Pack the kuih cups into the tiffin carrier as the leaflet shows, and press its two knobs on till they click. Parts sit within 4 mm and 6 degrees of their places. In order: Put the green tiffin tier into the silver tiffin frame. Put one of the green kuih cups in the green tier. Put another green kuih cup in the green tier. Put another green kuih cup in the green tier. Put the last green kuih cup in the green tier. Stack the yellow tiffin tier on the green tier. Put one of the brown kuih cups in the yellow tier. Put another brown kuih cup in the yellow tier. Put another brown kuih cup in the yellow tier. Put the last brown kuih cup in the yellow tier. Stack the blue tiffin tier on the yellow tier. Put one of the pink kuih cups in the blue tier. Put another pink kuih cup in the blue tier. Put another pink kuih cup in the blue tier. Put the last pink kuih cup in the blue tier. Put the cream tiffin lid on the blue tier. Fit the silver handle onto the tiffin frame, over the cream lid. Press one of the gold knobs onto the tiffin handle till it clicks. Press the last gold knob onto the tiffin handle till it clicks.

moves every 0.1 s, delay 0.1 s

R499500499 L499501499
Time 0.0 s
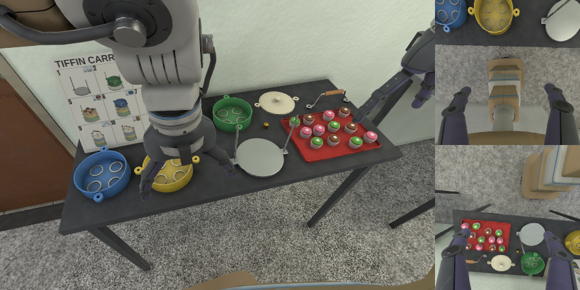C550 R588571334500600500404500471126t500426646i500574647e612488285 L490581298500600500596500530126t500575646i500426647e442505278 E483550

R499498499 L499498499
R499491498e499490499 L499491498e500490499
R500482498e499480498 L500482498e500482499
R499475498e498474498 L500476498e501476499
R499474499e497474498 L499475499e501475498
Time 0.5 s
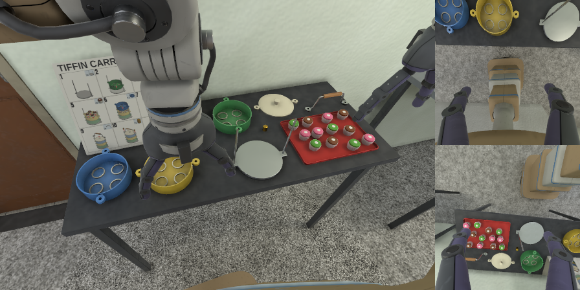C550 R588570334500600500404500471126t500426646i500574647e611489285 L490580298500600500596500530126t500575646i500426647e442506278 E483550

R499476499e498475499 L499476499e500476498
R500478499e499477500 L499479499e500478499
R500480499e499478500 L500480499e500479500
R499484498e500480501 L499485498e500481501
R499493498e501488502 L499493498e499490502
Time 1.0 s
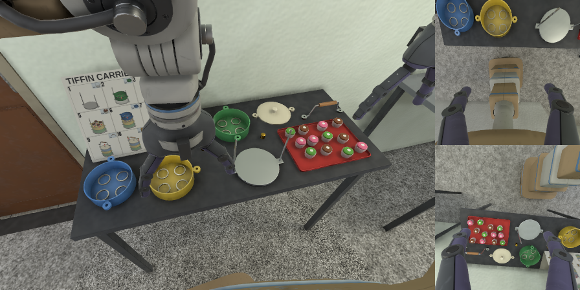C550 R588570334500600500404500471126t500426646i500574647e610488285 L490579299500600500596500530126t500575646i500426647e442505277 E483550

hold
hold
hold
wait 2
R500500499
R504500498501502501500
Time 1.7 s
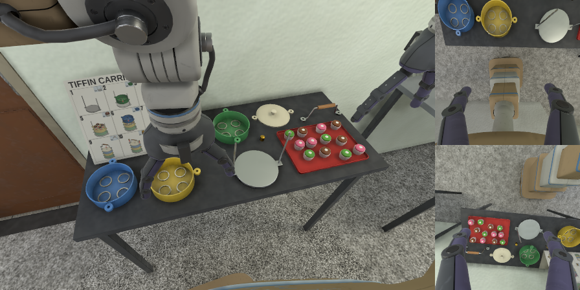C550 R588571334500600500404500471126t500426646i500574647e611487285 L490581299500600500596500530126t500575646i500426647e442505278 E483550

R509500497502504501500
R514501496502505502500
R518502495502506503500e514506487
R521504494502508504500e517508483
R523507492503509505500e521513481
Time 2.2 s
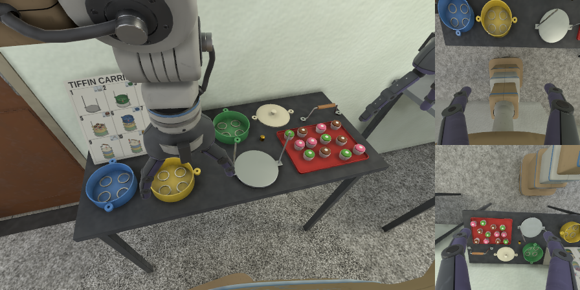C550 R593571334497600502403497477126t500426646i500574647e616490281 L490581299500600500596500530126t500575646i500426647e442505278 E483550

R523512491502509507500e524519481
R521517489502509508500
R517521488501508508500
R511526487500507509500
R504531487499505510500e523538489
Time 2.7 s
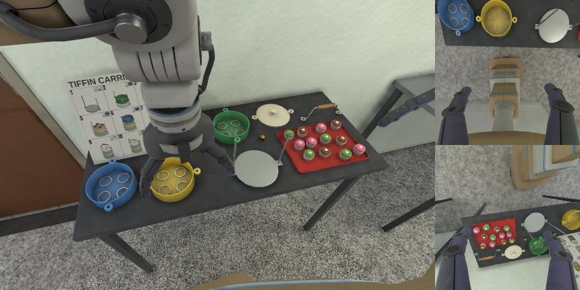C550 R604578329484598507401485492126t500426646i500574647e628500271 L490580299500600500596500530126t500575646i500426647e441505278 E483550

R495535489499503511500e520542495
R485537491498500511500e517546501
R477537493497497510500e512545508
R469536495498493509500e507546514
R463532497498490508500e502540520
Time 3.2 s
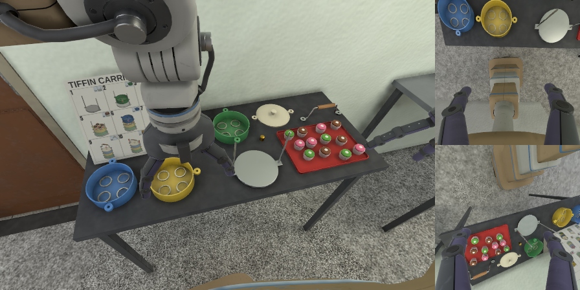C550 R600596325465594505406466496126t500426646i500574647e637522270 L490581299500600500596500530126t500575646i500426647e441505278 E483550

R458528499499487506500e496535527
R458523501499486503500e492527531
R460518502500484501500e488522533
R464514503502482498500e485517534
R470509504503482496500e483505534 Le501499499
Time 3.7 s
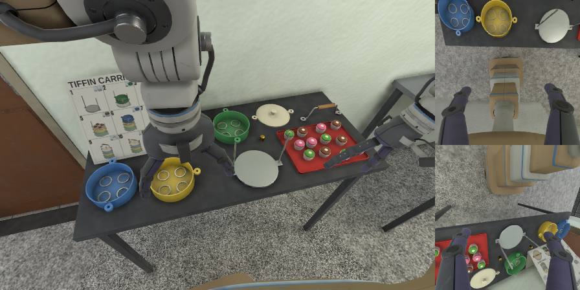C550 R580609325457590493413457476126t500426646i500574647e635538283 L490581299500600500596500530126t500575646i500426647e441505278 E483550

R476505506504482493500e481494533
R483501508505483491500e481488532
R489498509506484489500e479486528
R495496510507486488500e482483523
R500494511507488488500e483479519
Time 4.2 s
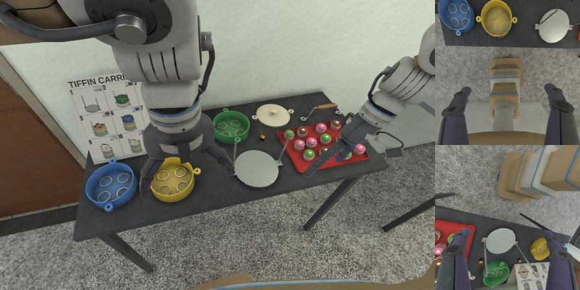C550 R570611329472595489420470448126t500426646i500574647e626537300 L490580299500600500596500530126t500575646i500426647e442505278 E483550

R504492511506490488500e483478516
R507492511506491489500e485479512
R508492510506493490500e488482508
R507492509505495492500e490484506
R506493506504496493500e491488505
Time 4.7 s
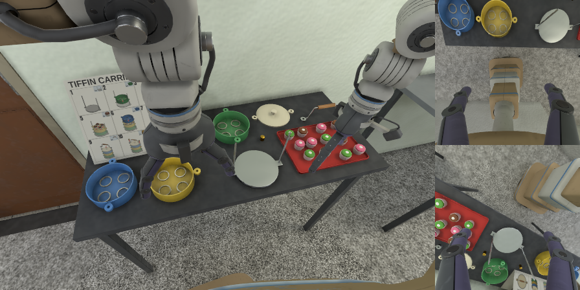C550 R573608335493600496427492432126t500426646i500574647e618526307 L490580299500600500596500530126t500575646i500426647e442505278 E483550

R504495504502497495500e495491503
R502498502501499497500
R500499500
hold
hold
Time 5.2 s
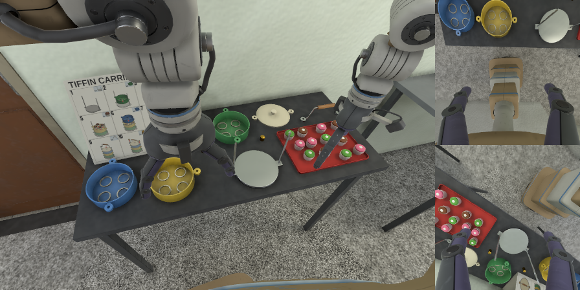C550 R575605338500600500430500429126t500426646i500574647e615523308 L490581299500600500596500530126t500575646i500426647e442505278 E483550

hold
hold
hold
R499501498
R499501497
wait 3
B503500506
B509499520
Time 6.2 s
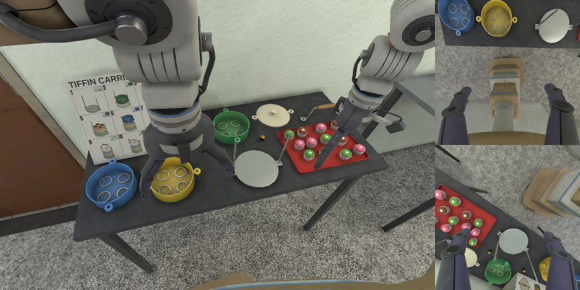C550 R575605337500600500430500429126t500426646i500574647e616523308 L490581299500600500596500530126t500575646i500426647e442505278 E483550

B517498537
B525497553
B530497563
B532497567
L499501498 B531497566
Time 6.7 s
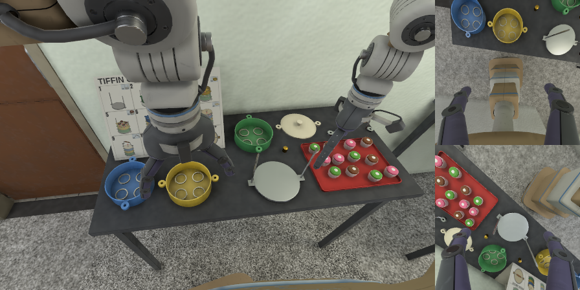C550 R575606337500600500430500429126t500426646i500574647e615523308 L490581299500600500596500530126t500575646i500426647e441505278 E483550

B528497559
B522498547
B514498530
hold
hold
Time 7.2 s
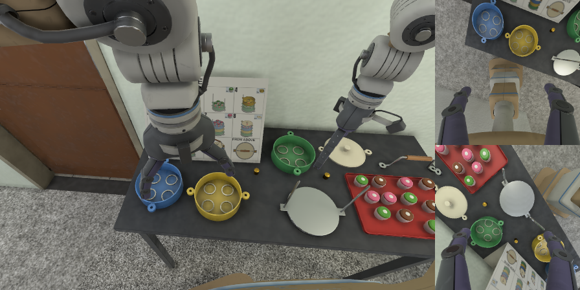C550 R575606337500600499430500429126t500426646i500574647e616523307 L490581298500600500596500530126t500575646i500426647e442505277 E483550

hold
hold
hold
Rt500497499i500503499
Rt500489494i500511495
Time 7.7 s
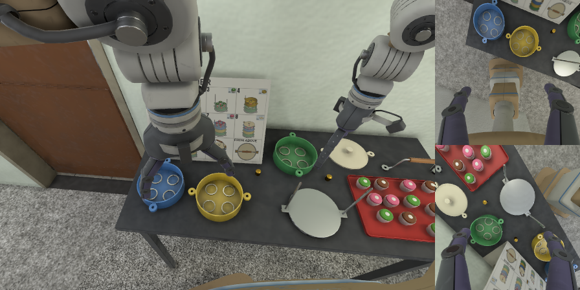C550 R575605337500600500430500429126t500426646i500574647e616523308 L490581299500600500596500530126t500575646i500426647e442505278 E483550

Rt500480487i500521488
Rt500477483i500524484
Rt500483485i500519486
Rt500491491
hold
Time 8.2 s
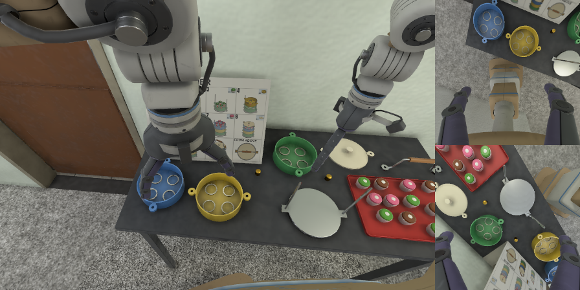C550 R575605337500600500430500429126t500402630i500597633e616523308 L490581299500600500596500530126t500575646i500426647e442505278 E483550

hold
R499505504t500502502i500497502 L490503495500499500500e490497499
R498512511t500505505i500494504e491497507 L479505492500498500500e478494498
R497521522e484500513 L464509487500497500500e462490495
R496528531t500505504i500494503 L453512483500496500500e453486490
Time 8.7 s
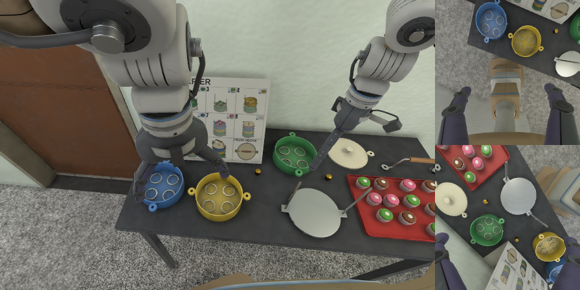C550 R575608340500600499430499429126t500401628i500599631e614522309 L486581297500600500595500531126t500575646i500426647e437504278 E483550

R496533536t500506504i500495502 L446514480500495500500e449486486
R497535537t500502501i500500499 L444513479500495500500e447492485
R497536538t500506504i500493504 L443513479499495500500e447501485
R496536538t500501501i500499501 L444514480499495500500e448507483
R496536535t500503502i500492505e467531516 L445514481499495500500e450510480
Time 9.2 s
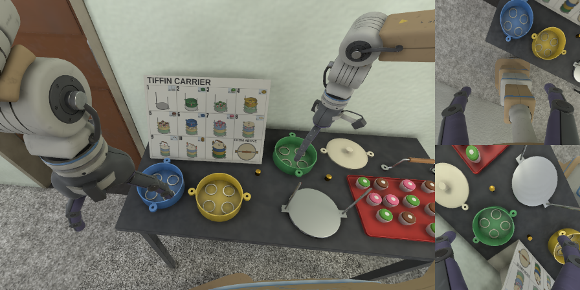C550 R573624358500600498430499429126t500407634i500592635e600529320 L460588288500600501592500539126t500575646i500426647e411500271 E483550

R496536532t500498499i500501500 L444514480500495500500e450511475
R498532522t500499500 L445514480500495501500e453512472
R498525513502500500500 L445514480499495501500e456514468
R500518506 L445514480499495501500e460511462
R499511502i500501499 L445513481500495501500e463509457
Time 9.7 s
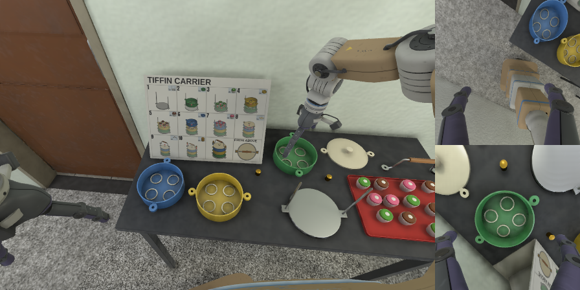C550 R572640372500600499430499429126t500408635i500590636e584543326 L431595279500600500588499547126t500575646i500426647e386506257 E483550

R500507501 L444514481500495501500e466513455
L445514481500495501500e467519453
R500502499 L445514480500495501500e472523452
Re500504499 L446513481500495501500e478525452
L448513481500495501500e484525456
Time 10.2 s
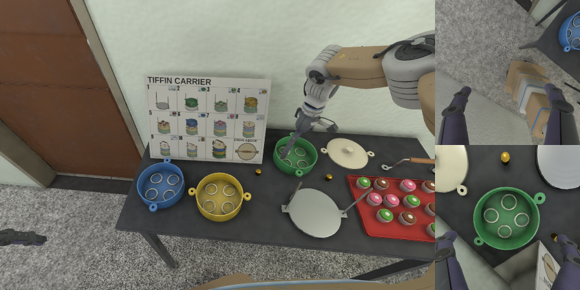C550 R572644373500600500430500429126t500408635i500591636e582546326 L403602269501600500584499554126t500575646i500426647e368515233 E483550

R501501499 L453512483500495501500e489523462
L464509487
L478506492500498502500
L490503497
L497501499
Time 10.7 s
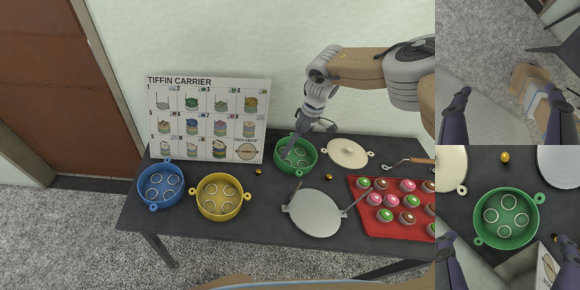C550 R572644373500600500430500429126t500408635i500591635e582547326 L383607262501600500580499560126t500575646i500426647e363525215 E483550

hold
hold
hold
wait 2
R501501500
hold
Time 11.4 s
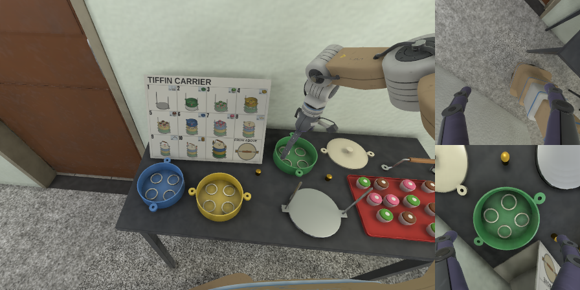C550 R572644373500600500430500429126t500408635i500591635e582547326 L382607262500600500580500560126t500575646i500426647e363525215 E483550

hold
hold
R503509497
R505518496
R505525497
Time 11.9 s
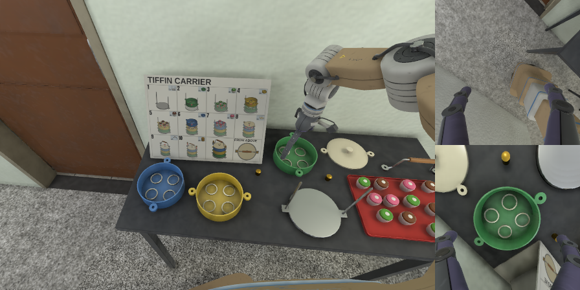C550 R573645373500600500430500429126t500408635i500591635e582548326 L382607262500600500580500560126t500575646i500426647e363525215 E483550

R503527498t500507505i500494504
R502525498t500513509i500488508
R501519499t500513508i500488508
R501511500t500512507i500489507
Rt500500499i500499500
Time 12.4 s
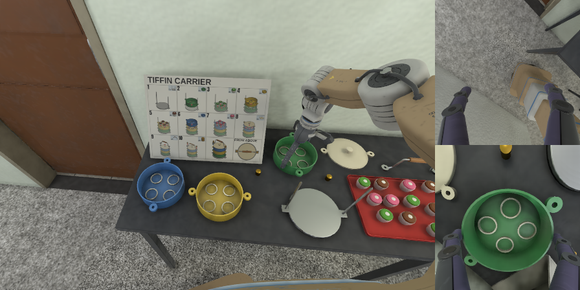C550 R574656372500600500430500429126t500418642i500584641e577557325 L382607262500600500580500560126t500575646i500426647e363525215 E483550

Rt500510504i500481507
Rt500521507i500462510 L501501499
Rt500532509i500449510
R500500499
R500493498
R501483497500498500500
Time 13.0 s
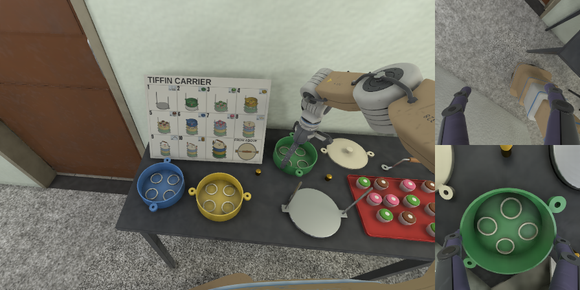C550 R574657373500600500430500429126t500420642i500581641e577558325 L382607262500600500580500560126t500575646i500426647e363525215 E483550

R502469492500493500500
R502460485500488500500
R502462479500484501500
R502468477500482501500
R502473476499481500500
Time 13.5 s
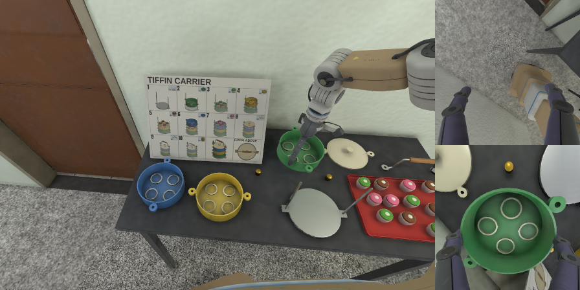C550 R575642367500600501441501419126t500420642i500581641e592544324 L382607262500600500580500560126t500575646i500426647e363525215 E483550

R502474476499480500500
R502475476499480500500
R503476476499480500500e519480489
R503475476499480500500e516480489
R502475476499480500500
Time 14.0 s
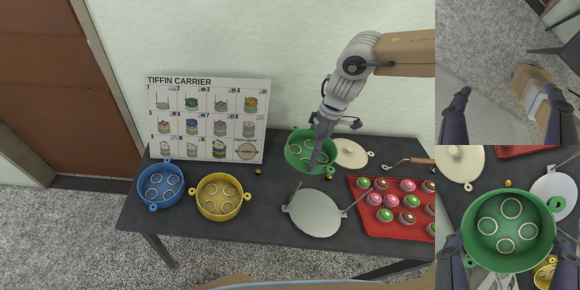C550 R575629356500600501472501404126t500420642i500581641e604533318 L382607262500600500580500560126t500575646i500426647e362525215 E483550

R502475476499481500500
R502475476499481500500
R502476476499481500500
R502478477499481500500
R503481476499480500500
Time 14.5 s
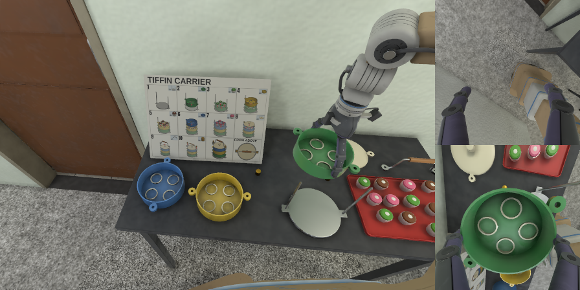C550 R576616344500600501507501400126t500420642i500581641e613526311 L382607262500600500580500560126t500575646i500426647e362525215 E483550

R502484476499481500500
R502487476500481500500
R502491477500481500500
R502496476499480500500
R502499476499480499500
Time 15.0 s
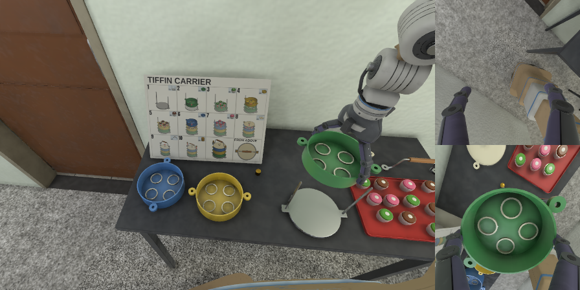C550 R577608333499600501540501408126t500420642i500581641e620524305 L382607262500600500580500560126t500575646i500426647e362525215 E483550

R502502477499481499500
R502504478500483500500
R502506483500487500500
R501505488500491500500e502500497
R500504493499494500500e501498499
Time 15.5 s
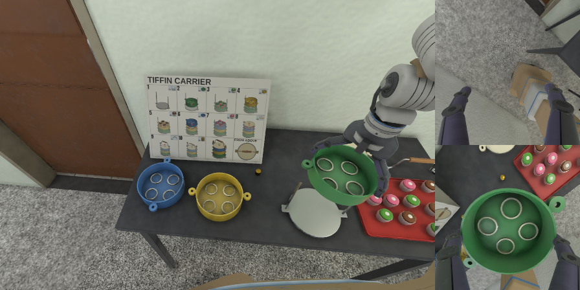C550 R578609322500600501567500426126t500420642i500581641e624526301 L382607262500600500580500560126t500575646i500426647e362525215 E483550

R500502496
hold
hold
hold
R499510498
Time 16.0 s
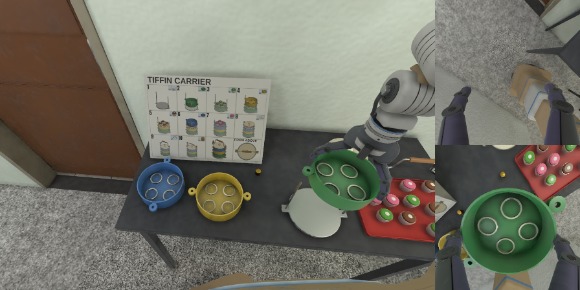C550 R578610320500600500571500429126t500420642i500581641e624526301 L382607262500600500580500560126t500575646i500426647e362525215 E483550

R499519497501500500500
R499525498
R500524498
R500518499
R500511499
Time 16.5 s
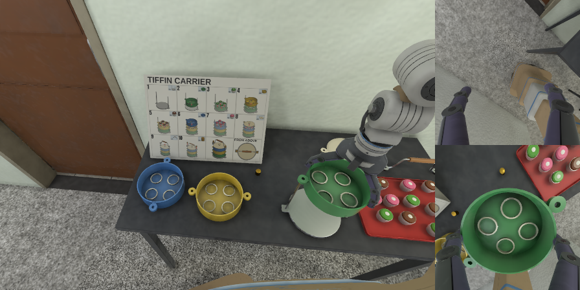C550 R578620319500600500571500429126t500420642i500581641e623529303 L382607262500600500580500560126t500575646i500426647e362525215 E483550

R500508499t500529508i500450509
R500507499
R500504499
hold
hold
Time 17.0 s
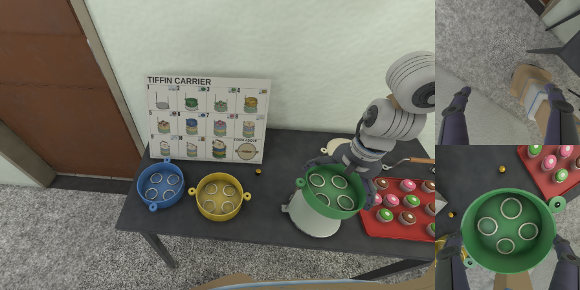C550 R578623320500600500571500429126t500420642i500581641e622531304 L382607262500600500580500560126t500575646i500426647e362525215 E483550

hold
R500509499
R500519499
R501531499e496517506
R501538500e496523506 Le500499500
R501541499e495524505
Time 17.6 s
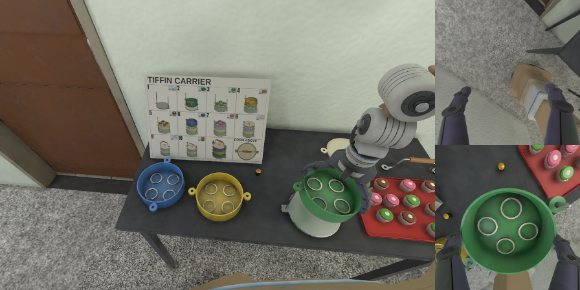C550 R578630320500600500571500429126t500420642i500581641e621534305 L382607262500600500580500560126t500575646i500426647e363525215 E483550

R500540499e494523505
R500537499e494524503
R500533499e494519503
R500524499
R500515499
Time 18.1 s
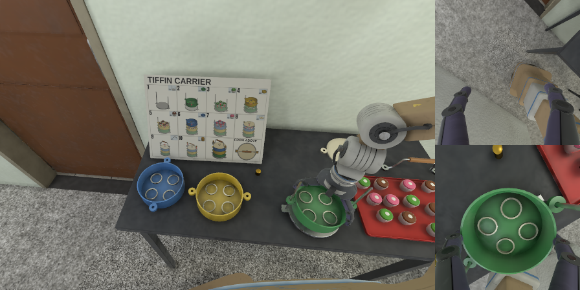C550 R578650319501600500571499429126t500420642i500581641e617546308 L382607262500600500580500560126t500575646i500426647e362525215 E483550

hold
R501502499
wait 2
Rt500521507i500462510
R500500499t500507503i500488505
Rt500499499i500501499
R500499500t500497498i500503498
R500492499t500496497i500505497
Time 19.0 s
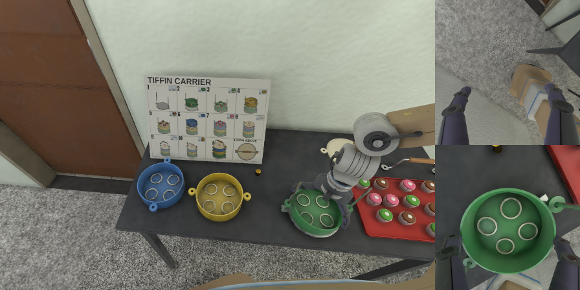C550 R578654319500600500571500429126t500418642i500583641e617548309 L382607262500600500580500560126t500575646i500426647e363525215 E483550

R500482499t500492494i500507495
R500467499t500493496i500506497
R501455500t500496498i500501500
R501447499i500499501
R501446499
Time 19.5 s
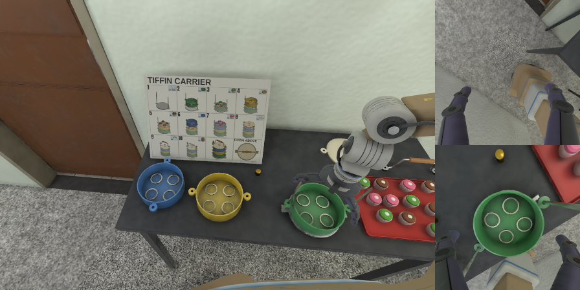C550 R578641320500600501571501429126t500410636i500590636e621543306 L382607262500600500580500560126t500575646i500426647e363525215 E483550

R501449499
R501456499e503479495
R501467499e501480497
R501480499e499484499
R500491499e498492501
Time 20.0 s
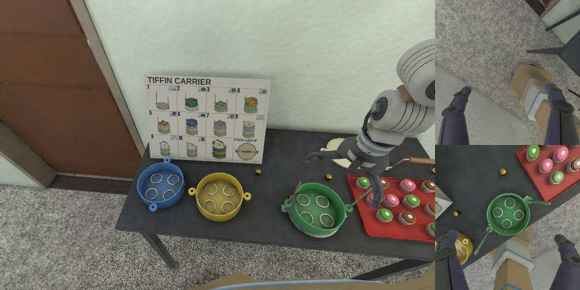C550 R578617320500600501571501429126t500410636i500588637e624532301 L382607262500600500580500560126t500575646i500426647e363525215 E483550

Re498498502
hold
hold
B499500501
B491499501
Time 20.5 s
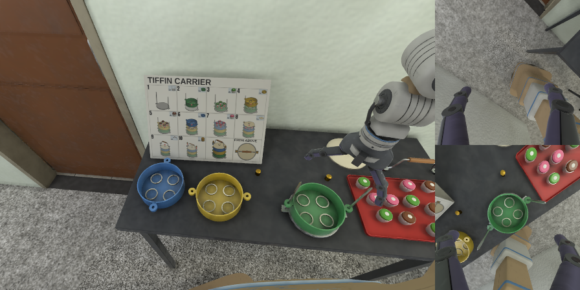C550 R578615320500600501571500429126t500410636i500588637e624531302 L382607262500600500580500560126t500575646i500426647e363525215 E483550

B478498500
B470497500
B474497500
B486498500
hold
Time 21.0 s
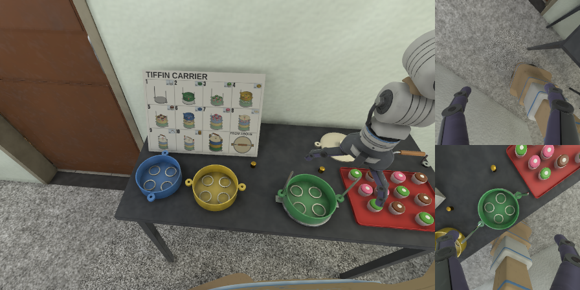C550 R578614320500600501571501429126t500410636i500588637e624531303 L382607262500600501580500560126t500575646i500426647e362525216 E483550

hold
R500501499
hold
hold
hold
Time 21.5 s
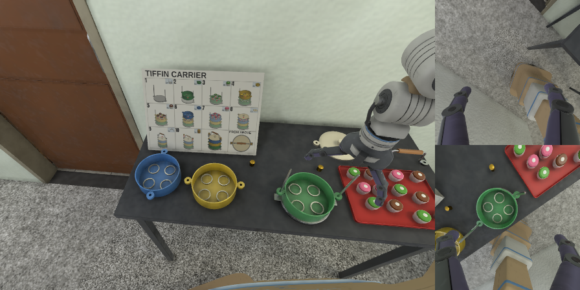C550 R578615320500600501571500429126t500410636i500588637e624531302 L382607262500600500580500560126t500575646i500426647e363525216 E483550

R504500502500501500500t500508505i500494504
R510499506500502500500t500513508i500489507
R519498513500504500500t500512508i500489507e508498490
R527497519500506500500t500510505i500490506e511500487
R533497522500508500500t500508503i500490504e511501486
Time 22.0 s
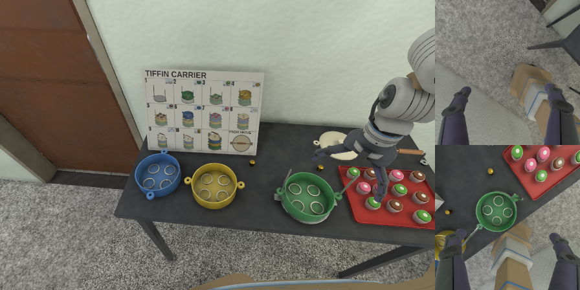C550 R582614322500600500569500427126t500421643i500580643e626531299 L382607262500600500580500560126t500575646i500426647e363525215 E483550

R536499521500509500500t500507501i500490502
R538502519501509499500t500505500i500488501
R539505517501509499500t500505500i500487500
R541510514501509499500t500509500i500488500
R540513510501510499500t500510500i500488500
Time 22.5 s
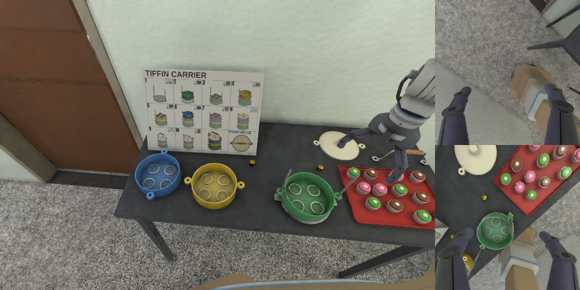C550 R600614333499600500557500418115t500432646i500563647e630533293 L382607262500600500580500560126t500575646i500426647e362525215 E483550

R540516506500510499500t500509500i500488500
R541517503500510499500t500507500i500488500
R541518499501509499500t500506500i500488500
R540519495501510499500t500507500i500488500
R539518491501510499500t500508500i500488500
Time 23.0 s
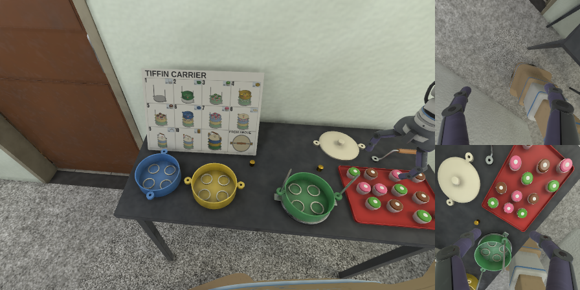C550 R621621336500600500542500409084t500445646i500546647e633537288 L382607262500600500580500560126t500575646i500426647e362525215 E483550

R538517488501509500500t500509500i500495500
R537517485500509500500t500509500i500495500
R537517482500509499500t500509500i500496500
R535517479500509499500t500509500
R533516476501509499500t500502500i500495500
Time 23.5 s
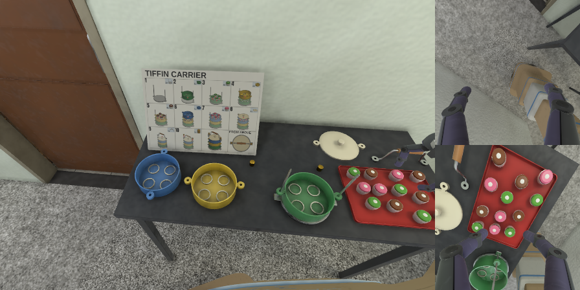C550 R640630330499600499526500403060t500458646i500535647e636540282 L382607262500600500580500560126t500575646i500426647e362525215 E483550

R532516474501508499500t500511498i500481496
R530516474500508500500t500503499i500496499
R524518478500506500500t500513498i500486497
R519520482500505499500t500500501i500510502e501498496
R512518488501503499500t500499501e501497500
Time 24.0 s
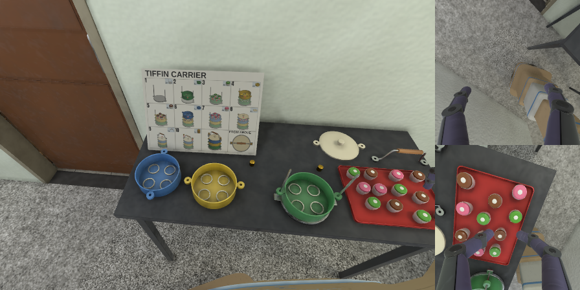C550 R656638318499600500512500401039t500468645i500523645e638543275 L382607262500600500580500560126t500575646i500426647e362525216 E483550

R506514493
R502509497501501500500
R501507498
R501505498
hold
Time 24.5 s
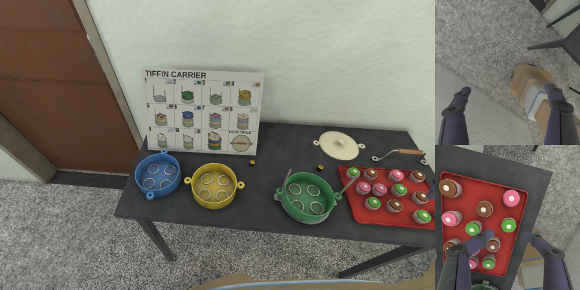C550 R659645315500600500509500400048t500467646i500532647e638542276 L382607262500600500580500560126t500575646i500426647e362525216 E483550

R500502498
hold
hold
hold
R497509498
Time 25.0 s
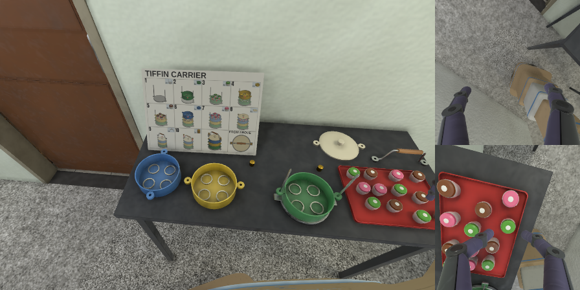C550 R660645314500600500509500400048t500467646i500532647e638543276 L382607262500600500580500560126t500575646i500426647e362525216 E483550

R495518497
R495525498
R496528498500500500500t500506500i500494500
R498524498t500501500i500498500
R499519499t500505499i500492498e494509511
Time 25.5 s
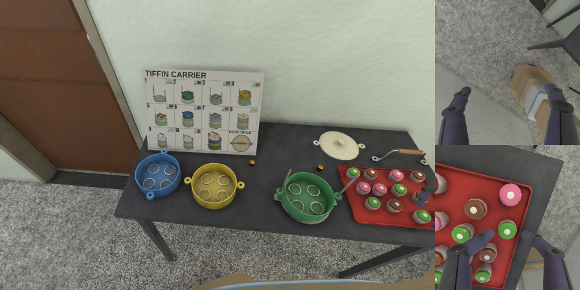C550 R658656313500600500509500400044t500470646i500530647e636544281 L382607262500600500580500560126t500575646i500426647e362525215 E483550

R499511499t500505500i500495500e497507503
Rt500505500e500504499
Rt500504501i500497501
Rt500501500i500498500
R500501499t500504499i500492498
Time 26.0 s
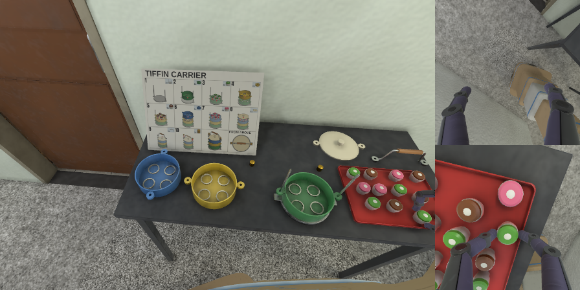C550 R658659314500600500509500400035t500474646i500526647e635547284 L382607262500600500580500560126t500575646i500426647e362525216 E483550

R500500499t500508497i500487496
R500492500i500487496
R498482502500499500500t500510497i500486496
R490470508500498500500
R481463515500496500500t500510497i500485495
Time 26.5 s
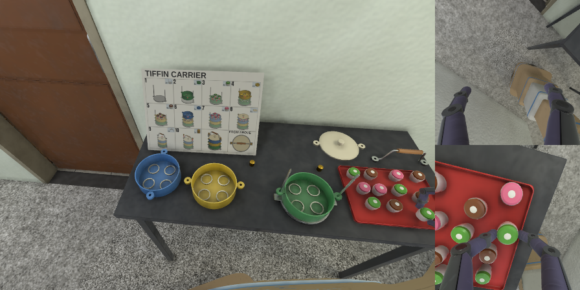C550 R657654314500600500509500400032t500475646i500524646e636544282 L382607262500600500580500560126t500575646i500426647e362525216 E483550

R471462522500494500500
R465467525499492500500
R460470526499491500500
R458471525499491501500
R456470523500491501500
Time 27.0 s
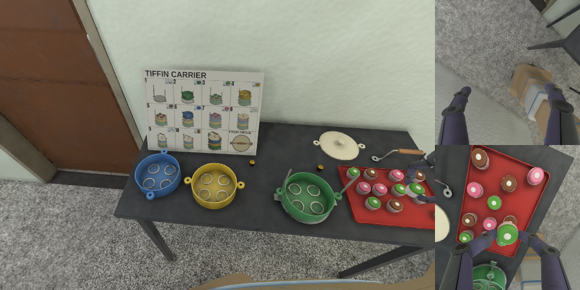C550 R641636326500600500521500402032t500475646i500524646e637540279 L382607262500600500580500560126t500575646i500426647e362525215 E483550

R457471520500491500500
R463476514499493500500
R472482509499495500500
R475485506499495501500
R475485506500495501500e494493512 Le501500500
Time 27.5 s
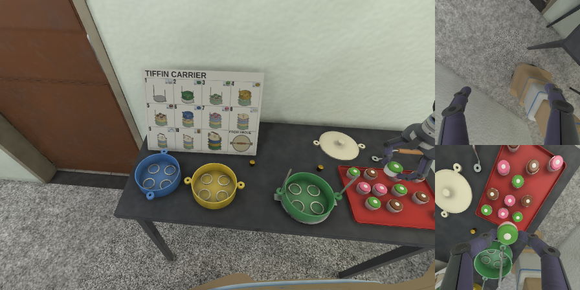C550 R623623334501600500533500406032t500475646i500524646e635540285 L382607262500600500580500560126t500575646i500426647e362525215 E483550

R474485505500495501500e494487512 Le501500500
R473483505500495500500e492484512
R474483503500495500500e492484513 Le501500500
R467482503500494500500e490484515
R458482502500492500500e486482519
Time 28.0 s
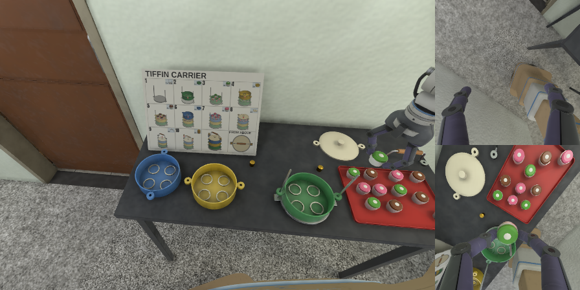C550 R609614337500600500542500409032t500475646i500524646e632534291 L382607262500600500580500560126t500575646i500426647e362525215 E483550

R449490500499491500500
R446502497499491501500
R453521495499492501500
R466538495500494501500
R482550496
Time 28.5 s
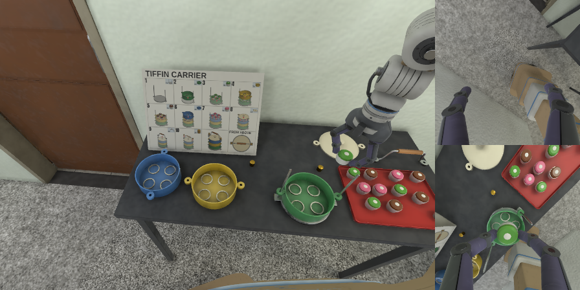C550 R585616337501600499555499416032t500475646i500524646e622527303 L382607262500600500580500560126t500575646i500426647e363525215 E483550

R492556498501499502500
R499551499e496529507
R501541499e497526504
R501529499e497518503
R501519500
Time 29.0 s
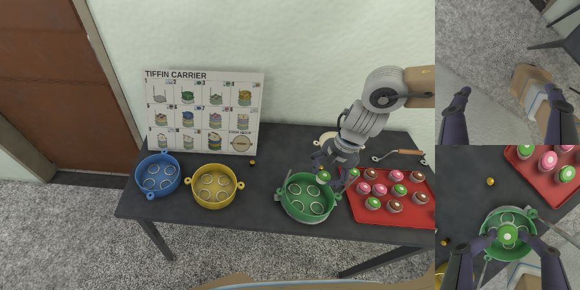C550 R581640336500600499556499417032t500475646i500524646e616538310 L382607262500600500580500560126t500575646i500426647e362525215 E483550

R501511500
R501507499
hold
hold
hold
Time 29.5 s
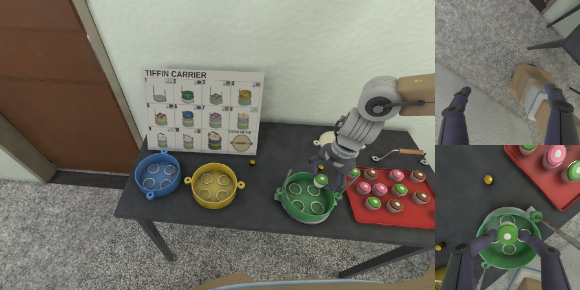C550 R582644336500600500556500417032t500475646i500524646e616541310 L382607262500600500580500560126t500575646i500426647e363525215 E483550

R500507499
R500514499
R500521498
R500524498
R499522498
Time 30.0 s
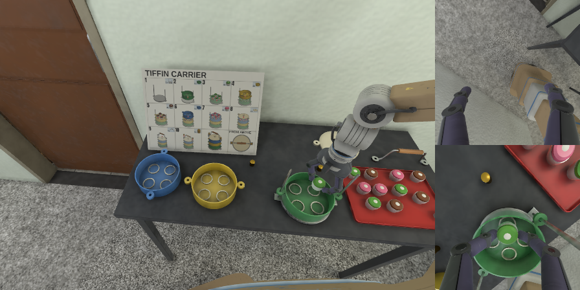C550 R582650336500600500556500417032t500475646i500524646e615544311 L382607262500600500580500560126t500575646i500426647e363525215 E483550

R500515499
R500510499
R500507499
R500504500
hold
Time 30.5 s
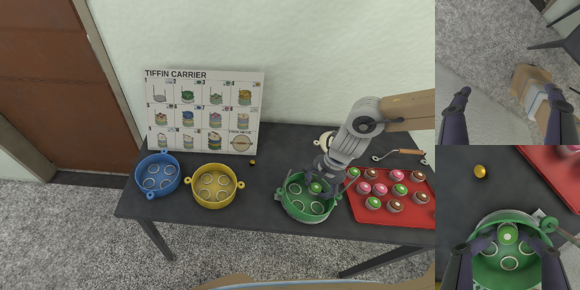C550 R581656336500600500556500417032t500475646i500524646e612548313 L382607262500600500580500560126t500575646i500426647e363525215 E483550

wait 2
Rt500505499i500492498
R501501499t500499500i500499500
Rt500498500i500502500
R501499499t500497500i500503500
R501492499
R500481499
R500465499t500499500i500501500
R500452500t500499500i500501500
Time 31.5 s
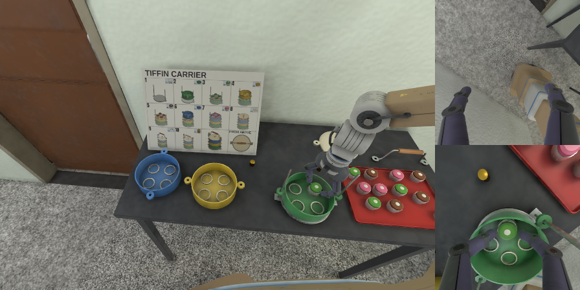C550 R581650335500600500556501417039t500472646i500527646e614546312 L382607262500600500580500560126t500575646i500426647e363525215 E483550

R500446499
R501443499t500499500e509473492 Le500499500
R504444499499500499500i500501500
R510447500499501499500t500496500i500504500
R526460499499504499500
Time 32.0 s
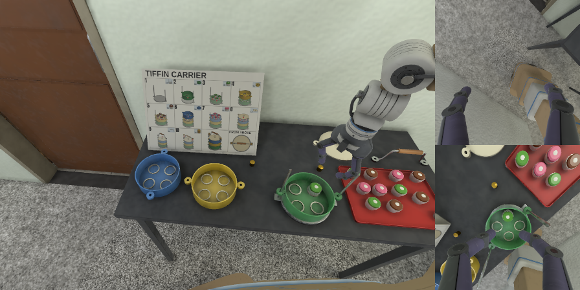C550 R582623336500600501556501417041t500471646i500528646e620534306 L382607262500600500580500560126t500575646i500426647e363525215 E483550

R543476499498507500500
R553494499498509500500
R556507500499510500500
R555517500500510499500
R555523499500509499500
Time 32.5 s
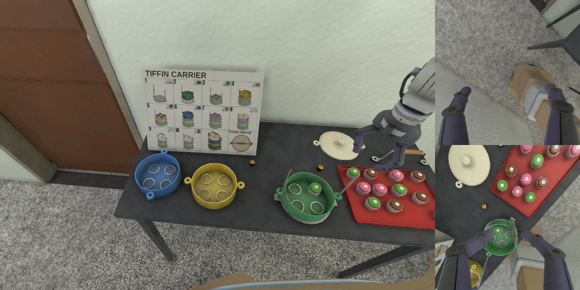C550 R605616336499600500544500410048t500467646i500532646e630534294 L382607262500600500580500560126t500575646i500426647e362525215 E483550

R554526499500509499500
R553527499500509499500
R552527500501509499500
R552527500501508499500
R551528500501508499500
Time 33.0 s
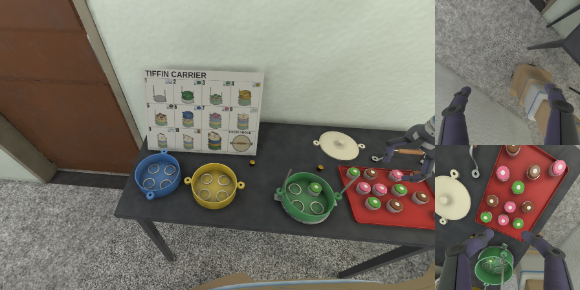C550 R632629336499600499530500404048t500467646i500532646e633539288 L382607262500600500580500560126t500575646i500426647e362525215 E483550

R550529500501508498500
R540529500501507498500
R527527499501504499500
R514521499501502499500
R507515499
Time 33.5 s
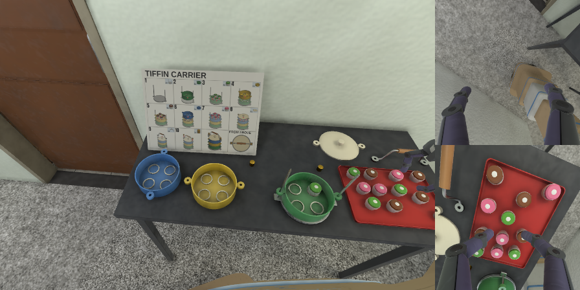C550 R651642336499600499519499402048t500467646i500532646e629543295 L382607262500600500580500560126t500575646i500426647e362525215 E483550

R503508500
R502505500
hold
hold
hold
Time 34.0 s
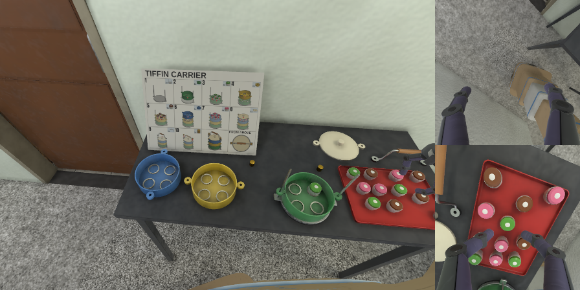C550 R653645336500600500519500402048t500467646i500532646e628546297 L382607262500600500580500560126t500575646i500426647e362525215 E483550

R500509499
R501518499
R501525499
R501527499t500506500i500495500
R500524498t500501500i500499500
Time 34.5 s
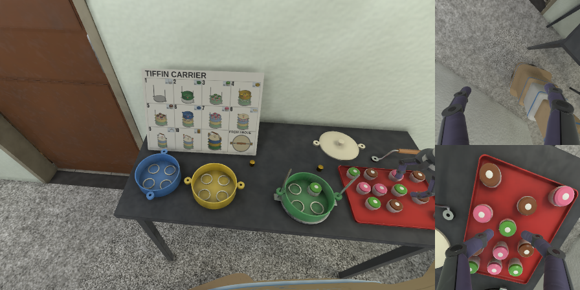C550 R653653336500600499519499402048t500467646i500532646e626549299 L382607262500600500580500560126t500575646i500426647e362525215 E483550

R500517499t500504499i500493499
R500510499t500505500i500496500
Rt500504500
Rt500504501i500497501
Rt500499501i500496501
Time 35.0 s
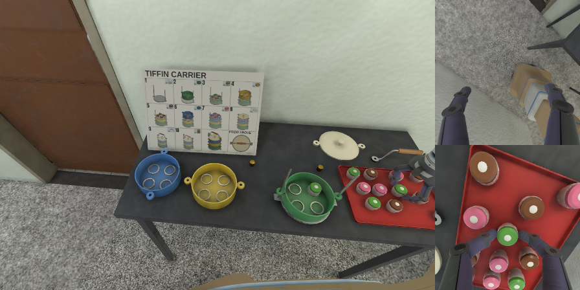C550 R653659336500600500519500402036t500474646i500526646e623555300 L382607262500600500580500560126t500575646i500426647e362525215 E483550

Rt500501500i500499500
R500499499t500504498i500495498
R499492500t500509497i500490496
R497482500t500510497i500486496
R489470502500499500500
R479461504500497500500t500510497i500486496
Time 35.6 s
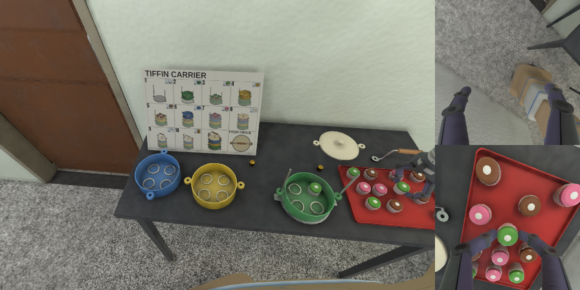C550 R652654336501600500519500402033t500475645i500525646e625552299 L382607262500600500580500560126t500575646i500426647e362525215 E483550

R467460506500494500500
R459463506499493501500
R456466505499493501500
R456467504499493500500
R454466503499492500500
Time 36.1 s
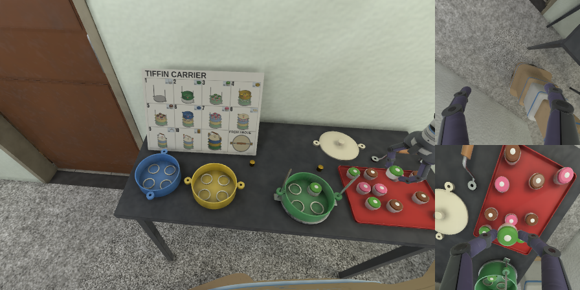C550 R634634340500600501529500404032t500475645i500524646e631541292 L382607262500600500580500560126t500575646i500426647e362525215 E483550

R455467500499492501500
R455467498499492501500
R455467496499492501500
R453469495499492501500
R452472492499492501500
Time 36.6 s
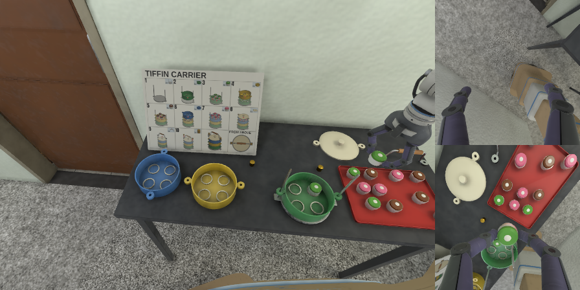C550 R611617340500600501542500409032t500475645i500524646e631537293 L382607262500600500580500560126t500575646i500426647e362525215 E483550

R450480488499492500500e487475515
R448489483499491500500e485480517
R447498480499490501500e484486518
R448505478499490501500e481490521
R450511475499491501500e478492523
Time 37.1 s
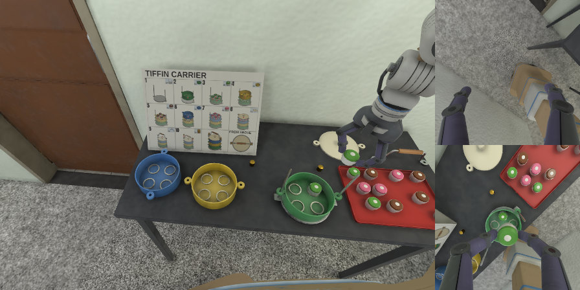C550 R585610333501600501556500417032t500475645i500524646e625527300 L382607262500600500580500560126t500575646i500426647e363525215 E483550

R452516474499492501500
R462529478499493501500
R472541483499495501500
R485551490
R494553495
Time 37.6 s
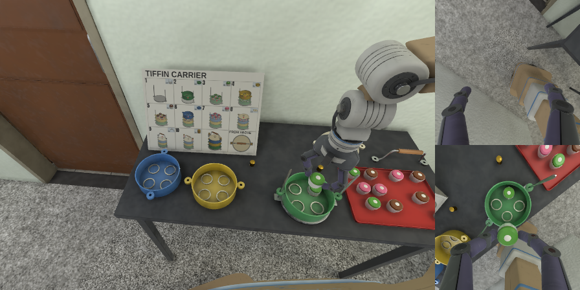C550 R566623323501600501566500425032t500475645i500524646e612528313 L382607262500600500580500560126t500575646i500426647e363525215 E483550

R499547497e496532505 Le500500500
R500537498500500501500e499526502
R501525498e499515501
R500516498500500501500
R500509499
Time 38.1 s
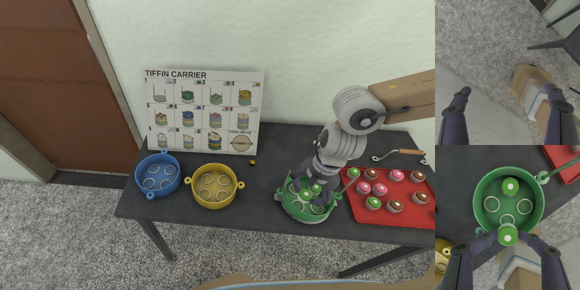C550 R565642323501600500566499425032t500475645i500524646e608540316 L382607262500600500580500560126t500575646i500426647e363525215 E483550

R500505499
hold
R500501499
hold
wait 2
R501507499
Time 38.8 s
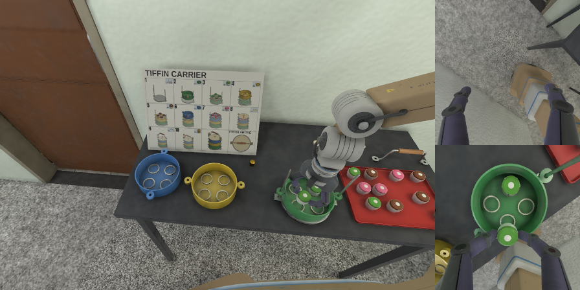C550 R565643322500600500566500425032t500475645i500524646e608541316 L382607262500600500580500560126t500575646i500426647e363525215 E483550

R501514500
R502521500
R501524499
R501522499
R501515499
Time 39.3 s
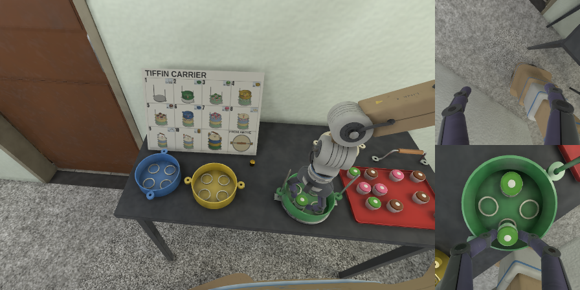C550 R566652322500600499566499425032t500475645i500524646e606546317 L382607262500600500580500560126t500575646i500426647e363525215 E483550

R500509499e501508498
R500507499e502509497
hold
R501502499
hold
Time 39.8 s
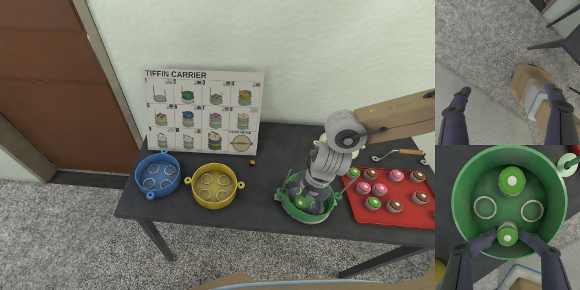C550 R566656323500600500566500425032t500475645i500524646e606550317 L382607262500600500580500560126t500575646i500426647e363525215 E483550

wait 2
Rt500507498i500489497
R500500499t500502499i500496499
Rt500499500i500501500
R500499500t500497500i500503500
R501492500
R501482499
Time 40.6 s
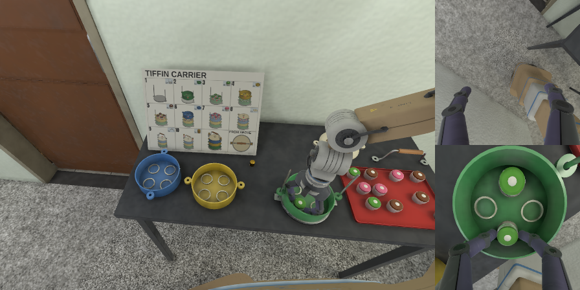C550 R566655323500600500566500425037t500473645i500527646e606550316 L382607262500600500580500560126t500575646i500426647e363525215 E483550

R500467498i500501500
R500454499t500499500i500501500
R501446500
R501446500i500501500
R502445501e506467494
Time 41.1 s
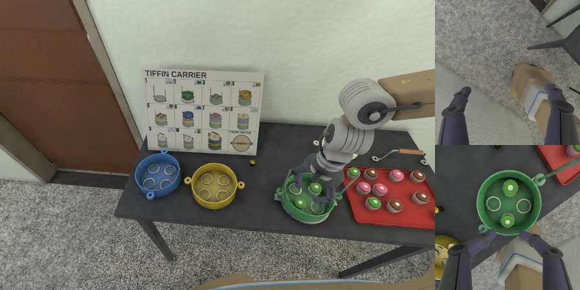C550 R566634323499600501566501425040t500471645i500528646e611540314 L382607262500600500580500560126t500575646i500426647e363525215 E483550

R504448504499503499500t500496501i500504501e506464493
R510462514499509499500e507472492
R518478524499515500500
R523494529499518500500i500502500
R525503529500519500500
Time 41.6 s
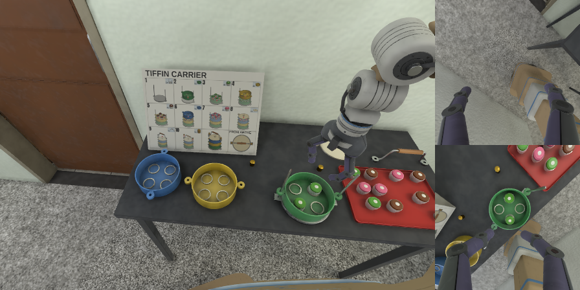C550 R571615330499600500554500416047t500468646i500532647e616527310 L382607262500600500580500560126t500575646i500426647e363525215 E483550

R526507528500520499500
R528508526500520499500
R529508523501519499500
R530509520501519500500
R531511518501520500500
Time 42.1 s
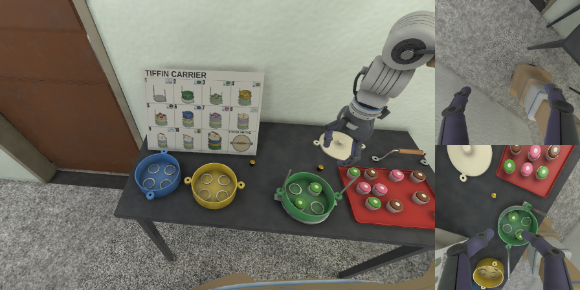C550 R585618344500600499523500403048t500467646i500532647e618530308 L382607262500600500580500560126t500575646i500426647e363525215 E483550

R532514516501519499500
R534518514501519499500
R535522511501519500500
R536523509501519500500
R537525507501520499500
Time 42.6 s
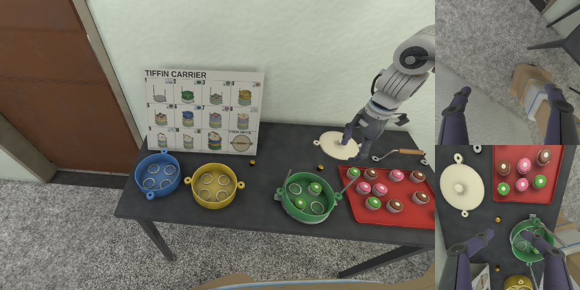C550 R602626351499600500488499401048t500467646i500532647e620534307 L382607262500600500580500560126t500575646i500426647e363525215 E483550

R538526504500519499500e499510501
R537528502501518500500e500510501
R530527501501514500500
R521526500501510499500
R511520499501506499500
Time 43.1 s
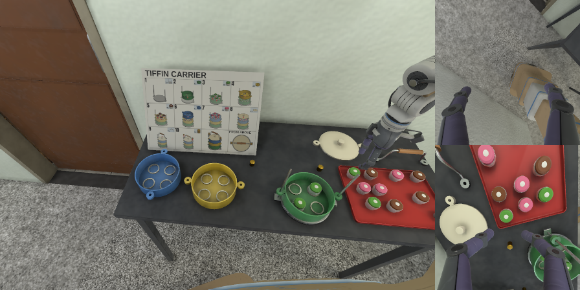C550 R619640353499600499459499409048t500467646i500533647e619540307 L382607262500600500580500560126t500575646i500426647e362525215 E483550

R505513499
R502507499
R501504500
R500503499500500500500
R500501499
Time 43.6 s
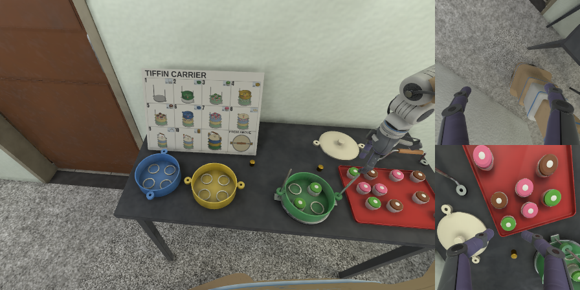C550 R622645353500600500456500410048t500467646i500533647e618544308 L382607262500600500580500560126t500575646i500426647e362525215 E483550

hold
hold
R499509498
R499518497
R499525497
R499527498t500507500i500494500
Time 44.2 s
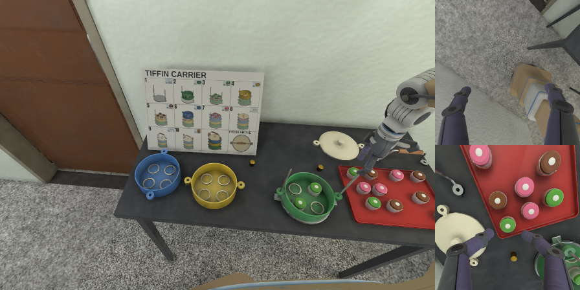C550 R621649353500600500456500410048t500467646i500533647e617546309 L382607262500600500580500560126t500575646i500426647e362525215 E483550

R500524499t500502499i500498499
R500517499t500506499i500492499
R500510499t500506500i500495500
R500504499t500504500
Rt500501500i500496500
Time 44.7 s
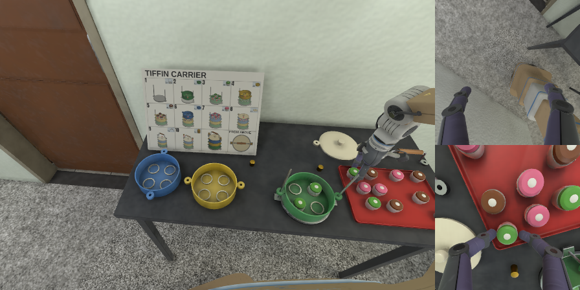C550 R621658353500600500456500410036t500473646i500526646e613553311 L382607262500600500580500560126t500575646i500426647e362525215 E483550

Rt500502499i500495499
Rt500507498i500490497
R500499499t500510497i500486496
R499491500
R496480501500501500500t500510497i500485496
R485468504500503500500
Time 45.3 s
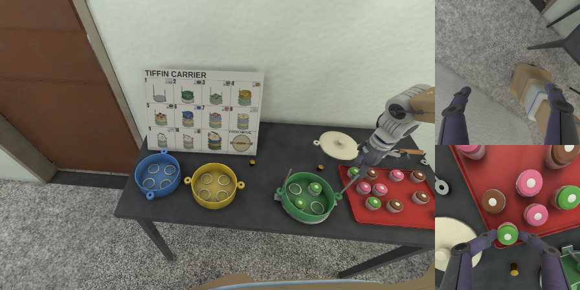C550 R621656353500600500455500410033t500475646i500525646e614552310 L382607262500600500580500560126t500575646i500426647e362525215 E483550

R472462506500505500500
R459463506500506500500i500486496
R452466504500507500500
R448468500499508501500
R448469495499509501500
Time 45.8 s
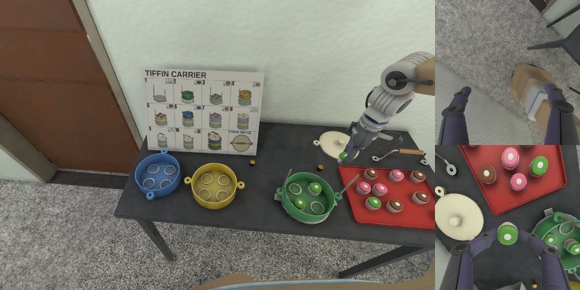C550 R603638355500600501447501415032t500475646i500524646e616542310 L382607262500600500580500560126t500575646i500426647e362525215 E483550

R451470488499509500500e493484507
R453470482499508500500
R454470476499508501500
R456473471499508501500e493486504
R461485468499508500500e491490506
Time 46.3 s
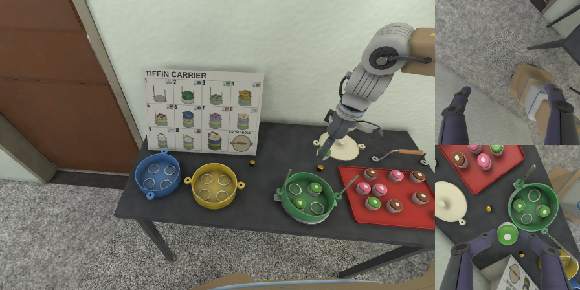C550 R578622348500600501435501424032t500475646i500524646e613535312 L382607262500600500580500560126t500575646i500426647e363525215 E483550

R467501468499507500500e490498507
R479527477499505501500e491512507
R491547489
R498550497
R500544499
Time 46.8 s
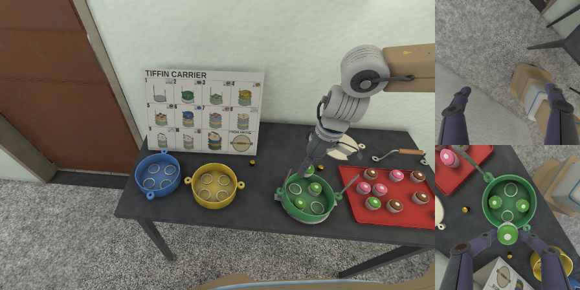C550 R567632337500600500428500430032t500475646i500524646e609537316 L382607262500600500580500560126t500575646i500426647e363525215 E483550

R501530499
R501519499
R500509499
R501505500
R501503499
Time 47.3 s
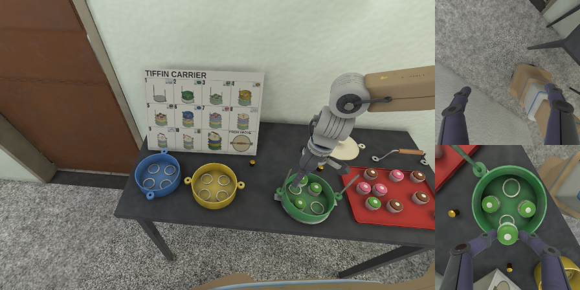C550 R567643337500600500429500430032t500475646i500524646e606544317 L382607262500600500580500560126t500575646i500426647e363525215 E483550

hold
R500501499
hold
R500501500
R500506500
R500513500
R500521500
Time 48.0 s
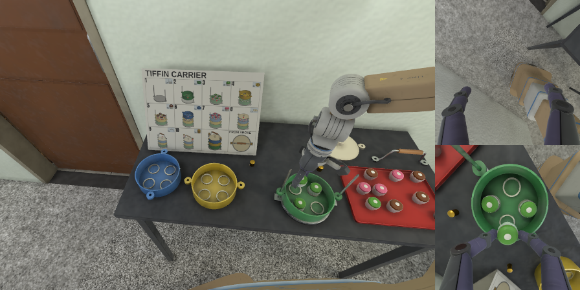C550 R567645337500600500428500430032t500475646i500524646e606545317 L382607262500600500580500560126t500575646i500426647e363525215 E483550

R500525500
R500521500
R501514500
R501510499
R500508499
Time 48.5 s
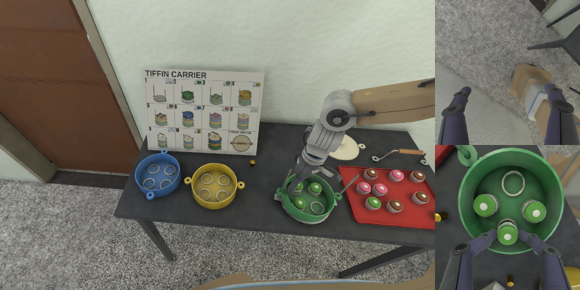C550 R567654338500600500428500430032t500475646i500524646e603550318 L382607262500600500580500560126t500575646i500426647e363525215 E483550

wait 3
Rt500507498i500489497
Rt500502499i500496499
Rt500499500i500501500
R501499499t500497500i500503500
R501491499i500503500
R501481499t500498500e503485501
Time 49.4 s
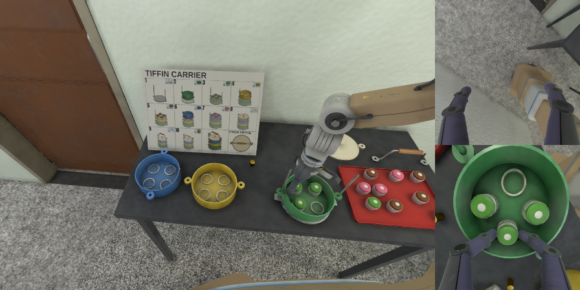C550 R567656338500600500429500430036t500473646i500526646e603551318 L382607262500600500580500560126t500575646i500426647e363525215 E483550

R500466499e506477500
R500452499i500501500
R501445499t500499500
R501443499i500501500
R504443500e506467494
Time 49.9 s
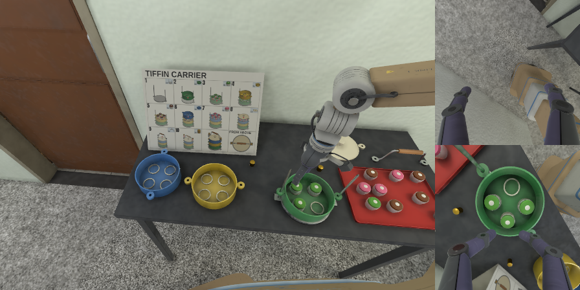C550 R567637338499600501429500430040t500471646i500528646e608540316 L382607262500600500580500560126t500575646i500426647e363525215 E483550

R509446502499501499500t500496500i500504500e507463492
R526460506499503499500e513468486
R543476509499505500500e522484479
R554489508499507500500e528497475
R557498504499507500500e527507475
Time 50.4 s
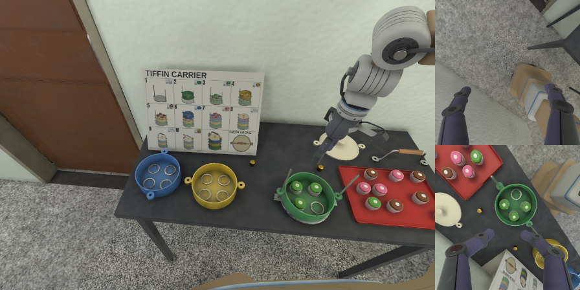C550 R576614340500600501426500433048t500467646i500532646e616526309 L382607262500600500580500560126t500575646i500426647e363525215 E483550

R557501497500507499500e526509473
R558503491500508499500
R555508484500508499500
R550516480500507499500
R542528478500506499500
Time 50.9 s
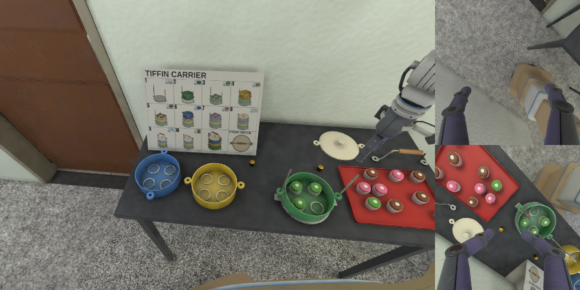C550 R605614338499600500418499443048t500467646i500532646e630532294 L382607262500600500580500560126t500575646i500426647e362525215 E483550

R534539478500505499500
R528546479500504499500
R523547480501504499500
R517543484
R511536489
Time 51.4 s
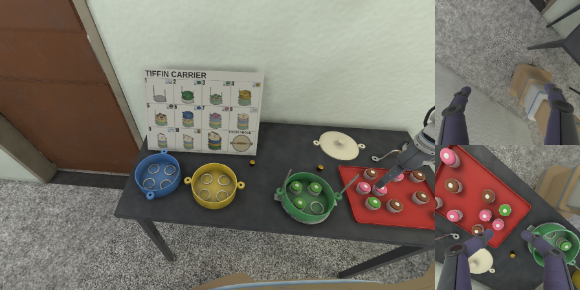C550 R622633328499600499413499451048t500467646i500532646e636541283 L382607262500600500580500560126t500575646i500426647e362525215 E483550

R505525494501501500500
R502516496
R500508498
R500505499
R500502500
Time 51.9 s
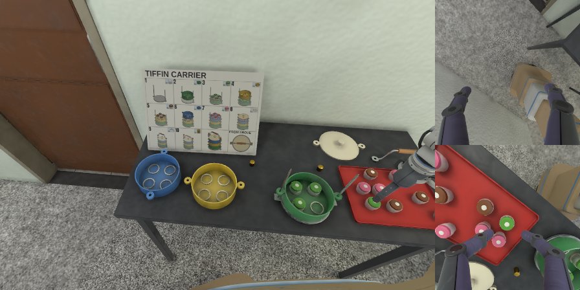C550 R625645325500600500412500452048t500467646i500532646e635542284 L382607262500600500580500560126t500575646i500426647e362525215 E483550

hold
hold
R500509499500503500500
R501519499500505500500
R501526499500505500500
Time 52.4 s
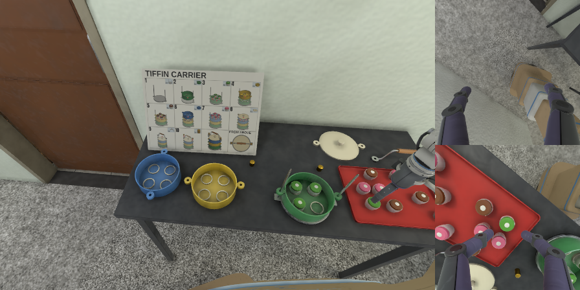C550 R625647325500600500411500455048t500467646i500532646e635542285 L382607262500600500580500560126t500575646i500426647e362525216 E483550

R500527499500504500500t500505500i500494500e491508514
R500524499t500501500i500498500e493510511
R500518499t500504500i500493499e495509507
R500509500t500504500i500495500
hold
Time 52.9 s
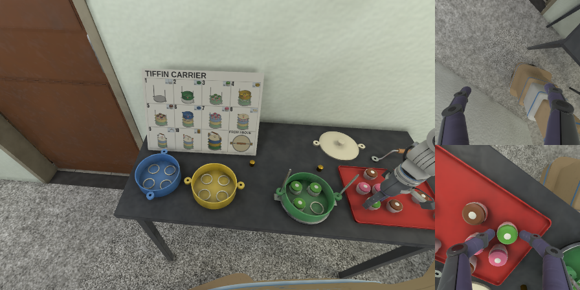C550 R626659325500600499409500459041t500470646i500528646e631545292 L382607262500600500580500560126t500575646i500426647e362525215 E483550

Rt500504501i500496501
Rt500499500i500500501
R500501499t500503499i500494498
R500500499t500507497i500489496
R500492499t500510497i500485495
R498480501i500487496
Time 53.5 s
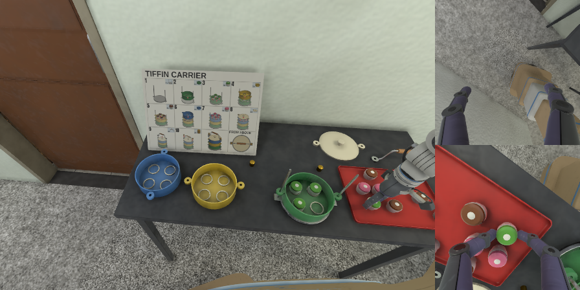C550 R626659325500600500409500459033t500474645i500524646e631546292 L382607262500600500580500560126t500575646i500426647e362525215 E483550

R494465503500499500500t500510498i500487496
R489453507500498500500
R483449509500497500500
R478449511499497500500
R476449511499497500500
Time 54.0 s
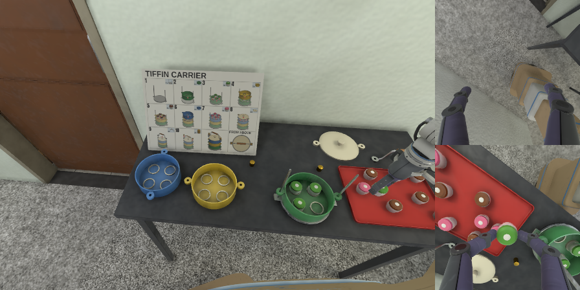C550 R620637328500600501410500456032t500474646i500524646e635541285 L382607262500600500580500560126t500575646i500426647e362525216 E483550

R477452509499497500500
R480464506499497500500
R484478503499497500500e495490510 Le501500500
R487484501e496486508 Le501500500
R489484501500499500500e495484506
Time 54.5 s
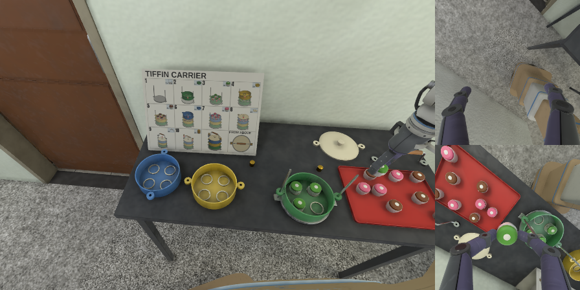C550 R610619332500600500412500452032t500474646i500524646e634538287 L382607262500600500580500560126t500575646i500426647e362526216 E483550

R490484501500499500500e495485505
R485484500499498500500
R470486496500495500500
R454490489500493500500
R448498480500492500500
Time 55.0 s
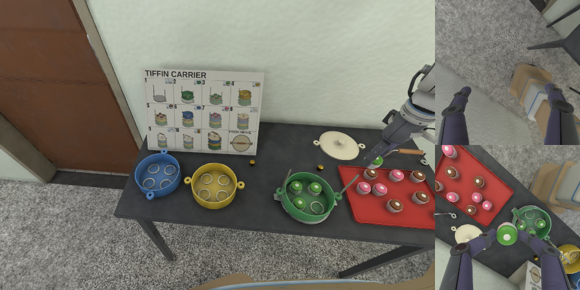C550 R599610332500600501415501447032t500474646i500524646e631530291 L382607262500600500580500560126t500575646i500426647e362525215 E483550

R452509474499493501500
R464527475499495501500
R476544480499496501500e489517519
R488555489e493532515
R496557495e497536510
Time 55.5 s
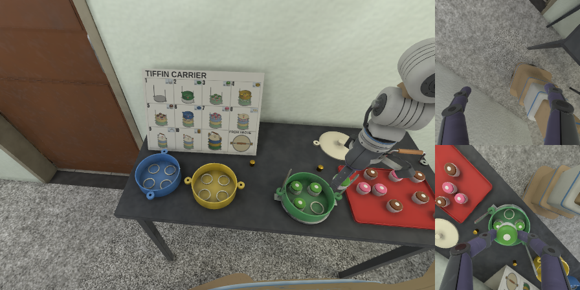C550 R581622321501600499421501439032t500474646i500524646e624528302 L382607262500600500580500560126t500575646i500426647e363525216 E483550

R500549498e498531504 Le500501500
R501538499e500524501
R501526500
R500516500
R500509500
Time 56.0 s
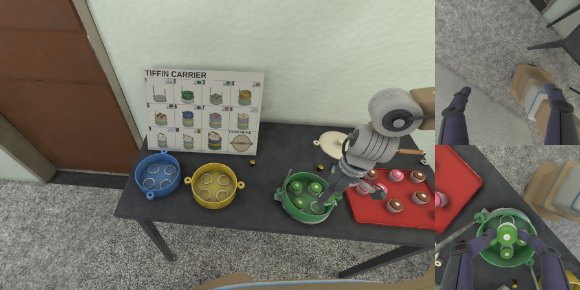C550 R580642321501600499421500439032t500474646i500524646e621541306 L382607262500600500580500560126t500575646i500426647e362525215 E483550

R500506499501500501500
hold
R501501499
hold
hold
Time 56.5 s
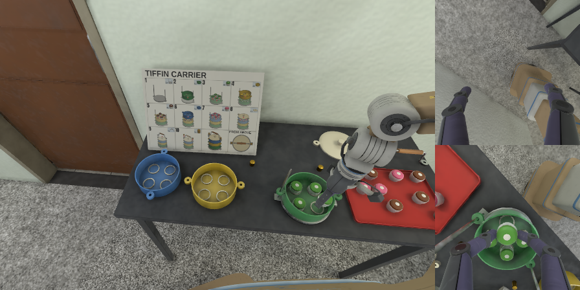C550 R580644321500600500421500439032t500474646i500524646e621543306 L382607262500600500580500560126t500575646i500426647e362525215 E483550

R500507500
R500513500
R501521500
R501524499
R500520499
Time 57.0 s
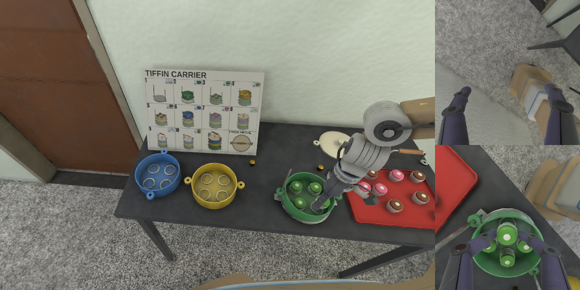C550 R580650321500600500421500439032t500474646i500524646e620545307 L382607262500600500580500560126t500575646i500426647e362525215 E483550

R500514499
R500510499
R500507499
R501504499
hold
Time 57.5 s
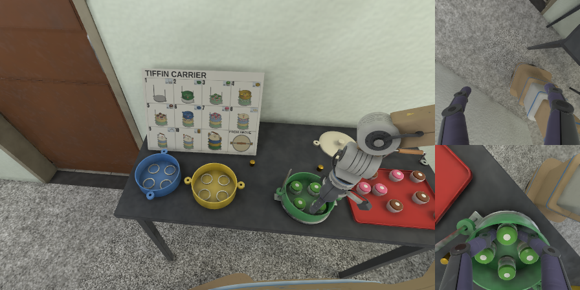C550 R580656321500600500421500439032t500474646i500524646e618548308 L382607262500600500580500560126t500575646i500426647e362525215 E483550

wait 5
R501502499
hold
hold
R500501499t500507498i500491498
R500500499t500502499i500497499
Rt500499500i500501500
R501499499t500497500i500503500
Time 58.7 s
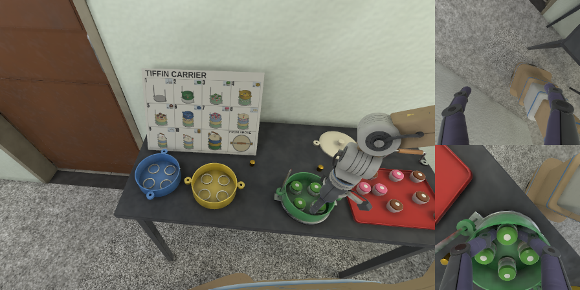C550 R580656321500600500421500439033t500474646i500524646e618549308 L382607262500600500580500560126t500575646i500426647e363525215 E483550

R501492499
R500481499t500498500
R500465499i500501500
R500452500i500502500
R500446500e511475491
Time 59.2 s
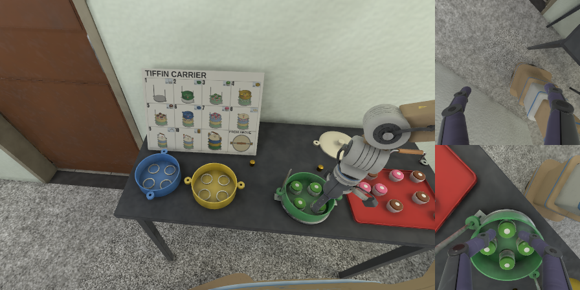C550 R580648321500600500421500439039t500471646i500527646e620545306 L382607262500600500580500560126t500575646i500426647e362525215 E483550

R500445500e508475492 Le500499500
R498444500e504476494
R492446501t500494500i500506500e496474501
R475460505t500482500i500518500e479470518
R458476509t500471500i500529500e461471533
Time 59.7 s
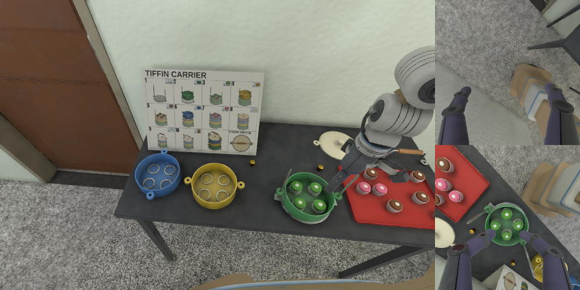C550 R579619322499600501421500439043t500470646i500529646e624533301 L382607262500600500580500560126t500575646i500426647e362525216 E483550

R448491512t500465500i500537500e451477538
R444498513t500466497i500538495
R444502513t500468490i500536488
R444503512t500477490
R446508512t500487492
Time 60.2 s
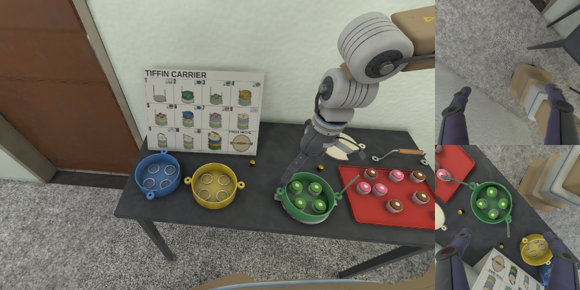C550 R554613328500600500421500439126t500422643i500577643e601522319 L382607262500600500580500560126t500575646i500426647e363525215 E483550

R446514512t500495497
R449522512t500497498
R451528512t500499499e446515509
R453530511e449518505
R453531512e449523501
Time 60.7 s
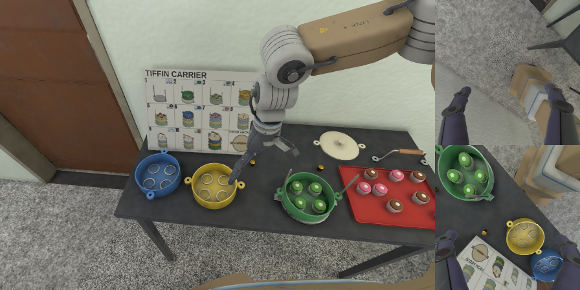C550 R527621334501600499421500439126t500408635i500590636e573527327 L382607262500600500580500560126t500575646i500426647e363525215 E483550

R454532512e451528497
R457532511e452528493
R466532508
R478529506
R489523504
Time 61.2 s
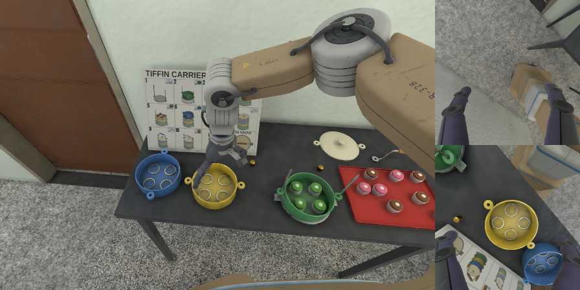C550 R504637340500600499421500439126t500409635i500591636e548540325 L382607262500600500580500560126t500575646i500426647e363525215 E483550

R496515503
R500509501501500500500
R501505501
hold
hold
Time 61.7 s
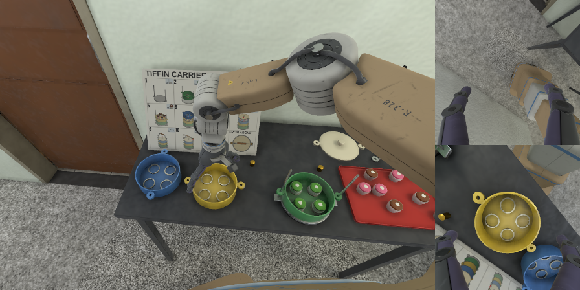C550 R500644341500600500421500439126t500409635i500591636e542546322 L382607262500600500580500560126t500575646i500426647e363525215 E483550

hold
hold
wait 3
R502509499
R501518499
R501526499
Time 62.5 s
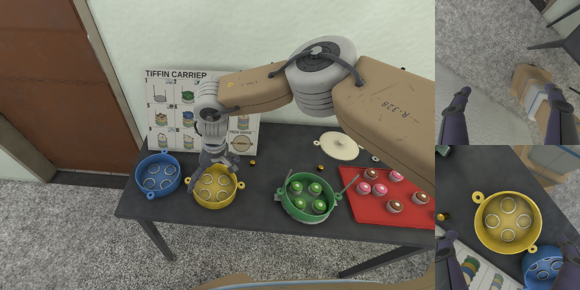C550 R500646341500600500421500439126t500409635i500591636e542547322 L382607262500600500580500560126t500575646i500426647e363525215 E483550

R500527499t500507505i500495504
R501524499t500513509i500489508
R501517500t500513508i500488508
R501510500t500512507i500488508
Rt500499499i500498501
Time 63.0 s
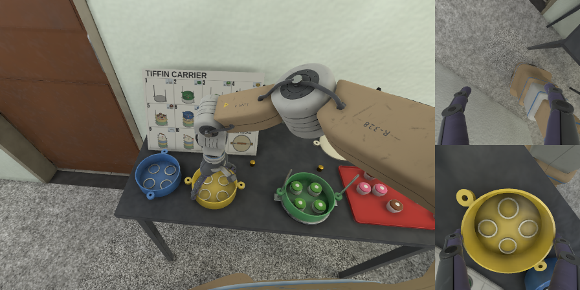C550 R500657341500600500421500439126t500418642i500584641e538555319 L382607262500600500580500560126t500575646i500426647e363525215 E483550

Rt500509503i500480507
Rt500522507i500461510
Rt500533509i500448509
R502500499i500451509
R502493499
R504483499
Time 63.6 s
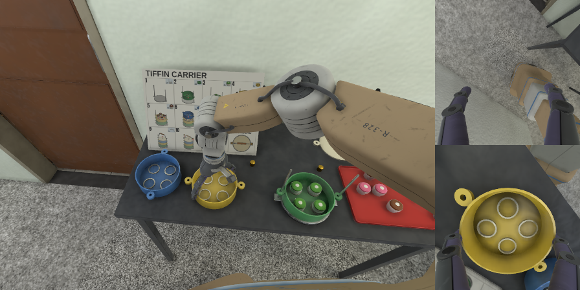C550 R500657341500600500421500439126t500420642i500580642e538556319 L382607262500600500580500560126t500575646i500426647e363525215 E483550

R509468499
R515456497
R522452496e532463515
R528452495e536462512
R532454495e538464508
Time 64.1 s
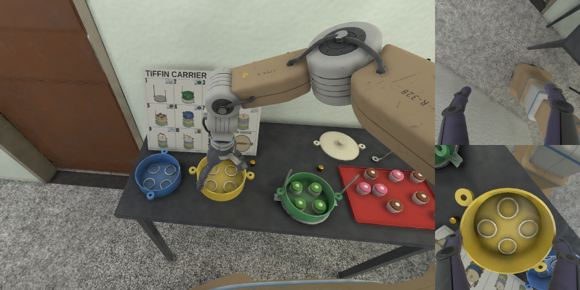C550 R507638340500600501421501439126t500420642i500580642e549543325 L382607262500600500580500560126t500575646i500426647e363525215 E483550

R533454495e537467504
R533455494e538469501
R534455494e537465497
R539463493e538466493
R544469493e542471490
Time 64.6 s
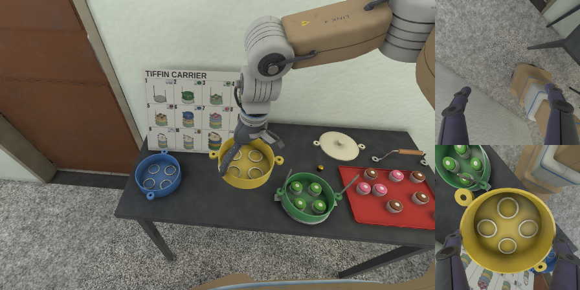C550 R523615338500600501421500439126t500420642i500580642e569526327 L382607262500600500580500560126t500575646i500426647e363526215 E483550

R551480492e547483488
R554490491e552492486
R556498490
R556500491
R556500491
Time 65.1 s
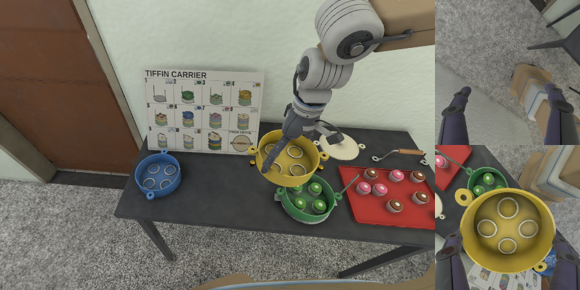C550 R549608334500600500421500439126t500420642i500580642e594518320 L382607262500600500580500560126t500575646i500426647e363525215 E483550

R554501491
R544504492
R534506494
R521506496t500532508i500453508
R513505497
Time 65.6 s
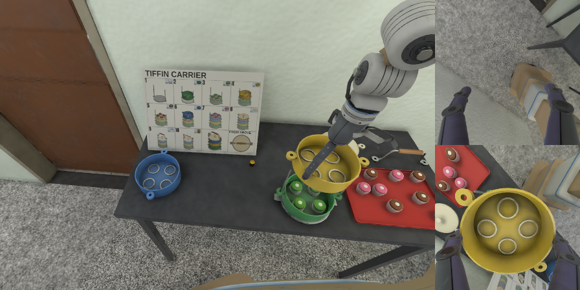C550 R572609330500600500421500439126t500420642i500580642e615523309 L382607262500600500580500560126t500575646i500426647e362525215 E483550

R507504498
hold
R501501499
hold
hold
hold
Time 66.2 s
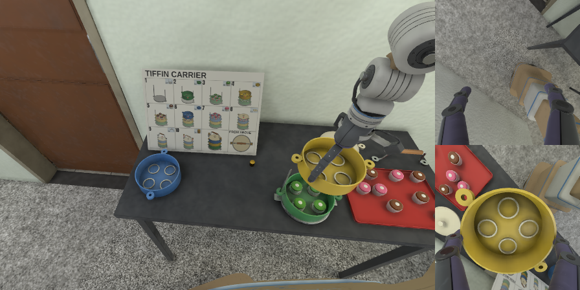C550 R574611330500600500421500439126t500421642i500581642e618525307 L382607262500600500580500560126t500575646i500426647e362525215 E483550

hold
hold
R499500499
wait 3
R501510498
R501519498500500499500
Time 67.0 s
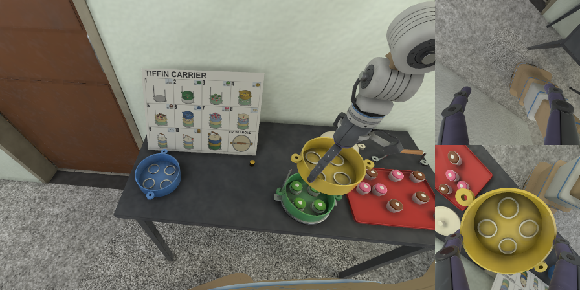C550 R574611330500600500421500439126t500421642i500581642e618524307 L382607262500600500580500560126t500575646i500426647e363525215 E483550

R501524499e495506506
R500523499e497507505
R500518499e499506503
R500512499e499504502
R500509499e500502501
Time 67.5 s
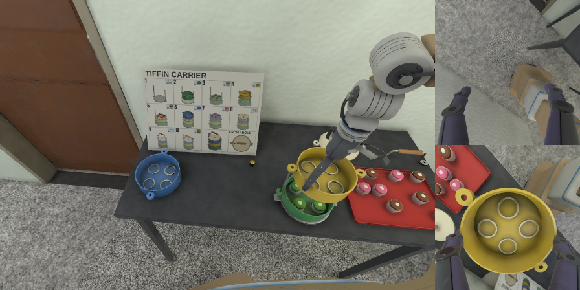C550 R574622330501600500421501439126t500421642i500581641e616528309 L382607262500600500580500560126t500575646i500426647e362525215 E483550

R500507499
hold
hold
hold
R500508499
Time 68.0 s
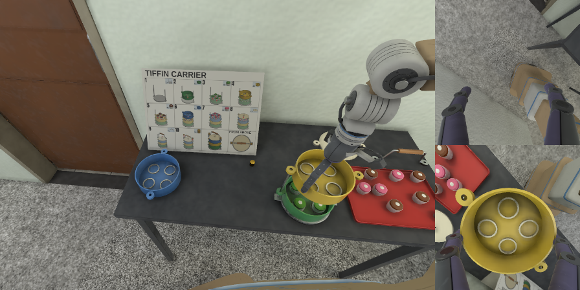C550 R574623330501600500421501439126t500421642i500581641e615529310 L382607262500600500580500560126t500575646i500426647e363525215 E483550

R500517499
R501527499
R501533499e496522505
R501533499e498525503 Le500498500
R500528499e499521501
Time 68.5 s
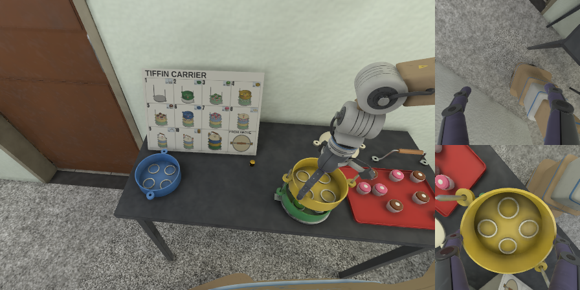C550 R574635330501600499421501439126t500421642i500581641e614535312 L382607262500600500580500560126t500575646i500426647e363525215 E483550

R500521499
R500513499
R500506499
hold
hold
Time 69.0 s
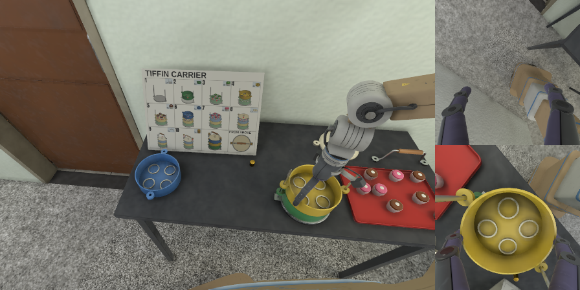C550 R574643330501600500421501439126t500421642i500581641e613542313 L382607262500600500580500560126t500575646i500426647e363525215 E483550

hold
Rt500516506i500477508
Rt500501500i500500501
Rt500498499i500502499
R500499499t500496497i500503497
R501492499t500491493i500505495
R501483500t500491493i500508494
R500470499t500494497i500505497
R500460499t500499501i500500501
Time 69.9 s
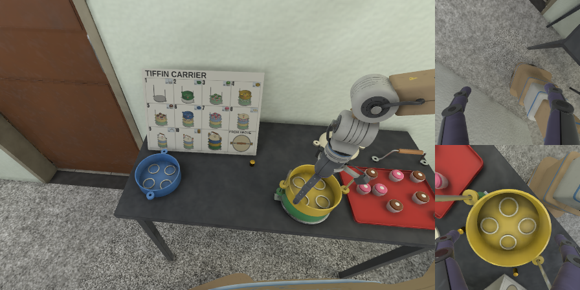C550 R574638330501600500421501439126t500410635i500589636e614540312 L382607262500600500580500560126t500575646i500426647e363525215 E483550

R500456499i500498502
R501460499
R501471499e504484496
R501482499e501485498
R500492499e500492500
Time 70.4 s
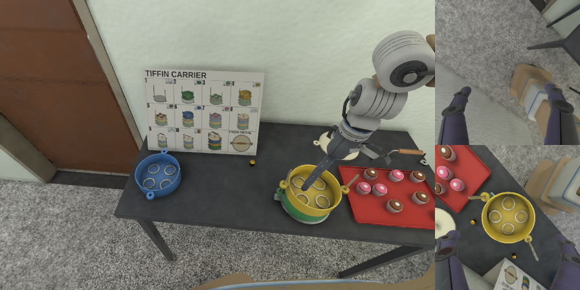C550 R574619330501600500421501439126t500411637i500588637e618531309 L382607262500600500580500560126t500575646i500426647e363525215 E483550

Re499497501
hold
hold
R501501499 B500499500
B499493497
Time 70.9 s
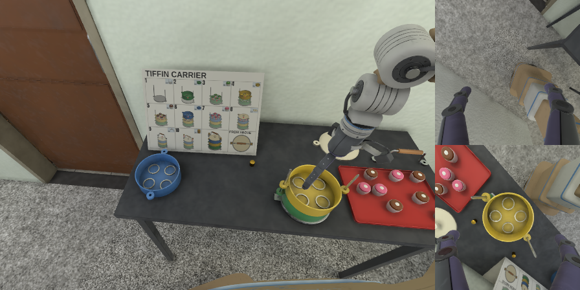C550 R574618330501600500421501439126t500411637i500588637e617529309 L382607262500600500580500560126t500575646i500426647e363525215 E483550

B498480492
B496467487
B495455482
B494447478
B493441476
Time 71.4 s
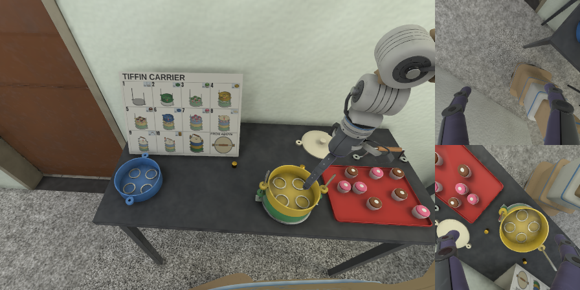C550 R574618330501600500421501439126t500411637i500588637e614530309 L382607262500600500580500560126t500575646i500426647e360525214 E483550

B492441476
B493447478
B495455482
B496465486
B498479491
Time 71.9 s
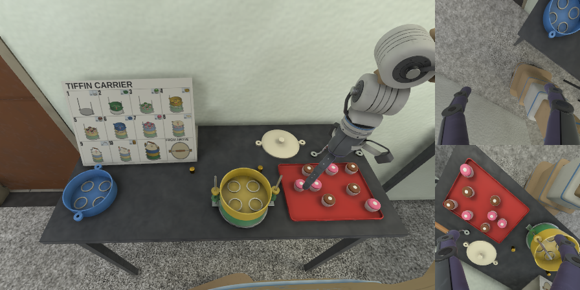C550 R574618330501600500421501439126t500411637i500588637e615529309 L382607262500600500580500560126t500575646i500426647e360525214 E483550

hold
hold
hold
hold
hold
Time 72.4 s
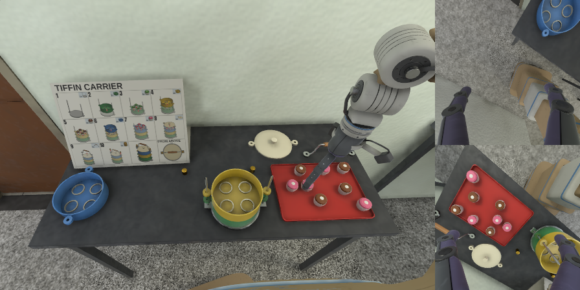C550 R574618330501600500421501439126t500411637i500588637e617529309 L382607262500600500580500560126t500575646i500426647e363525215 E483550

hold
hold
R502502500t500512508i500491507
R505503502t500514508i500489507
R509505505t500513508i500488508
R512507508t500510503i500487505
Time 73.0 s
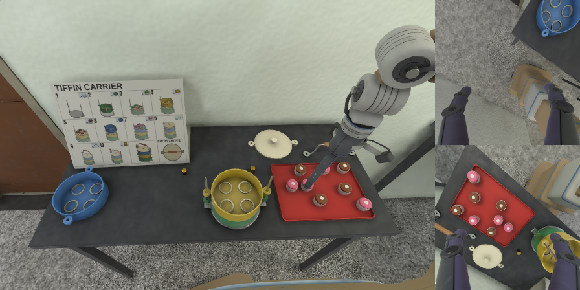C550 R575618330501600500421501439126t500422644i500581643e618530308 L382607262500600500580500560126t500575646i500426647e363525215 E483550

R516509511t500507501i500488503
R519511513t500506500i500489501
R522512514i500487500
R523512515t500503500i500488500
R522512515t500509500i500488500
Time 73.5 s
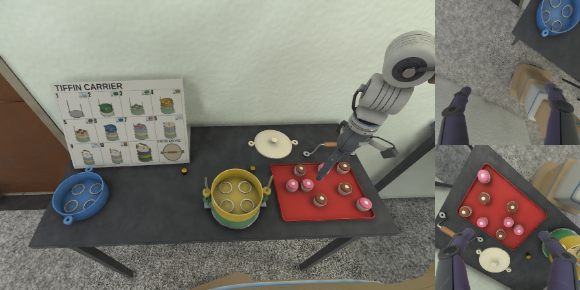C550 R584623337501600499421500439114t500432646i500562647e620532306 L382607262500600500580500560126t500575646i500426647e363525215 E483550

R522512515t500510500i500488500
R522512515501500500500t500510500i500488500
R522512515t500508500i500488500
R522512515t500507500i500488500
R522512515t500507500i500488500
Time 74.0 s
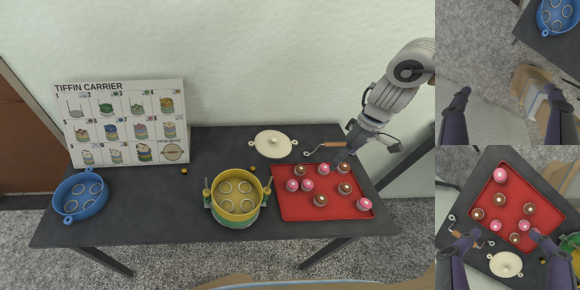C550 R596629345500600499421500439083t500445646i500545646e621535306 L382607262500600500580500560126t500575646i500426647e362525215 E483550

R522512515t500508500i500489500
R522512516501500500500t500509500i500495500
R521513516t500510500i500496500
R521514514t500509500
R519515512t500507500i500499500
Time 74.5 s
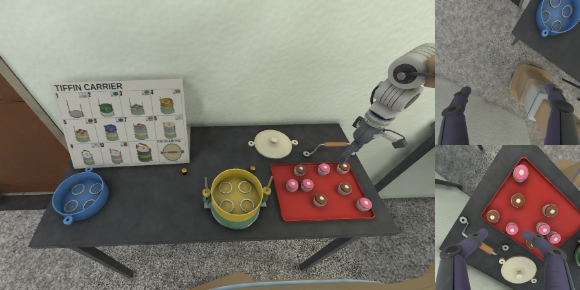C550 R607635354500600499421500439059t500458646i500534647e618538308 L382607262500600500580500560126t500575646i500426647e362525215 E483550

R515515510t500506499i500488498
R510514507t500504500i500499500
R507513504t500507499i500490498
R505510503t500502500i500505501
R503508501
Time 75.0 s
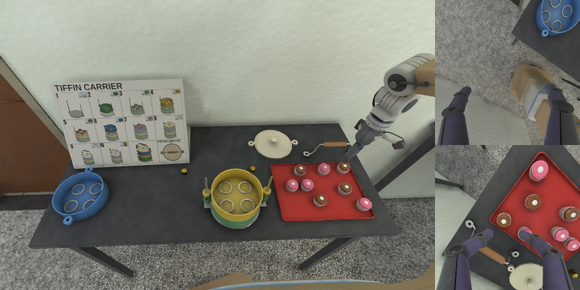C550 R613642358500600500421500439042t500467646i500527646e614543312 L382607262500600500580500560126t500575646i500426647e362525215 E483550

R502506501
R501505500
R501504500
hold
R500502499
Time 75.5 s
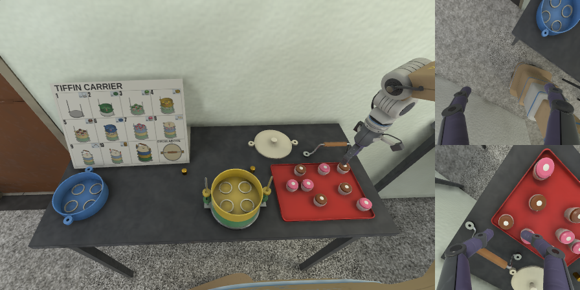C550 R614645359500600500421500439048t500467646i500532647e612545313 L382607262500600500580500560126t500575646i500426647e362525215 E483550

hold
hold
R501501499
hold
hold
R501509499
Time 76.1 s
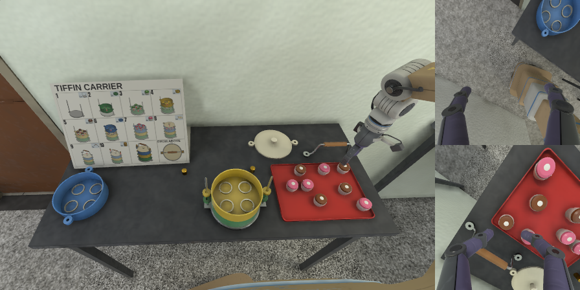C550 R614645359500600500421500439048t500467646i500532647e612545313 L382607262500600500580500560126t500575646i500426647e362525215 E483550

R503518499500500501500
R503525499
R502527499t500505500i500494500
R501524499t500511500i500489500
R501518499t500501500i500497499
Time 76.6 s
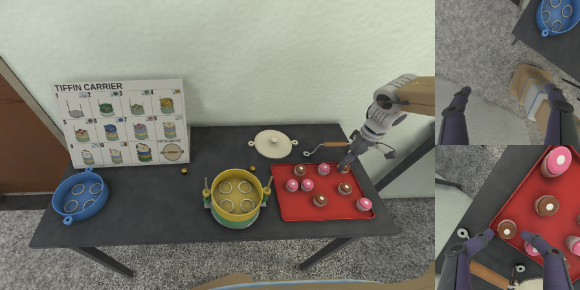C550 R615655358499600500421499439044t500469646i500530647e609551314 L382607262500600500580500560126t500575646i500426647e362525215 E483550

R500511499t500505499i500492498
R500504499t500501500i500497500
Rt500507499i500492499
Rt500509498i500487497
Rt500510497i500485495
R500499499t500510497i500485495
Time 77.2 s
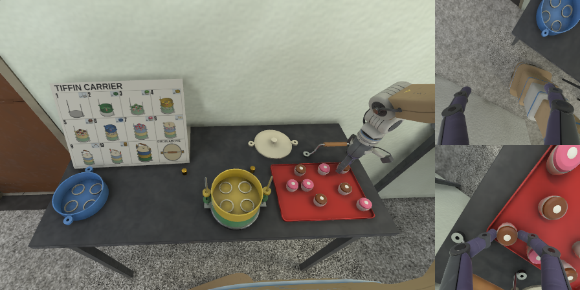C550 R615659358500600500421500439033t500474646i500524646e606555315 L382607262500600500580500560126t500575646i500426647e363525215 E483550

R499491499
R497481498
R487469493
R476461488500499500500
R465462483499498500500
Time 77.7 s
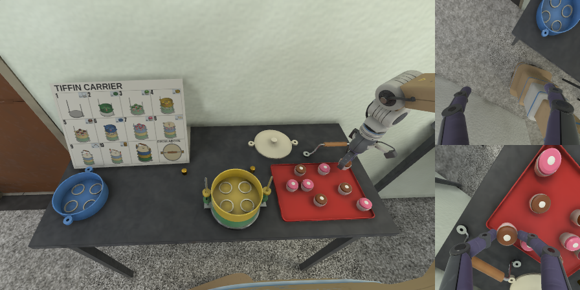C550 R611649357500600501421500439032t500474646i500523646e611549313 L382607262500600500580500560126t500575646i500426647e362525215 E483550

R457468480499498500500
R453471478499498500500
R453472478499498500500e500485501
R453473478e496485506
R453473478499498501500
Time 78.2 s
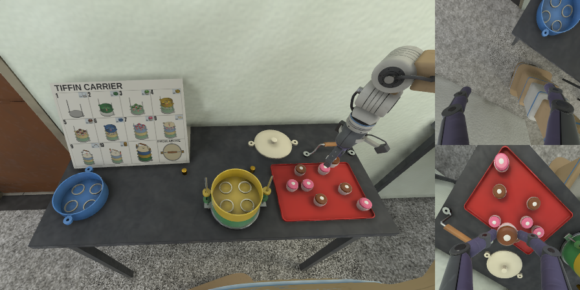C550 R589632347500600501423501436032t500474646i500523646e617538309 L382607262500600500580500560126t500575646i500426647e362525215 E483550

R453473478499498501500
R452473477499498500500e480480514
R451472477499498500500e474473516
R451472477498498500500e471470516
R452474477498498500500e466475516
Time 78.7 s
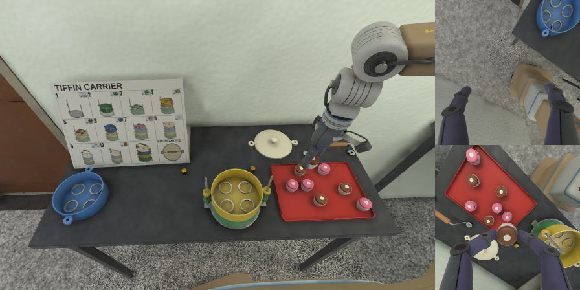C550 R565618337500600501425501434032t500474646i500523646e610529314 L382607262500600500580500560126t500575646i500426647e363525215 E483550

R452477477499498500500e462474514
R449484476499498501500e457479514
R448492475499498501500e453485513
R446501475499498501500
R450510476499498500500
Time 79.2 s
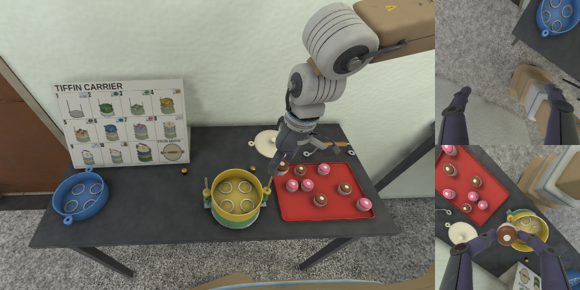C550 R539609325500600501428501431032t500474646i500523646e590518322 L382607262500600500580500560126t500575646i500426647e363525215 E483550

R462527481
R475542487500499501500
R489545494
R497540498
R501528499
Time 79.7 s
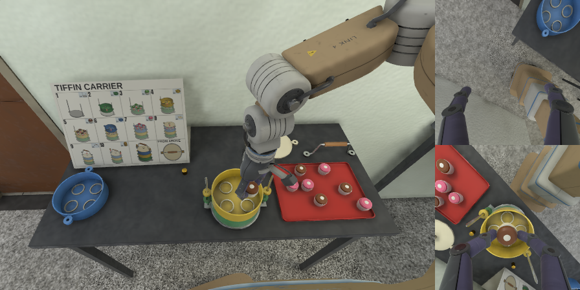C550 R524625319500600500429500430032t500474646i500523646e569527327 L382607262500600500580500560126t500575646i500426647e363525215 E483550

R502517499
R501509500
R501506500
hold
hold
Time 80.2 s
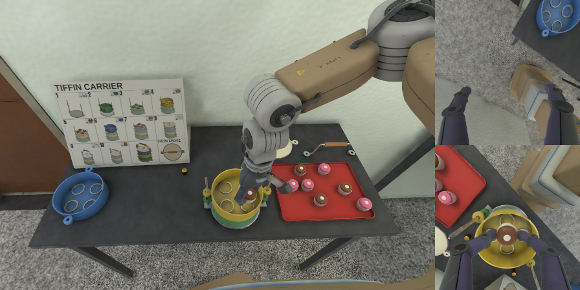C550 R524632319500600500429500430032t500474646i500523646e568534328 L382607262500600500580500560126t500575646i500426647e363525215 E483550

hold
hold
hold
R502501500
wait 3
R501506499
R501513498
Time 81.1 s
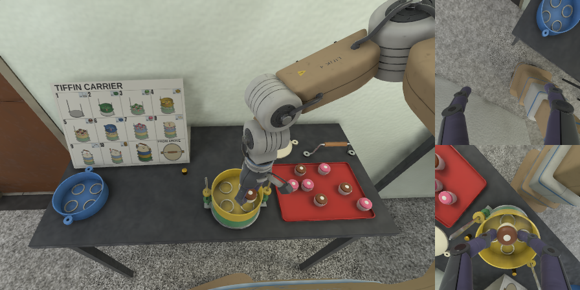C550 R524632319500600500429500430032t500474646i500523646e568534328 L382607262500600500580500560126t500575646i500426647e363525215 E483550

R502522498
R501525499
R501522499
R501515499500500500500
R501509499
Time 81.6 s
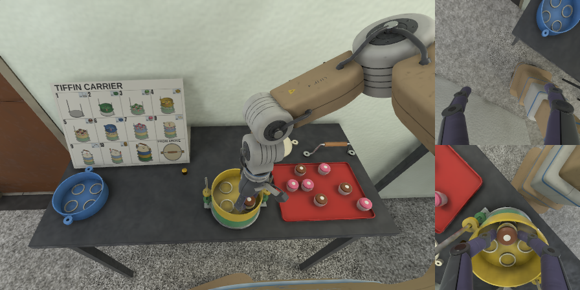C550 R525642318500600500429500430032t500474646i500523646e567541328 L382607262500600500580500560126t500575646i500426647e363525215 E483550

R500507499
hold
R501502499
hold
hold
Rt500505499i500492498
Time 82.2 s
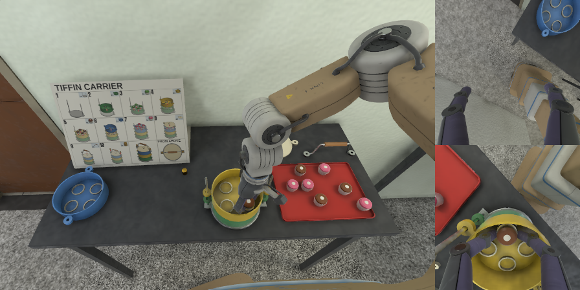C550 R524645318500600500429500430032t500474646i500523646e567544328 L382607262500600500580500560126t500575646i500426647e363525215 E483550

R501500500t500500501i500499500
Rt500498500i500502500
R501499499t500497500i500503500
R501491499
R501480499
R500464500i500502500
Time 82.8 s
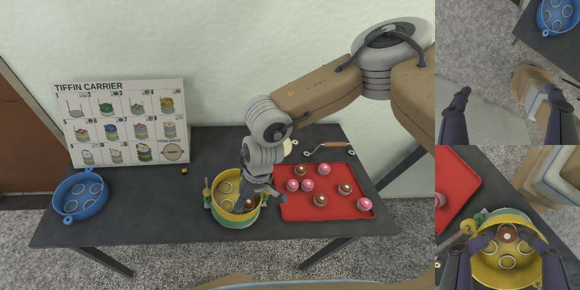C550 R525642318500600500429500430039t500471646i500526646e567542328 L382607262500600500580500560126t500575646i500426647e363525215 E483550

R501452499
R504446500i500502500
R510447501t500496500i500505500e516459494
R526460506
R543477509
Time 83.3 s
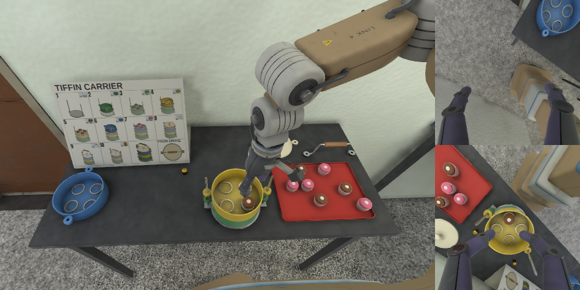C550 R527617319499600501429500430044t500469646i500530646e573526327 L382607262500600500580500560126t500575646i500426647e363525215 E483550

R554492512
R558501513
R557510512
R556516512e548510479
R554521512
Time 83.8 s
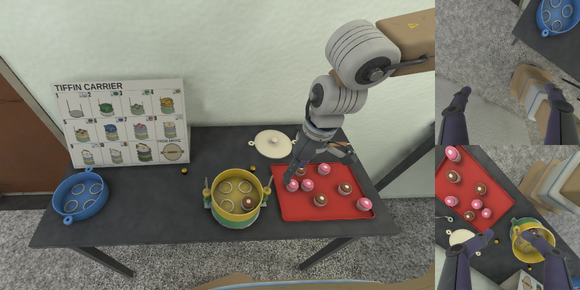C550 R554615325499600499429499430049t500467646i500532646e600524319 L382607262500600500580500560126t500575646i500426647e363525215 E483550

R553523512
R553524511
R552524511
R552524512
R553524512
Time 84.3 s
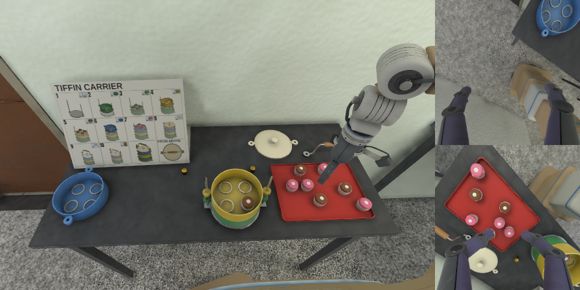C550 R581627332499600499429499430049t500467646i500532646e619532307 L382607262500600500580500560126t500575646i500426647e363525215 E483550

R553524512
R551525511e513515485 Le500501501
R541527509
R529527506
R515520504
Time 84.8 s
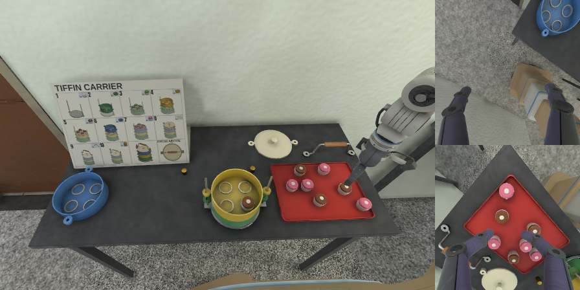C550 R605640337499600499429499430049t500467646i500532646e626539299 L382607262500600500580500560126t500575646i500426647e362525215 E483550

R507514502
R502508500
R501505499
hold
hold
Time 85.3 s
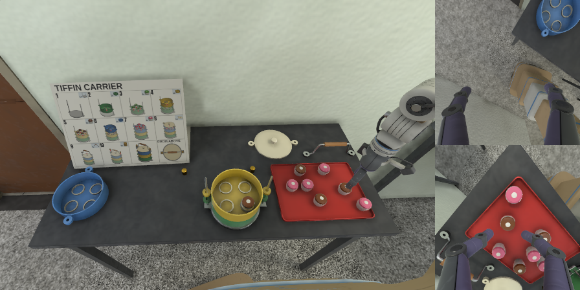C550 R609645338500600499429499430049t500467646i500532646e626542300 L382607262500600500580500560126t500575646i500426647e362525215 E483550

hold
hold
hold
R499501499
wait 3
R499509499
R499518498
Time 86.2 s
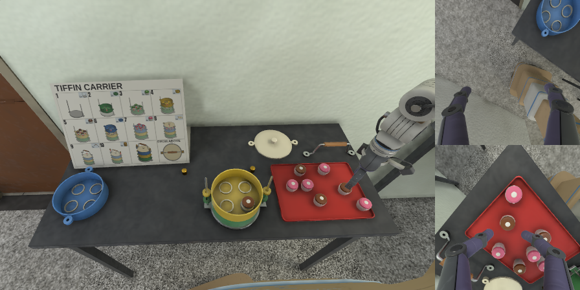C550 R608645338500600500429500430049t500467646i500532646e626542300 L382607262500600500580500560126t500575646i500426647e362525215 E483550

R499525498e495514504
R500527499t500506500i500494500e494514504
R500524499t500501500i500498500
R500518499t500505499i500493499
R500510499t500505500i500495500
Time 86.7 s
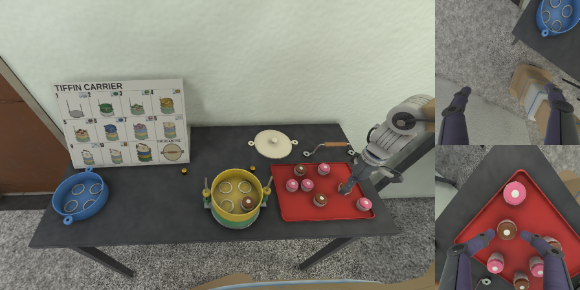C550 R608657338500600499429499430043t500470646i500529646e622548303 L382607262500600500580500560126t500575646i500426647e362525215 E483550

Rt500505500
Rt500504501i500496501
Rt500501500i500499500
Rt500504499i500494499
R500500499t500507498i500489497
R499492499t500509497i500487496
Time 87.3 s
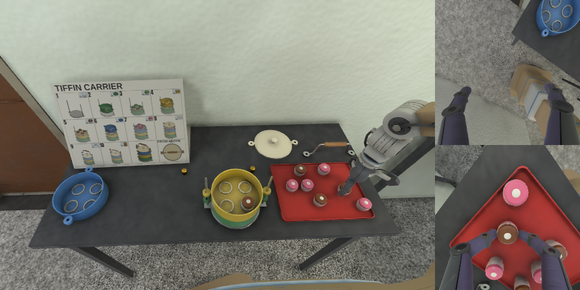C550 R608659338500600500429500430034t500474646i500525647e622549304 L382607262500600500580500560126t500575646i500426647e362525215 E483550

R497482500t500510497i500486496
R487470503500499500500
R474464507t500510497i500485495
R461464511500498500500
R454470511
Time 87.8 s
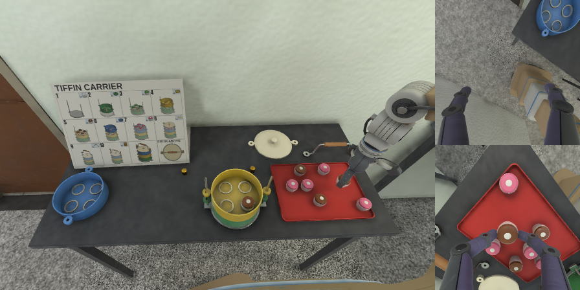C550 R601646340500600500430500429032t500475646i500524646e623544303 L382607262500600500580500560126t500575646i500426647e362525215 E483550

R450474510500498500500
R449475508e474488525
R450475506499498500500
R450474504499498500500
R448474502500498500500
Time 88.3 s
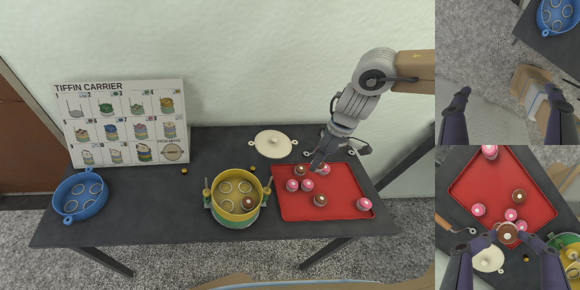C550 R575632345500600500432500427032t500475646i500524646e613539313 L382607262500600500580500560126t500575646i500426647e362525215 E483550

R449475500500498500500e465480520
R449475498e461474518
R449476496499498500500e460474515
R448481492499498500500e460482512
R447485490500498501500e457485510
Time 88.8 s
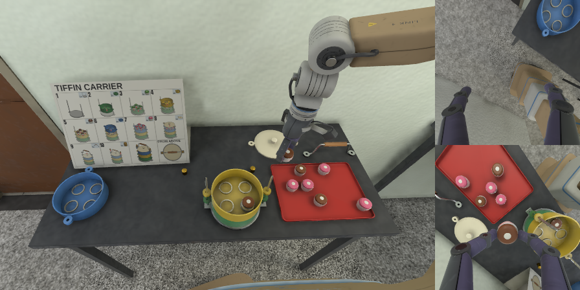C550 R549619344500600500434500425032t500475646i500524646e594529323 L382607262500600500580500560126t500575646i500426647e363525215 E483550

R445491488500498501500e453487508
R445495486500497500500e451491506
R447498482e452497503
R448501481500498501500e454502501
R456515482500498501500e459511500
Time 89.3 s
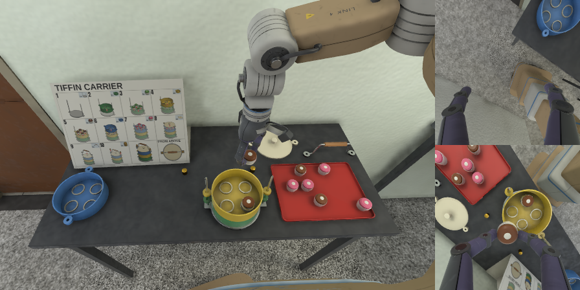C550 R521615338501600500437501422032t500475646i500524646e570523326 L382607262500600500580500560126t500575646i500426647e363525215 E483550

R467530486e466522500
R482537491e478524500
R494533497
R501525499
R502516500
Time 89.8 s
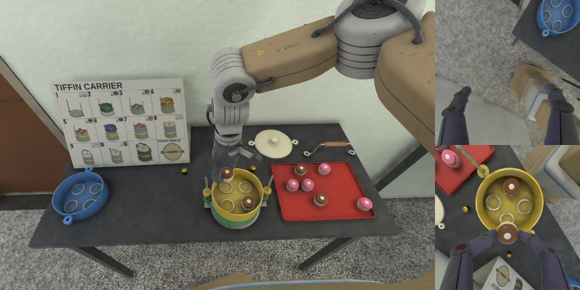C550 R508629333500600500438500421032t500475646i500524646e555532326 L382607262500600500580500560126t500575646i500426647e363525215 E483550

R502509499
R501505499
hold
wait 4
R502501500
hold
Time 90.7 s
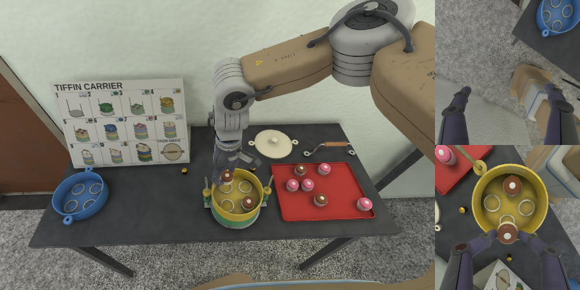C550 R509632333500600500438500421032t500475646i500524646e554535327 L382607262500600500580500560126t500575646i500426647e363525215 E483550

hold
hold
R501506499
R501513500
R501521500
R500525500
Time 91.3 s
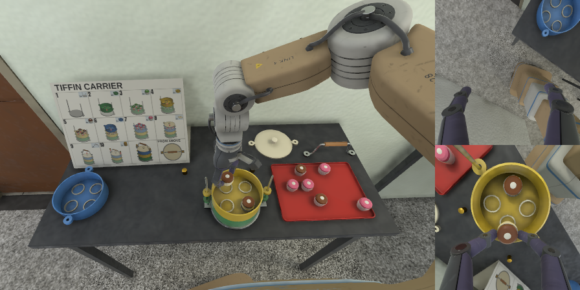C550 R509635333500600500438500421032t500475646i500524646e554537327 L382607262500600500580500560126t500575646i500426647e363525215 E483550

R500521500
R501514499
R501509499
R501507499
hold
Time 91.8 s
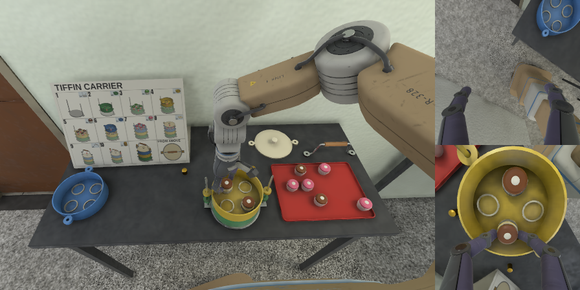C550 R509643333500600500438500421032t500475646i500524646e552543326 L382607262500600500580500560126t500575646i500426647e363525215 E483550

R501502499
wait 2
Rt500505499i500493498
R501500500t500501500i500500501
Rt500498500i500502500
R501499499t500496500i500503500
R501492499
R501482499t500498500
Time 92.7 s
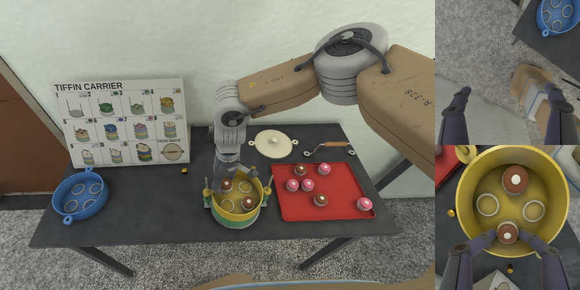C550 R509644333500600500438500421038t500472646i500527646e552544326 L382607262500600500580500560126t500575646i500426647e363525215 E483550

R501466500i500502500
R501453500
R503448499e510462500
R508447499499499500500t500496500i500504500e512461498
R523458498499495500500
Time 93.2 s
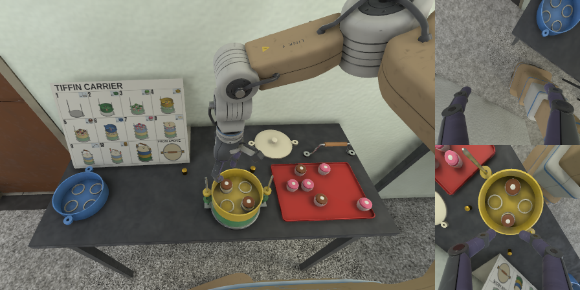C550 R509623333500600501438500421041t500471646i500529646e556532327 L382607262500600500580500560126t500575646i500426647e363526215 E483550

R540473497500491499500
R551488496500489499500
R556496495499489500500
R558500495499489500500
R557503495499488500500
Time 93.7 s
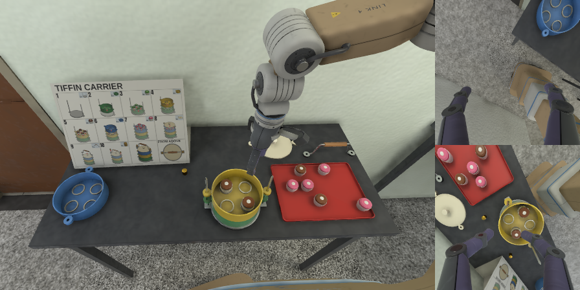C550 R531613332499600500452500412048t500467646i500532646e577522326 L382607262500600500580500560126t500575646i500426647e363526215 E483550

R556508496500488499500e549502486
R555514496500489499500e546506484
R552522496500489499500
R548529496500490500500
R547533496500490500500
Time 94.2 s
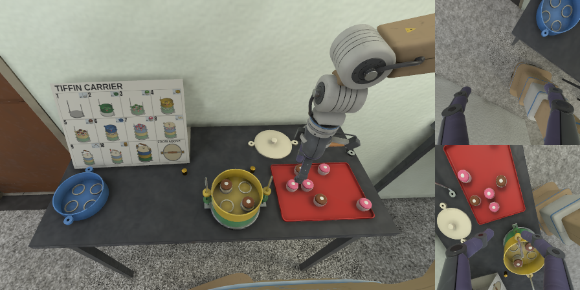C550 R559620330500600500471500404048t500467646i500532646e602525318 L382607262500600500580500560126t500575646i500426647e363526215 E483550

R544534496500491500500
R545536496500491499500e531525479
R542536496501491499500e527527478 Le500499500
R532532497501493500500e518521483
R521529498501496500500
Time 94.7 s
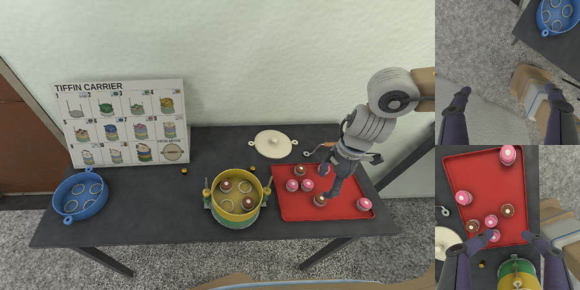C550 R581637328500600499487499401048t500467646i500532646e619537308 L382607262500600500580500560126t500575646i500426647e362525215 E483550

R511520499501498500500
R505513498
R502508499
hold
R500502499
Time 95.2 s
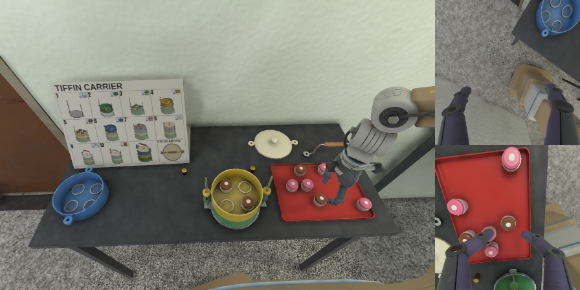C550 R585645328500600500489500401048t500467646i500532646e621542306 L382607262500600500580500560126t500575646i500426647e362525215 E483550

hold
R500501499
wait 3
R500501499
R499501499
hold
hold
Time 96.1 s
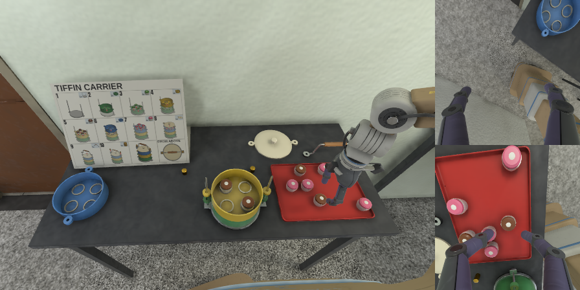C550 R585645328500600500489500401048t500467646i500532646e621542306 L382607262500600500580500560126t500575646i500426647e362525215 E483550

hold
R500509498
R500519497
R500526497
R500527498t500506500i500494500
R501524499t500501500i500498500
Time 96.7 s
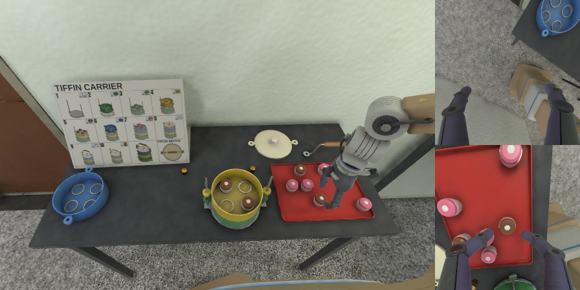C550 R584652328500600500489500401048t500467646i500532646e619545307 L382607262500600500580500560126t500575646i500426647e363525215 E483550

R501518499t500505499i500493499
R501510499t500505500i500495500
Rt500505500
Rt500504501i500496501
Rt500501500i500498500
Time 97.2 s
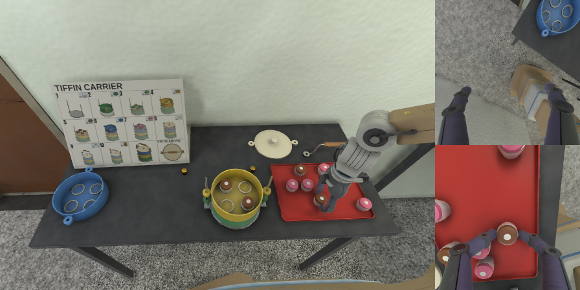C550 R585659328500600500489500401035t500474646i500526647e617549309 L382607262500600500580500560126t500575646i500426647e363525215 E483550

Rt500504499i500493498
R500500499t500508497i500488496
R499493500500499500500t500509497i500487496
R497483501t500510497i500486496
R491470506500496500500
R483461511500493500500
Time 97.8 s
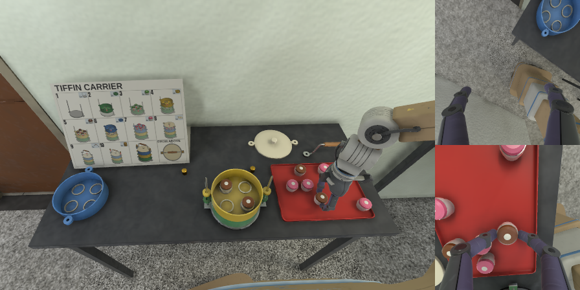C550 R584656328500600500490500400033t500475646i500524646e617547308 L382607262500600500580500560126t500575646i500426647e362525215 E483550

R473460517500489499500t500510497i500485495
R466464519500486499500
R461466519499483499500
R460466516499483500500i500485496
R459466512500483500500
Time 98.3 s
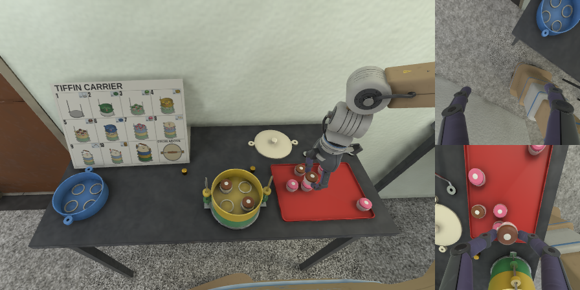C550 R570636336500600500511500401032t500475646i500524646e610539315 L382607262500600500580500560126t500575646i500426647e363525215 E483550

R459466508500483500500
R457466504500483500500e466476514
R456466501500483500500e461470512
R456468496500483500500e460471509
R455473492500483500500e461477507
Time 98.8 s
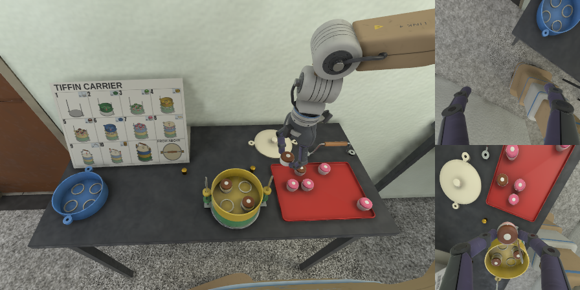C550 R548618340500600500540500408032t500475646i500524646e593527323 L382607262500600500580500560126t500575646i500426647e363525215 E483550

R454490486499482500500e460490507
R455507484499483500500e458500507
R466528486500487501500
R480541491500492501500
R492543495
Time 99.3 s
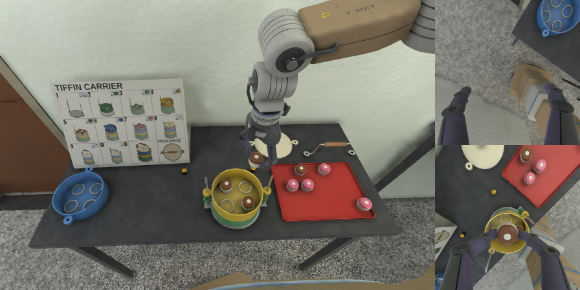C550 R526616335501600500564499424032t500475646i500524646e573524326 L382607262500600500580500560126t500575646i500426647e363525215 E483550

R498535498
R501523499e501520502
R502514499e502513501
R502508500
R501505499
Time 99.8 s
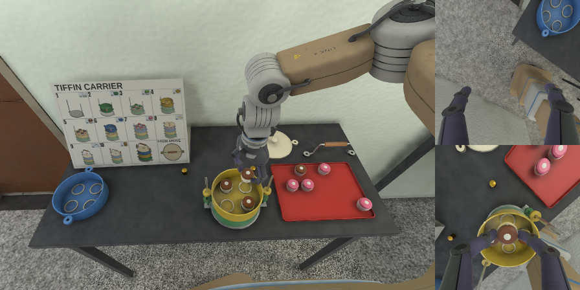C550 R524631333500600499567499425032t500475646i500524646e569535328 L382607262500600500580500560126t500575646i500426647e363525215 E483550

R501503499
hold
hold
hold
hold
R501506499
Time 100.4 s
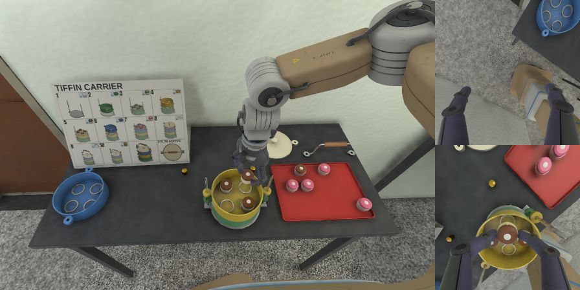C550 R524633333500600500567500425032t500475646i500524646e569536328 L382607262500600500580500560126t500575646i500426647e363525215 E483550

R500513498
R500521498
R500524498
R501520499
R501515499
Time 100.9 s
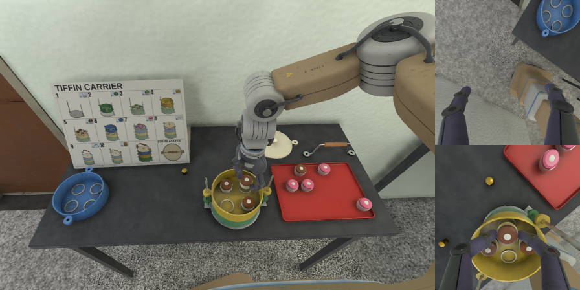C550 R524641333500600499567499425032t500475646i500524646e568541328 L382607262500600500580500560126t500575646i500426647e363525215 E483550

R501510499
R501507499
hold
hold
hold
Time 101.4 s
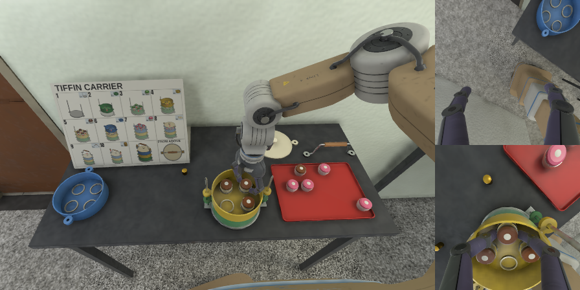C550 R524645333500600500567500425032t500475646i500524646e567544328 L382607262500600500580500560126t500575646i500426647e363525215 E483550

Rt500505499i500492498
Rt500499500i500499500
Rt500498500i500502500
R501498499t500497500i500504500
R501491499
R500481500
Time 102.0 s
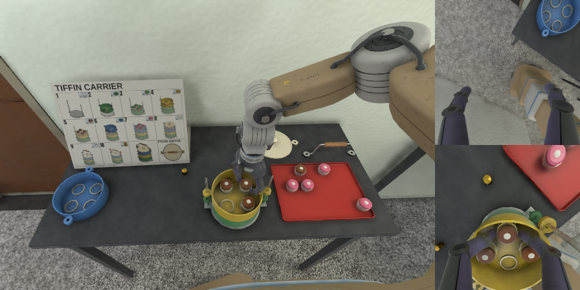C550 R524644333500600500567500425038t500472646i500527647e567544328 L382607262500600500580500560126t500575646i500426647e363525215 E483550

R500466500
R501452499i500501500
R504446500
R509447502t500496500i500504500e511462495
R523459509500499499500e523468494
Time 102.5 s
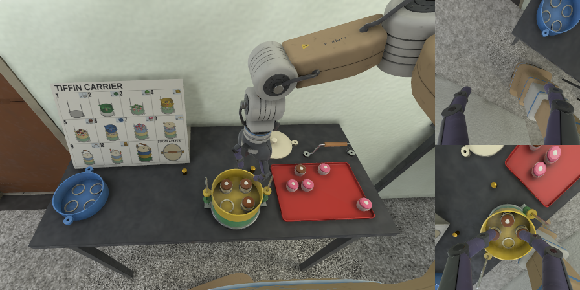C550 R524623333499600500567501425041t500471646i500529647e571532328 L382607262500600500580500560126t500575646i500426647e363525215 E483550

R538477516500498499500e532478492
R548497521499498500500e538492492
R550513522499498500500
R548523521500498500500
R546529520
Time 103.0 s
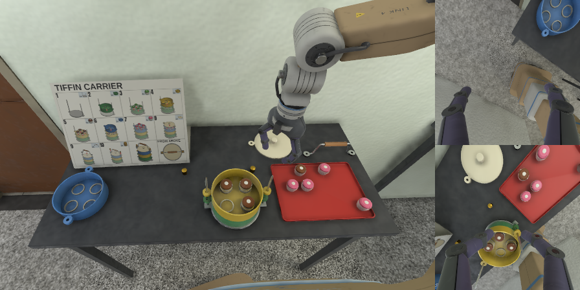C550 R544617342500600500569500428048t500467646i500532647e587523324 L382607262500600500580500560126t500575646i500426647e363525215 E483550

R546532519501498499500
R545532519
R544533519501498500500
R542534519
R533532514501499500500
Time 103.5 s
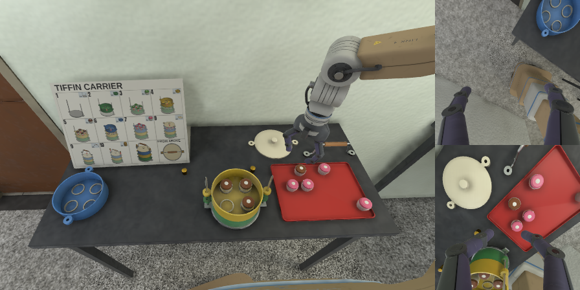C550 R567633353500600499571500430048t500467646i500532647e598533321 L382607262500600500580500560126t500575646i500426647e363525215 E483550

R521528509
R511522504e501517499
R506514502e501513499
R503508500e501509500
R501504500
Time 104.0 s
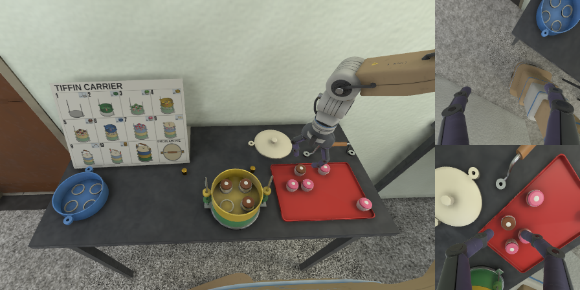C550 R576645357500600500572500430048t500467646i500532647e600542321 L382607262500600500580500560126t500575646i500426647e363525215 E483550

R500503499
hold
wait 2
R501509498
R501518498
R501525497
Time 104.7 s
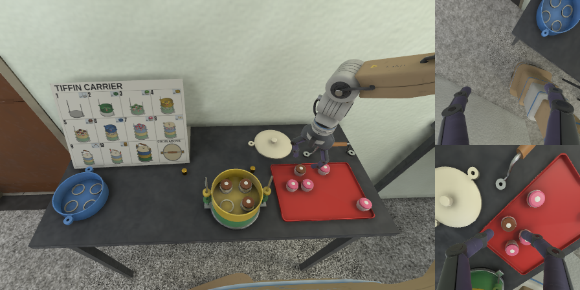C550 R576646357500600500572500430048t500467646i500532647e600543321 L382607262500600500580500560126t500575646i500426647e363525215 E483550

R500526498t500506500i500494500
R500524498t500501500i500498500
R500518499t500505499i500492498
R500511499t500505500i500495500
Rt500504500
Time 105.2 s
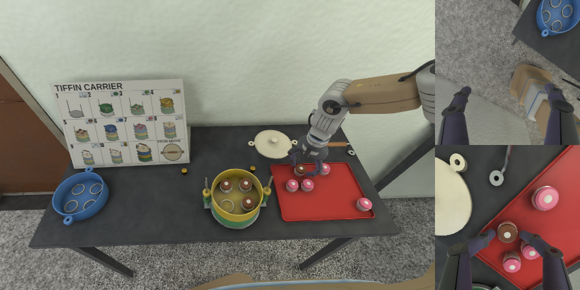C550 R576658356500600500572500430042t500470646i500528646e596551321 L382607262500600500580500560126t500575646i500426647e363525215 E483550

Rt500504501i500497501
Rt500501499i500497499
Rt500505498i500491497
R501499499t500509497i500486495
R500491499
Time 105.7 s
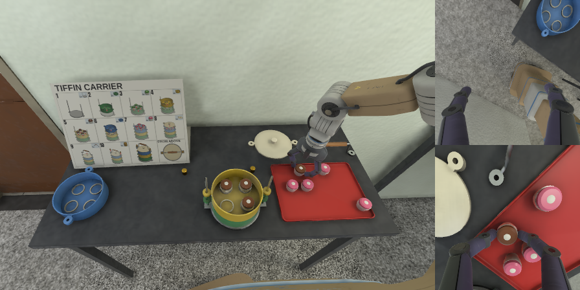C550 R576659356500600500572500430034t500474645i500524646e596551321 L382607262500600500580500560126t500575646i500426647e363525215 E483550

R496480499t500510498
R486468498i500487497
R474459497500499500500
R464459494
R456463492499499500500
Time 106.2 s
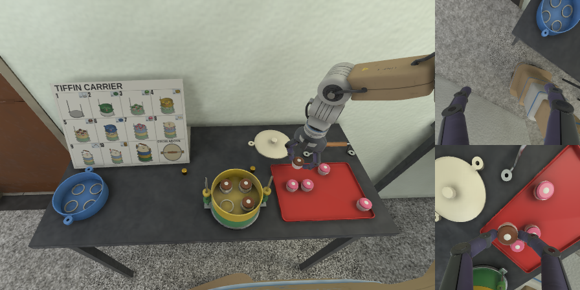C550 R568644355500600501572501431032t500475646i500524646e598544322 L382607262500600500580500560126t500575646i500426647e363525215 E483550

R454466489499499500500
R454466486499499500500e476479508
R456465483
R455465480499499500500
R457467477e472477504
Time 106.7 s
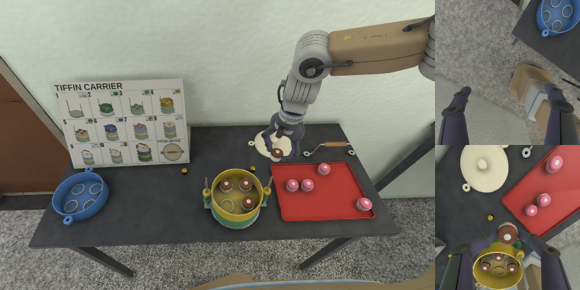C550 R545626349500600501573501432032t500475646i500524646e588534325 L382607262500600500580500560126t500575646i500426647e363525215 E483550

R458470474499499500500e470473502
R458478469e467478501
R458488464500498500500e464484500
R458496458e461489499
R462503457
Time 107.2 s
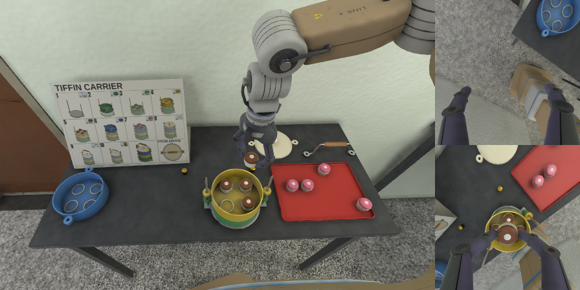C550 R523614334500600501575501433032t500475646i500524646e572523326 L382607262500600500580500560126t500575646i500426647e363525215 E483550

R468516459499499500500
R476528466
R486536479
R495536492
R500528498
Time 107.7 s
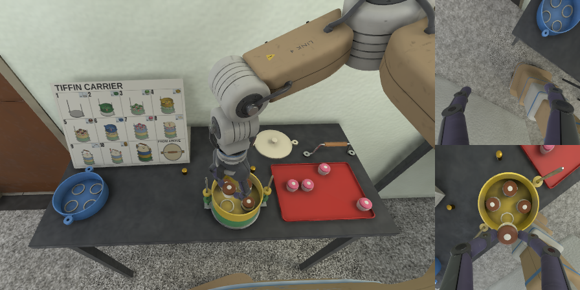C550 R509626318501600500575499434032t500475646i500524646e555528326 L382607262500600500580500560126t500575646i500426647e363525215 E483550

R502518499
R501510499
R501505500
R501502500
hold
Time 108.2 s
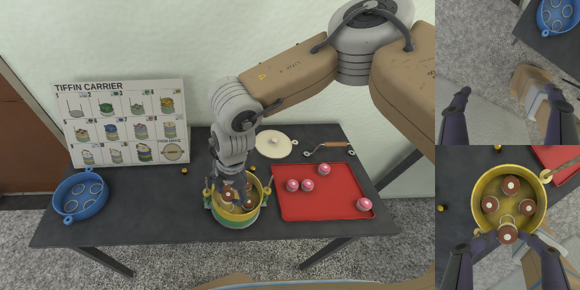C550 R509632318500600500575500434032t500475646i500524646e554535326 L382607262500600500580500560126t500575646i500426647e363525215 E483550

hold
Ri500486495
hold
hold
R502501499
hold
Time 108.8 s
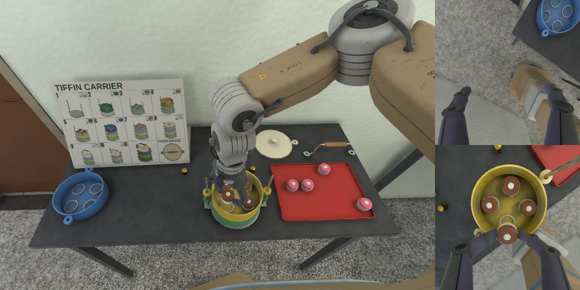C550 R509632318500600500575500434032t500475646i500524646e554535326 L382607262500600500580500560126t500575646i500426647e363525215 E483550

hold
hold
R500506499
R500513499
R500521499
R501525499
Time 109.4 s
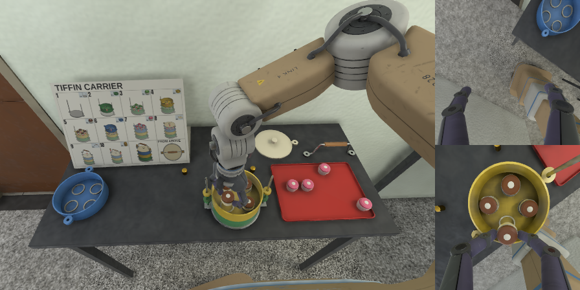C550 R509636318500600500575500434032t500475646i500524646e553537326 L382607262500600500580500560126t500575646i500426647e363525215 E483550

R501522500
R501515499500500501500
R501509499
R501507499
hold
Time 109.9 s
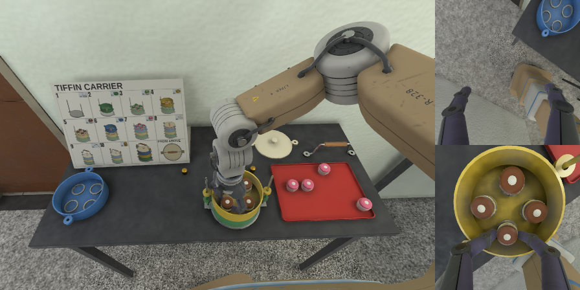C550 R509644318500600500575500434032t500475646i500524646e552543326 L382607262500600500580500560126t500575646i500426647e363525215 E483550

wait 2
R501501500t500507498i500490497
Rt500502499i500496499
Rt500499500i500501500
R501499499t500497500i500503500
R501494499t500497500
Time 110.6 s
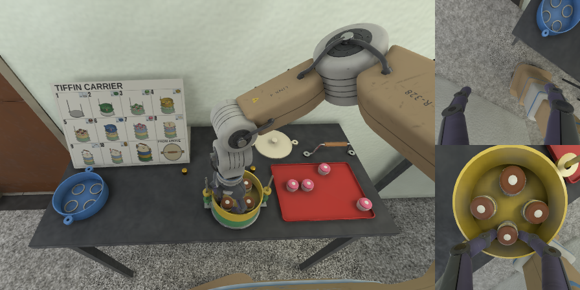C550 R509645318500600500575500434035t500474646i500525646e552544326 L382607262500600500580500560126t500575646i500426647e363525215 E483550

R501486499
R501473499i500501500
R501462500i500501500
R501455500i500501500
R501453499
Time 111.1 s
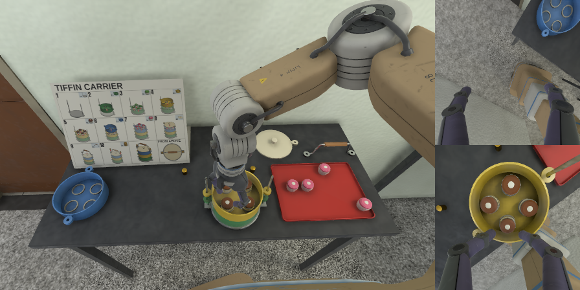C550 R509632318499600500575501434040t500471646i500528646e554537327 L382607262500600500580500560126t500575646i500426647e363525215 E483550

R501457499
R501465499i500501500e504470496
R501476500e501474495
R501485499e500482496
R501494499
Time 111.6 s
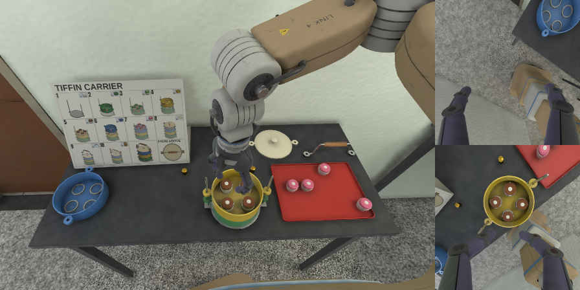C550 R509613318500600500575501434041t500471646i500529646e557521325 L382607262500600500580500560126t500575646i500426647e363525215 E483550

R501498499
hold
hold
B501502502
B503510508
B507522518
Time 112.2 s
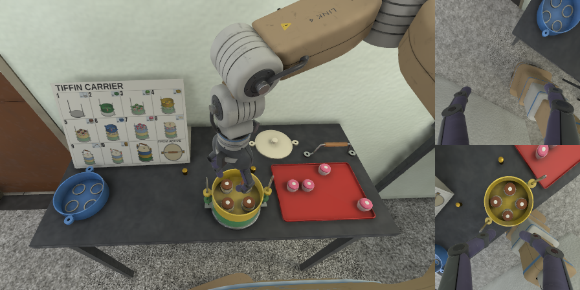C550 R509612318500600500575500434041t500471646i500529646e557520325 L382607262500600500580500560126t500575646i500426647e363525216 E483550

B510534528
B512545536
B514553542
B516559547
B518565552
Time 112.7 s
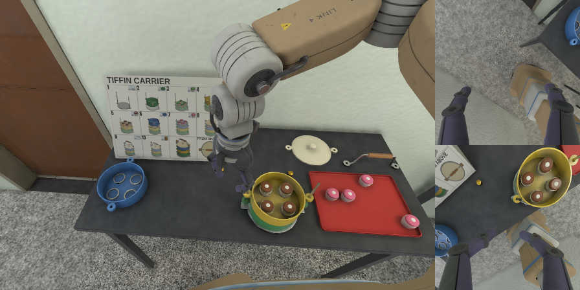C550 R509612318500600500575500434041t500471646i500529646e562520324 L382607262500600500580500560126t500575646i500426647e365525218 E483550

B518567554
B518566553
B517562550
B515556545
B513549539
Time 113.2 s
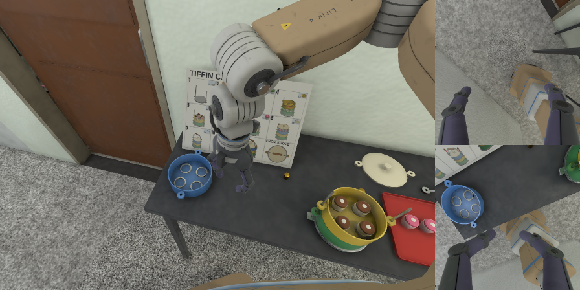C550 R509612318500600500575500434041t500471646i500529646e562520324 L382607262500600500580500560126t500575646i500426647e366525217 E483550

B511538531
B508527522
B504515512
hold
hold
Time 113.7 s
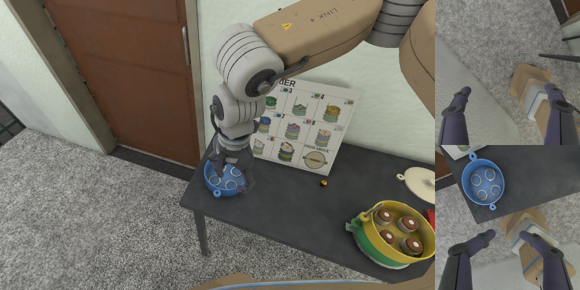C550 R510612318500600500575500434041t500471646i500529646e559520325 L382607262500600500580500560126t500575646i500426647e364525216 E483550

hold
hold
hold
hold
hold
E490503
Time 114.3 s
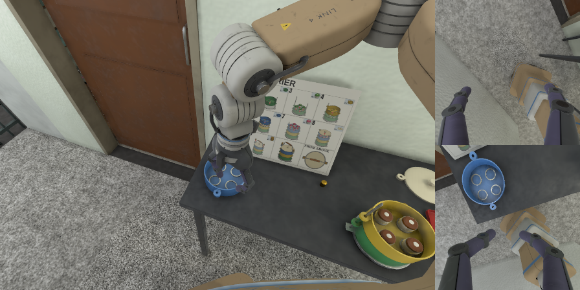C550 R509612318500600500575500434041t500471646i500529646e557520325 L382607262500600500580500560126t500575646i500426647e363525215 E483550

E466511
E437520
E419526
E422525
E446518
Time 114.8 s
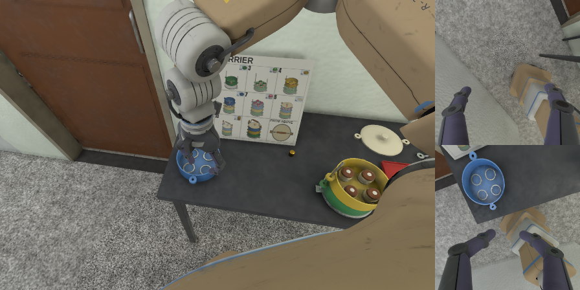C554 R489611318500600500589500454041t500471646i500529646e534518336 L378606234500600500563500577126t500575646i500426647e371524184 E469555

hold
hold
hold
hold
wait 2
R499506506500501500500t500493500i500507500
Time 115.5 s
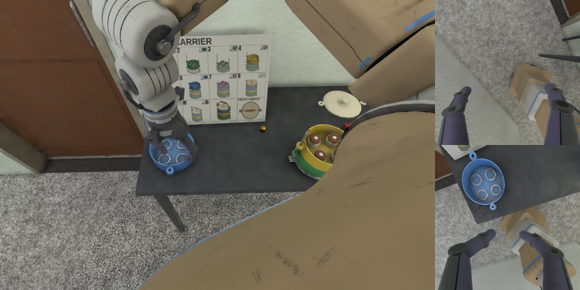C557 R477610316500600500594500467041t500471646i500529646e519518340 L380605217500600500552500586126t500575646i500426647e379523166 E461557

R496512514500502500500t500481500i500519500
R492522525500503500500t500471500i500530500
R489529535500504500500t500465500i500537500
R487533540500505501500t500465496i500539495
R486535542501506501500t500467489i500535488
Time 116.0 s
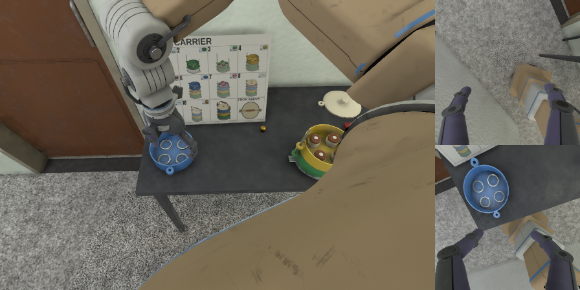C557 R473618326501600499593499463097t500443647i500556647e518523342 L380605217500600500552500586126t500575646i500426647e379523166 E461557

R486536541501505501500t500478489
R487536539501505501500t500488493
R490532528501504501500t500496497
R494529519
R497521510t500500499
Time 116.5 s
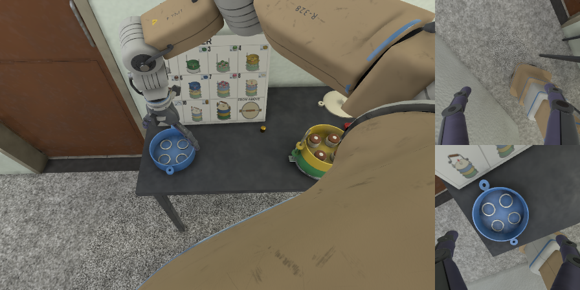C557 R467635345501600499589499455126t500409636i500590636e512537339 L380605217500600500552500586126t500575646i500426647e379523166 E461557

R499514504501501501500
R500508502
R500505501
hold
hold
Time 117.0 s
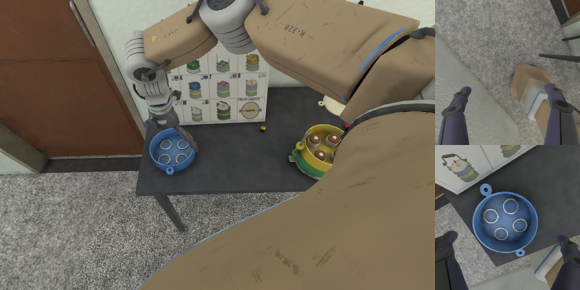C557 R465642348500600500589500454126t500409635i500591635e510542337 L380605217500600500552500586126t500575646i500426647e379523166 E461557

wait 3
R501500499
hold
R501501499
hold
hold
R499509500
R498518500
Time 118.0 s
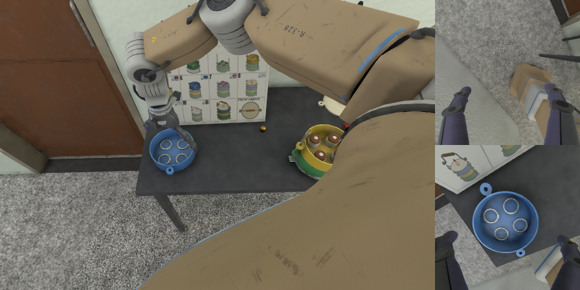C557 R465642348500600500589500454126t500409635i500591635e510542337 L380605217500600500552500586126t500575646i500426647e379523166 E461557

R498526500
R499527500t500504503i500495504
R500524500t500510507i500489508
R501518500t500510507i500489508
R501510500t500509507i500488508
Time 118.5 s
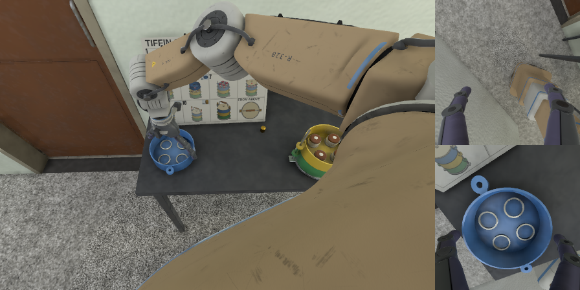C557 R464654348500600500589500454126t500415639i500585640e506552332 L380605217500600500552500586126t500575646i500426647e379523166 E461557

Rt500503502i500493503
Rt500507503i500482507
Rt500519506i500464509
R501502500t500530508i500449509
R501500500
R501493500t500530508i500451508
R501483500
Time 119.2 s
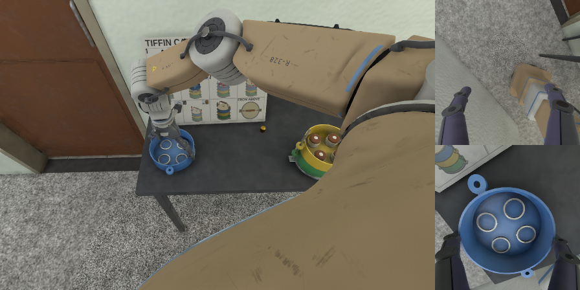C557 R464655348500600500589500454126t500419641i500579643e506553331 L380605217500600500552500586126t500575646i500426647e379523166 E461557

R501466500t500529509
R501453500
R501445500
R502444499
R502444499
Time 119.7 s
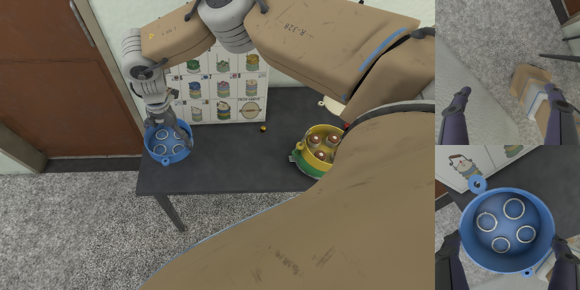C557 R464637348499600500589501454126t500418641i500579643e510539337 L380605217500600500552500586126t500575646i500426647e379523166 E461557

R501444500
R501444500
R501444499
R502444499e503463492
R502445500e502460487
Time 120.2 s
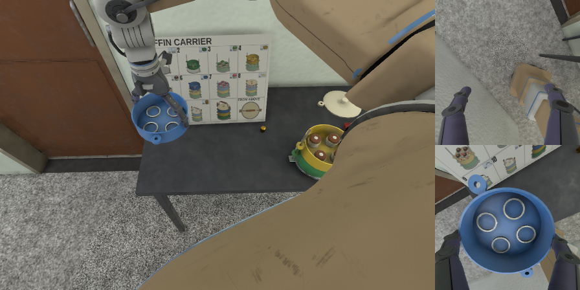C557 R464609348499600500589501454126t500418641i500579643e515521339 L380605217500600500552500586126t500575646i500426647e379523166 E461557

R502447500e501460484
R502455499
R501467499
R501480500
R502491500t500531509i500453508
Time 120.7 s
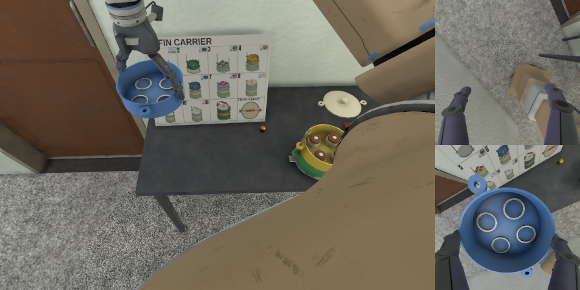C557 R464584348499600500589501454126t500418641i500579643e516504333 L380605217500600500552500586126t500575646i500426647e379523166 E461557

hold
hold
R501500499
hold
B499495498
B496487494
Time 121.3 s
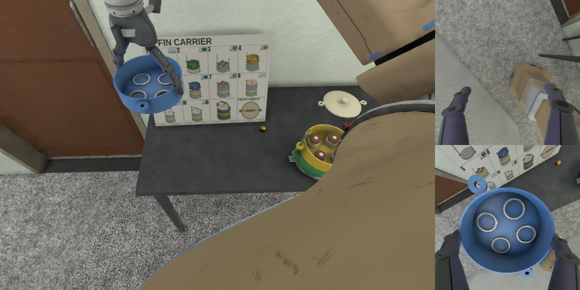C557 R464582348500600500589500454126t500418641i500579643e516503332 L380605217500600500552500586126t500575646i500426647e379523166 E461557

B492476489
B489467485
B487459481
B484450477
B482444475
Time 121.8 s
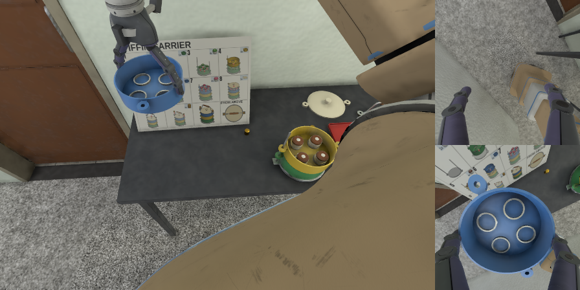C557 R464582348500600500589500454126t500418641i500579643e517503332 L380605217500600500552500586126t500575646i500426647e380523166 E461557

B481440473
B480438471
B479436470
B478435470
B479437471
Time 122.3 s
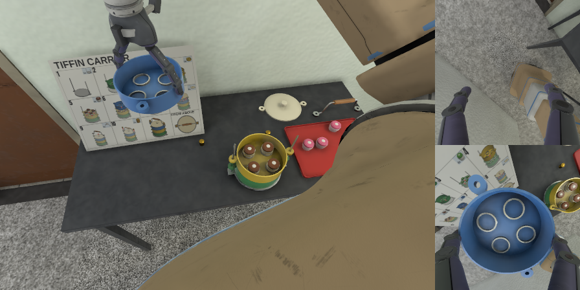C557 R464582348500600500589500454126t500418641i500579643e516503332 L380605217500600500552500586126t500575646i500426647e380523166 E461557

B481442474
B483446476
B485453478
Ri500454508 B488462482
B491471487
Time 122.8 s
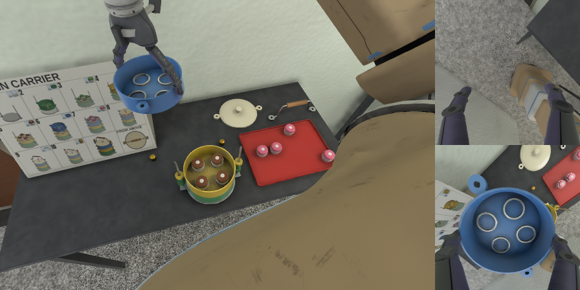C557 R464582348499600500589500454126t500418641i500579643e515503332 L379605217500600500552500586126t500575646i500426647e379523166 E461557

B494480491
hold
hold
hold
R504503494500506500500
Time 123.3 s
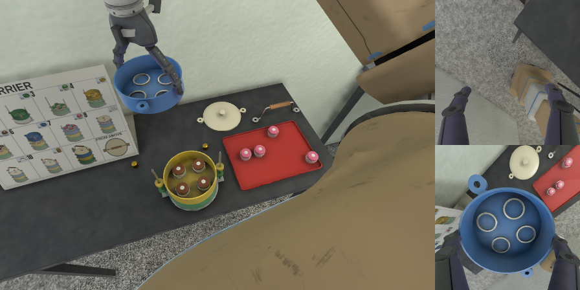C557 R464582348500600500589500454126t500418641i500579643e516503332 L379605217500600500552500586126t500575646i500426647e379523166 E461557

R508507490500512500500e509498505
R511511486500517500500e511500507
R511512484500519500500e511500507
R511513483500519500500e510501507
R511512482499520500500e509502507
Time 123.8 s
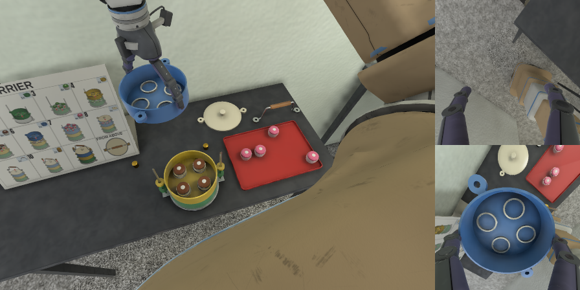C557 R467586343500600500577500436126t500418641i500579643e520503335 L380605217500600500552500586126t500575646i500426647e379523166 E461557

R512513482499520500500e508506508
R511513483499520500500e507508508
R511513483500520500500
R511513483500520500500
R512513483499520500500e504506505
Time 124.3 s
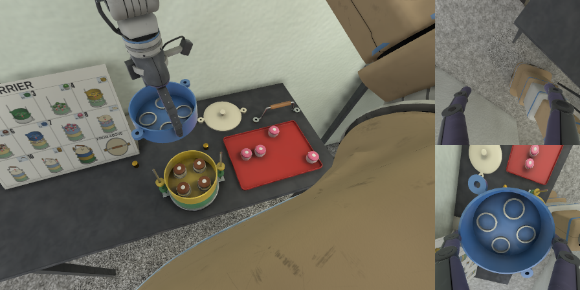C557 R472592334499600500550500413126t500418641i500579643e524506339 L380605217500600500552500586126t500575646i500426647e379523166 E461557

R512513483499520500500e503501502
R511512483499520500500t500532509i500455508e501501501
R511512482500520500500
R511513483499520500500
R512515483499520500500
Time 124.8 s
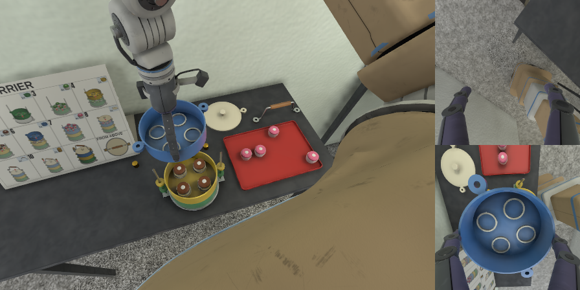C557 R477599326499600500516500401126t500418641i500579643e525508340 L380605217500600500552500586126t500575646i500426647e379523166 E461557

R511516484499519500500
R510517484500518500500
R507515487500514500500
R506511491500509500500
R504507495499505500500
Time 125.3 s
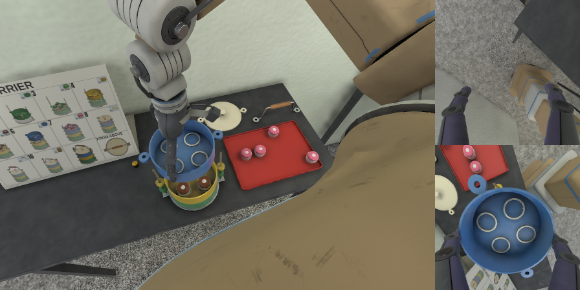C557 R482607318499600500484500401126t500418641i500579643e524514342 L380605217500600500552500586126t500575646i500426647e379523166 E461557

hold
R502502499500501500500
hold
hold
R501500500
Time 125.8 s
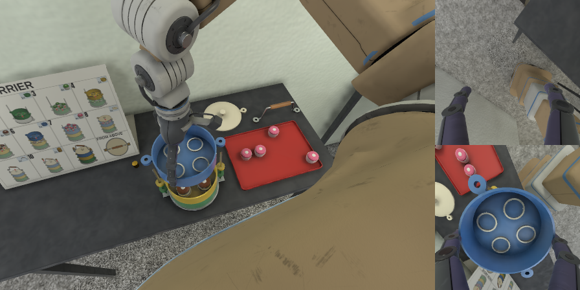C557 R483609316500600500479500402126t500418641i500579643e523516343 L380605217500600500552500586126t500575646i500426647e379523166 E461557

hold
hold
R502500500
hold
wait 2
R502510500
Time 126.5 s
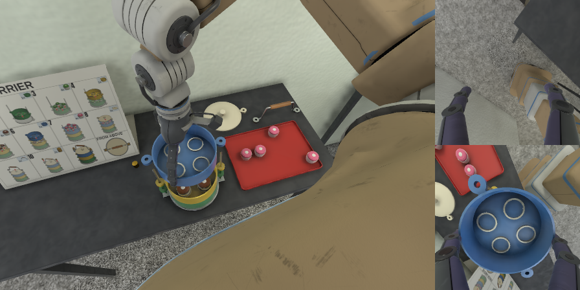C557 R483609317500600500479500402126t500418641i500579643e523516343 L380605217500600500552500586126t500575646i500426647e379523166 E461557

R503519500t500533509i500456508
R502524500501501500500
R501523500
R501518499
R501513499
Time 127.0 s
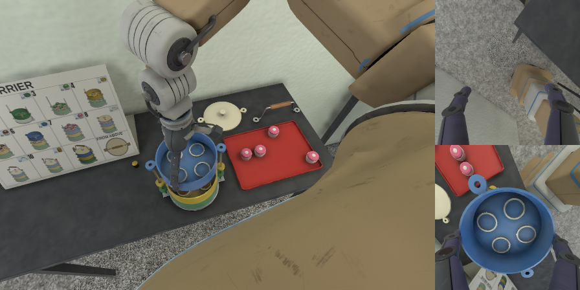C557 R483617317500600500478500402126t500419641i500579642e521522343 L380605217500600500552500586126t500575646i500426647e379523166 E461557

R501508500
R502507500
R501504500
hold
hold
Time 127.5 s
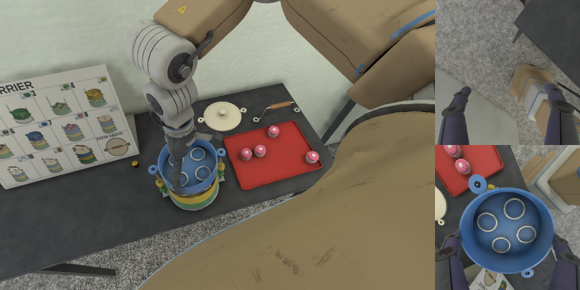C557 R483622317500600500478500402126t500419641i500579642e520525343 L380605217500600500552500586126t500575646i500426647e379523166 E461557

hold
R502506499e498500499
R502512499
R501516500
R501517500
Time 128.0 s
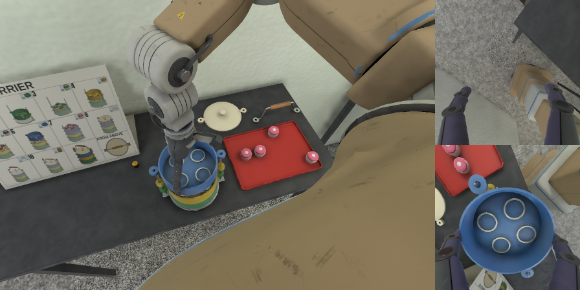C557 R483624317500600501478501402126t500419641i500579642e520526343 L380605217500600500552500586126t500575646i500426647e379523166 E461557

R501514500
R501510499
R501505499
hold
hold
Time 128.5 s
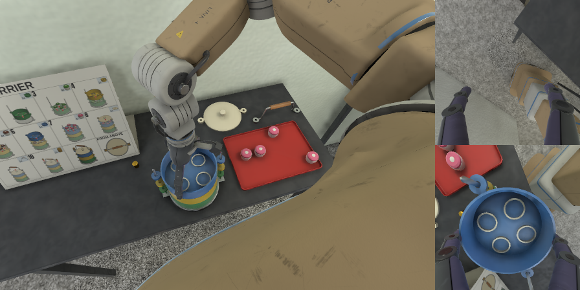C557 R483630317500600501478501402126t500419641i500579642e519531343 L380605217500600500552500586126t500575646i500426647e379523166 E461557

Rt500516506i500478507
R501500500t500499500i500500501
Rt500498499i500502499
R501499500t500496497i500503498
R501494500t500492494i500506495
R503487500t500506503i500495502
R507476503t500520509i500476509
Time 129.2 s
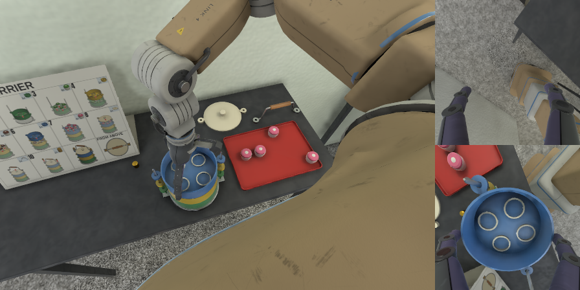C557 R483628317500600501478500402126t500412637i500585639e519530343 L380605217500600500552500586126t500575646i500426647e379523166 E461557

R513469508t500534513i500456512
R523469514499501500500t500502502i500499502
R532476519t500498499i500501499
R538483521500502500500t500493498i500498497e544484511
R541488522t500503500i500491499e547487509
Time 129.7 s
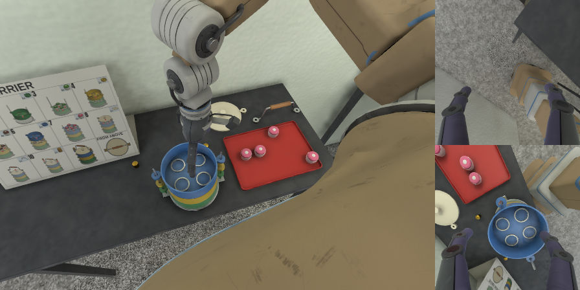C557 R493614323499600500477500403121t500429646i500567647e531521347 L379605217500600500552500586126t500575646i500426647e379523166 E461557

R543493521500502499500t500511500i500489499
R544498520t500512500i500489500
R544504519500502499500t500511500i500489500
R544509517t500507500i500488500
R544513515500502499500t500507500i500488500
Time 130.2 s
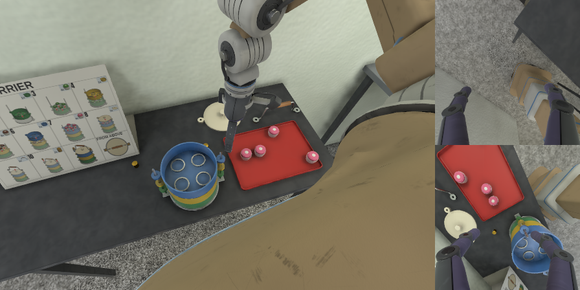C557 R515612334499600500474500404089t500443646i500548647e557518351 L379605217500600500552500586126t500575646i500426647e379523166 E461557

R545516513t500507500i500488500
R544518511500502500500t500508500i500489500
R544518510500502500500t500509500i500495500e547516487
R544517508501502500500t500510500i500496500e544514483
R544517507501502500500t500509500e543518479
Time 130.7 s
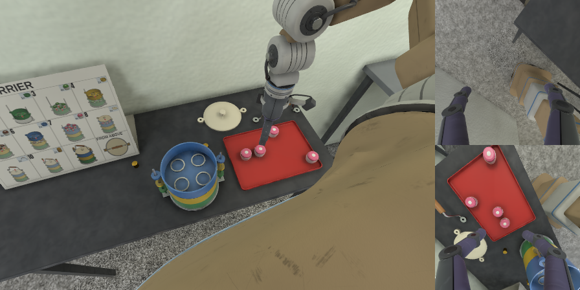C557 R537620340499600499471499404063t500455646i500534647e582527347 L379605217500600500552500586126t500575646i500426647e379523166 E461557

R545518505t500511500e545524475
R546519504500502499500t500510498i500483496e544523470
R545518502t500504500i500499500
R544517501501502500500t500501500
R544517499501502500500e532510466
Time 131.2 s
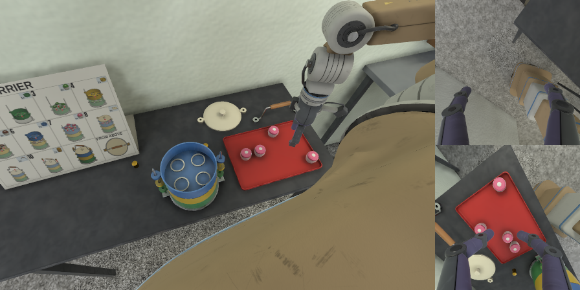C557 R560629342499600499468499405042t500467646i500526646e605537333 L379605217500600500552500586126t500575646i500426647e379523166 E461557

R544518498501502499500e525503469
R541519497i500502500e519498474
R534521497501501500500e513499479
R523520498500501500500e508500488
R514518498500501500500e503502495
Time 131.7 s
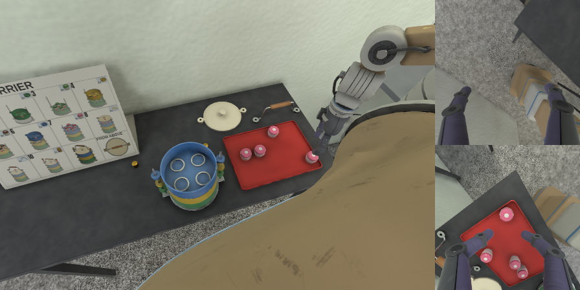C557 R580639341500600499466499406049t500467646i500532647e617540318 L379605217500600500552500586126t500575646i500426647e379523166 E461557

R505513499
R502509499
R501505499
R501503499
hold
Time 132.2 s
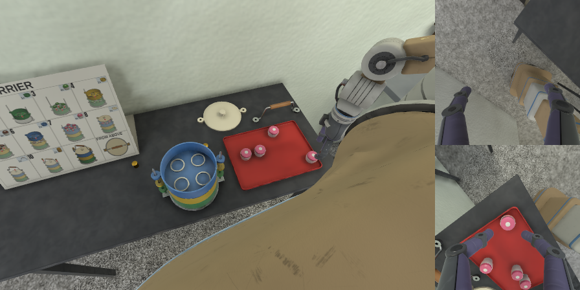C557 R582643341500600499465499406049t500467646i500532647e617540318 L379605217500600500552500586126t500575646i500426647e379523166 E461557

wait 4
R500502499
R499502499
hold
hold
hold
R501510499
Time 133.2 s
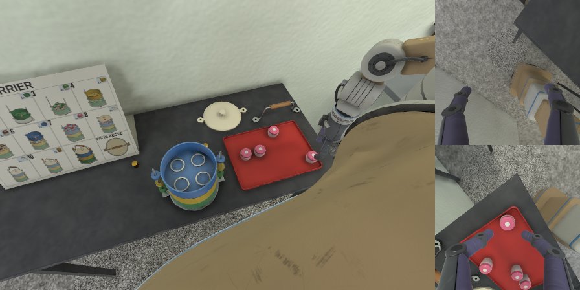C557 R582643341500600499465499406049t500467646i500532647e617540318 L379605217500600500552500586126t500575646i500426647e379523166 E461557

R501519498
R501525498e489498518
R500527499t500506500i500494500
R500525499t500502500i500498500
R500519500t500505499i500492499
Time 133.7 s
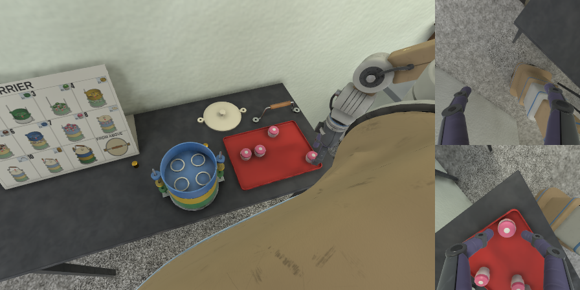C557 R582652340500600499465499406047t500468646i500532647e613540324 L379605217500600500552500586126t500575646i500426647e379523166 E461557

R500510499t500505500i500495500
Ri500495500
Rt500504500i500496500
Rt500501499i500497499
Rt500504499i500492498
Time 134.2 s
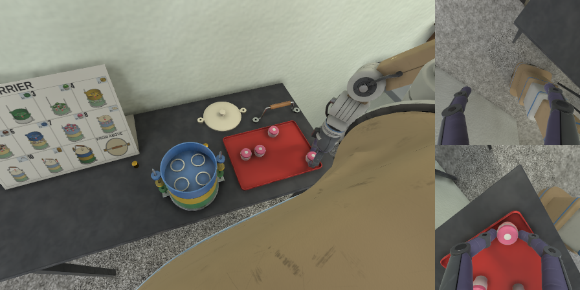C557 R582657340500600499465499406035t500474646i500526647e610541328 L379605217500600500552500586126t500575646i500426647e379523166 E461557

R501500499t500508497i500488496
R500492499t500509497i500487496
R497482500t500510497i500487496e509494491
R486471502t500509498e507493493
R474466503500501500500t500510498i500486496e501495502
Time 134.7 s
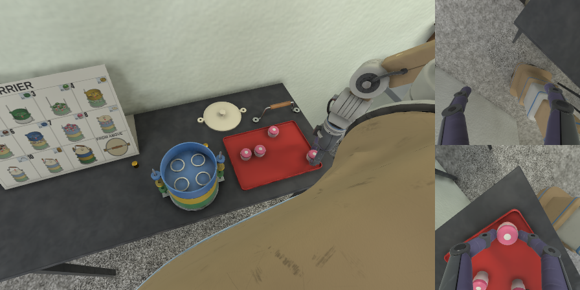C557 R581653341500600500465500406033t500475645i500524646e612540325 L379605217500600500552500586126t500575646i500426647e379523166 E461557

R461467505
R452472504
R447475504
R447476502
R447475500500501499500
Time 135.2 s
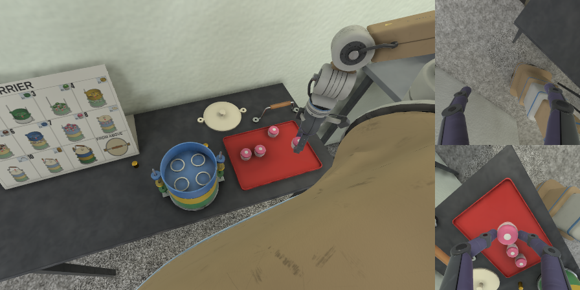C557 R562637343499600500464500407032t500475646i500524646e606540332 L379605217500600500552500586126t500575646i500426647e379523166 E461557

R448475498e455495533
R448476496499501500500e451488530
R448475494e447479526 Le500501500
R449475492e446471521
R450475491500501500500e443466514
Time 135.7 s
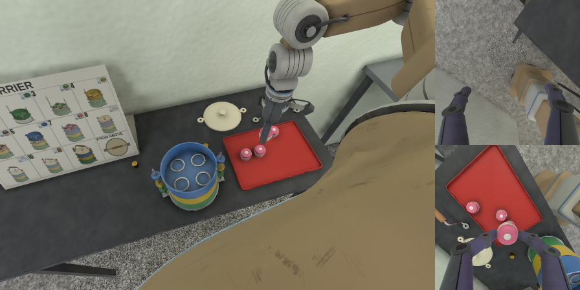C557 R534624342500600500463500407032t500475646i500524646e583536348 L379605217500600500552500586126t500575646i500426647e379523166 E461557

R451475490e444463507
R451475488e446467501
R449477485
R448483482499501501500e446481493
R448494480e445485489
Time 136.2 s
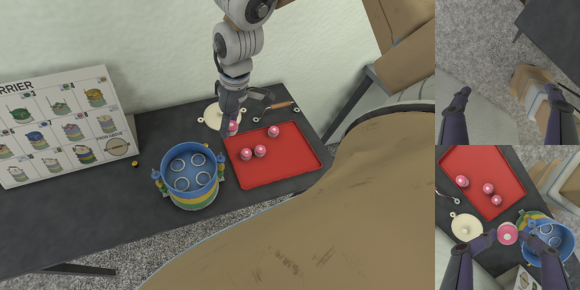C557 R508610337500600500462500407032t500475646i500524646e554519351 L379605217500600500552500586126t500575646i500426647e379523166 E461557

R449502479500501500500
R448508477
R451512476500501501500
R463518480
R475522485
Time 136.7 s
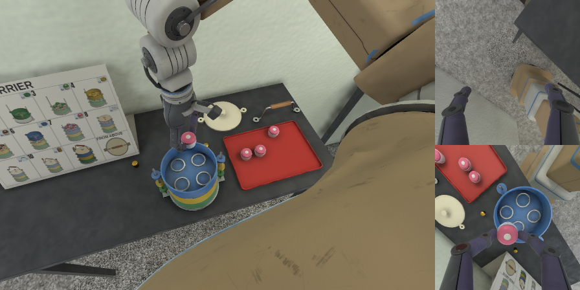C557 R481611326501600500460500408032t500475646i500524646e525517344 L380605217500600500552500586126t500575646i500426647e379523166 E461557

R488519493
R496514497
R500509499
R501506500
hold
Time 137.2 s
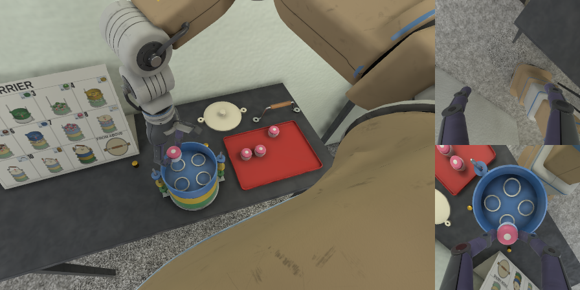C557 R474619322500600500460500408032t500475646i500524646e517524341 L380605217500600500552500586126t500575646i500426647e379523166 E461557

hold
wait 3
R502500500
R503500500
hold
hold
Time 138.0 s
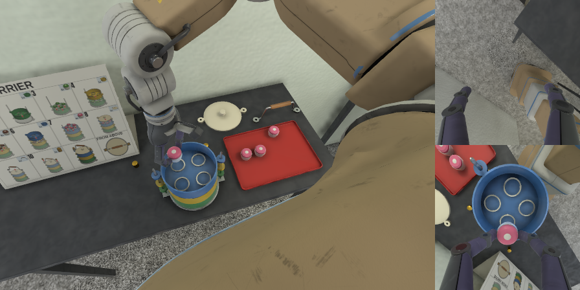C557 R474619322500600500460500408032t500475646i500524646e517524341 L380605217500600500552500586126t500575646i500426647e379523166 E461557

hold
R501506500
R501513500
R501521500
R501525500e494514498
R501522500
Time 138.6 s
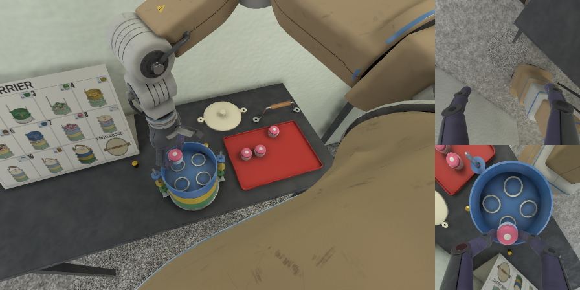C557 R474624322500600500460500408032t500475646i500524646e516527341 L380605217500600500552500586126t500575646i500426647e379523166 E461557

R501515500
R501510499
R501507499
hold
hold
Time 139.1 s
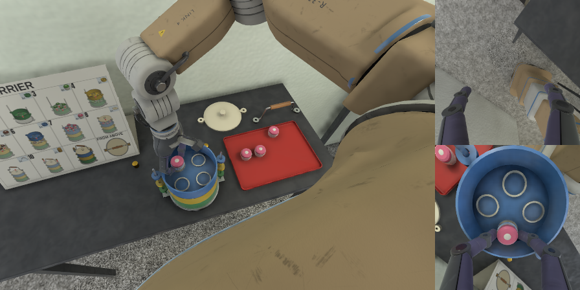C557 R474632322500600500460500408032t500475646i500524646e515532341 L380605217500600500552500586126t500575646i500426647e379523166 E461557

hold
Rt500505499i500493499
R501500500t500501500i500499500
Rt500498500i500502500
R501499500t500496500i500503500
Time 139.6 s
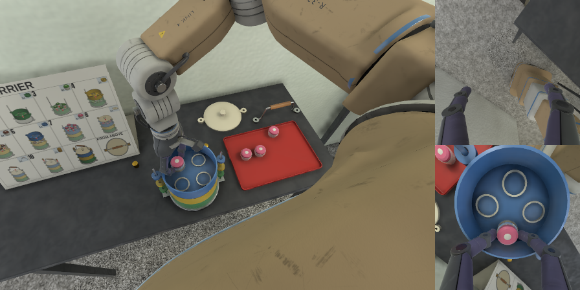C557 R474632322500600500460500408034t500475646i500525647e515532341 L380605217500600500552500586126t500575646i500426647e379523166 E461557

R501492500
R502481500t500498500
R503466500i500501500
R506457502t500496500i500505500
R519460511
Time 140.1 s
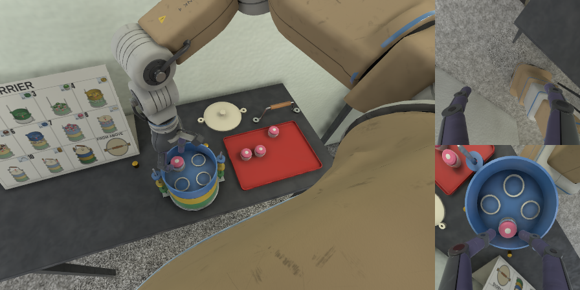C557 R474624322500600500460500408040t500471646i500528647e517527341 L380605217500600500552500586126t500575646i500426647e379523166 E461557

R534473519e537476513
R546486525
R549496527
R549502527
R550505528
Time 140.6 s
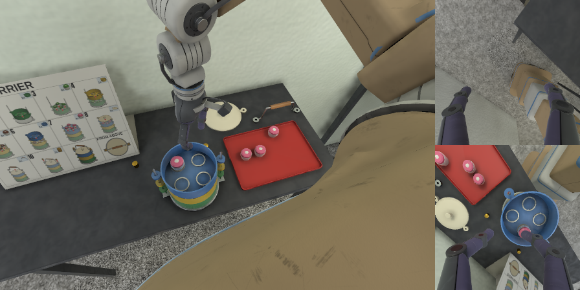C557 R491611332499600500460500408048t500467646i500532647e536517348 L379605217500600500552500586126t500575646i500426647e379523166 E461557

R549511527
R548516527e548510504
R547521526e545513501
R545523525
R546525525e542522496
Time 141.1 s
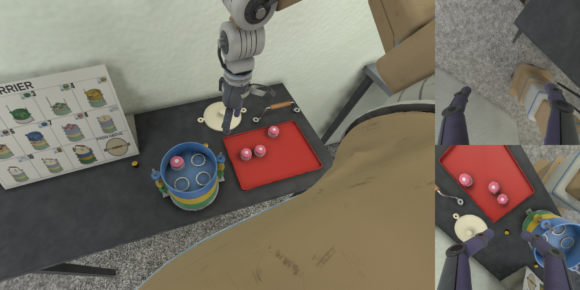C557 R515617346499600499460499408048t500467646i500532647e562522351 L379605217500600500552500586126t500575646i500426647e379523166 E461557

R546525525e541522493
R545524525e538521491
R545524525e535521489
R544525525e530519488 Le499500501
R542527523e524518488
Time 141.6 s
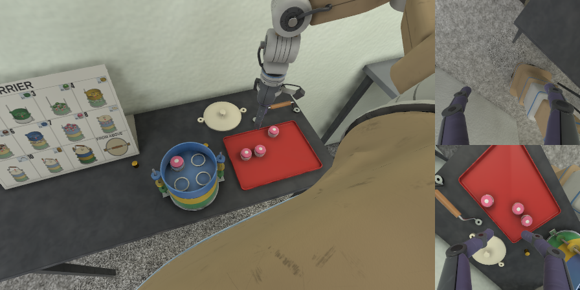C557 R538629359500600499460499408049t500467646i500532647e583532347 L379605217500600500552500586126t500575646i500426647e379523166 E461557

R533526518e514512493 Le500497500
R521525511
R511519506
R505513503
R502508501
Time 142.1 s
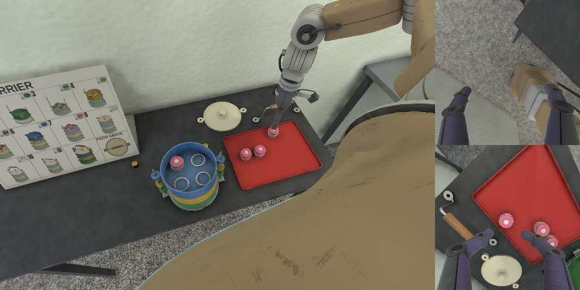C557 R553641367500600499460499408049t500467646i500532647e589539345 L379605217500600500552500586126t500575646i500426647e379523166 E461557

R501504500
R501502499
hold
hold
hold
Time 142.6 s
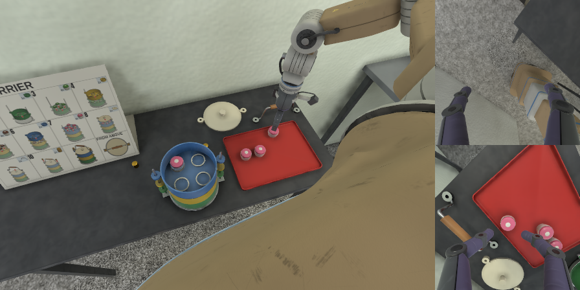C557 R553643368500600500460500408049t500467646i500532647e589540345 L379605217500600500552500586126t500575646i500426647e379523166 E461557

hold
hold
R500501499
R499501498
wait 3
R501509499
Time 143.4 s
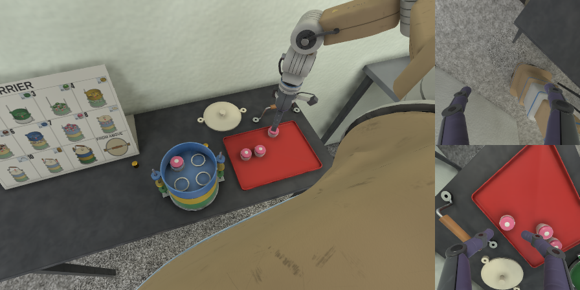C557 R553643367500600500460500408049t500467646i500532647e588540345 L379605217500600500552500586126t500575646i500426647e379523166 E461557

R501518499
R501525499
R500527499t500506500i500494500
R500524499t500502500i500498500
R500517499t500505499i500493499
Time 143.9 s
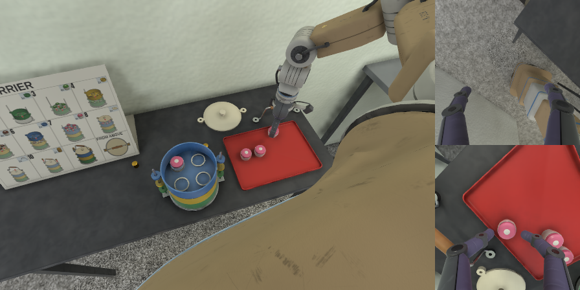C557 R553654367500600499460499408044t500470646i500530647e585544346 L379605217500600500552500586126t500575646i500426647e379523166 E461557

R500510499t500505500i500495500
hold
Rt500504500i500496500
Rt500501500i500498500
Rt500504498i500493498
R501499499t500508498i500488497
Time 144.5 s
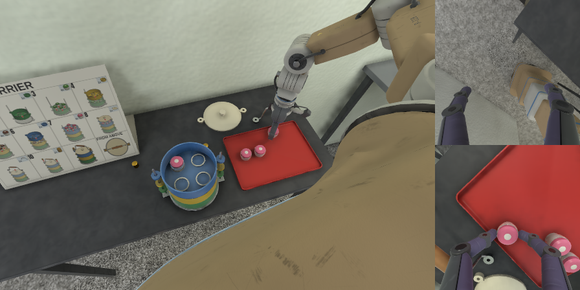C557 R553657367500600500460500408035t500474646i500526647e583546347 L379605217500600500552500586126t500575646i500426647e379523166 E461557

R500491499t500509497i500487496
R498481497t500509498i500486496
R491469491500501500500t500509498
R483460483t500510498i500485496
R475459476500502500500t500510497
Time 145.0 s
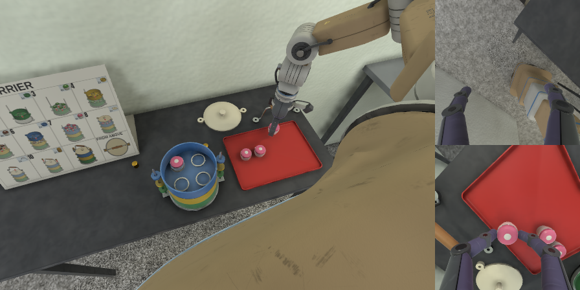C557 R550647365500600500459500409033t500475646i500524646e586543346 L379605217500600500552500586126t500575646i500426647e379523166 E461557

R470463471
R466465468499502500500
R465466467499502500500
R466467467499502499500
R466467467499502499500e465478511
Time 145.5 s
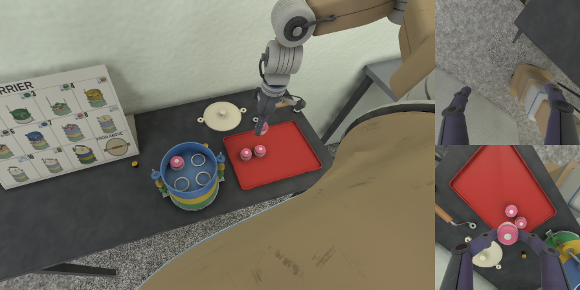C557 R534628350499600501456500410032t500475646i500524646e583537347 L379605217500600500552500586126t500575646i500426647e379523166 E461557

R466467468499502500500e461467509
R466467467499502500500e458464506
R465469465499502500500e453463502
R463473463499502499500e448468499
R461482462499502499500e444476496
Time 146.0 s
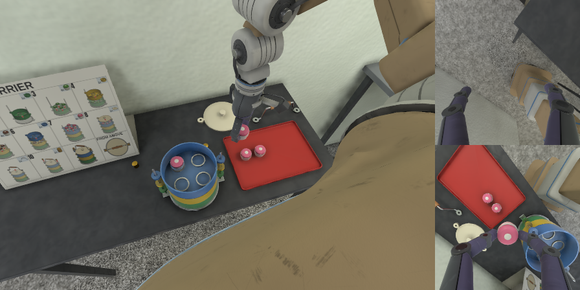C557 R516611334499600501453501412032t500475646i500524646e564522351 L379605217500600500552500586126t500575646i500426647e379523166 E461557

R460493461499502500500e442487493
R459503461499502500500e439496490
R461511462499503500500e440506487
R471521472e455514490
R484527483
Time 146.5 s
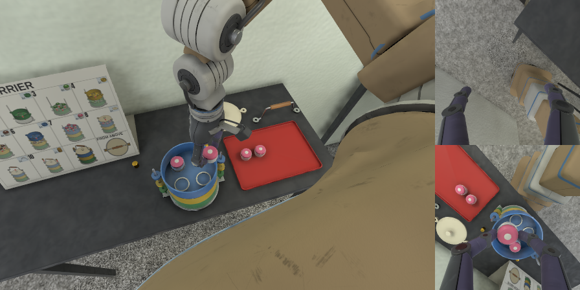C557 R496610315501600500449501414032t500475646i500524646e533516347 L380605217500600500552500586126t500575646i500426647e379523166 E461557

R494523492
R499515497
R500509499
R500505500
hold
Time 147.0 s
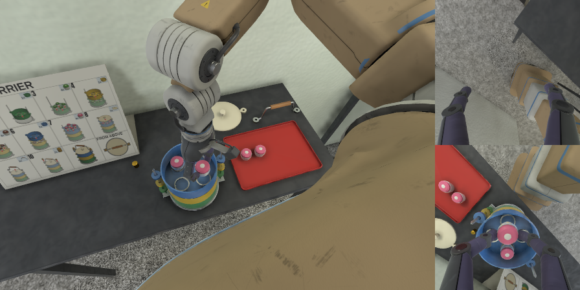C557 R493619312500600500449500414032t500475646i500524646e524523345 L379605217500600500552500586126t500575646i500426647e379523166 E461557

hold
R502501499
hold
R502502500
R501507500
R501513500
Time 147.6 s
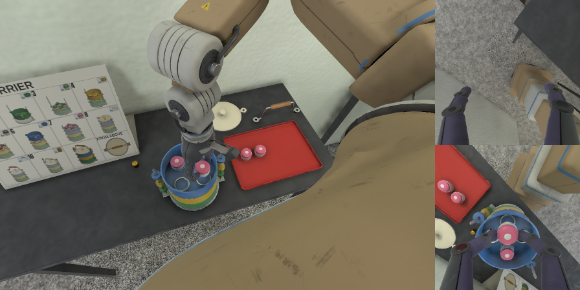C557 R493620312500600500449500414032t500475646i500524646e524524345 L379605217500600500552500586126t500575646i500426647e379523166 E461557

R501520499
R501525499
R501522499
R501514500
R501509500
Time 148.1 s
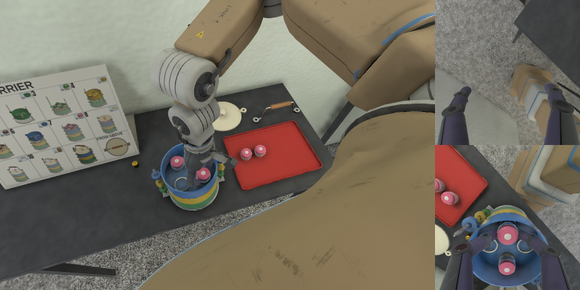C557 R493629312500600500449500414032t500475646i500524646e523531345 L380605217500600500552500586126t500575646i500426647e379523166 E461557

R501507500
R501505499
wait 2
R501501500
Rt500507498i500489497
Rt500502499i500496499
R501500500t500499500i500501500
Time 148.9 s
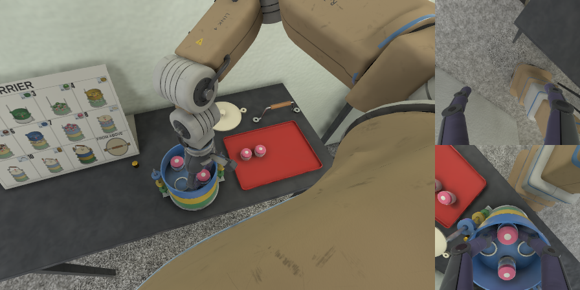C557 R493631312500600500449500414033t500475646i500524646e522534345 L379605217500600500552500586126t500575646i500426647e379523166 E461557

Rt500497500i500503500
R501499499t500497500i500504500
R501491499
R502480500
R504464502t500499500e509468501
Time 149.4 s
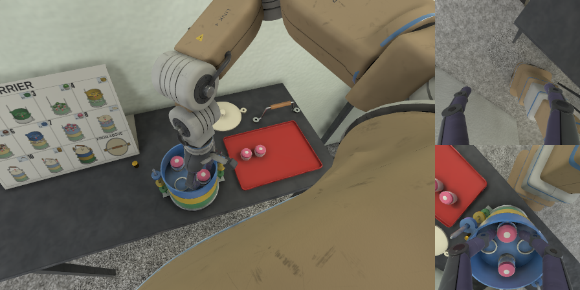C557 R493629312500600500449500414041t500471646i500529647e523533345 L380605217500600500552500586126t500575646i500426647e379523166 E461557

R508454505500498500500t500496500i500504500e517459501
R521460515500492500500
R536476526500486500500
R545490534499483500500
R548501536500482499500
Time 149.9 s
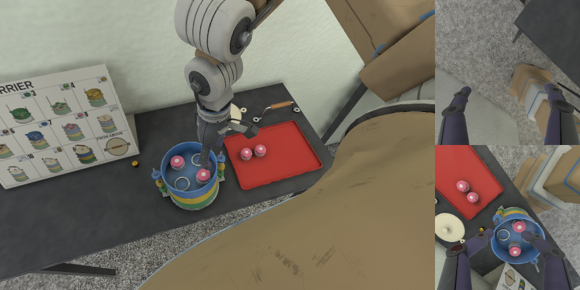C557 R503611320499600500461500408048t500468646i500532647e536518348 L380605217500600500552500586126t500575646i500426647e379523166 E461557

R546513534500483499500
R544523532500483499500e556518503
R540532529501484500500e546522499
R538537528501485500500e540524496
R536541526501486500500e537530494
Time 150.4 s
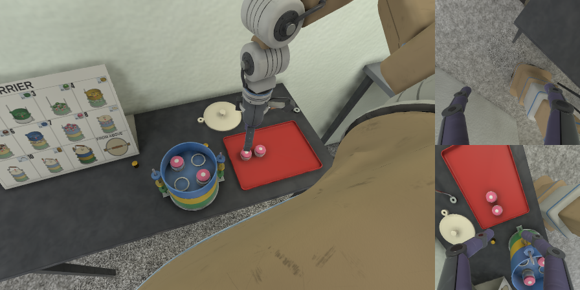C557 R524621336499600499490499401048t500467646i500532647e567525351 L379605217500600500552500586126t500575646i500426647e379523166 E461557

R535542525501487500500e534530493
R528539520501489500500e525525492
R519534514502492500500e513520495
R510525508e506516497
R505516503501498500500
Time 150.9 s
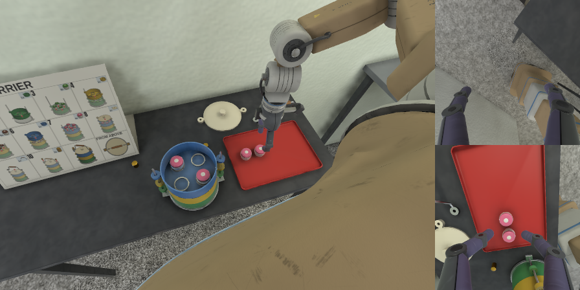C557 R538640346500600499508499400048t500467646i500532647e581538348 L379605217500600500552500586126t500575646i500426647e379523166 E461557

R502509501
R501505500
hold
hold
R500501499
hold
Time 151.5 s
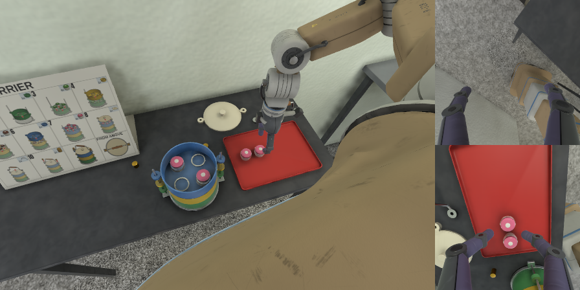C557 R539644347500600500509500400048t500467646i500532647e582541348 L379605217500600500552500586126t500575646i500426647e379523166 E461557

R500502499
R500509499
R500518498
R500525498
R501527499t500506500i500494500
R501523499500500501500t500501500i500498500
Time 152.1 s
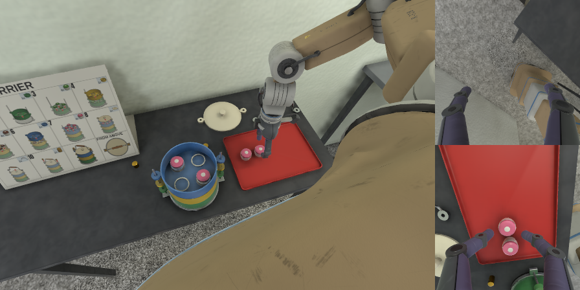C557 R539651347501600500509500400048t500467646i500532647e579545348 L379605217500600500552500586126t500575646i500426647e379523166 E461557

R501518499t500505499i500493499
R500510499t500505500i500495500
Rt500504500
Rt500504501i500496501
Rt500501500i500498500
Rt500505499i500493498
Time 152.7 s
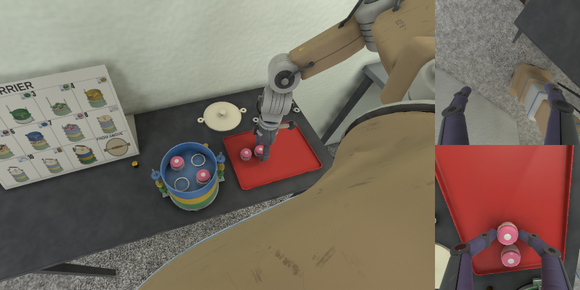C557 R539657347500600500509500400035t500474646i500526647e577549348 L379605217500600500552500586126t500575646i500426647e379523166 E461557

R501500500t500508497i500487496
R501493500t500510497i500486495
R499483500t500511497i500485496
R493470501500497500500
R484462502500493500500i500485496e495480504
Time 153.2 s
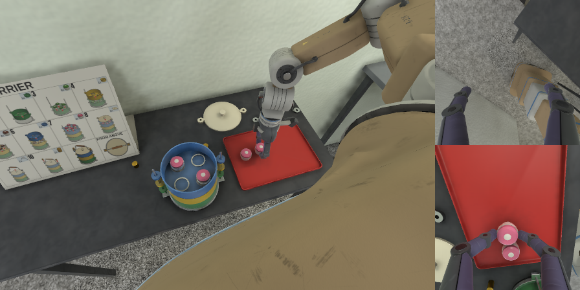C557 R538652347500600500510500400032t500475646i500524646e579547348 L379605217500600500552500586126t500575646i500426647e379523166 E461557

R472461503500488500500e482477508
R463466503500484499500
R457467501500482499500
R458468497500482499500
R459467492500481500500
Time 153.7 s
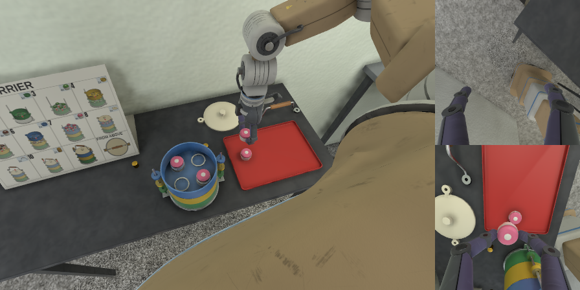C557 R521633348500600500534500406032t500475646i500524647e569537352 L379605217500600500552500586126t500575646i500426647e379523166 E461557

R462468488500481500500
R464469485500481500500
R465469481500481500500e464472496
R467472476500481500500e464469493
R468476472500481500500
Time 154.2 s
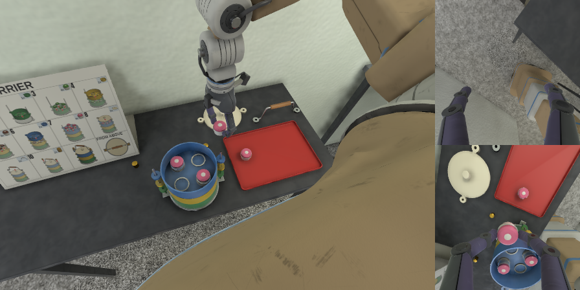C557 R502616341500600500563500422032t500475646i500524647e551526352 L379605217500600500552500586126t500575646i500426647e379523166 E461557

R470487468500481500500
R474499467500483500500
R481512474499487500500
R490519485499493500500
R497518494
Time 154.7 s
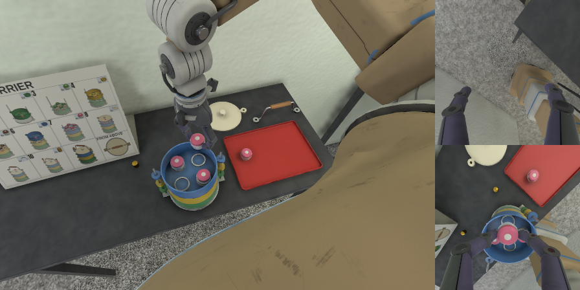C557 R489614327500600500582500443032t500475646i500524647e533521348 L380605217500600500552500586126t500575646i500426647e379523166 E461557

R501513498500499501500
R501508500
R501505500
R501502500
hold
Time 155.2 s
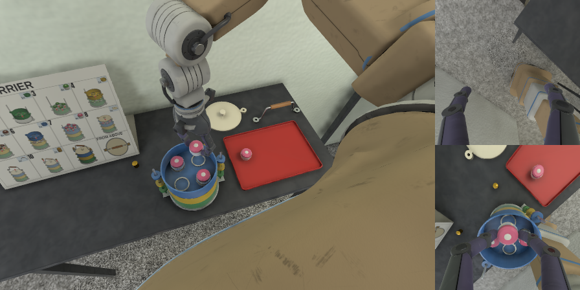C557 R488619326500600500583500445032t500475646i500524647e530525348 L380605217500600500552500586126t500575646i500426647e379523166 E461557

hold
hold
hold
R502501500
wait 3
R501506499
R501513498
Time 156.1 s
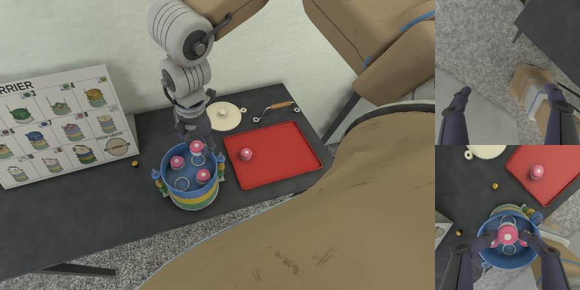C557 R488619326500600500583500445032t500475646i500524647e530525348 L380605217500600500552500586126t500575646i500426647e379523166 E461557

R502521498
R502525499
R501521499
R501515499
R501510500
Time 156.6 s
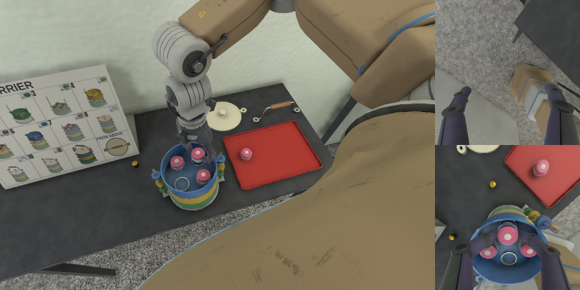C557 R489629326500600500583500445032t500475646i500524647e529532348 L380605217500600500552500586126t500575646i500426647e379523166 E461557

R501507500e497501498
hold
hold
R501501499
hold
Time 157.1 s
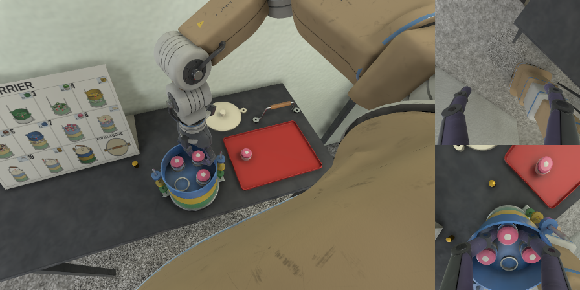C557 R489632326500600500583500445032t500475646i500524647e528533348 L380605217500600500552500586126t500575646i500426647e379523166 E461557

hold
hold
Rt500505499i500492498
R501500500t500499500i500499500
Rt500498500i500502500
R501499500t500496500i500504500
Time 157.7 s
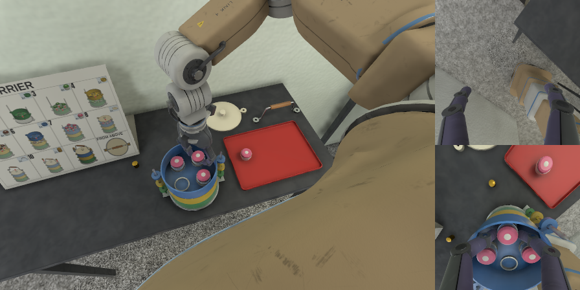C557 R489631326500600500583500445034t500474646i500525647e528533348 L380605217500600500552500586126t500575646i500426647e379523166 E461557

R501491500
R502481500t500499500
R503466500t500499500
R507455502t500496500i500504500
R522461509
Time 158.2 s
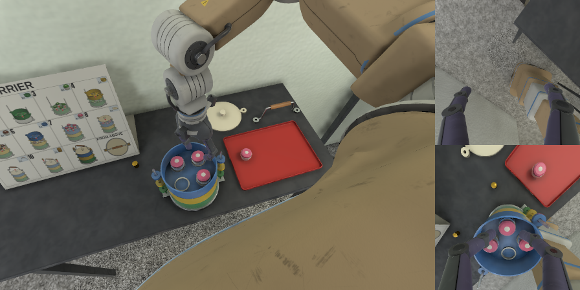C557 R489621326499600500583501445041t500471646i500529647e530527348 L380605217500600500552500586126t500575646i500426647e379523166 E461557

R538477517
R547500521
R547518522e547510508
R544532520e539518505
R540538518
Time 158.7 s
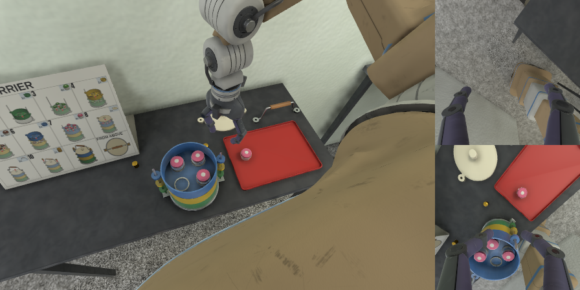C557 R508617335499600500583500445048t500467646i500532647e551522352 L379605217500600500552500586126t500575646i500426647e379523166 E461557

R537541517
R536543516
R527539512e525529498 Le500500502
R519533507
R511524504
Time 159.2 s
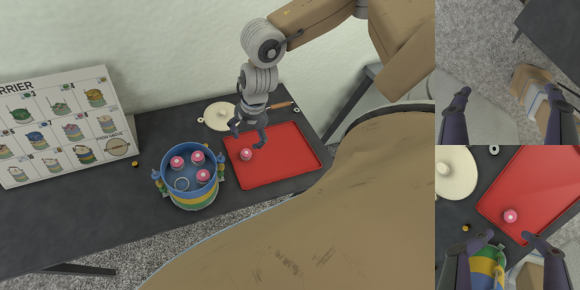C557 R525637343500600499583500445048t500467646i500532647e567536352 L379605217500600500552500586126t500575646i500426647e379523166 E461557

R505515502
R502508500
R501505499
hold
hold
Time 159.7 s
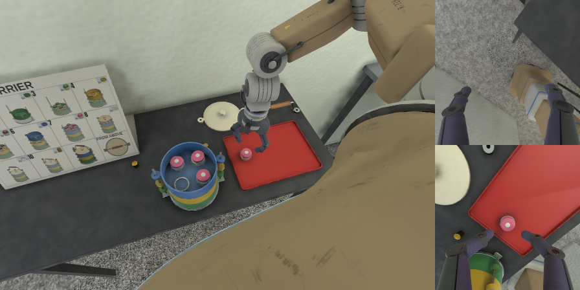C557 R527643344500600500583500445048t500467646i500532647e569541352 L379605217500600500552500586126t500575646i500426647e379523166 E461557

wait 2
R500509499
R500518499
R501526498
R501527498t500506500i500494500
R501524499t500501500i500498500
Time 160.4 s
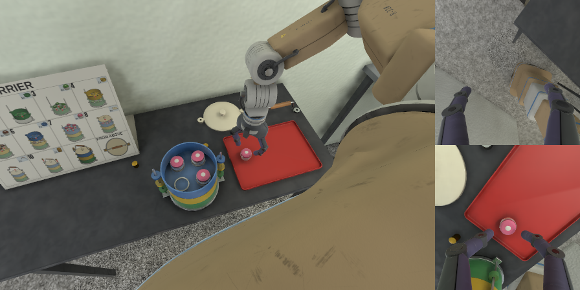C557 R527649344500600499583500445048t500467646i500532647e567544352 L379605217500600500552500586126t500575646i500426647e379523166 E461557

R500518500t500505499i500492498
R500510499t500505500i500495500
R501504499t500505500
Rt500504501i500497501
Rt500501499i500497499
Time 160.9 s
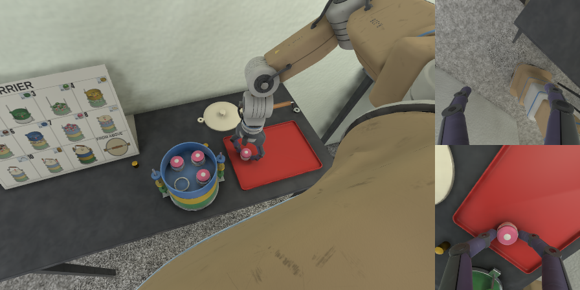C557 R527657343500600500583500445035t500474646i500526647e565549351 L379605217500600500552500586126t500575646i500426647e379523166 E461557

Rt500505498i500491497
R501500499t500509497i500486495
R500492499
R499481500t500510497i500486496
R492466499
R484456498500499500500
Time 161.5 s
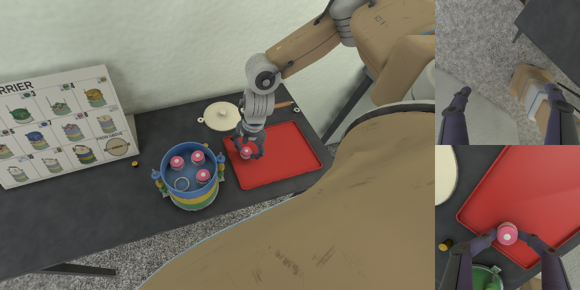C557 R527653343500600500583500445033t500474646i500524646e566547351 L379605217500600500552500586126t500575646i500426647e379523166 E461557

R475452496e481472504
R469454494500498499500e473471504
R467455491500498499500e470470502
R466454490500498499500
R468454488500498499500
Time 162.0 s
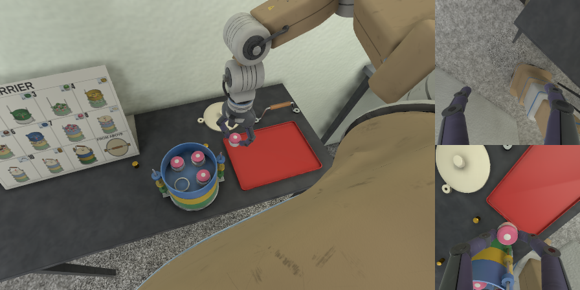C557 R514630341499600500584501446033t500475645i500524646e558534353 L379605217500600500552500586126t500575646i500426647e379523166 E461557

R468455485499498500500e470464493
R466464479499498500500e464467490
R463473473500497500500e458475488
R462489466500497500500e454490487
R463501460499497500500e450499484
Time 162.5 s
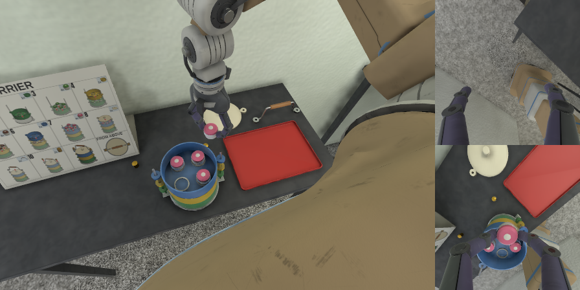C557 R496610332500600501586500450033t500475645i500524646e541518349 L379605217500600500552500586126t500575646i500426647e379523166 E461557

R467509454499497500500
R472512453500497500500
R480517461500497501500
R489520474
R496518486
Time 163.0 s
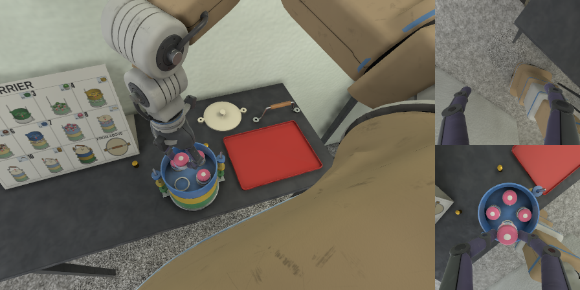C557 R480613311501600501589500454033t500475645i500524646e517520341 L380605217500600500552500586126t500575646i500426647e379523166 E461557

R499513494
R501508498
R501505500
hold
hold
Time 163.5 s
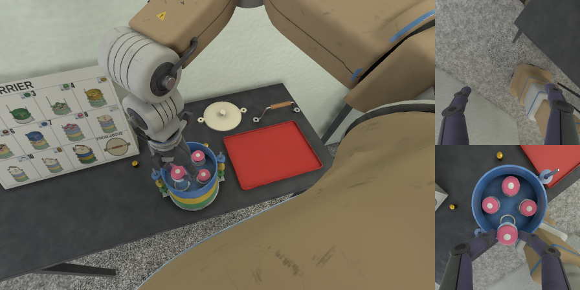C557 R478619308500600500589500455033t500475645i500524646e513525339 L380605217500600500552500586126t500575646i500426647e379523166 E461557

hold
R501507499
R501514498
R501522498
R501525499
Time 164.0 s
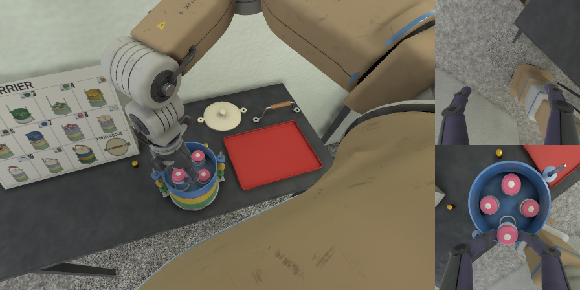C557 R478623307500600500589500455033t500475645i500524646e513527339 L380605217500600500552500586126t500575646i500426647e379523166 E461557

R502522500500500500500
R501515499
R501510499
R501507500
R501504500
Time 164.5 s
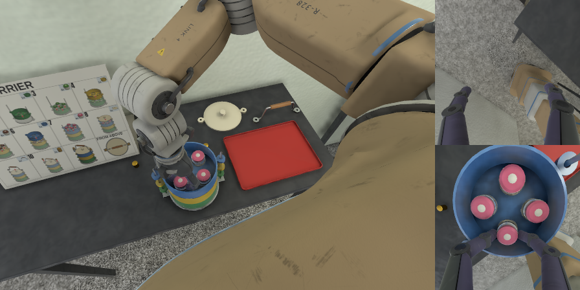C557 R478631307500600500589500455033t500475645i500524646e511534338 L380605217500600500552500586126t500575646i500426647e379523166 E461557

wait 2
Rt500504499i500493498
Rt500499500i500499500
R502501500t500498500i500502500
R502500500t500498500i500502500
R501491500
R501480500i500499500
R502464502t500504500i500493499e506470501
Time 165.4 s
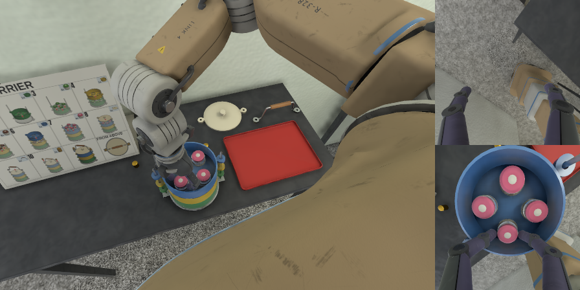C557 R478629307500600500589500455037t500472645i500527646e511534338 L380605217500600500552500586126t500575646i500426647e379523166 E461557

R504455507t500508498i500487497
R510462524t500501500i500498500
R516479541t500498501i500505501
R520495552i500508502
R521505555t500498501
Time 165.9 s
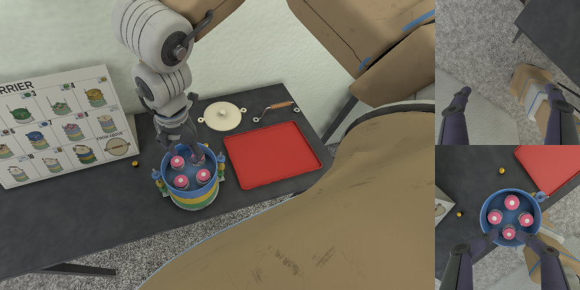C557 R482613319500600500589500455031t500475645i500523646e521521343 L380605217500600500552500586126t500575646i500426647e379523166 E461557

R520513554
R520518554
R519520552
R519521552e518509506
R520522552
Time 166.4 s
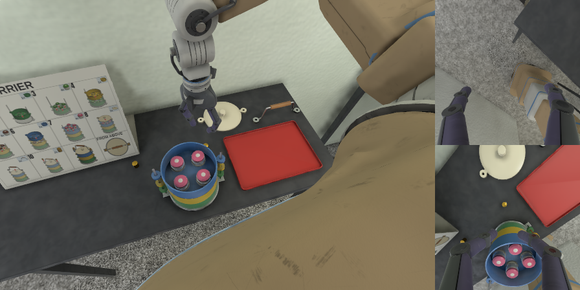C557 R492620347500600499589499455035t500474646i500526646e538525350 L379605217500600500552500586126t500575646i500426647e379523166 E461557

R519522551
R519523553
R519523552e501520501
R518522551e496523501
R517523549e489528498
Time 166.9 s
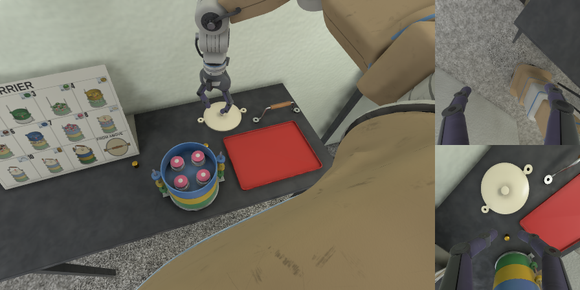C557 R502632374500600499589499455035t500474646i500526646e542532352 L379605217500600500552500586126t500575646i500426647e379523166 E461557

R514525540
R511527529
R505521516
R502515508
R500509502
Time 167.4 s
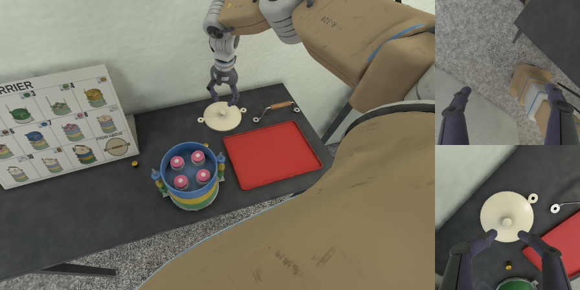C557 R508642390500600499589499455035t500474646i500526646e535545349 L380605217500600500552500586126t500575646i500426647e379523166 E461557

R500506501e496509497
Re497506498
hold
hold
hold
hold
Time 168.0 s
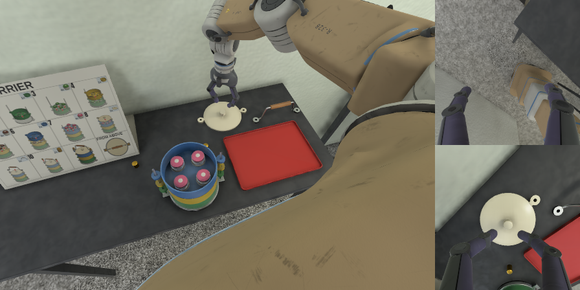C557 R507644390500600500589500455035t500474646i500526646e533549348 L380605217500600500552500586126t500575646i500426647e379523166 E461557

hold
R501509498
R501519497
R501526497
R501527498t500506500i500495500
R501524499t500512500i500489500
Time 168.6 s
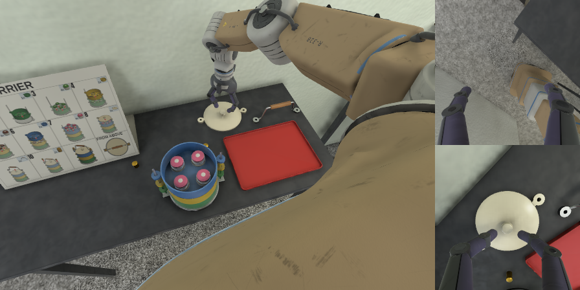C557 R508652390500600499589500455035t500474646i500526646e530554346 L380605217500600500552500586126t500575646i500426647e379523166 E461557

R500518500t500512500i500489500
R500510500t500502500i500498500
Rt500503498i500493497
Rt500509495i500483492
Rt500514493i500478490
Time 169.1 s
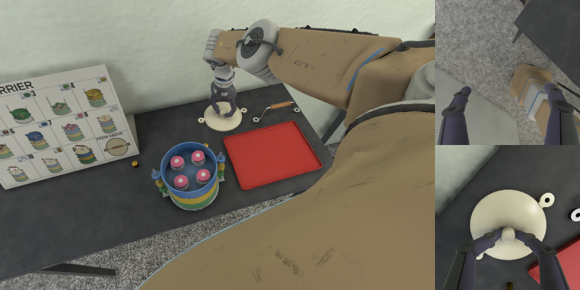C557 R507658390500600500589500455020t500482646i500519646e526562342 L380605217500600500552500586126t500575646i500426647e379523166 E461557

Rt500513494
R501499499t500515494i500478491
R501491499
R500481496
R497468488
R494456480
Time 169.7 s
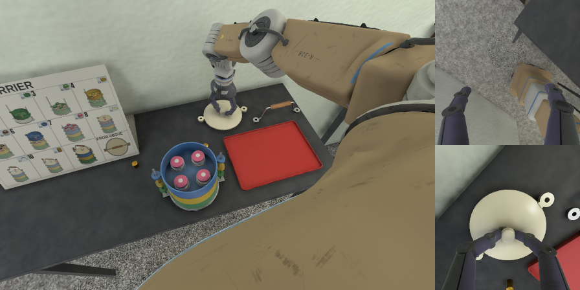C557 R507655389500600500589500455018t500483645i500518645e529558344 L380605217500600500552500586126t500575646i500426647e379523166 E461557

R491452471
R489453463
R489457460
R488457458e511471502
R488460458e502466500
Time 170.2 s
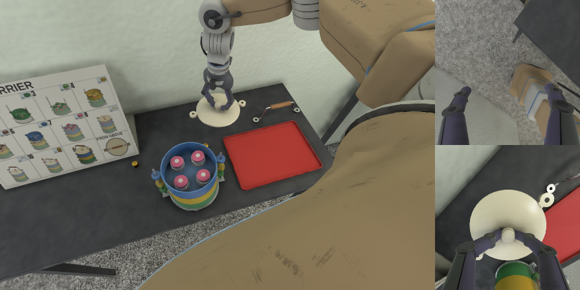C557 R502632375499600501589501455018t500483645i500518645e546539352 L380605217500600500552500586126t500575646i500426647e379523166 E461557

R488461457e495462497
R487465455e489462494
R487469451e487468493
R485477447e482475492
R484486445e476482491
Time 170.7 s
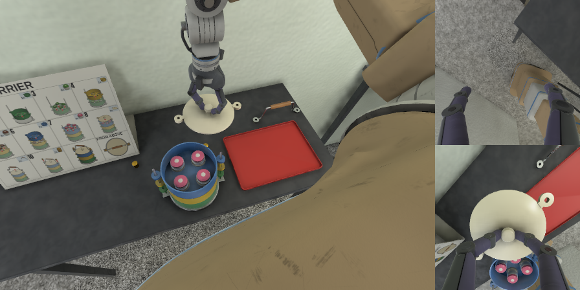C557 R495612353499600501589501455018t500483645i500518645e544522351 L380605217500600500552500586126t500575646i500426647e379523166 E461557

R484493443e470488489
R484498442e467492488
R485502448e466500488
R488506459e471504490
R493507472
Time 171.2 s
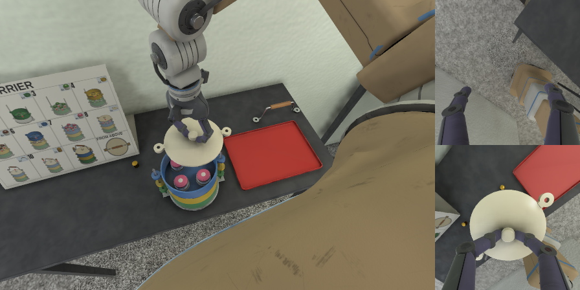C557 R486608325500600501589501455018t500483645i500518645e530516346 L380605217500600500552500586126t500575646i500426647e379523166 E461557

R496506483
R499505491
hold
R501502498
hold
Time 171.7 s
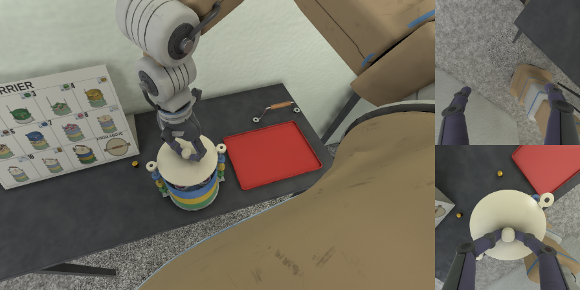C557 R483611317500600500589500455018t500483645i500518645e523518343 L380605217500600500552500586126t500575646i500426647e379523166 E461557

hold
hold
R502501500
R501504500
R501506500
R501507500500501499500
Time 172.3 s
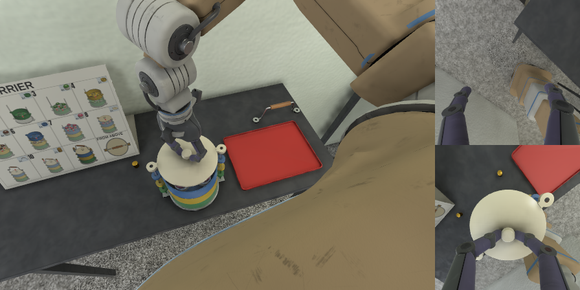C557 R483612316500600500589500455018t500483645i500518645e523519343 L379605217500600500552500586126t500575646i500426647e379523166 E461557

R501506500
R500506500
R500506500
R501507500
R502507500
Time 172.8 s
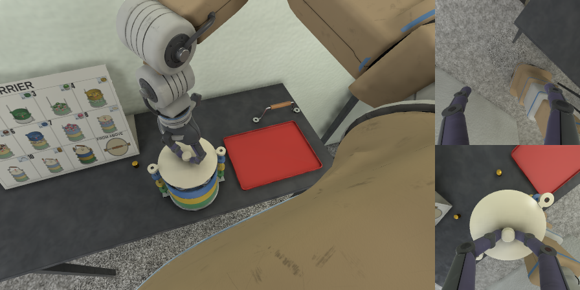C557 R483615317501600500589499454018t500483645i500518645e522521343 L380605217500600500552500586126t500575646i500426647e379523166 E461557

R502507499
R501506499
R501506500
R501506500
R501507500
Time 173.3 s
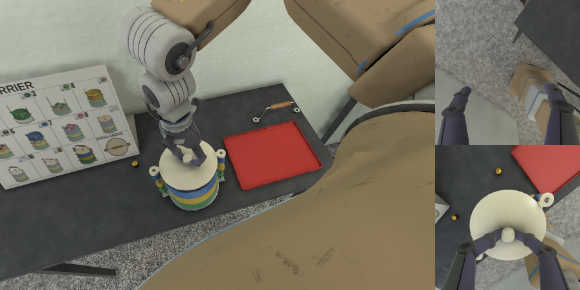C557 R483618317501600500589499454018t500483645i500518645e521523343 L380605217500600500552500586126t500575646i500426647e379523166 E461557

R501507499
R501506500
R501506500
R501506500
hold
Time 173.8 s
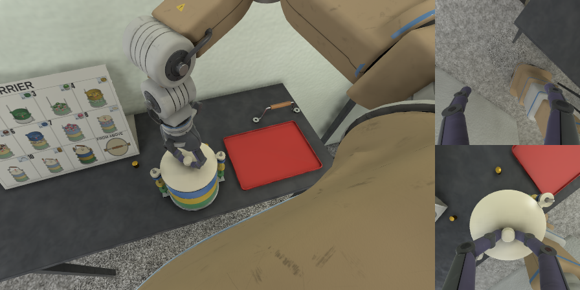C557 R483621317501600500589499454018t500483645i500518645e520526344 L380605217500600500552500586126t500575646i500426647e379523166 E461557

R501500500
R502501500
hold
R502501499
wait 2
Rt500513495
Rt500506498i500489497
R502500500t500499500i500501500
Rt500498500i500502500
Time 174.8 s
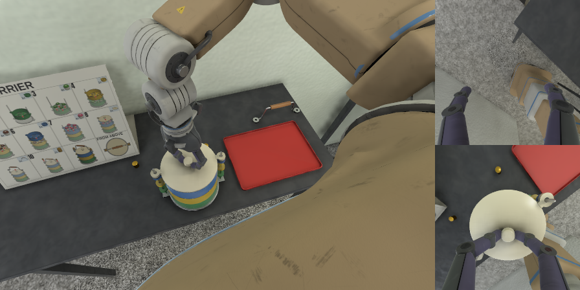C557 R483622317501600500589499454018t500483645i500518646e520526344 L380605217500600500552500586126t500575646i500426647e379523166 E461557

R501499500t500497500i500503500
R501492499
R503483501t500499500
R513477511501503500500t500497500i500502500
R524477522500507500500t500497500
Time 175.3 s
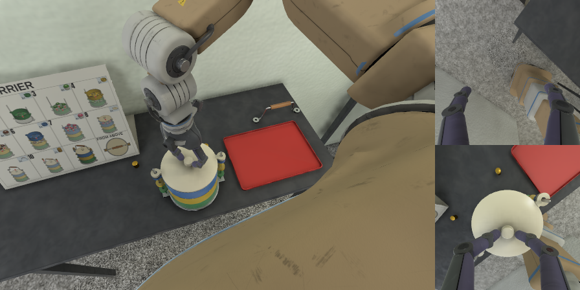C557 R484618317501600500589499454025t500480645i500521646e522523344 L380605217500600500552500586126t500575646i500426647e379523166 E461557

R535485532500510500500t500497500i500502500
R540495537500512500500i500502501
R543502539500513500500t500499501
R542506539500512500500e554504509
R543509540500512500500e550506504
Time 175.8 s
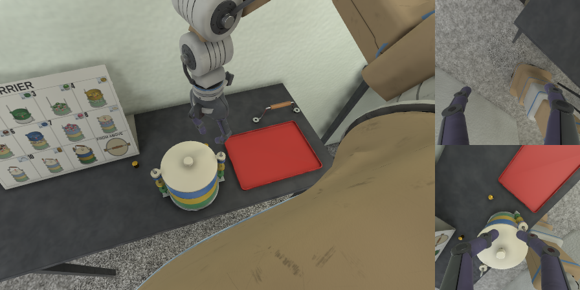C557 R500611333500600500580500439031t500476646i500524647e544520350 L379605217500600500552500586126t500575646i500426647e379523166 E461557

R542511539500512500500e548508501
R541512538501512500500
R541513539501513500500
R542513539501513500500
R542512539501512500500
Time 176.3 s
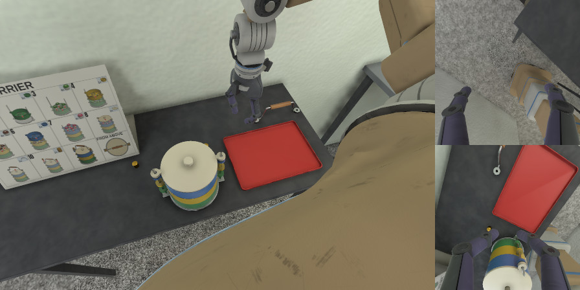C557 R521617353500600500564500423032t500476646i500524647e569525351 L379605217500600500552500586126t500575646i500426647e379523166 E461557

R543512539501512500500
R542512539501512500500
R541512539501512499500e515504495
R540512539501512499500
R540511539501512500500
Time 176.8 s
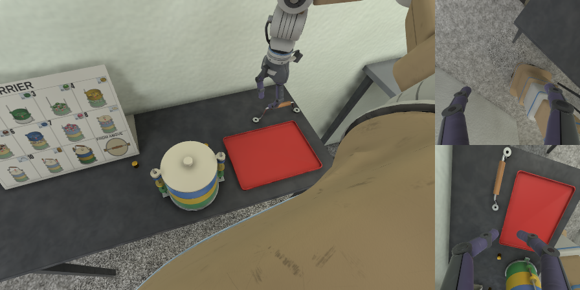C557 R542623373500600499547500411032t500476646i500524647e583530347 L379605217500600500552500586126t500575646i500426647e379523166 E461557

R539512537501512500500
R531516529501510500500
R521519521501507500500e493515504
R510517511e494514502
R503513503e498511501
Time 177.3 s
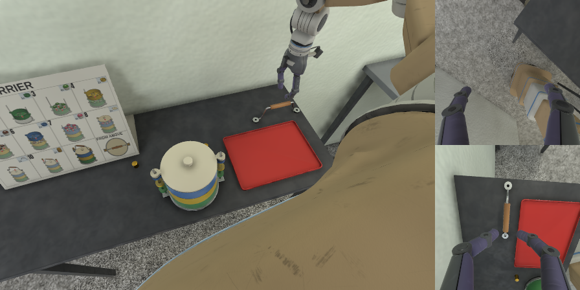C557 R560630390499600499529499404032t500476646i500524647e582535348 L379605217500600500552500586126t500575646i500426647e379523166 E461557

R500508500e499504500
R500505499e499501500
R499502500501500500500
hold
hold
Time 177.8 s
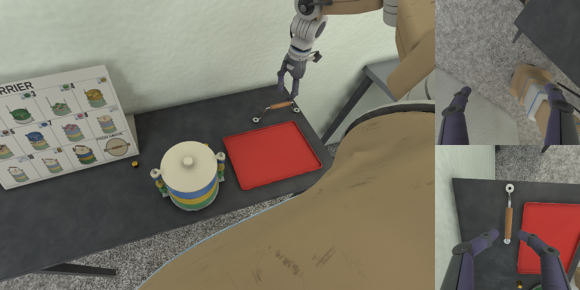C557 R561634391500600500529500404032t500476646i500524647e581537348 L379605217500600500552500586126t500575646i500426647e379523166 E461557

hold
hold
hold
R499500498
hold
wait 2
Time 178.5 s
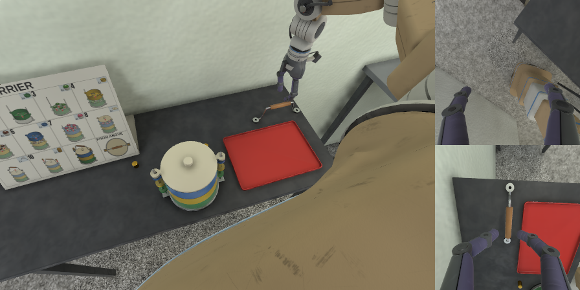C557 R560634391500600500529500404032t500476646i500524647e581537348 L379605217500600500552500586126t500575646i500426647e379523166 E461557

R500509498
R500519496
R500526496
R501527497t500507500i500493500
R501523498500501500500t500513500i500487500
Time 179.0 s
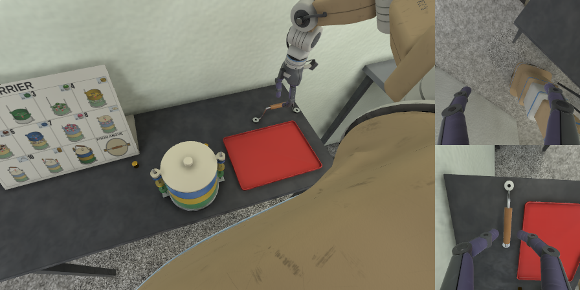C557 R560641390500600500529500404031t500476646i500524647e580540349 L379605217500600500552500586126t500575646i500426647e379523166 E461557

R500517499t500509500i500490500
R500510500t500505498i500492498
Rt500509496i500486494
Rt500515493i500479490
hold
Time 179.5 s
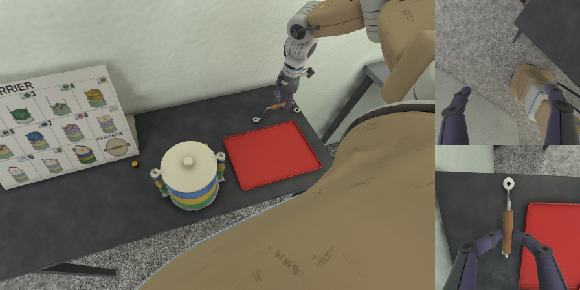C557 R560647390500600500528500404011t500486646i500514646e577545349 L379605217500600500552500586126t500575646i500426647e379523166 E461557

hold
R500501499
hold
R500499499
R500491498
R498481496
R490469489
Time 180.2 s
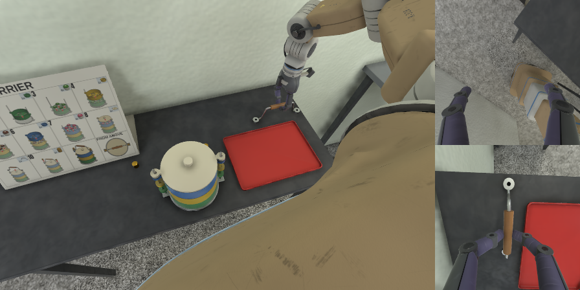C557 R560646389500600500528500404010t500487645i500514646e578544349 L379605217500600500552500586126t500575646i500426647e379523166 E461557

R480462480
R471463471
R465468466
R464472463
R463473463
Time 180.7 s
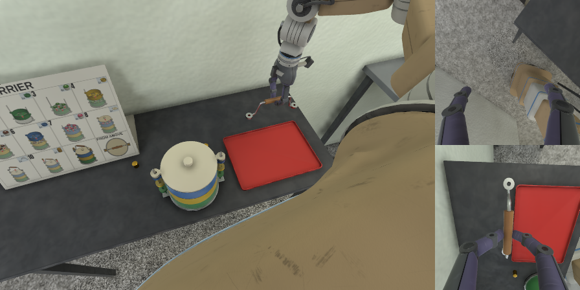C557 R549629379500600501528501404010t500487645i500514646e585536347 L379605217500600500552500586126t500575646i500426647e379523166 E461557

R462473462e486484505
R462473462e481477506
R463473462e475474506
R463473462e470472505
R462473462e466471504
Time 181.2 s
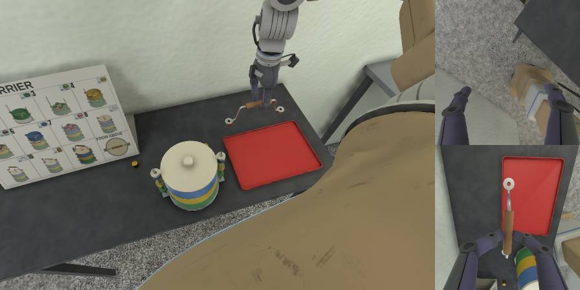C557 R530615361500600501528501404010t500487645i500514646e578527349 L379605217500600500552500586126t500575646i500426647e379523166 E461557

R462474462e463469501
R461475461e459469498
R462479460e458474496
R461483460
R459487458
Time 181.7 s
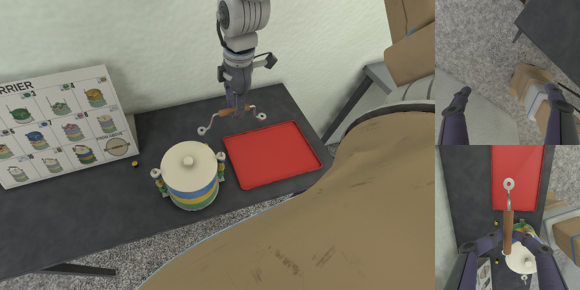C557 R510602342500600501528501404010t500487645i500514646e559512349 L379605217500600500552500586126t500575646i500426647e379523166 E461557

R459493458
R460497459
R465501465
R472505471e463499487
R482506480
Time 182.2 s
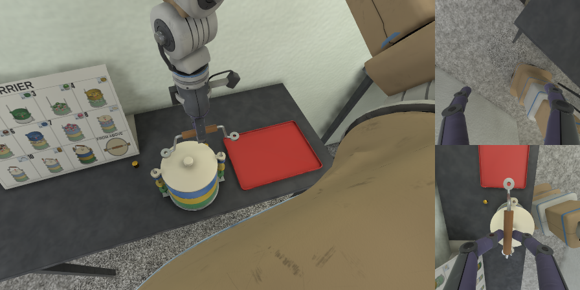C557 R490598322500600501528501404010t500487645i500514646e534508344 L380605217500600500552500586126t500575646i500426647e379523166 E461557

R490506489
R496505495
R498503498
hold
R501501499
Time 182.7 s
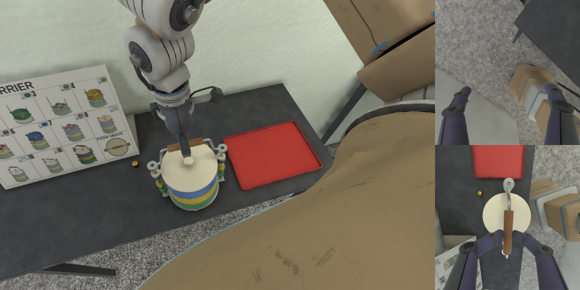C557 R483600316500600500528500404010t500487645i500514646e526508341 L380605217500600500552500586126t500575646i500426647e379523166 E461557

hold
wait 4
R502501500
hold
hold
hold
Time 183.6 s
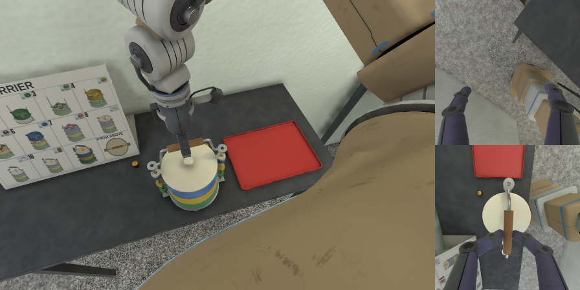C557 R484600316500600500528500404010t500487645i500514646e526509341 L379605217500600500552500586126t500575646i500426647e379523166 E461557

R501501500
R500504500499500500500
R499506501
R499506501499500499500
R500506500
R501507500
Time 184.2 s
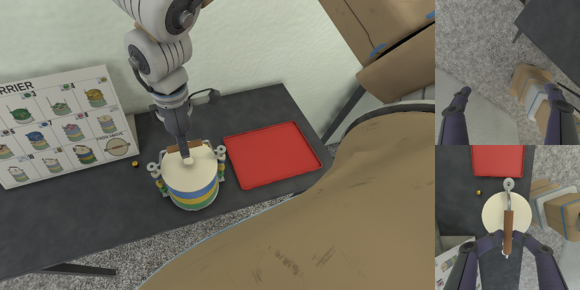C557 R483602317501600499528499404010t500487645i500514646e525510341 L379605217500600500552500586126t500575646i500426647e379523166 E461557

R501507500
R501506500
R501506499
R501507499
R502507499
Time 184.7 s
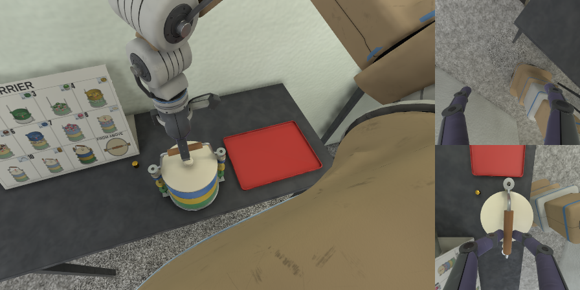C557 R483605317501600499528499404010t500487645i500514646e524512342 L380605217500600500552500586126t500575646i500426647e379523166 E461557

R502507500
R501507500
R501507500
R501506499
hold
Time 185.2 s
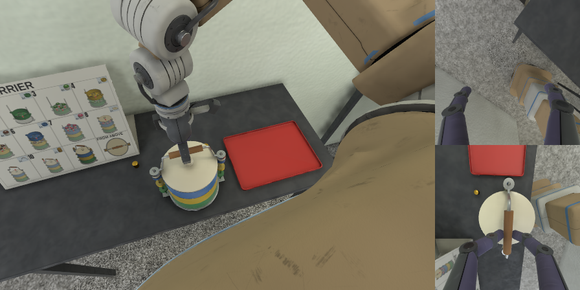C557 R483609317501600499528499404010t500487645i500514646e523515342 L380605217500600500552500586126t500575646i500426647e379523166 E461557

hold
R501501500t500511496i500483493
R501500500t500505498i500493497
Rt500499500i500501500
Rt500497500i500503500
R501495500t500495500i500504500
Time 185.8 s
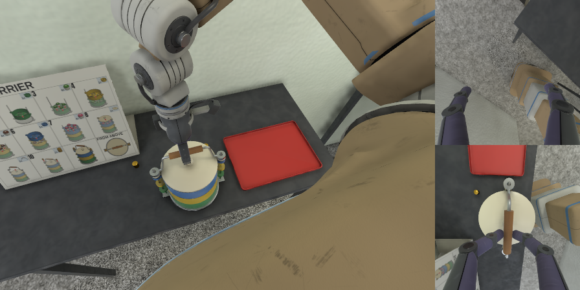C557 R483609317501600499528499404013t500485646i500515646e523515342 L380605217500600500552500586126t500575646i500426647e379523166 E461557

R501489499i500504500
R502482499t500497500i500503500
R502478500t500498500i500502500
R502481500t500498500
R501487500i500501500
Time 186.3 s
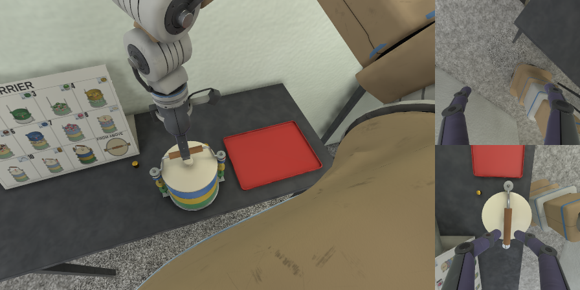C557 R483601317500600499528499404022t500480646i500519646e525510342 L380605217500600500552500586126t500575646i500426647e379523166 E461557

R501495500
hold
hold
R501501499 B500501500
B502507498
B505518493
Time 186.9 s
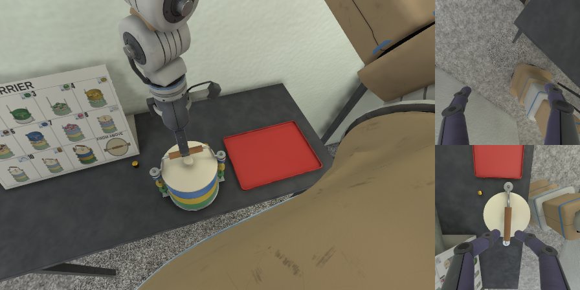C557 R483598317501600499528499404024t500479646i500520646e526508341 L379605217500600500552500586126t500575646i500426647e379523166 E461557

B508532488
B511544484
R499500498 B514554481
B517560479
B517561478
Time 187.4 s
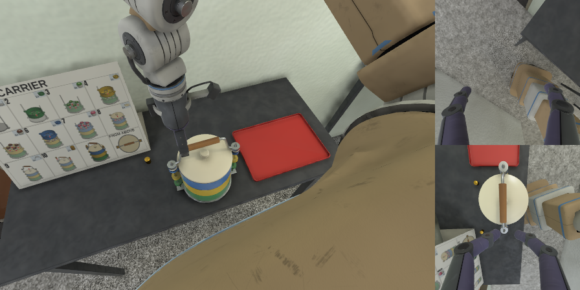C557 R483598317501600499528499404024t500479646i500520646e525508341 L379605217500600500552500586126t500575646i500426647e379523166 E461557

B517561478
B516559479
B514552482
B510540486
B507528490
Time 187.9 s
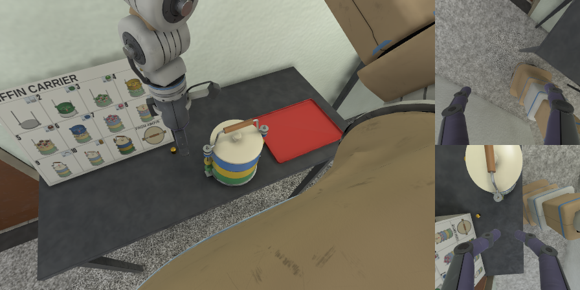C557 R483598317501600499528499404024t500479646i500520646e527508341 L380606217500600500552500586126t500575646i500426647e380523167 E461557

B504514495
hold
hold
hold
hold
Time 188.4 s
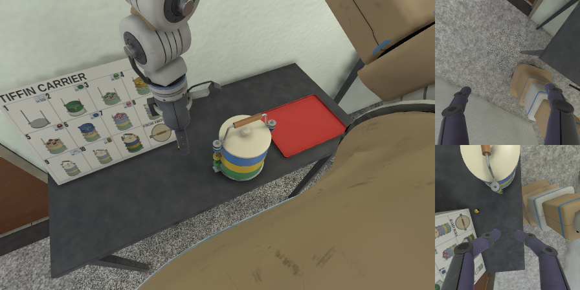C557 R483598317501600499528499404024t500479646i500520646e526508341 L380605217500600500552500586126t500575646i500426647e379523166 E461557

R499508505500503500500t500497500i500503500
R496516513500507500500
R492528523500512500500
R489536530501515501500
R487542535501517501500
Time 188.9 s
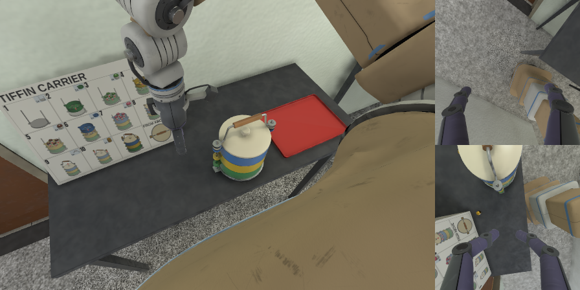C557 R481604322501600498519498402029t500477646i500523646e525513342 L379605217500600500552500586126t500575646i500426647e379523166 E461557

R486543536501519501500
R486543536501519501500
R486544536501519501500
R487543535502518501500
R487543534502517501500
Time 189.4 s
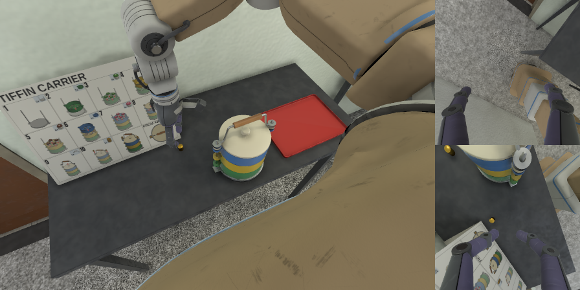C557 R473625340501600499487499401030t500476646i500523646e520529343 L380605217500600500552500586126t500575646i500426647e379523166 E461557

R490539525502513501500
R493534517501509501500
R497524509501505501500
R499515504
R500509501501501501500
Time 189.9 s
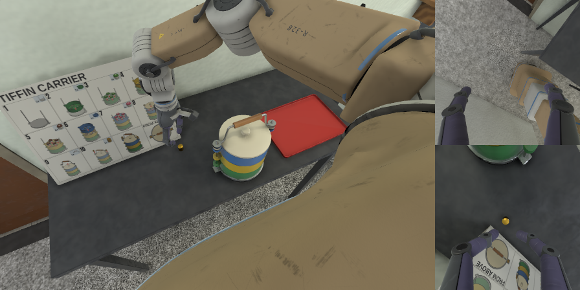C557 R469643352501600499467500406030t500476646i500523646e512544338 L380605217500600500552500586126t500575646i500426647e379523166 E461557

R500505500
R500502500
hold
hold
hold
R503509500
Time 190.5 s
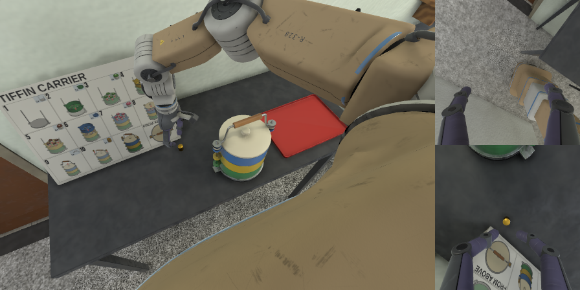C557 R468646352500600500466500406030t500476646i500523646e512546338 L380605217500600500552500586126t500575646i500426647e379523166 E461557

R504519501
R504526500
R503527500t500505500i500495500
R502524500t500501500i500498500
R501519500t500504499i500493498
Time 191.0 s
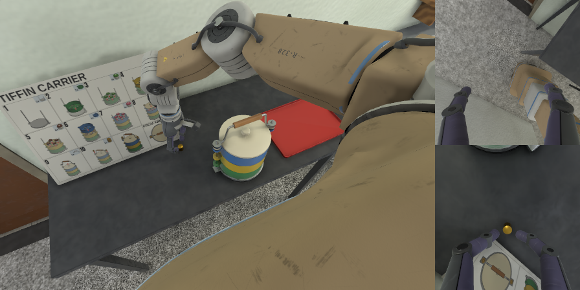C557 R469656352501600500466500406026t500479646i500521646e510553335 L380605217500600500552500586126t500575646i500426647e379523166 E461557

R501511500t500504500i500495500
hold
Rt500503501
Rt500504500i500496500
Rt500501500i500499500
R501499500t500504498i500493498
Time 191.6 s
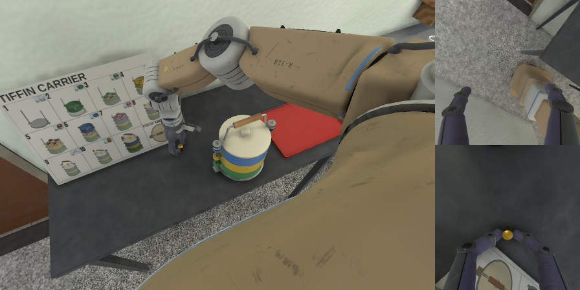C557 R469660352500600500466500406015t500484646i500515647e509557333 L380605217500600500552500586126t500575646i500426647e379523166 E461557

R502491499t500507497i500489496
R503481498500499501500t500508497i500488495
R508467495500495500500t500508497i500488495
R513456492500491500500t500509497i500487495
R520450488500487500500
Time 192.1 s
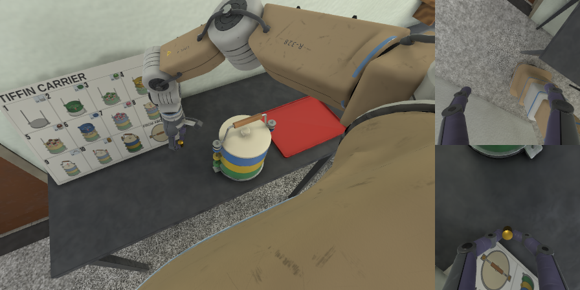C557 R471650351500600501470501405012t500485645i500514646e513551338 L380605217500600500552500586126t500575646i500426647e379523166 E461557

R526451484499484500500
R529452482499482499500
R529452482499481499500
R528453482499481499500
R529454482499481499500
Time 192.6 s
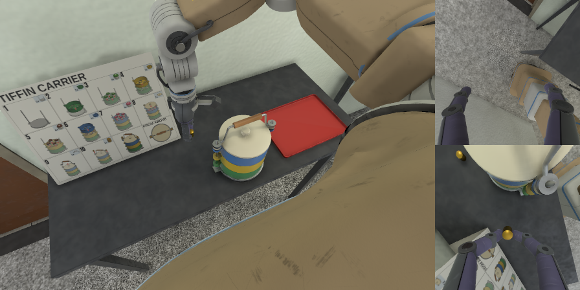C557 R484624343499600501499501400012t500485645i500514646e529531348 L380605217500600500552500586126t500575646i500426647e379523166 E461557

R529454482499482499500
R530455482499481498500e527467499
R530464482499481498500e524468496
R528478483499482498500e520476496
R521500487499487499500
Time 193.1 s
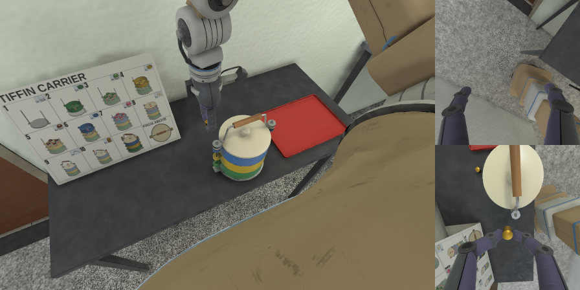C557 R497603334499600501532501405012t500485645i500514646e544514349 L379605217500600500552500586126t500575646i500426647e379524166 E461557

R512518492499492499500
R506522496
R503516498
R501509499
R501505499
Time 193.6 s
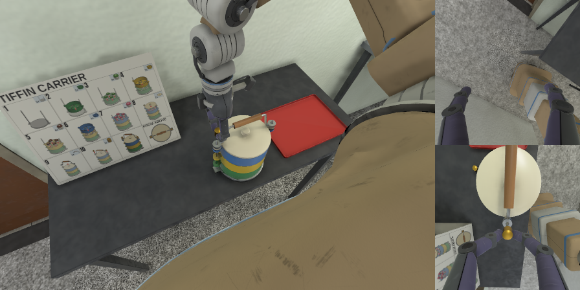C557 R502609331500600500541500409012t500485645i500514646e546516350 L379605217500600500552500586126t500575646i500426647e379523166 E461557

hold
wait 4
R500501499
hold
hold
hold
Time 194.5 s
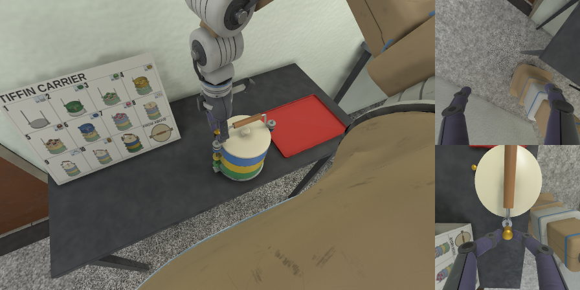C557 R502610331500600500541500409012t500485645i500514646e545517350 L379605217500600500552500586126t500575646i500426647e379523166 E461557

Rt500510496i500484493
R501503500t500512495i500481492
R500505500t500513495
R500507499i500481491
R500507498t500509497i500487495
R501507499t500505498i500492497
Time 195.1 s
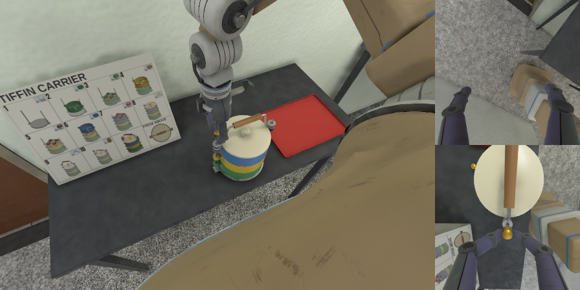C557 R501612331500600500541500409011t500486646i500513646e545518350 L379605217500600500552500586126t500575646i500426647e379523166 E461557

R501507500
R501507500
R500506499i500492497
R500506499
R501507499
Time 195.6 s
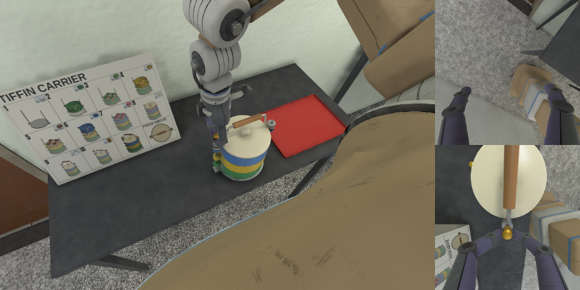C557 R501615331500600500541500409012t500485646i500513646e544520350 L379605217500600500552500586126t500575646i500426647e379524166 E461557

R501507500
R501507500
R500506499
R500507499
R500507499
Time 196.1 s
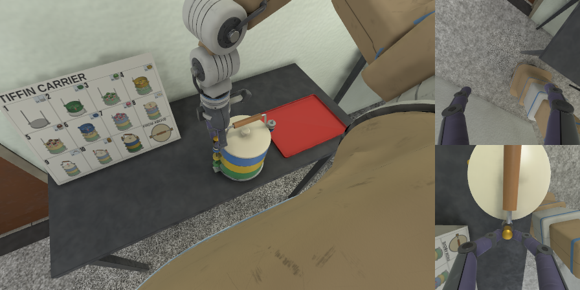C557 R501618331500600500541500409012t500485646i500513646e543522351 L379605217500600500552500586126t500575646i500426647e379524166 E461557

R501507499
R501506500t500506498i500491497
R502506500t500508497i500489496
Rt500509497i500487495
R501501500t500510496i500484494
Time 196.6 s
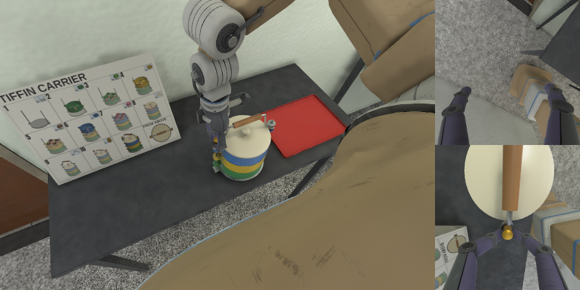C557 R501620331500600500541500409009t500487645i500512645e542524351 L379606217500600500552500586126t500575646i500426647e379523166 E461557

Rt500511496
Ri500484493
Ri500483493
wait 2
R502500500
R502499500t500511495i500482492
Rt500509496i500485494
Rt500510496i500484493
Ri500483492
Ri500483493
Rt500508497i500487495
Rt500503499i500496499
R502501500t500499500i500501500
Rt500497500i500503500
Rt500495500i500505500
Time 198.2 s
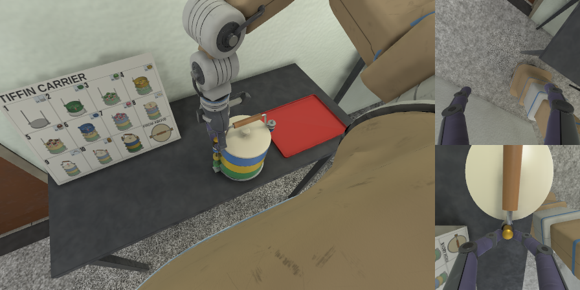C557 R501620331500600500541500409012t500485646i500514646e543524351 L379605217500600500552500586126t500575646i500426647e379523166 E461557

Rt500494500i500507500
R501500499t500495500
R500492499
R500481500i500501500
R501465501
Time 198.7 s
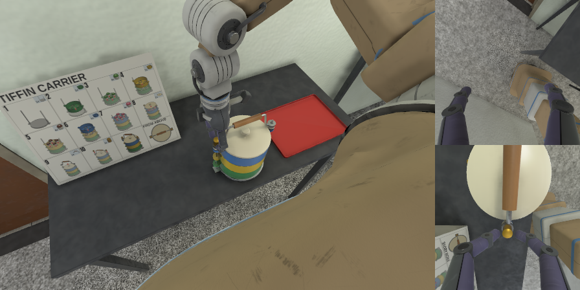C557 R501617331500600500541500409026t500478646i500521646e543523351 L379605217500600500552500586126t500575646i500426647e379523166 E461557

R501455505500499500500t500498500i500502500
R500461522
R500476539e515482496
R503495550e511494499
R507511551501500500500e508505502
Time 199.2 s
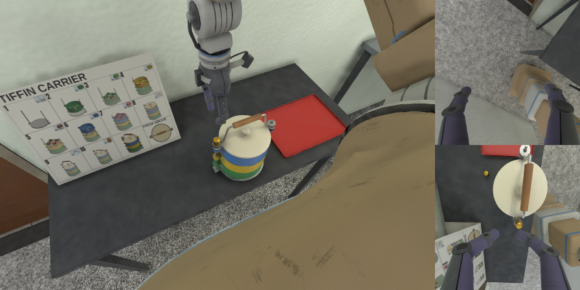C557 R501601343500600500542500409029t500477646i500523646e550512349 L379606217500600500552500586126t500575646i500426647e379524166 E461557

R514525548
R519531544
R525535540
R529536537
R531539531e517527505
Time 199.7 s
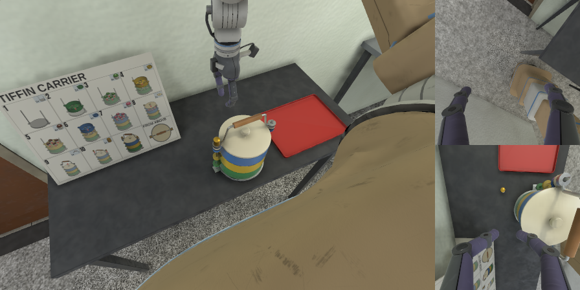C557 R509614365500600499542499409030t500477646i500523646e554519351 L379605217500600500552500586126t500575646i500426647e379523166 E461557

R532543526e518532505
R529548520
R524549515
R518546509e503530500
R512537505e501526500
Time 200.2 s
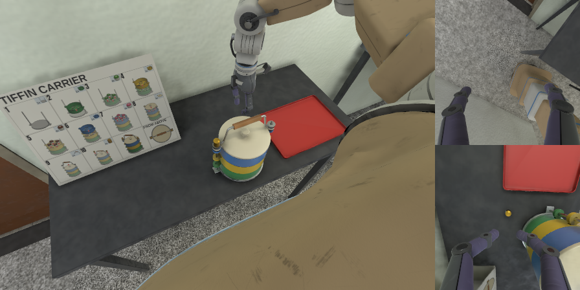C557 R523637377500600500542499409030t500477646i500523646e560535353 L379606217500600500552500586126t500575646i500426647e379524166 E461557

R507526502
R503516501
R501509500
R501505499
hold
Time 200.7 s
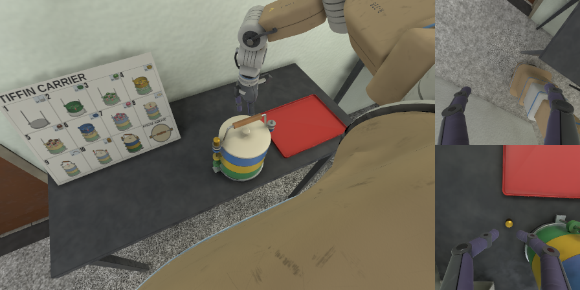C557 R525646378500600500542500409030t500477646i500523646e559542353 L379605217500600500552500586126t500575646i500426647e379524166 E461557

hold
hold
R501510498
R501519497
R501526497
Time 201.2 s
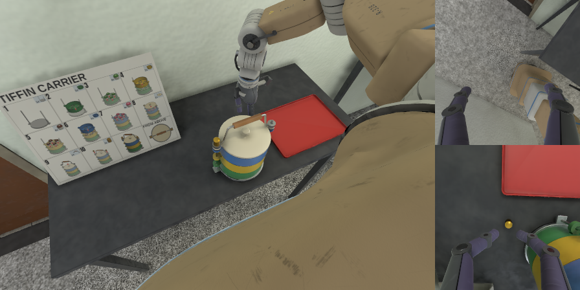C557 R525649378500600500542500409030t500477646i500523646e559543353 L379605217500600500552500586126t500575646i500426647e379523166 E461557

R501527498t500505500i500495500
R502524499t500501500i500499500
R501518499t500504499i500493498
R501511499t500504500i500496500
hold
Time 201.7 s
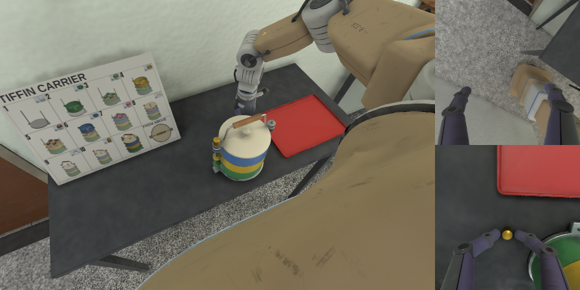C557 R526660377500600500542500409023t500480645i500519646e555551351 L379605217500600500552500586126t500575646i500426647e379524166 E461557

Rt500503501i500498501
Rt500504501i500496501
Rt500504500i500496500
R500499500t500502499i500497499
R501492499t500505497i500492496
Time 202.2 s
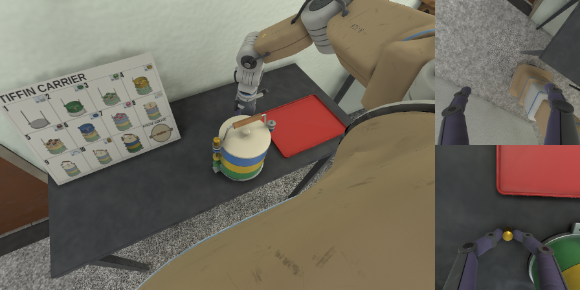C557 R526660377500600501542501409015t500484647i500516647e555551351 L379605217500600500552500586126t500575646i500426647e379524166 E461557

R501482498t500509496i500486494
R503466496
R504453493t500509496
R507447489i500487495
R509445486
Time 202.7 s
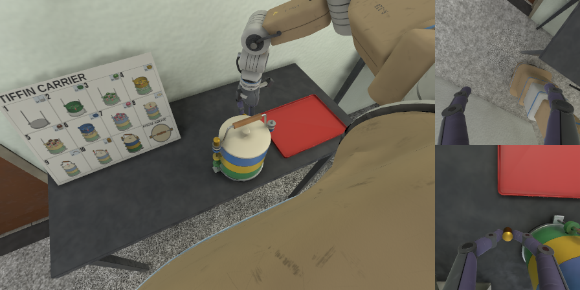C557 R526644375499600501542501409012t500486645i500514646e562543352 L379605217500600500552500586126t500575646i500426647e379524166 E461557

R510446484t500509497e525468495
R511446483
R511447481
R512449480
R514450477e520476489
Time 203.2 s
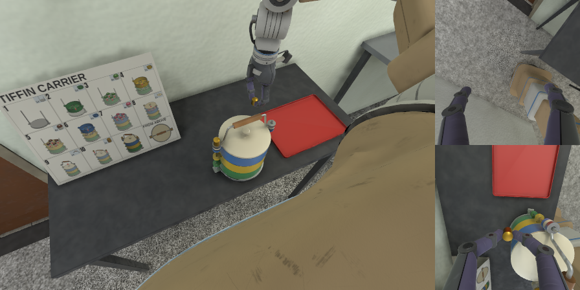C557 R531616367499600502542502409012t500486646i500514646e576528349 L379606217500600500552500586126t500575646i500426647e379523166 E461557

R517455473e521473486
R521472466e524486486
R523492461e526501487
R518512470e518510493
R510524483e508509498
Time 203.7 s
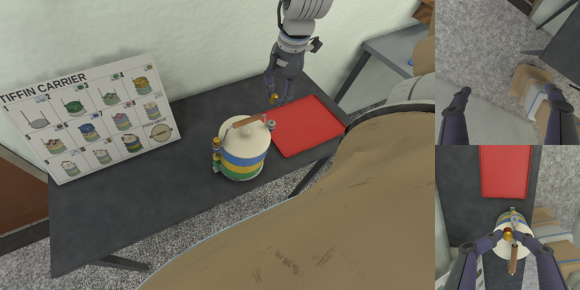C557 R540602352499600502542502409012t500486646i500514646e590521343 L379605217500600500552500586126t500575646i500426647e379523166 E461557

R504523493e500508502
R502516497e498506502
R501509499e499502501
R501505499
hold
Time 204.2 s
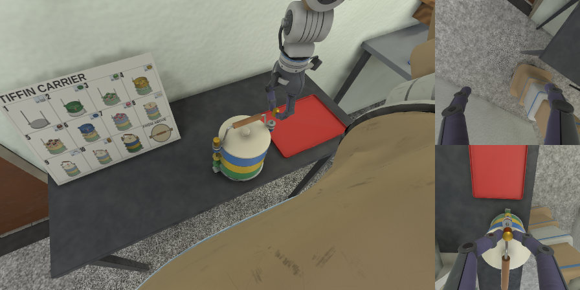C557 R542610349500600500542500409012t500486646i500514646e591524343 L379605217500600500552500586126t500575646i500426647e379523166 E461557

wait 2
R500502499t500512495i500482493
R500505499t500513495i500481492
R500506500
R501507500t500513494
R501507499
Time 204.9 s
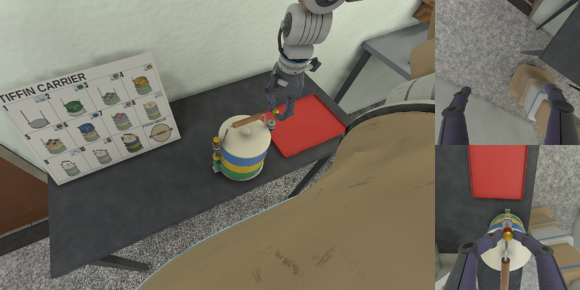C557 R542611349500600500542500409011t500486646i500514646e591525343 L379605217500600500552500586126t500575646i500426647e379523166 E461557

R501507499
R500506499
R500506499
R501507499
R501507500
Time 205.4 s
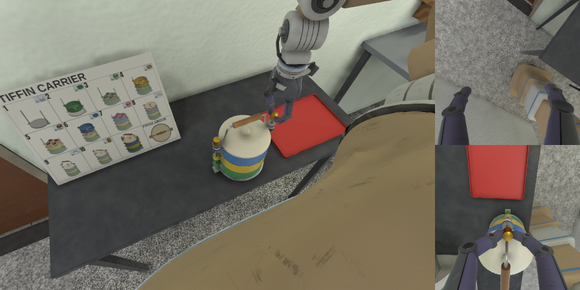C557 R542614349500600500542500409011t500486645i500514646e590526343 L379605217500600500552500586126t500575646i500426647e379523166 E461557

R501507500
R500506499
R500506499
R501506499
R501507499
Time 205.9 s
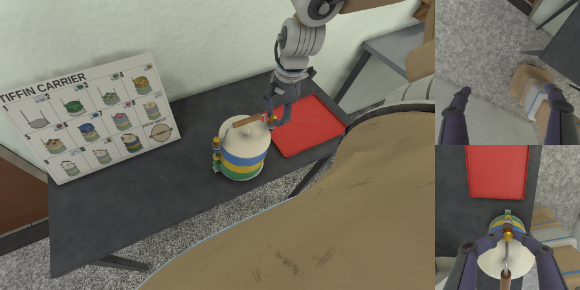C557 R542618350500600500542500409011t500486645i500514646e589527344 L379605217500600500552500586126t500575646i500426647e379523166 E461557

R501507499
R500507500
R500507499
R501500499
R501500499
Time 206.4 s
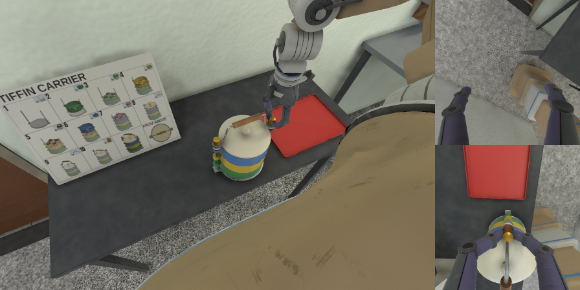C557 R542620350500600501542501409011t500486645i500514646e589528344 L379605217500600500552500586126t500575646i500426647e379523166 E461557

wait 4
R501500499
R501499499
hold
hold
Rt500506498i500490496
R500501499t500501500i500499500
Rt500498500i500502500
Rt500496500i500504500
Ri500504500
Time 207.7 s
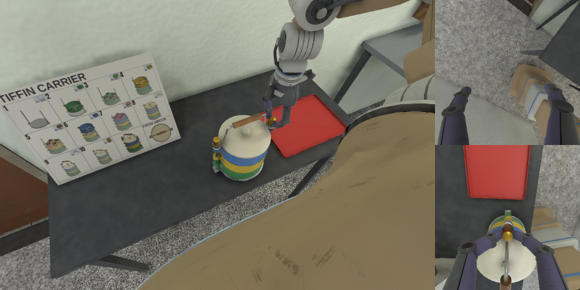C557 R542619350500600500542500409014t500485646i500515646e589528344 L379605217500600500552500586126t500575646i500426647e379523166 E461557

R501500499t500497500
R501495500t500498500i500503500
R501488500t500498500
R501477499t500498500
R501469499t500493500i500506500
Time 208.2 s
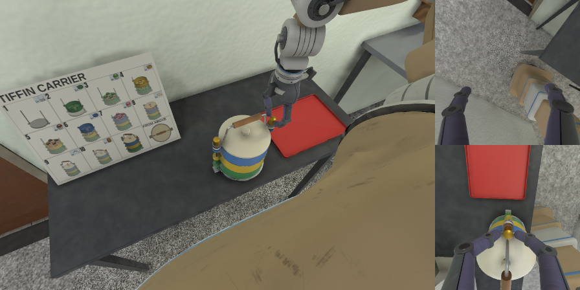C557 R542617350500600501542501409023t500480646i500520646e590527343 L379605217500600500552500586126t500575646i500426647e379523166 E461557

R503469500t500482500i500518500
R505476501t500478500i500522500
R505490501
R504502500499500499500t500492500i500510500
R503506499
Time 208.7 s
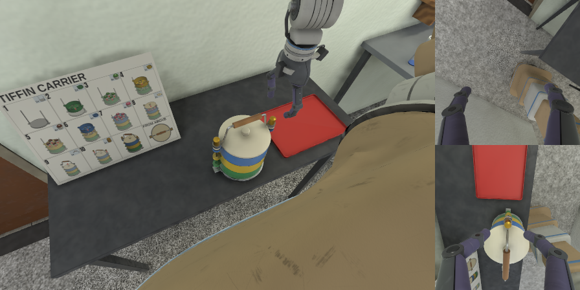C557 R543604350499600501542501409063t500459646i500539646e593524341 L379605217500600500552500586126t500575646i500426647e379523166 E461557

hold
hold
hold
hold
hold
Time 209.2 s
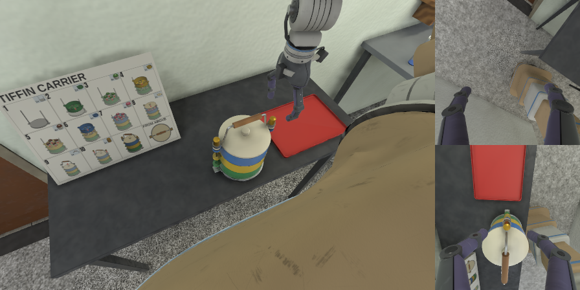C557 R544605350500600500541500409069t500457646i500543647e593524341 L379605217500600500552500586126t500575646i500426647e379523166 E461557

hold
hold
hold
hold
hold
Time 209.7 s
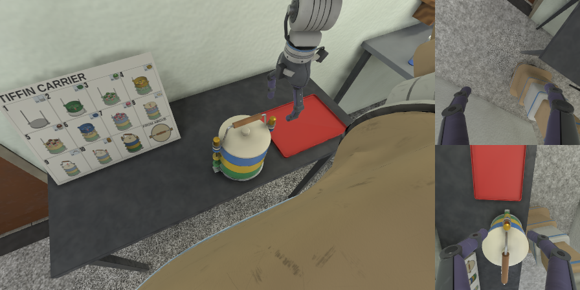C557 R544605350500600500542500409069t500457646i500543647e593524341 L379605217500600500552500586126t500575646i500426647e379523166 E461557

done
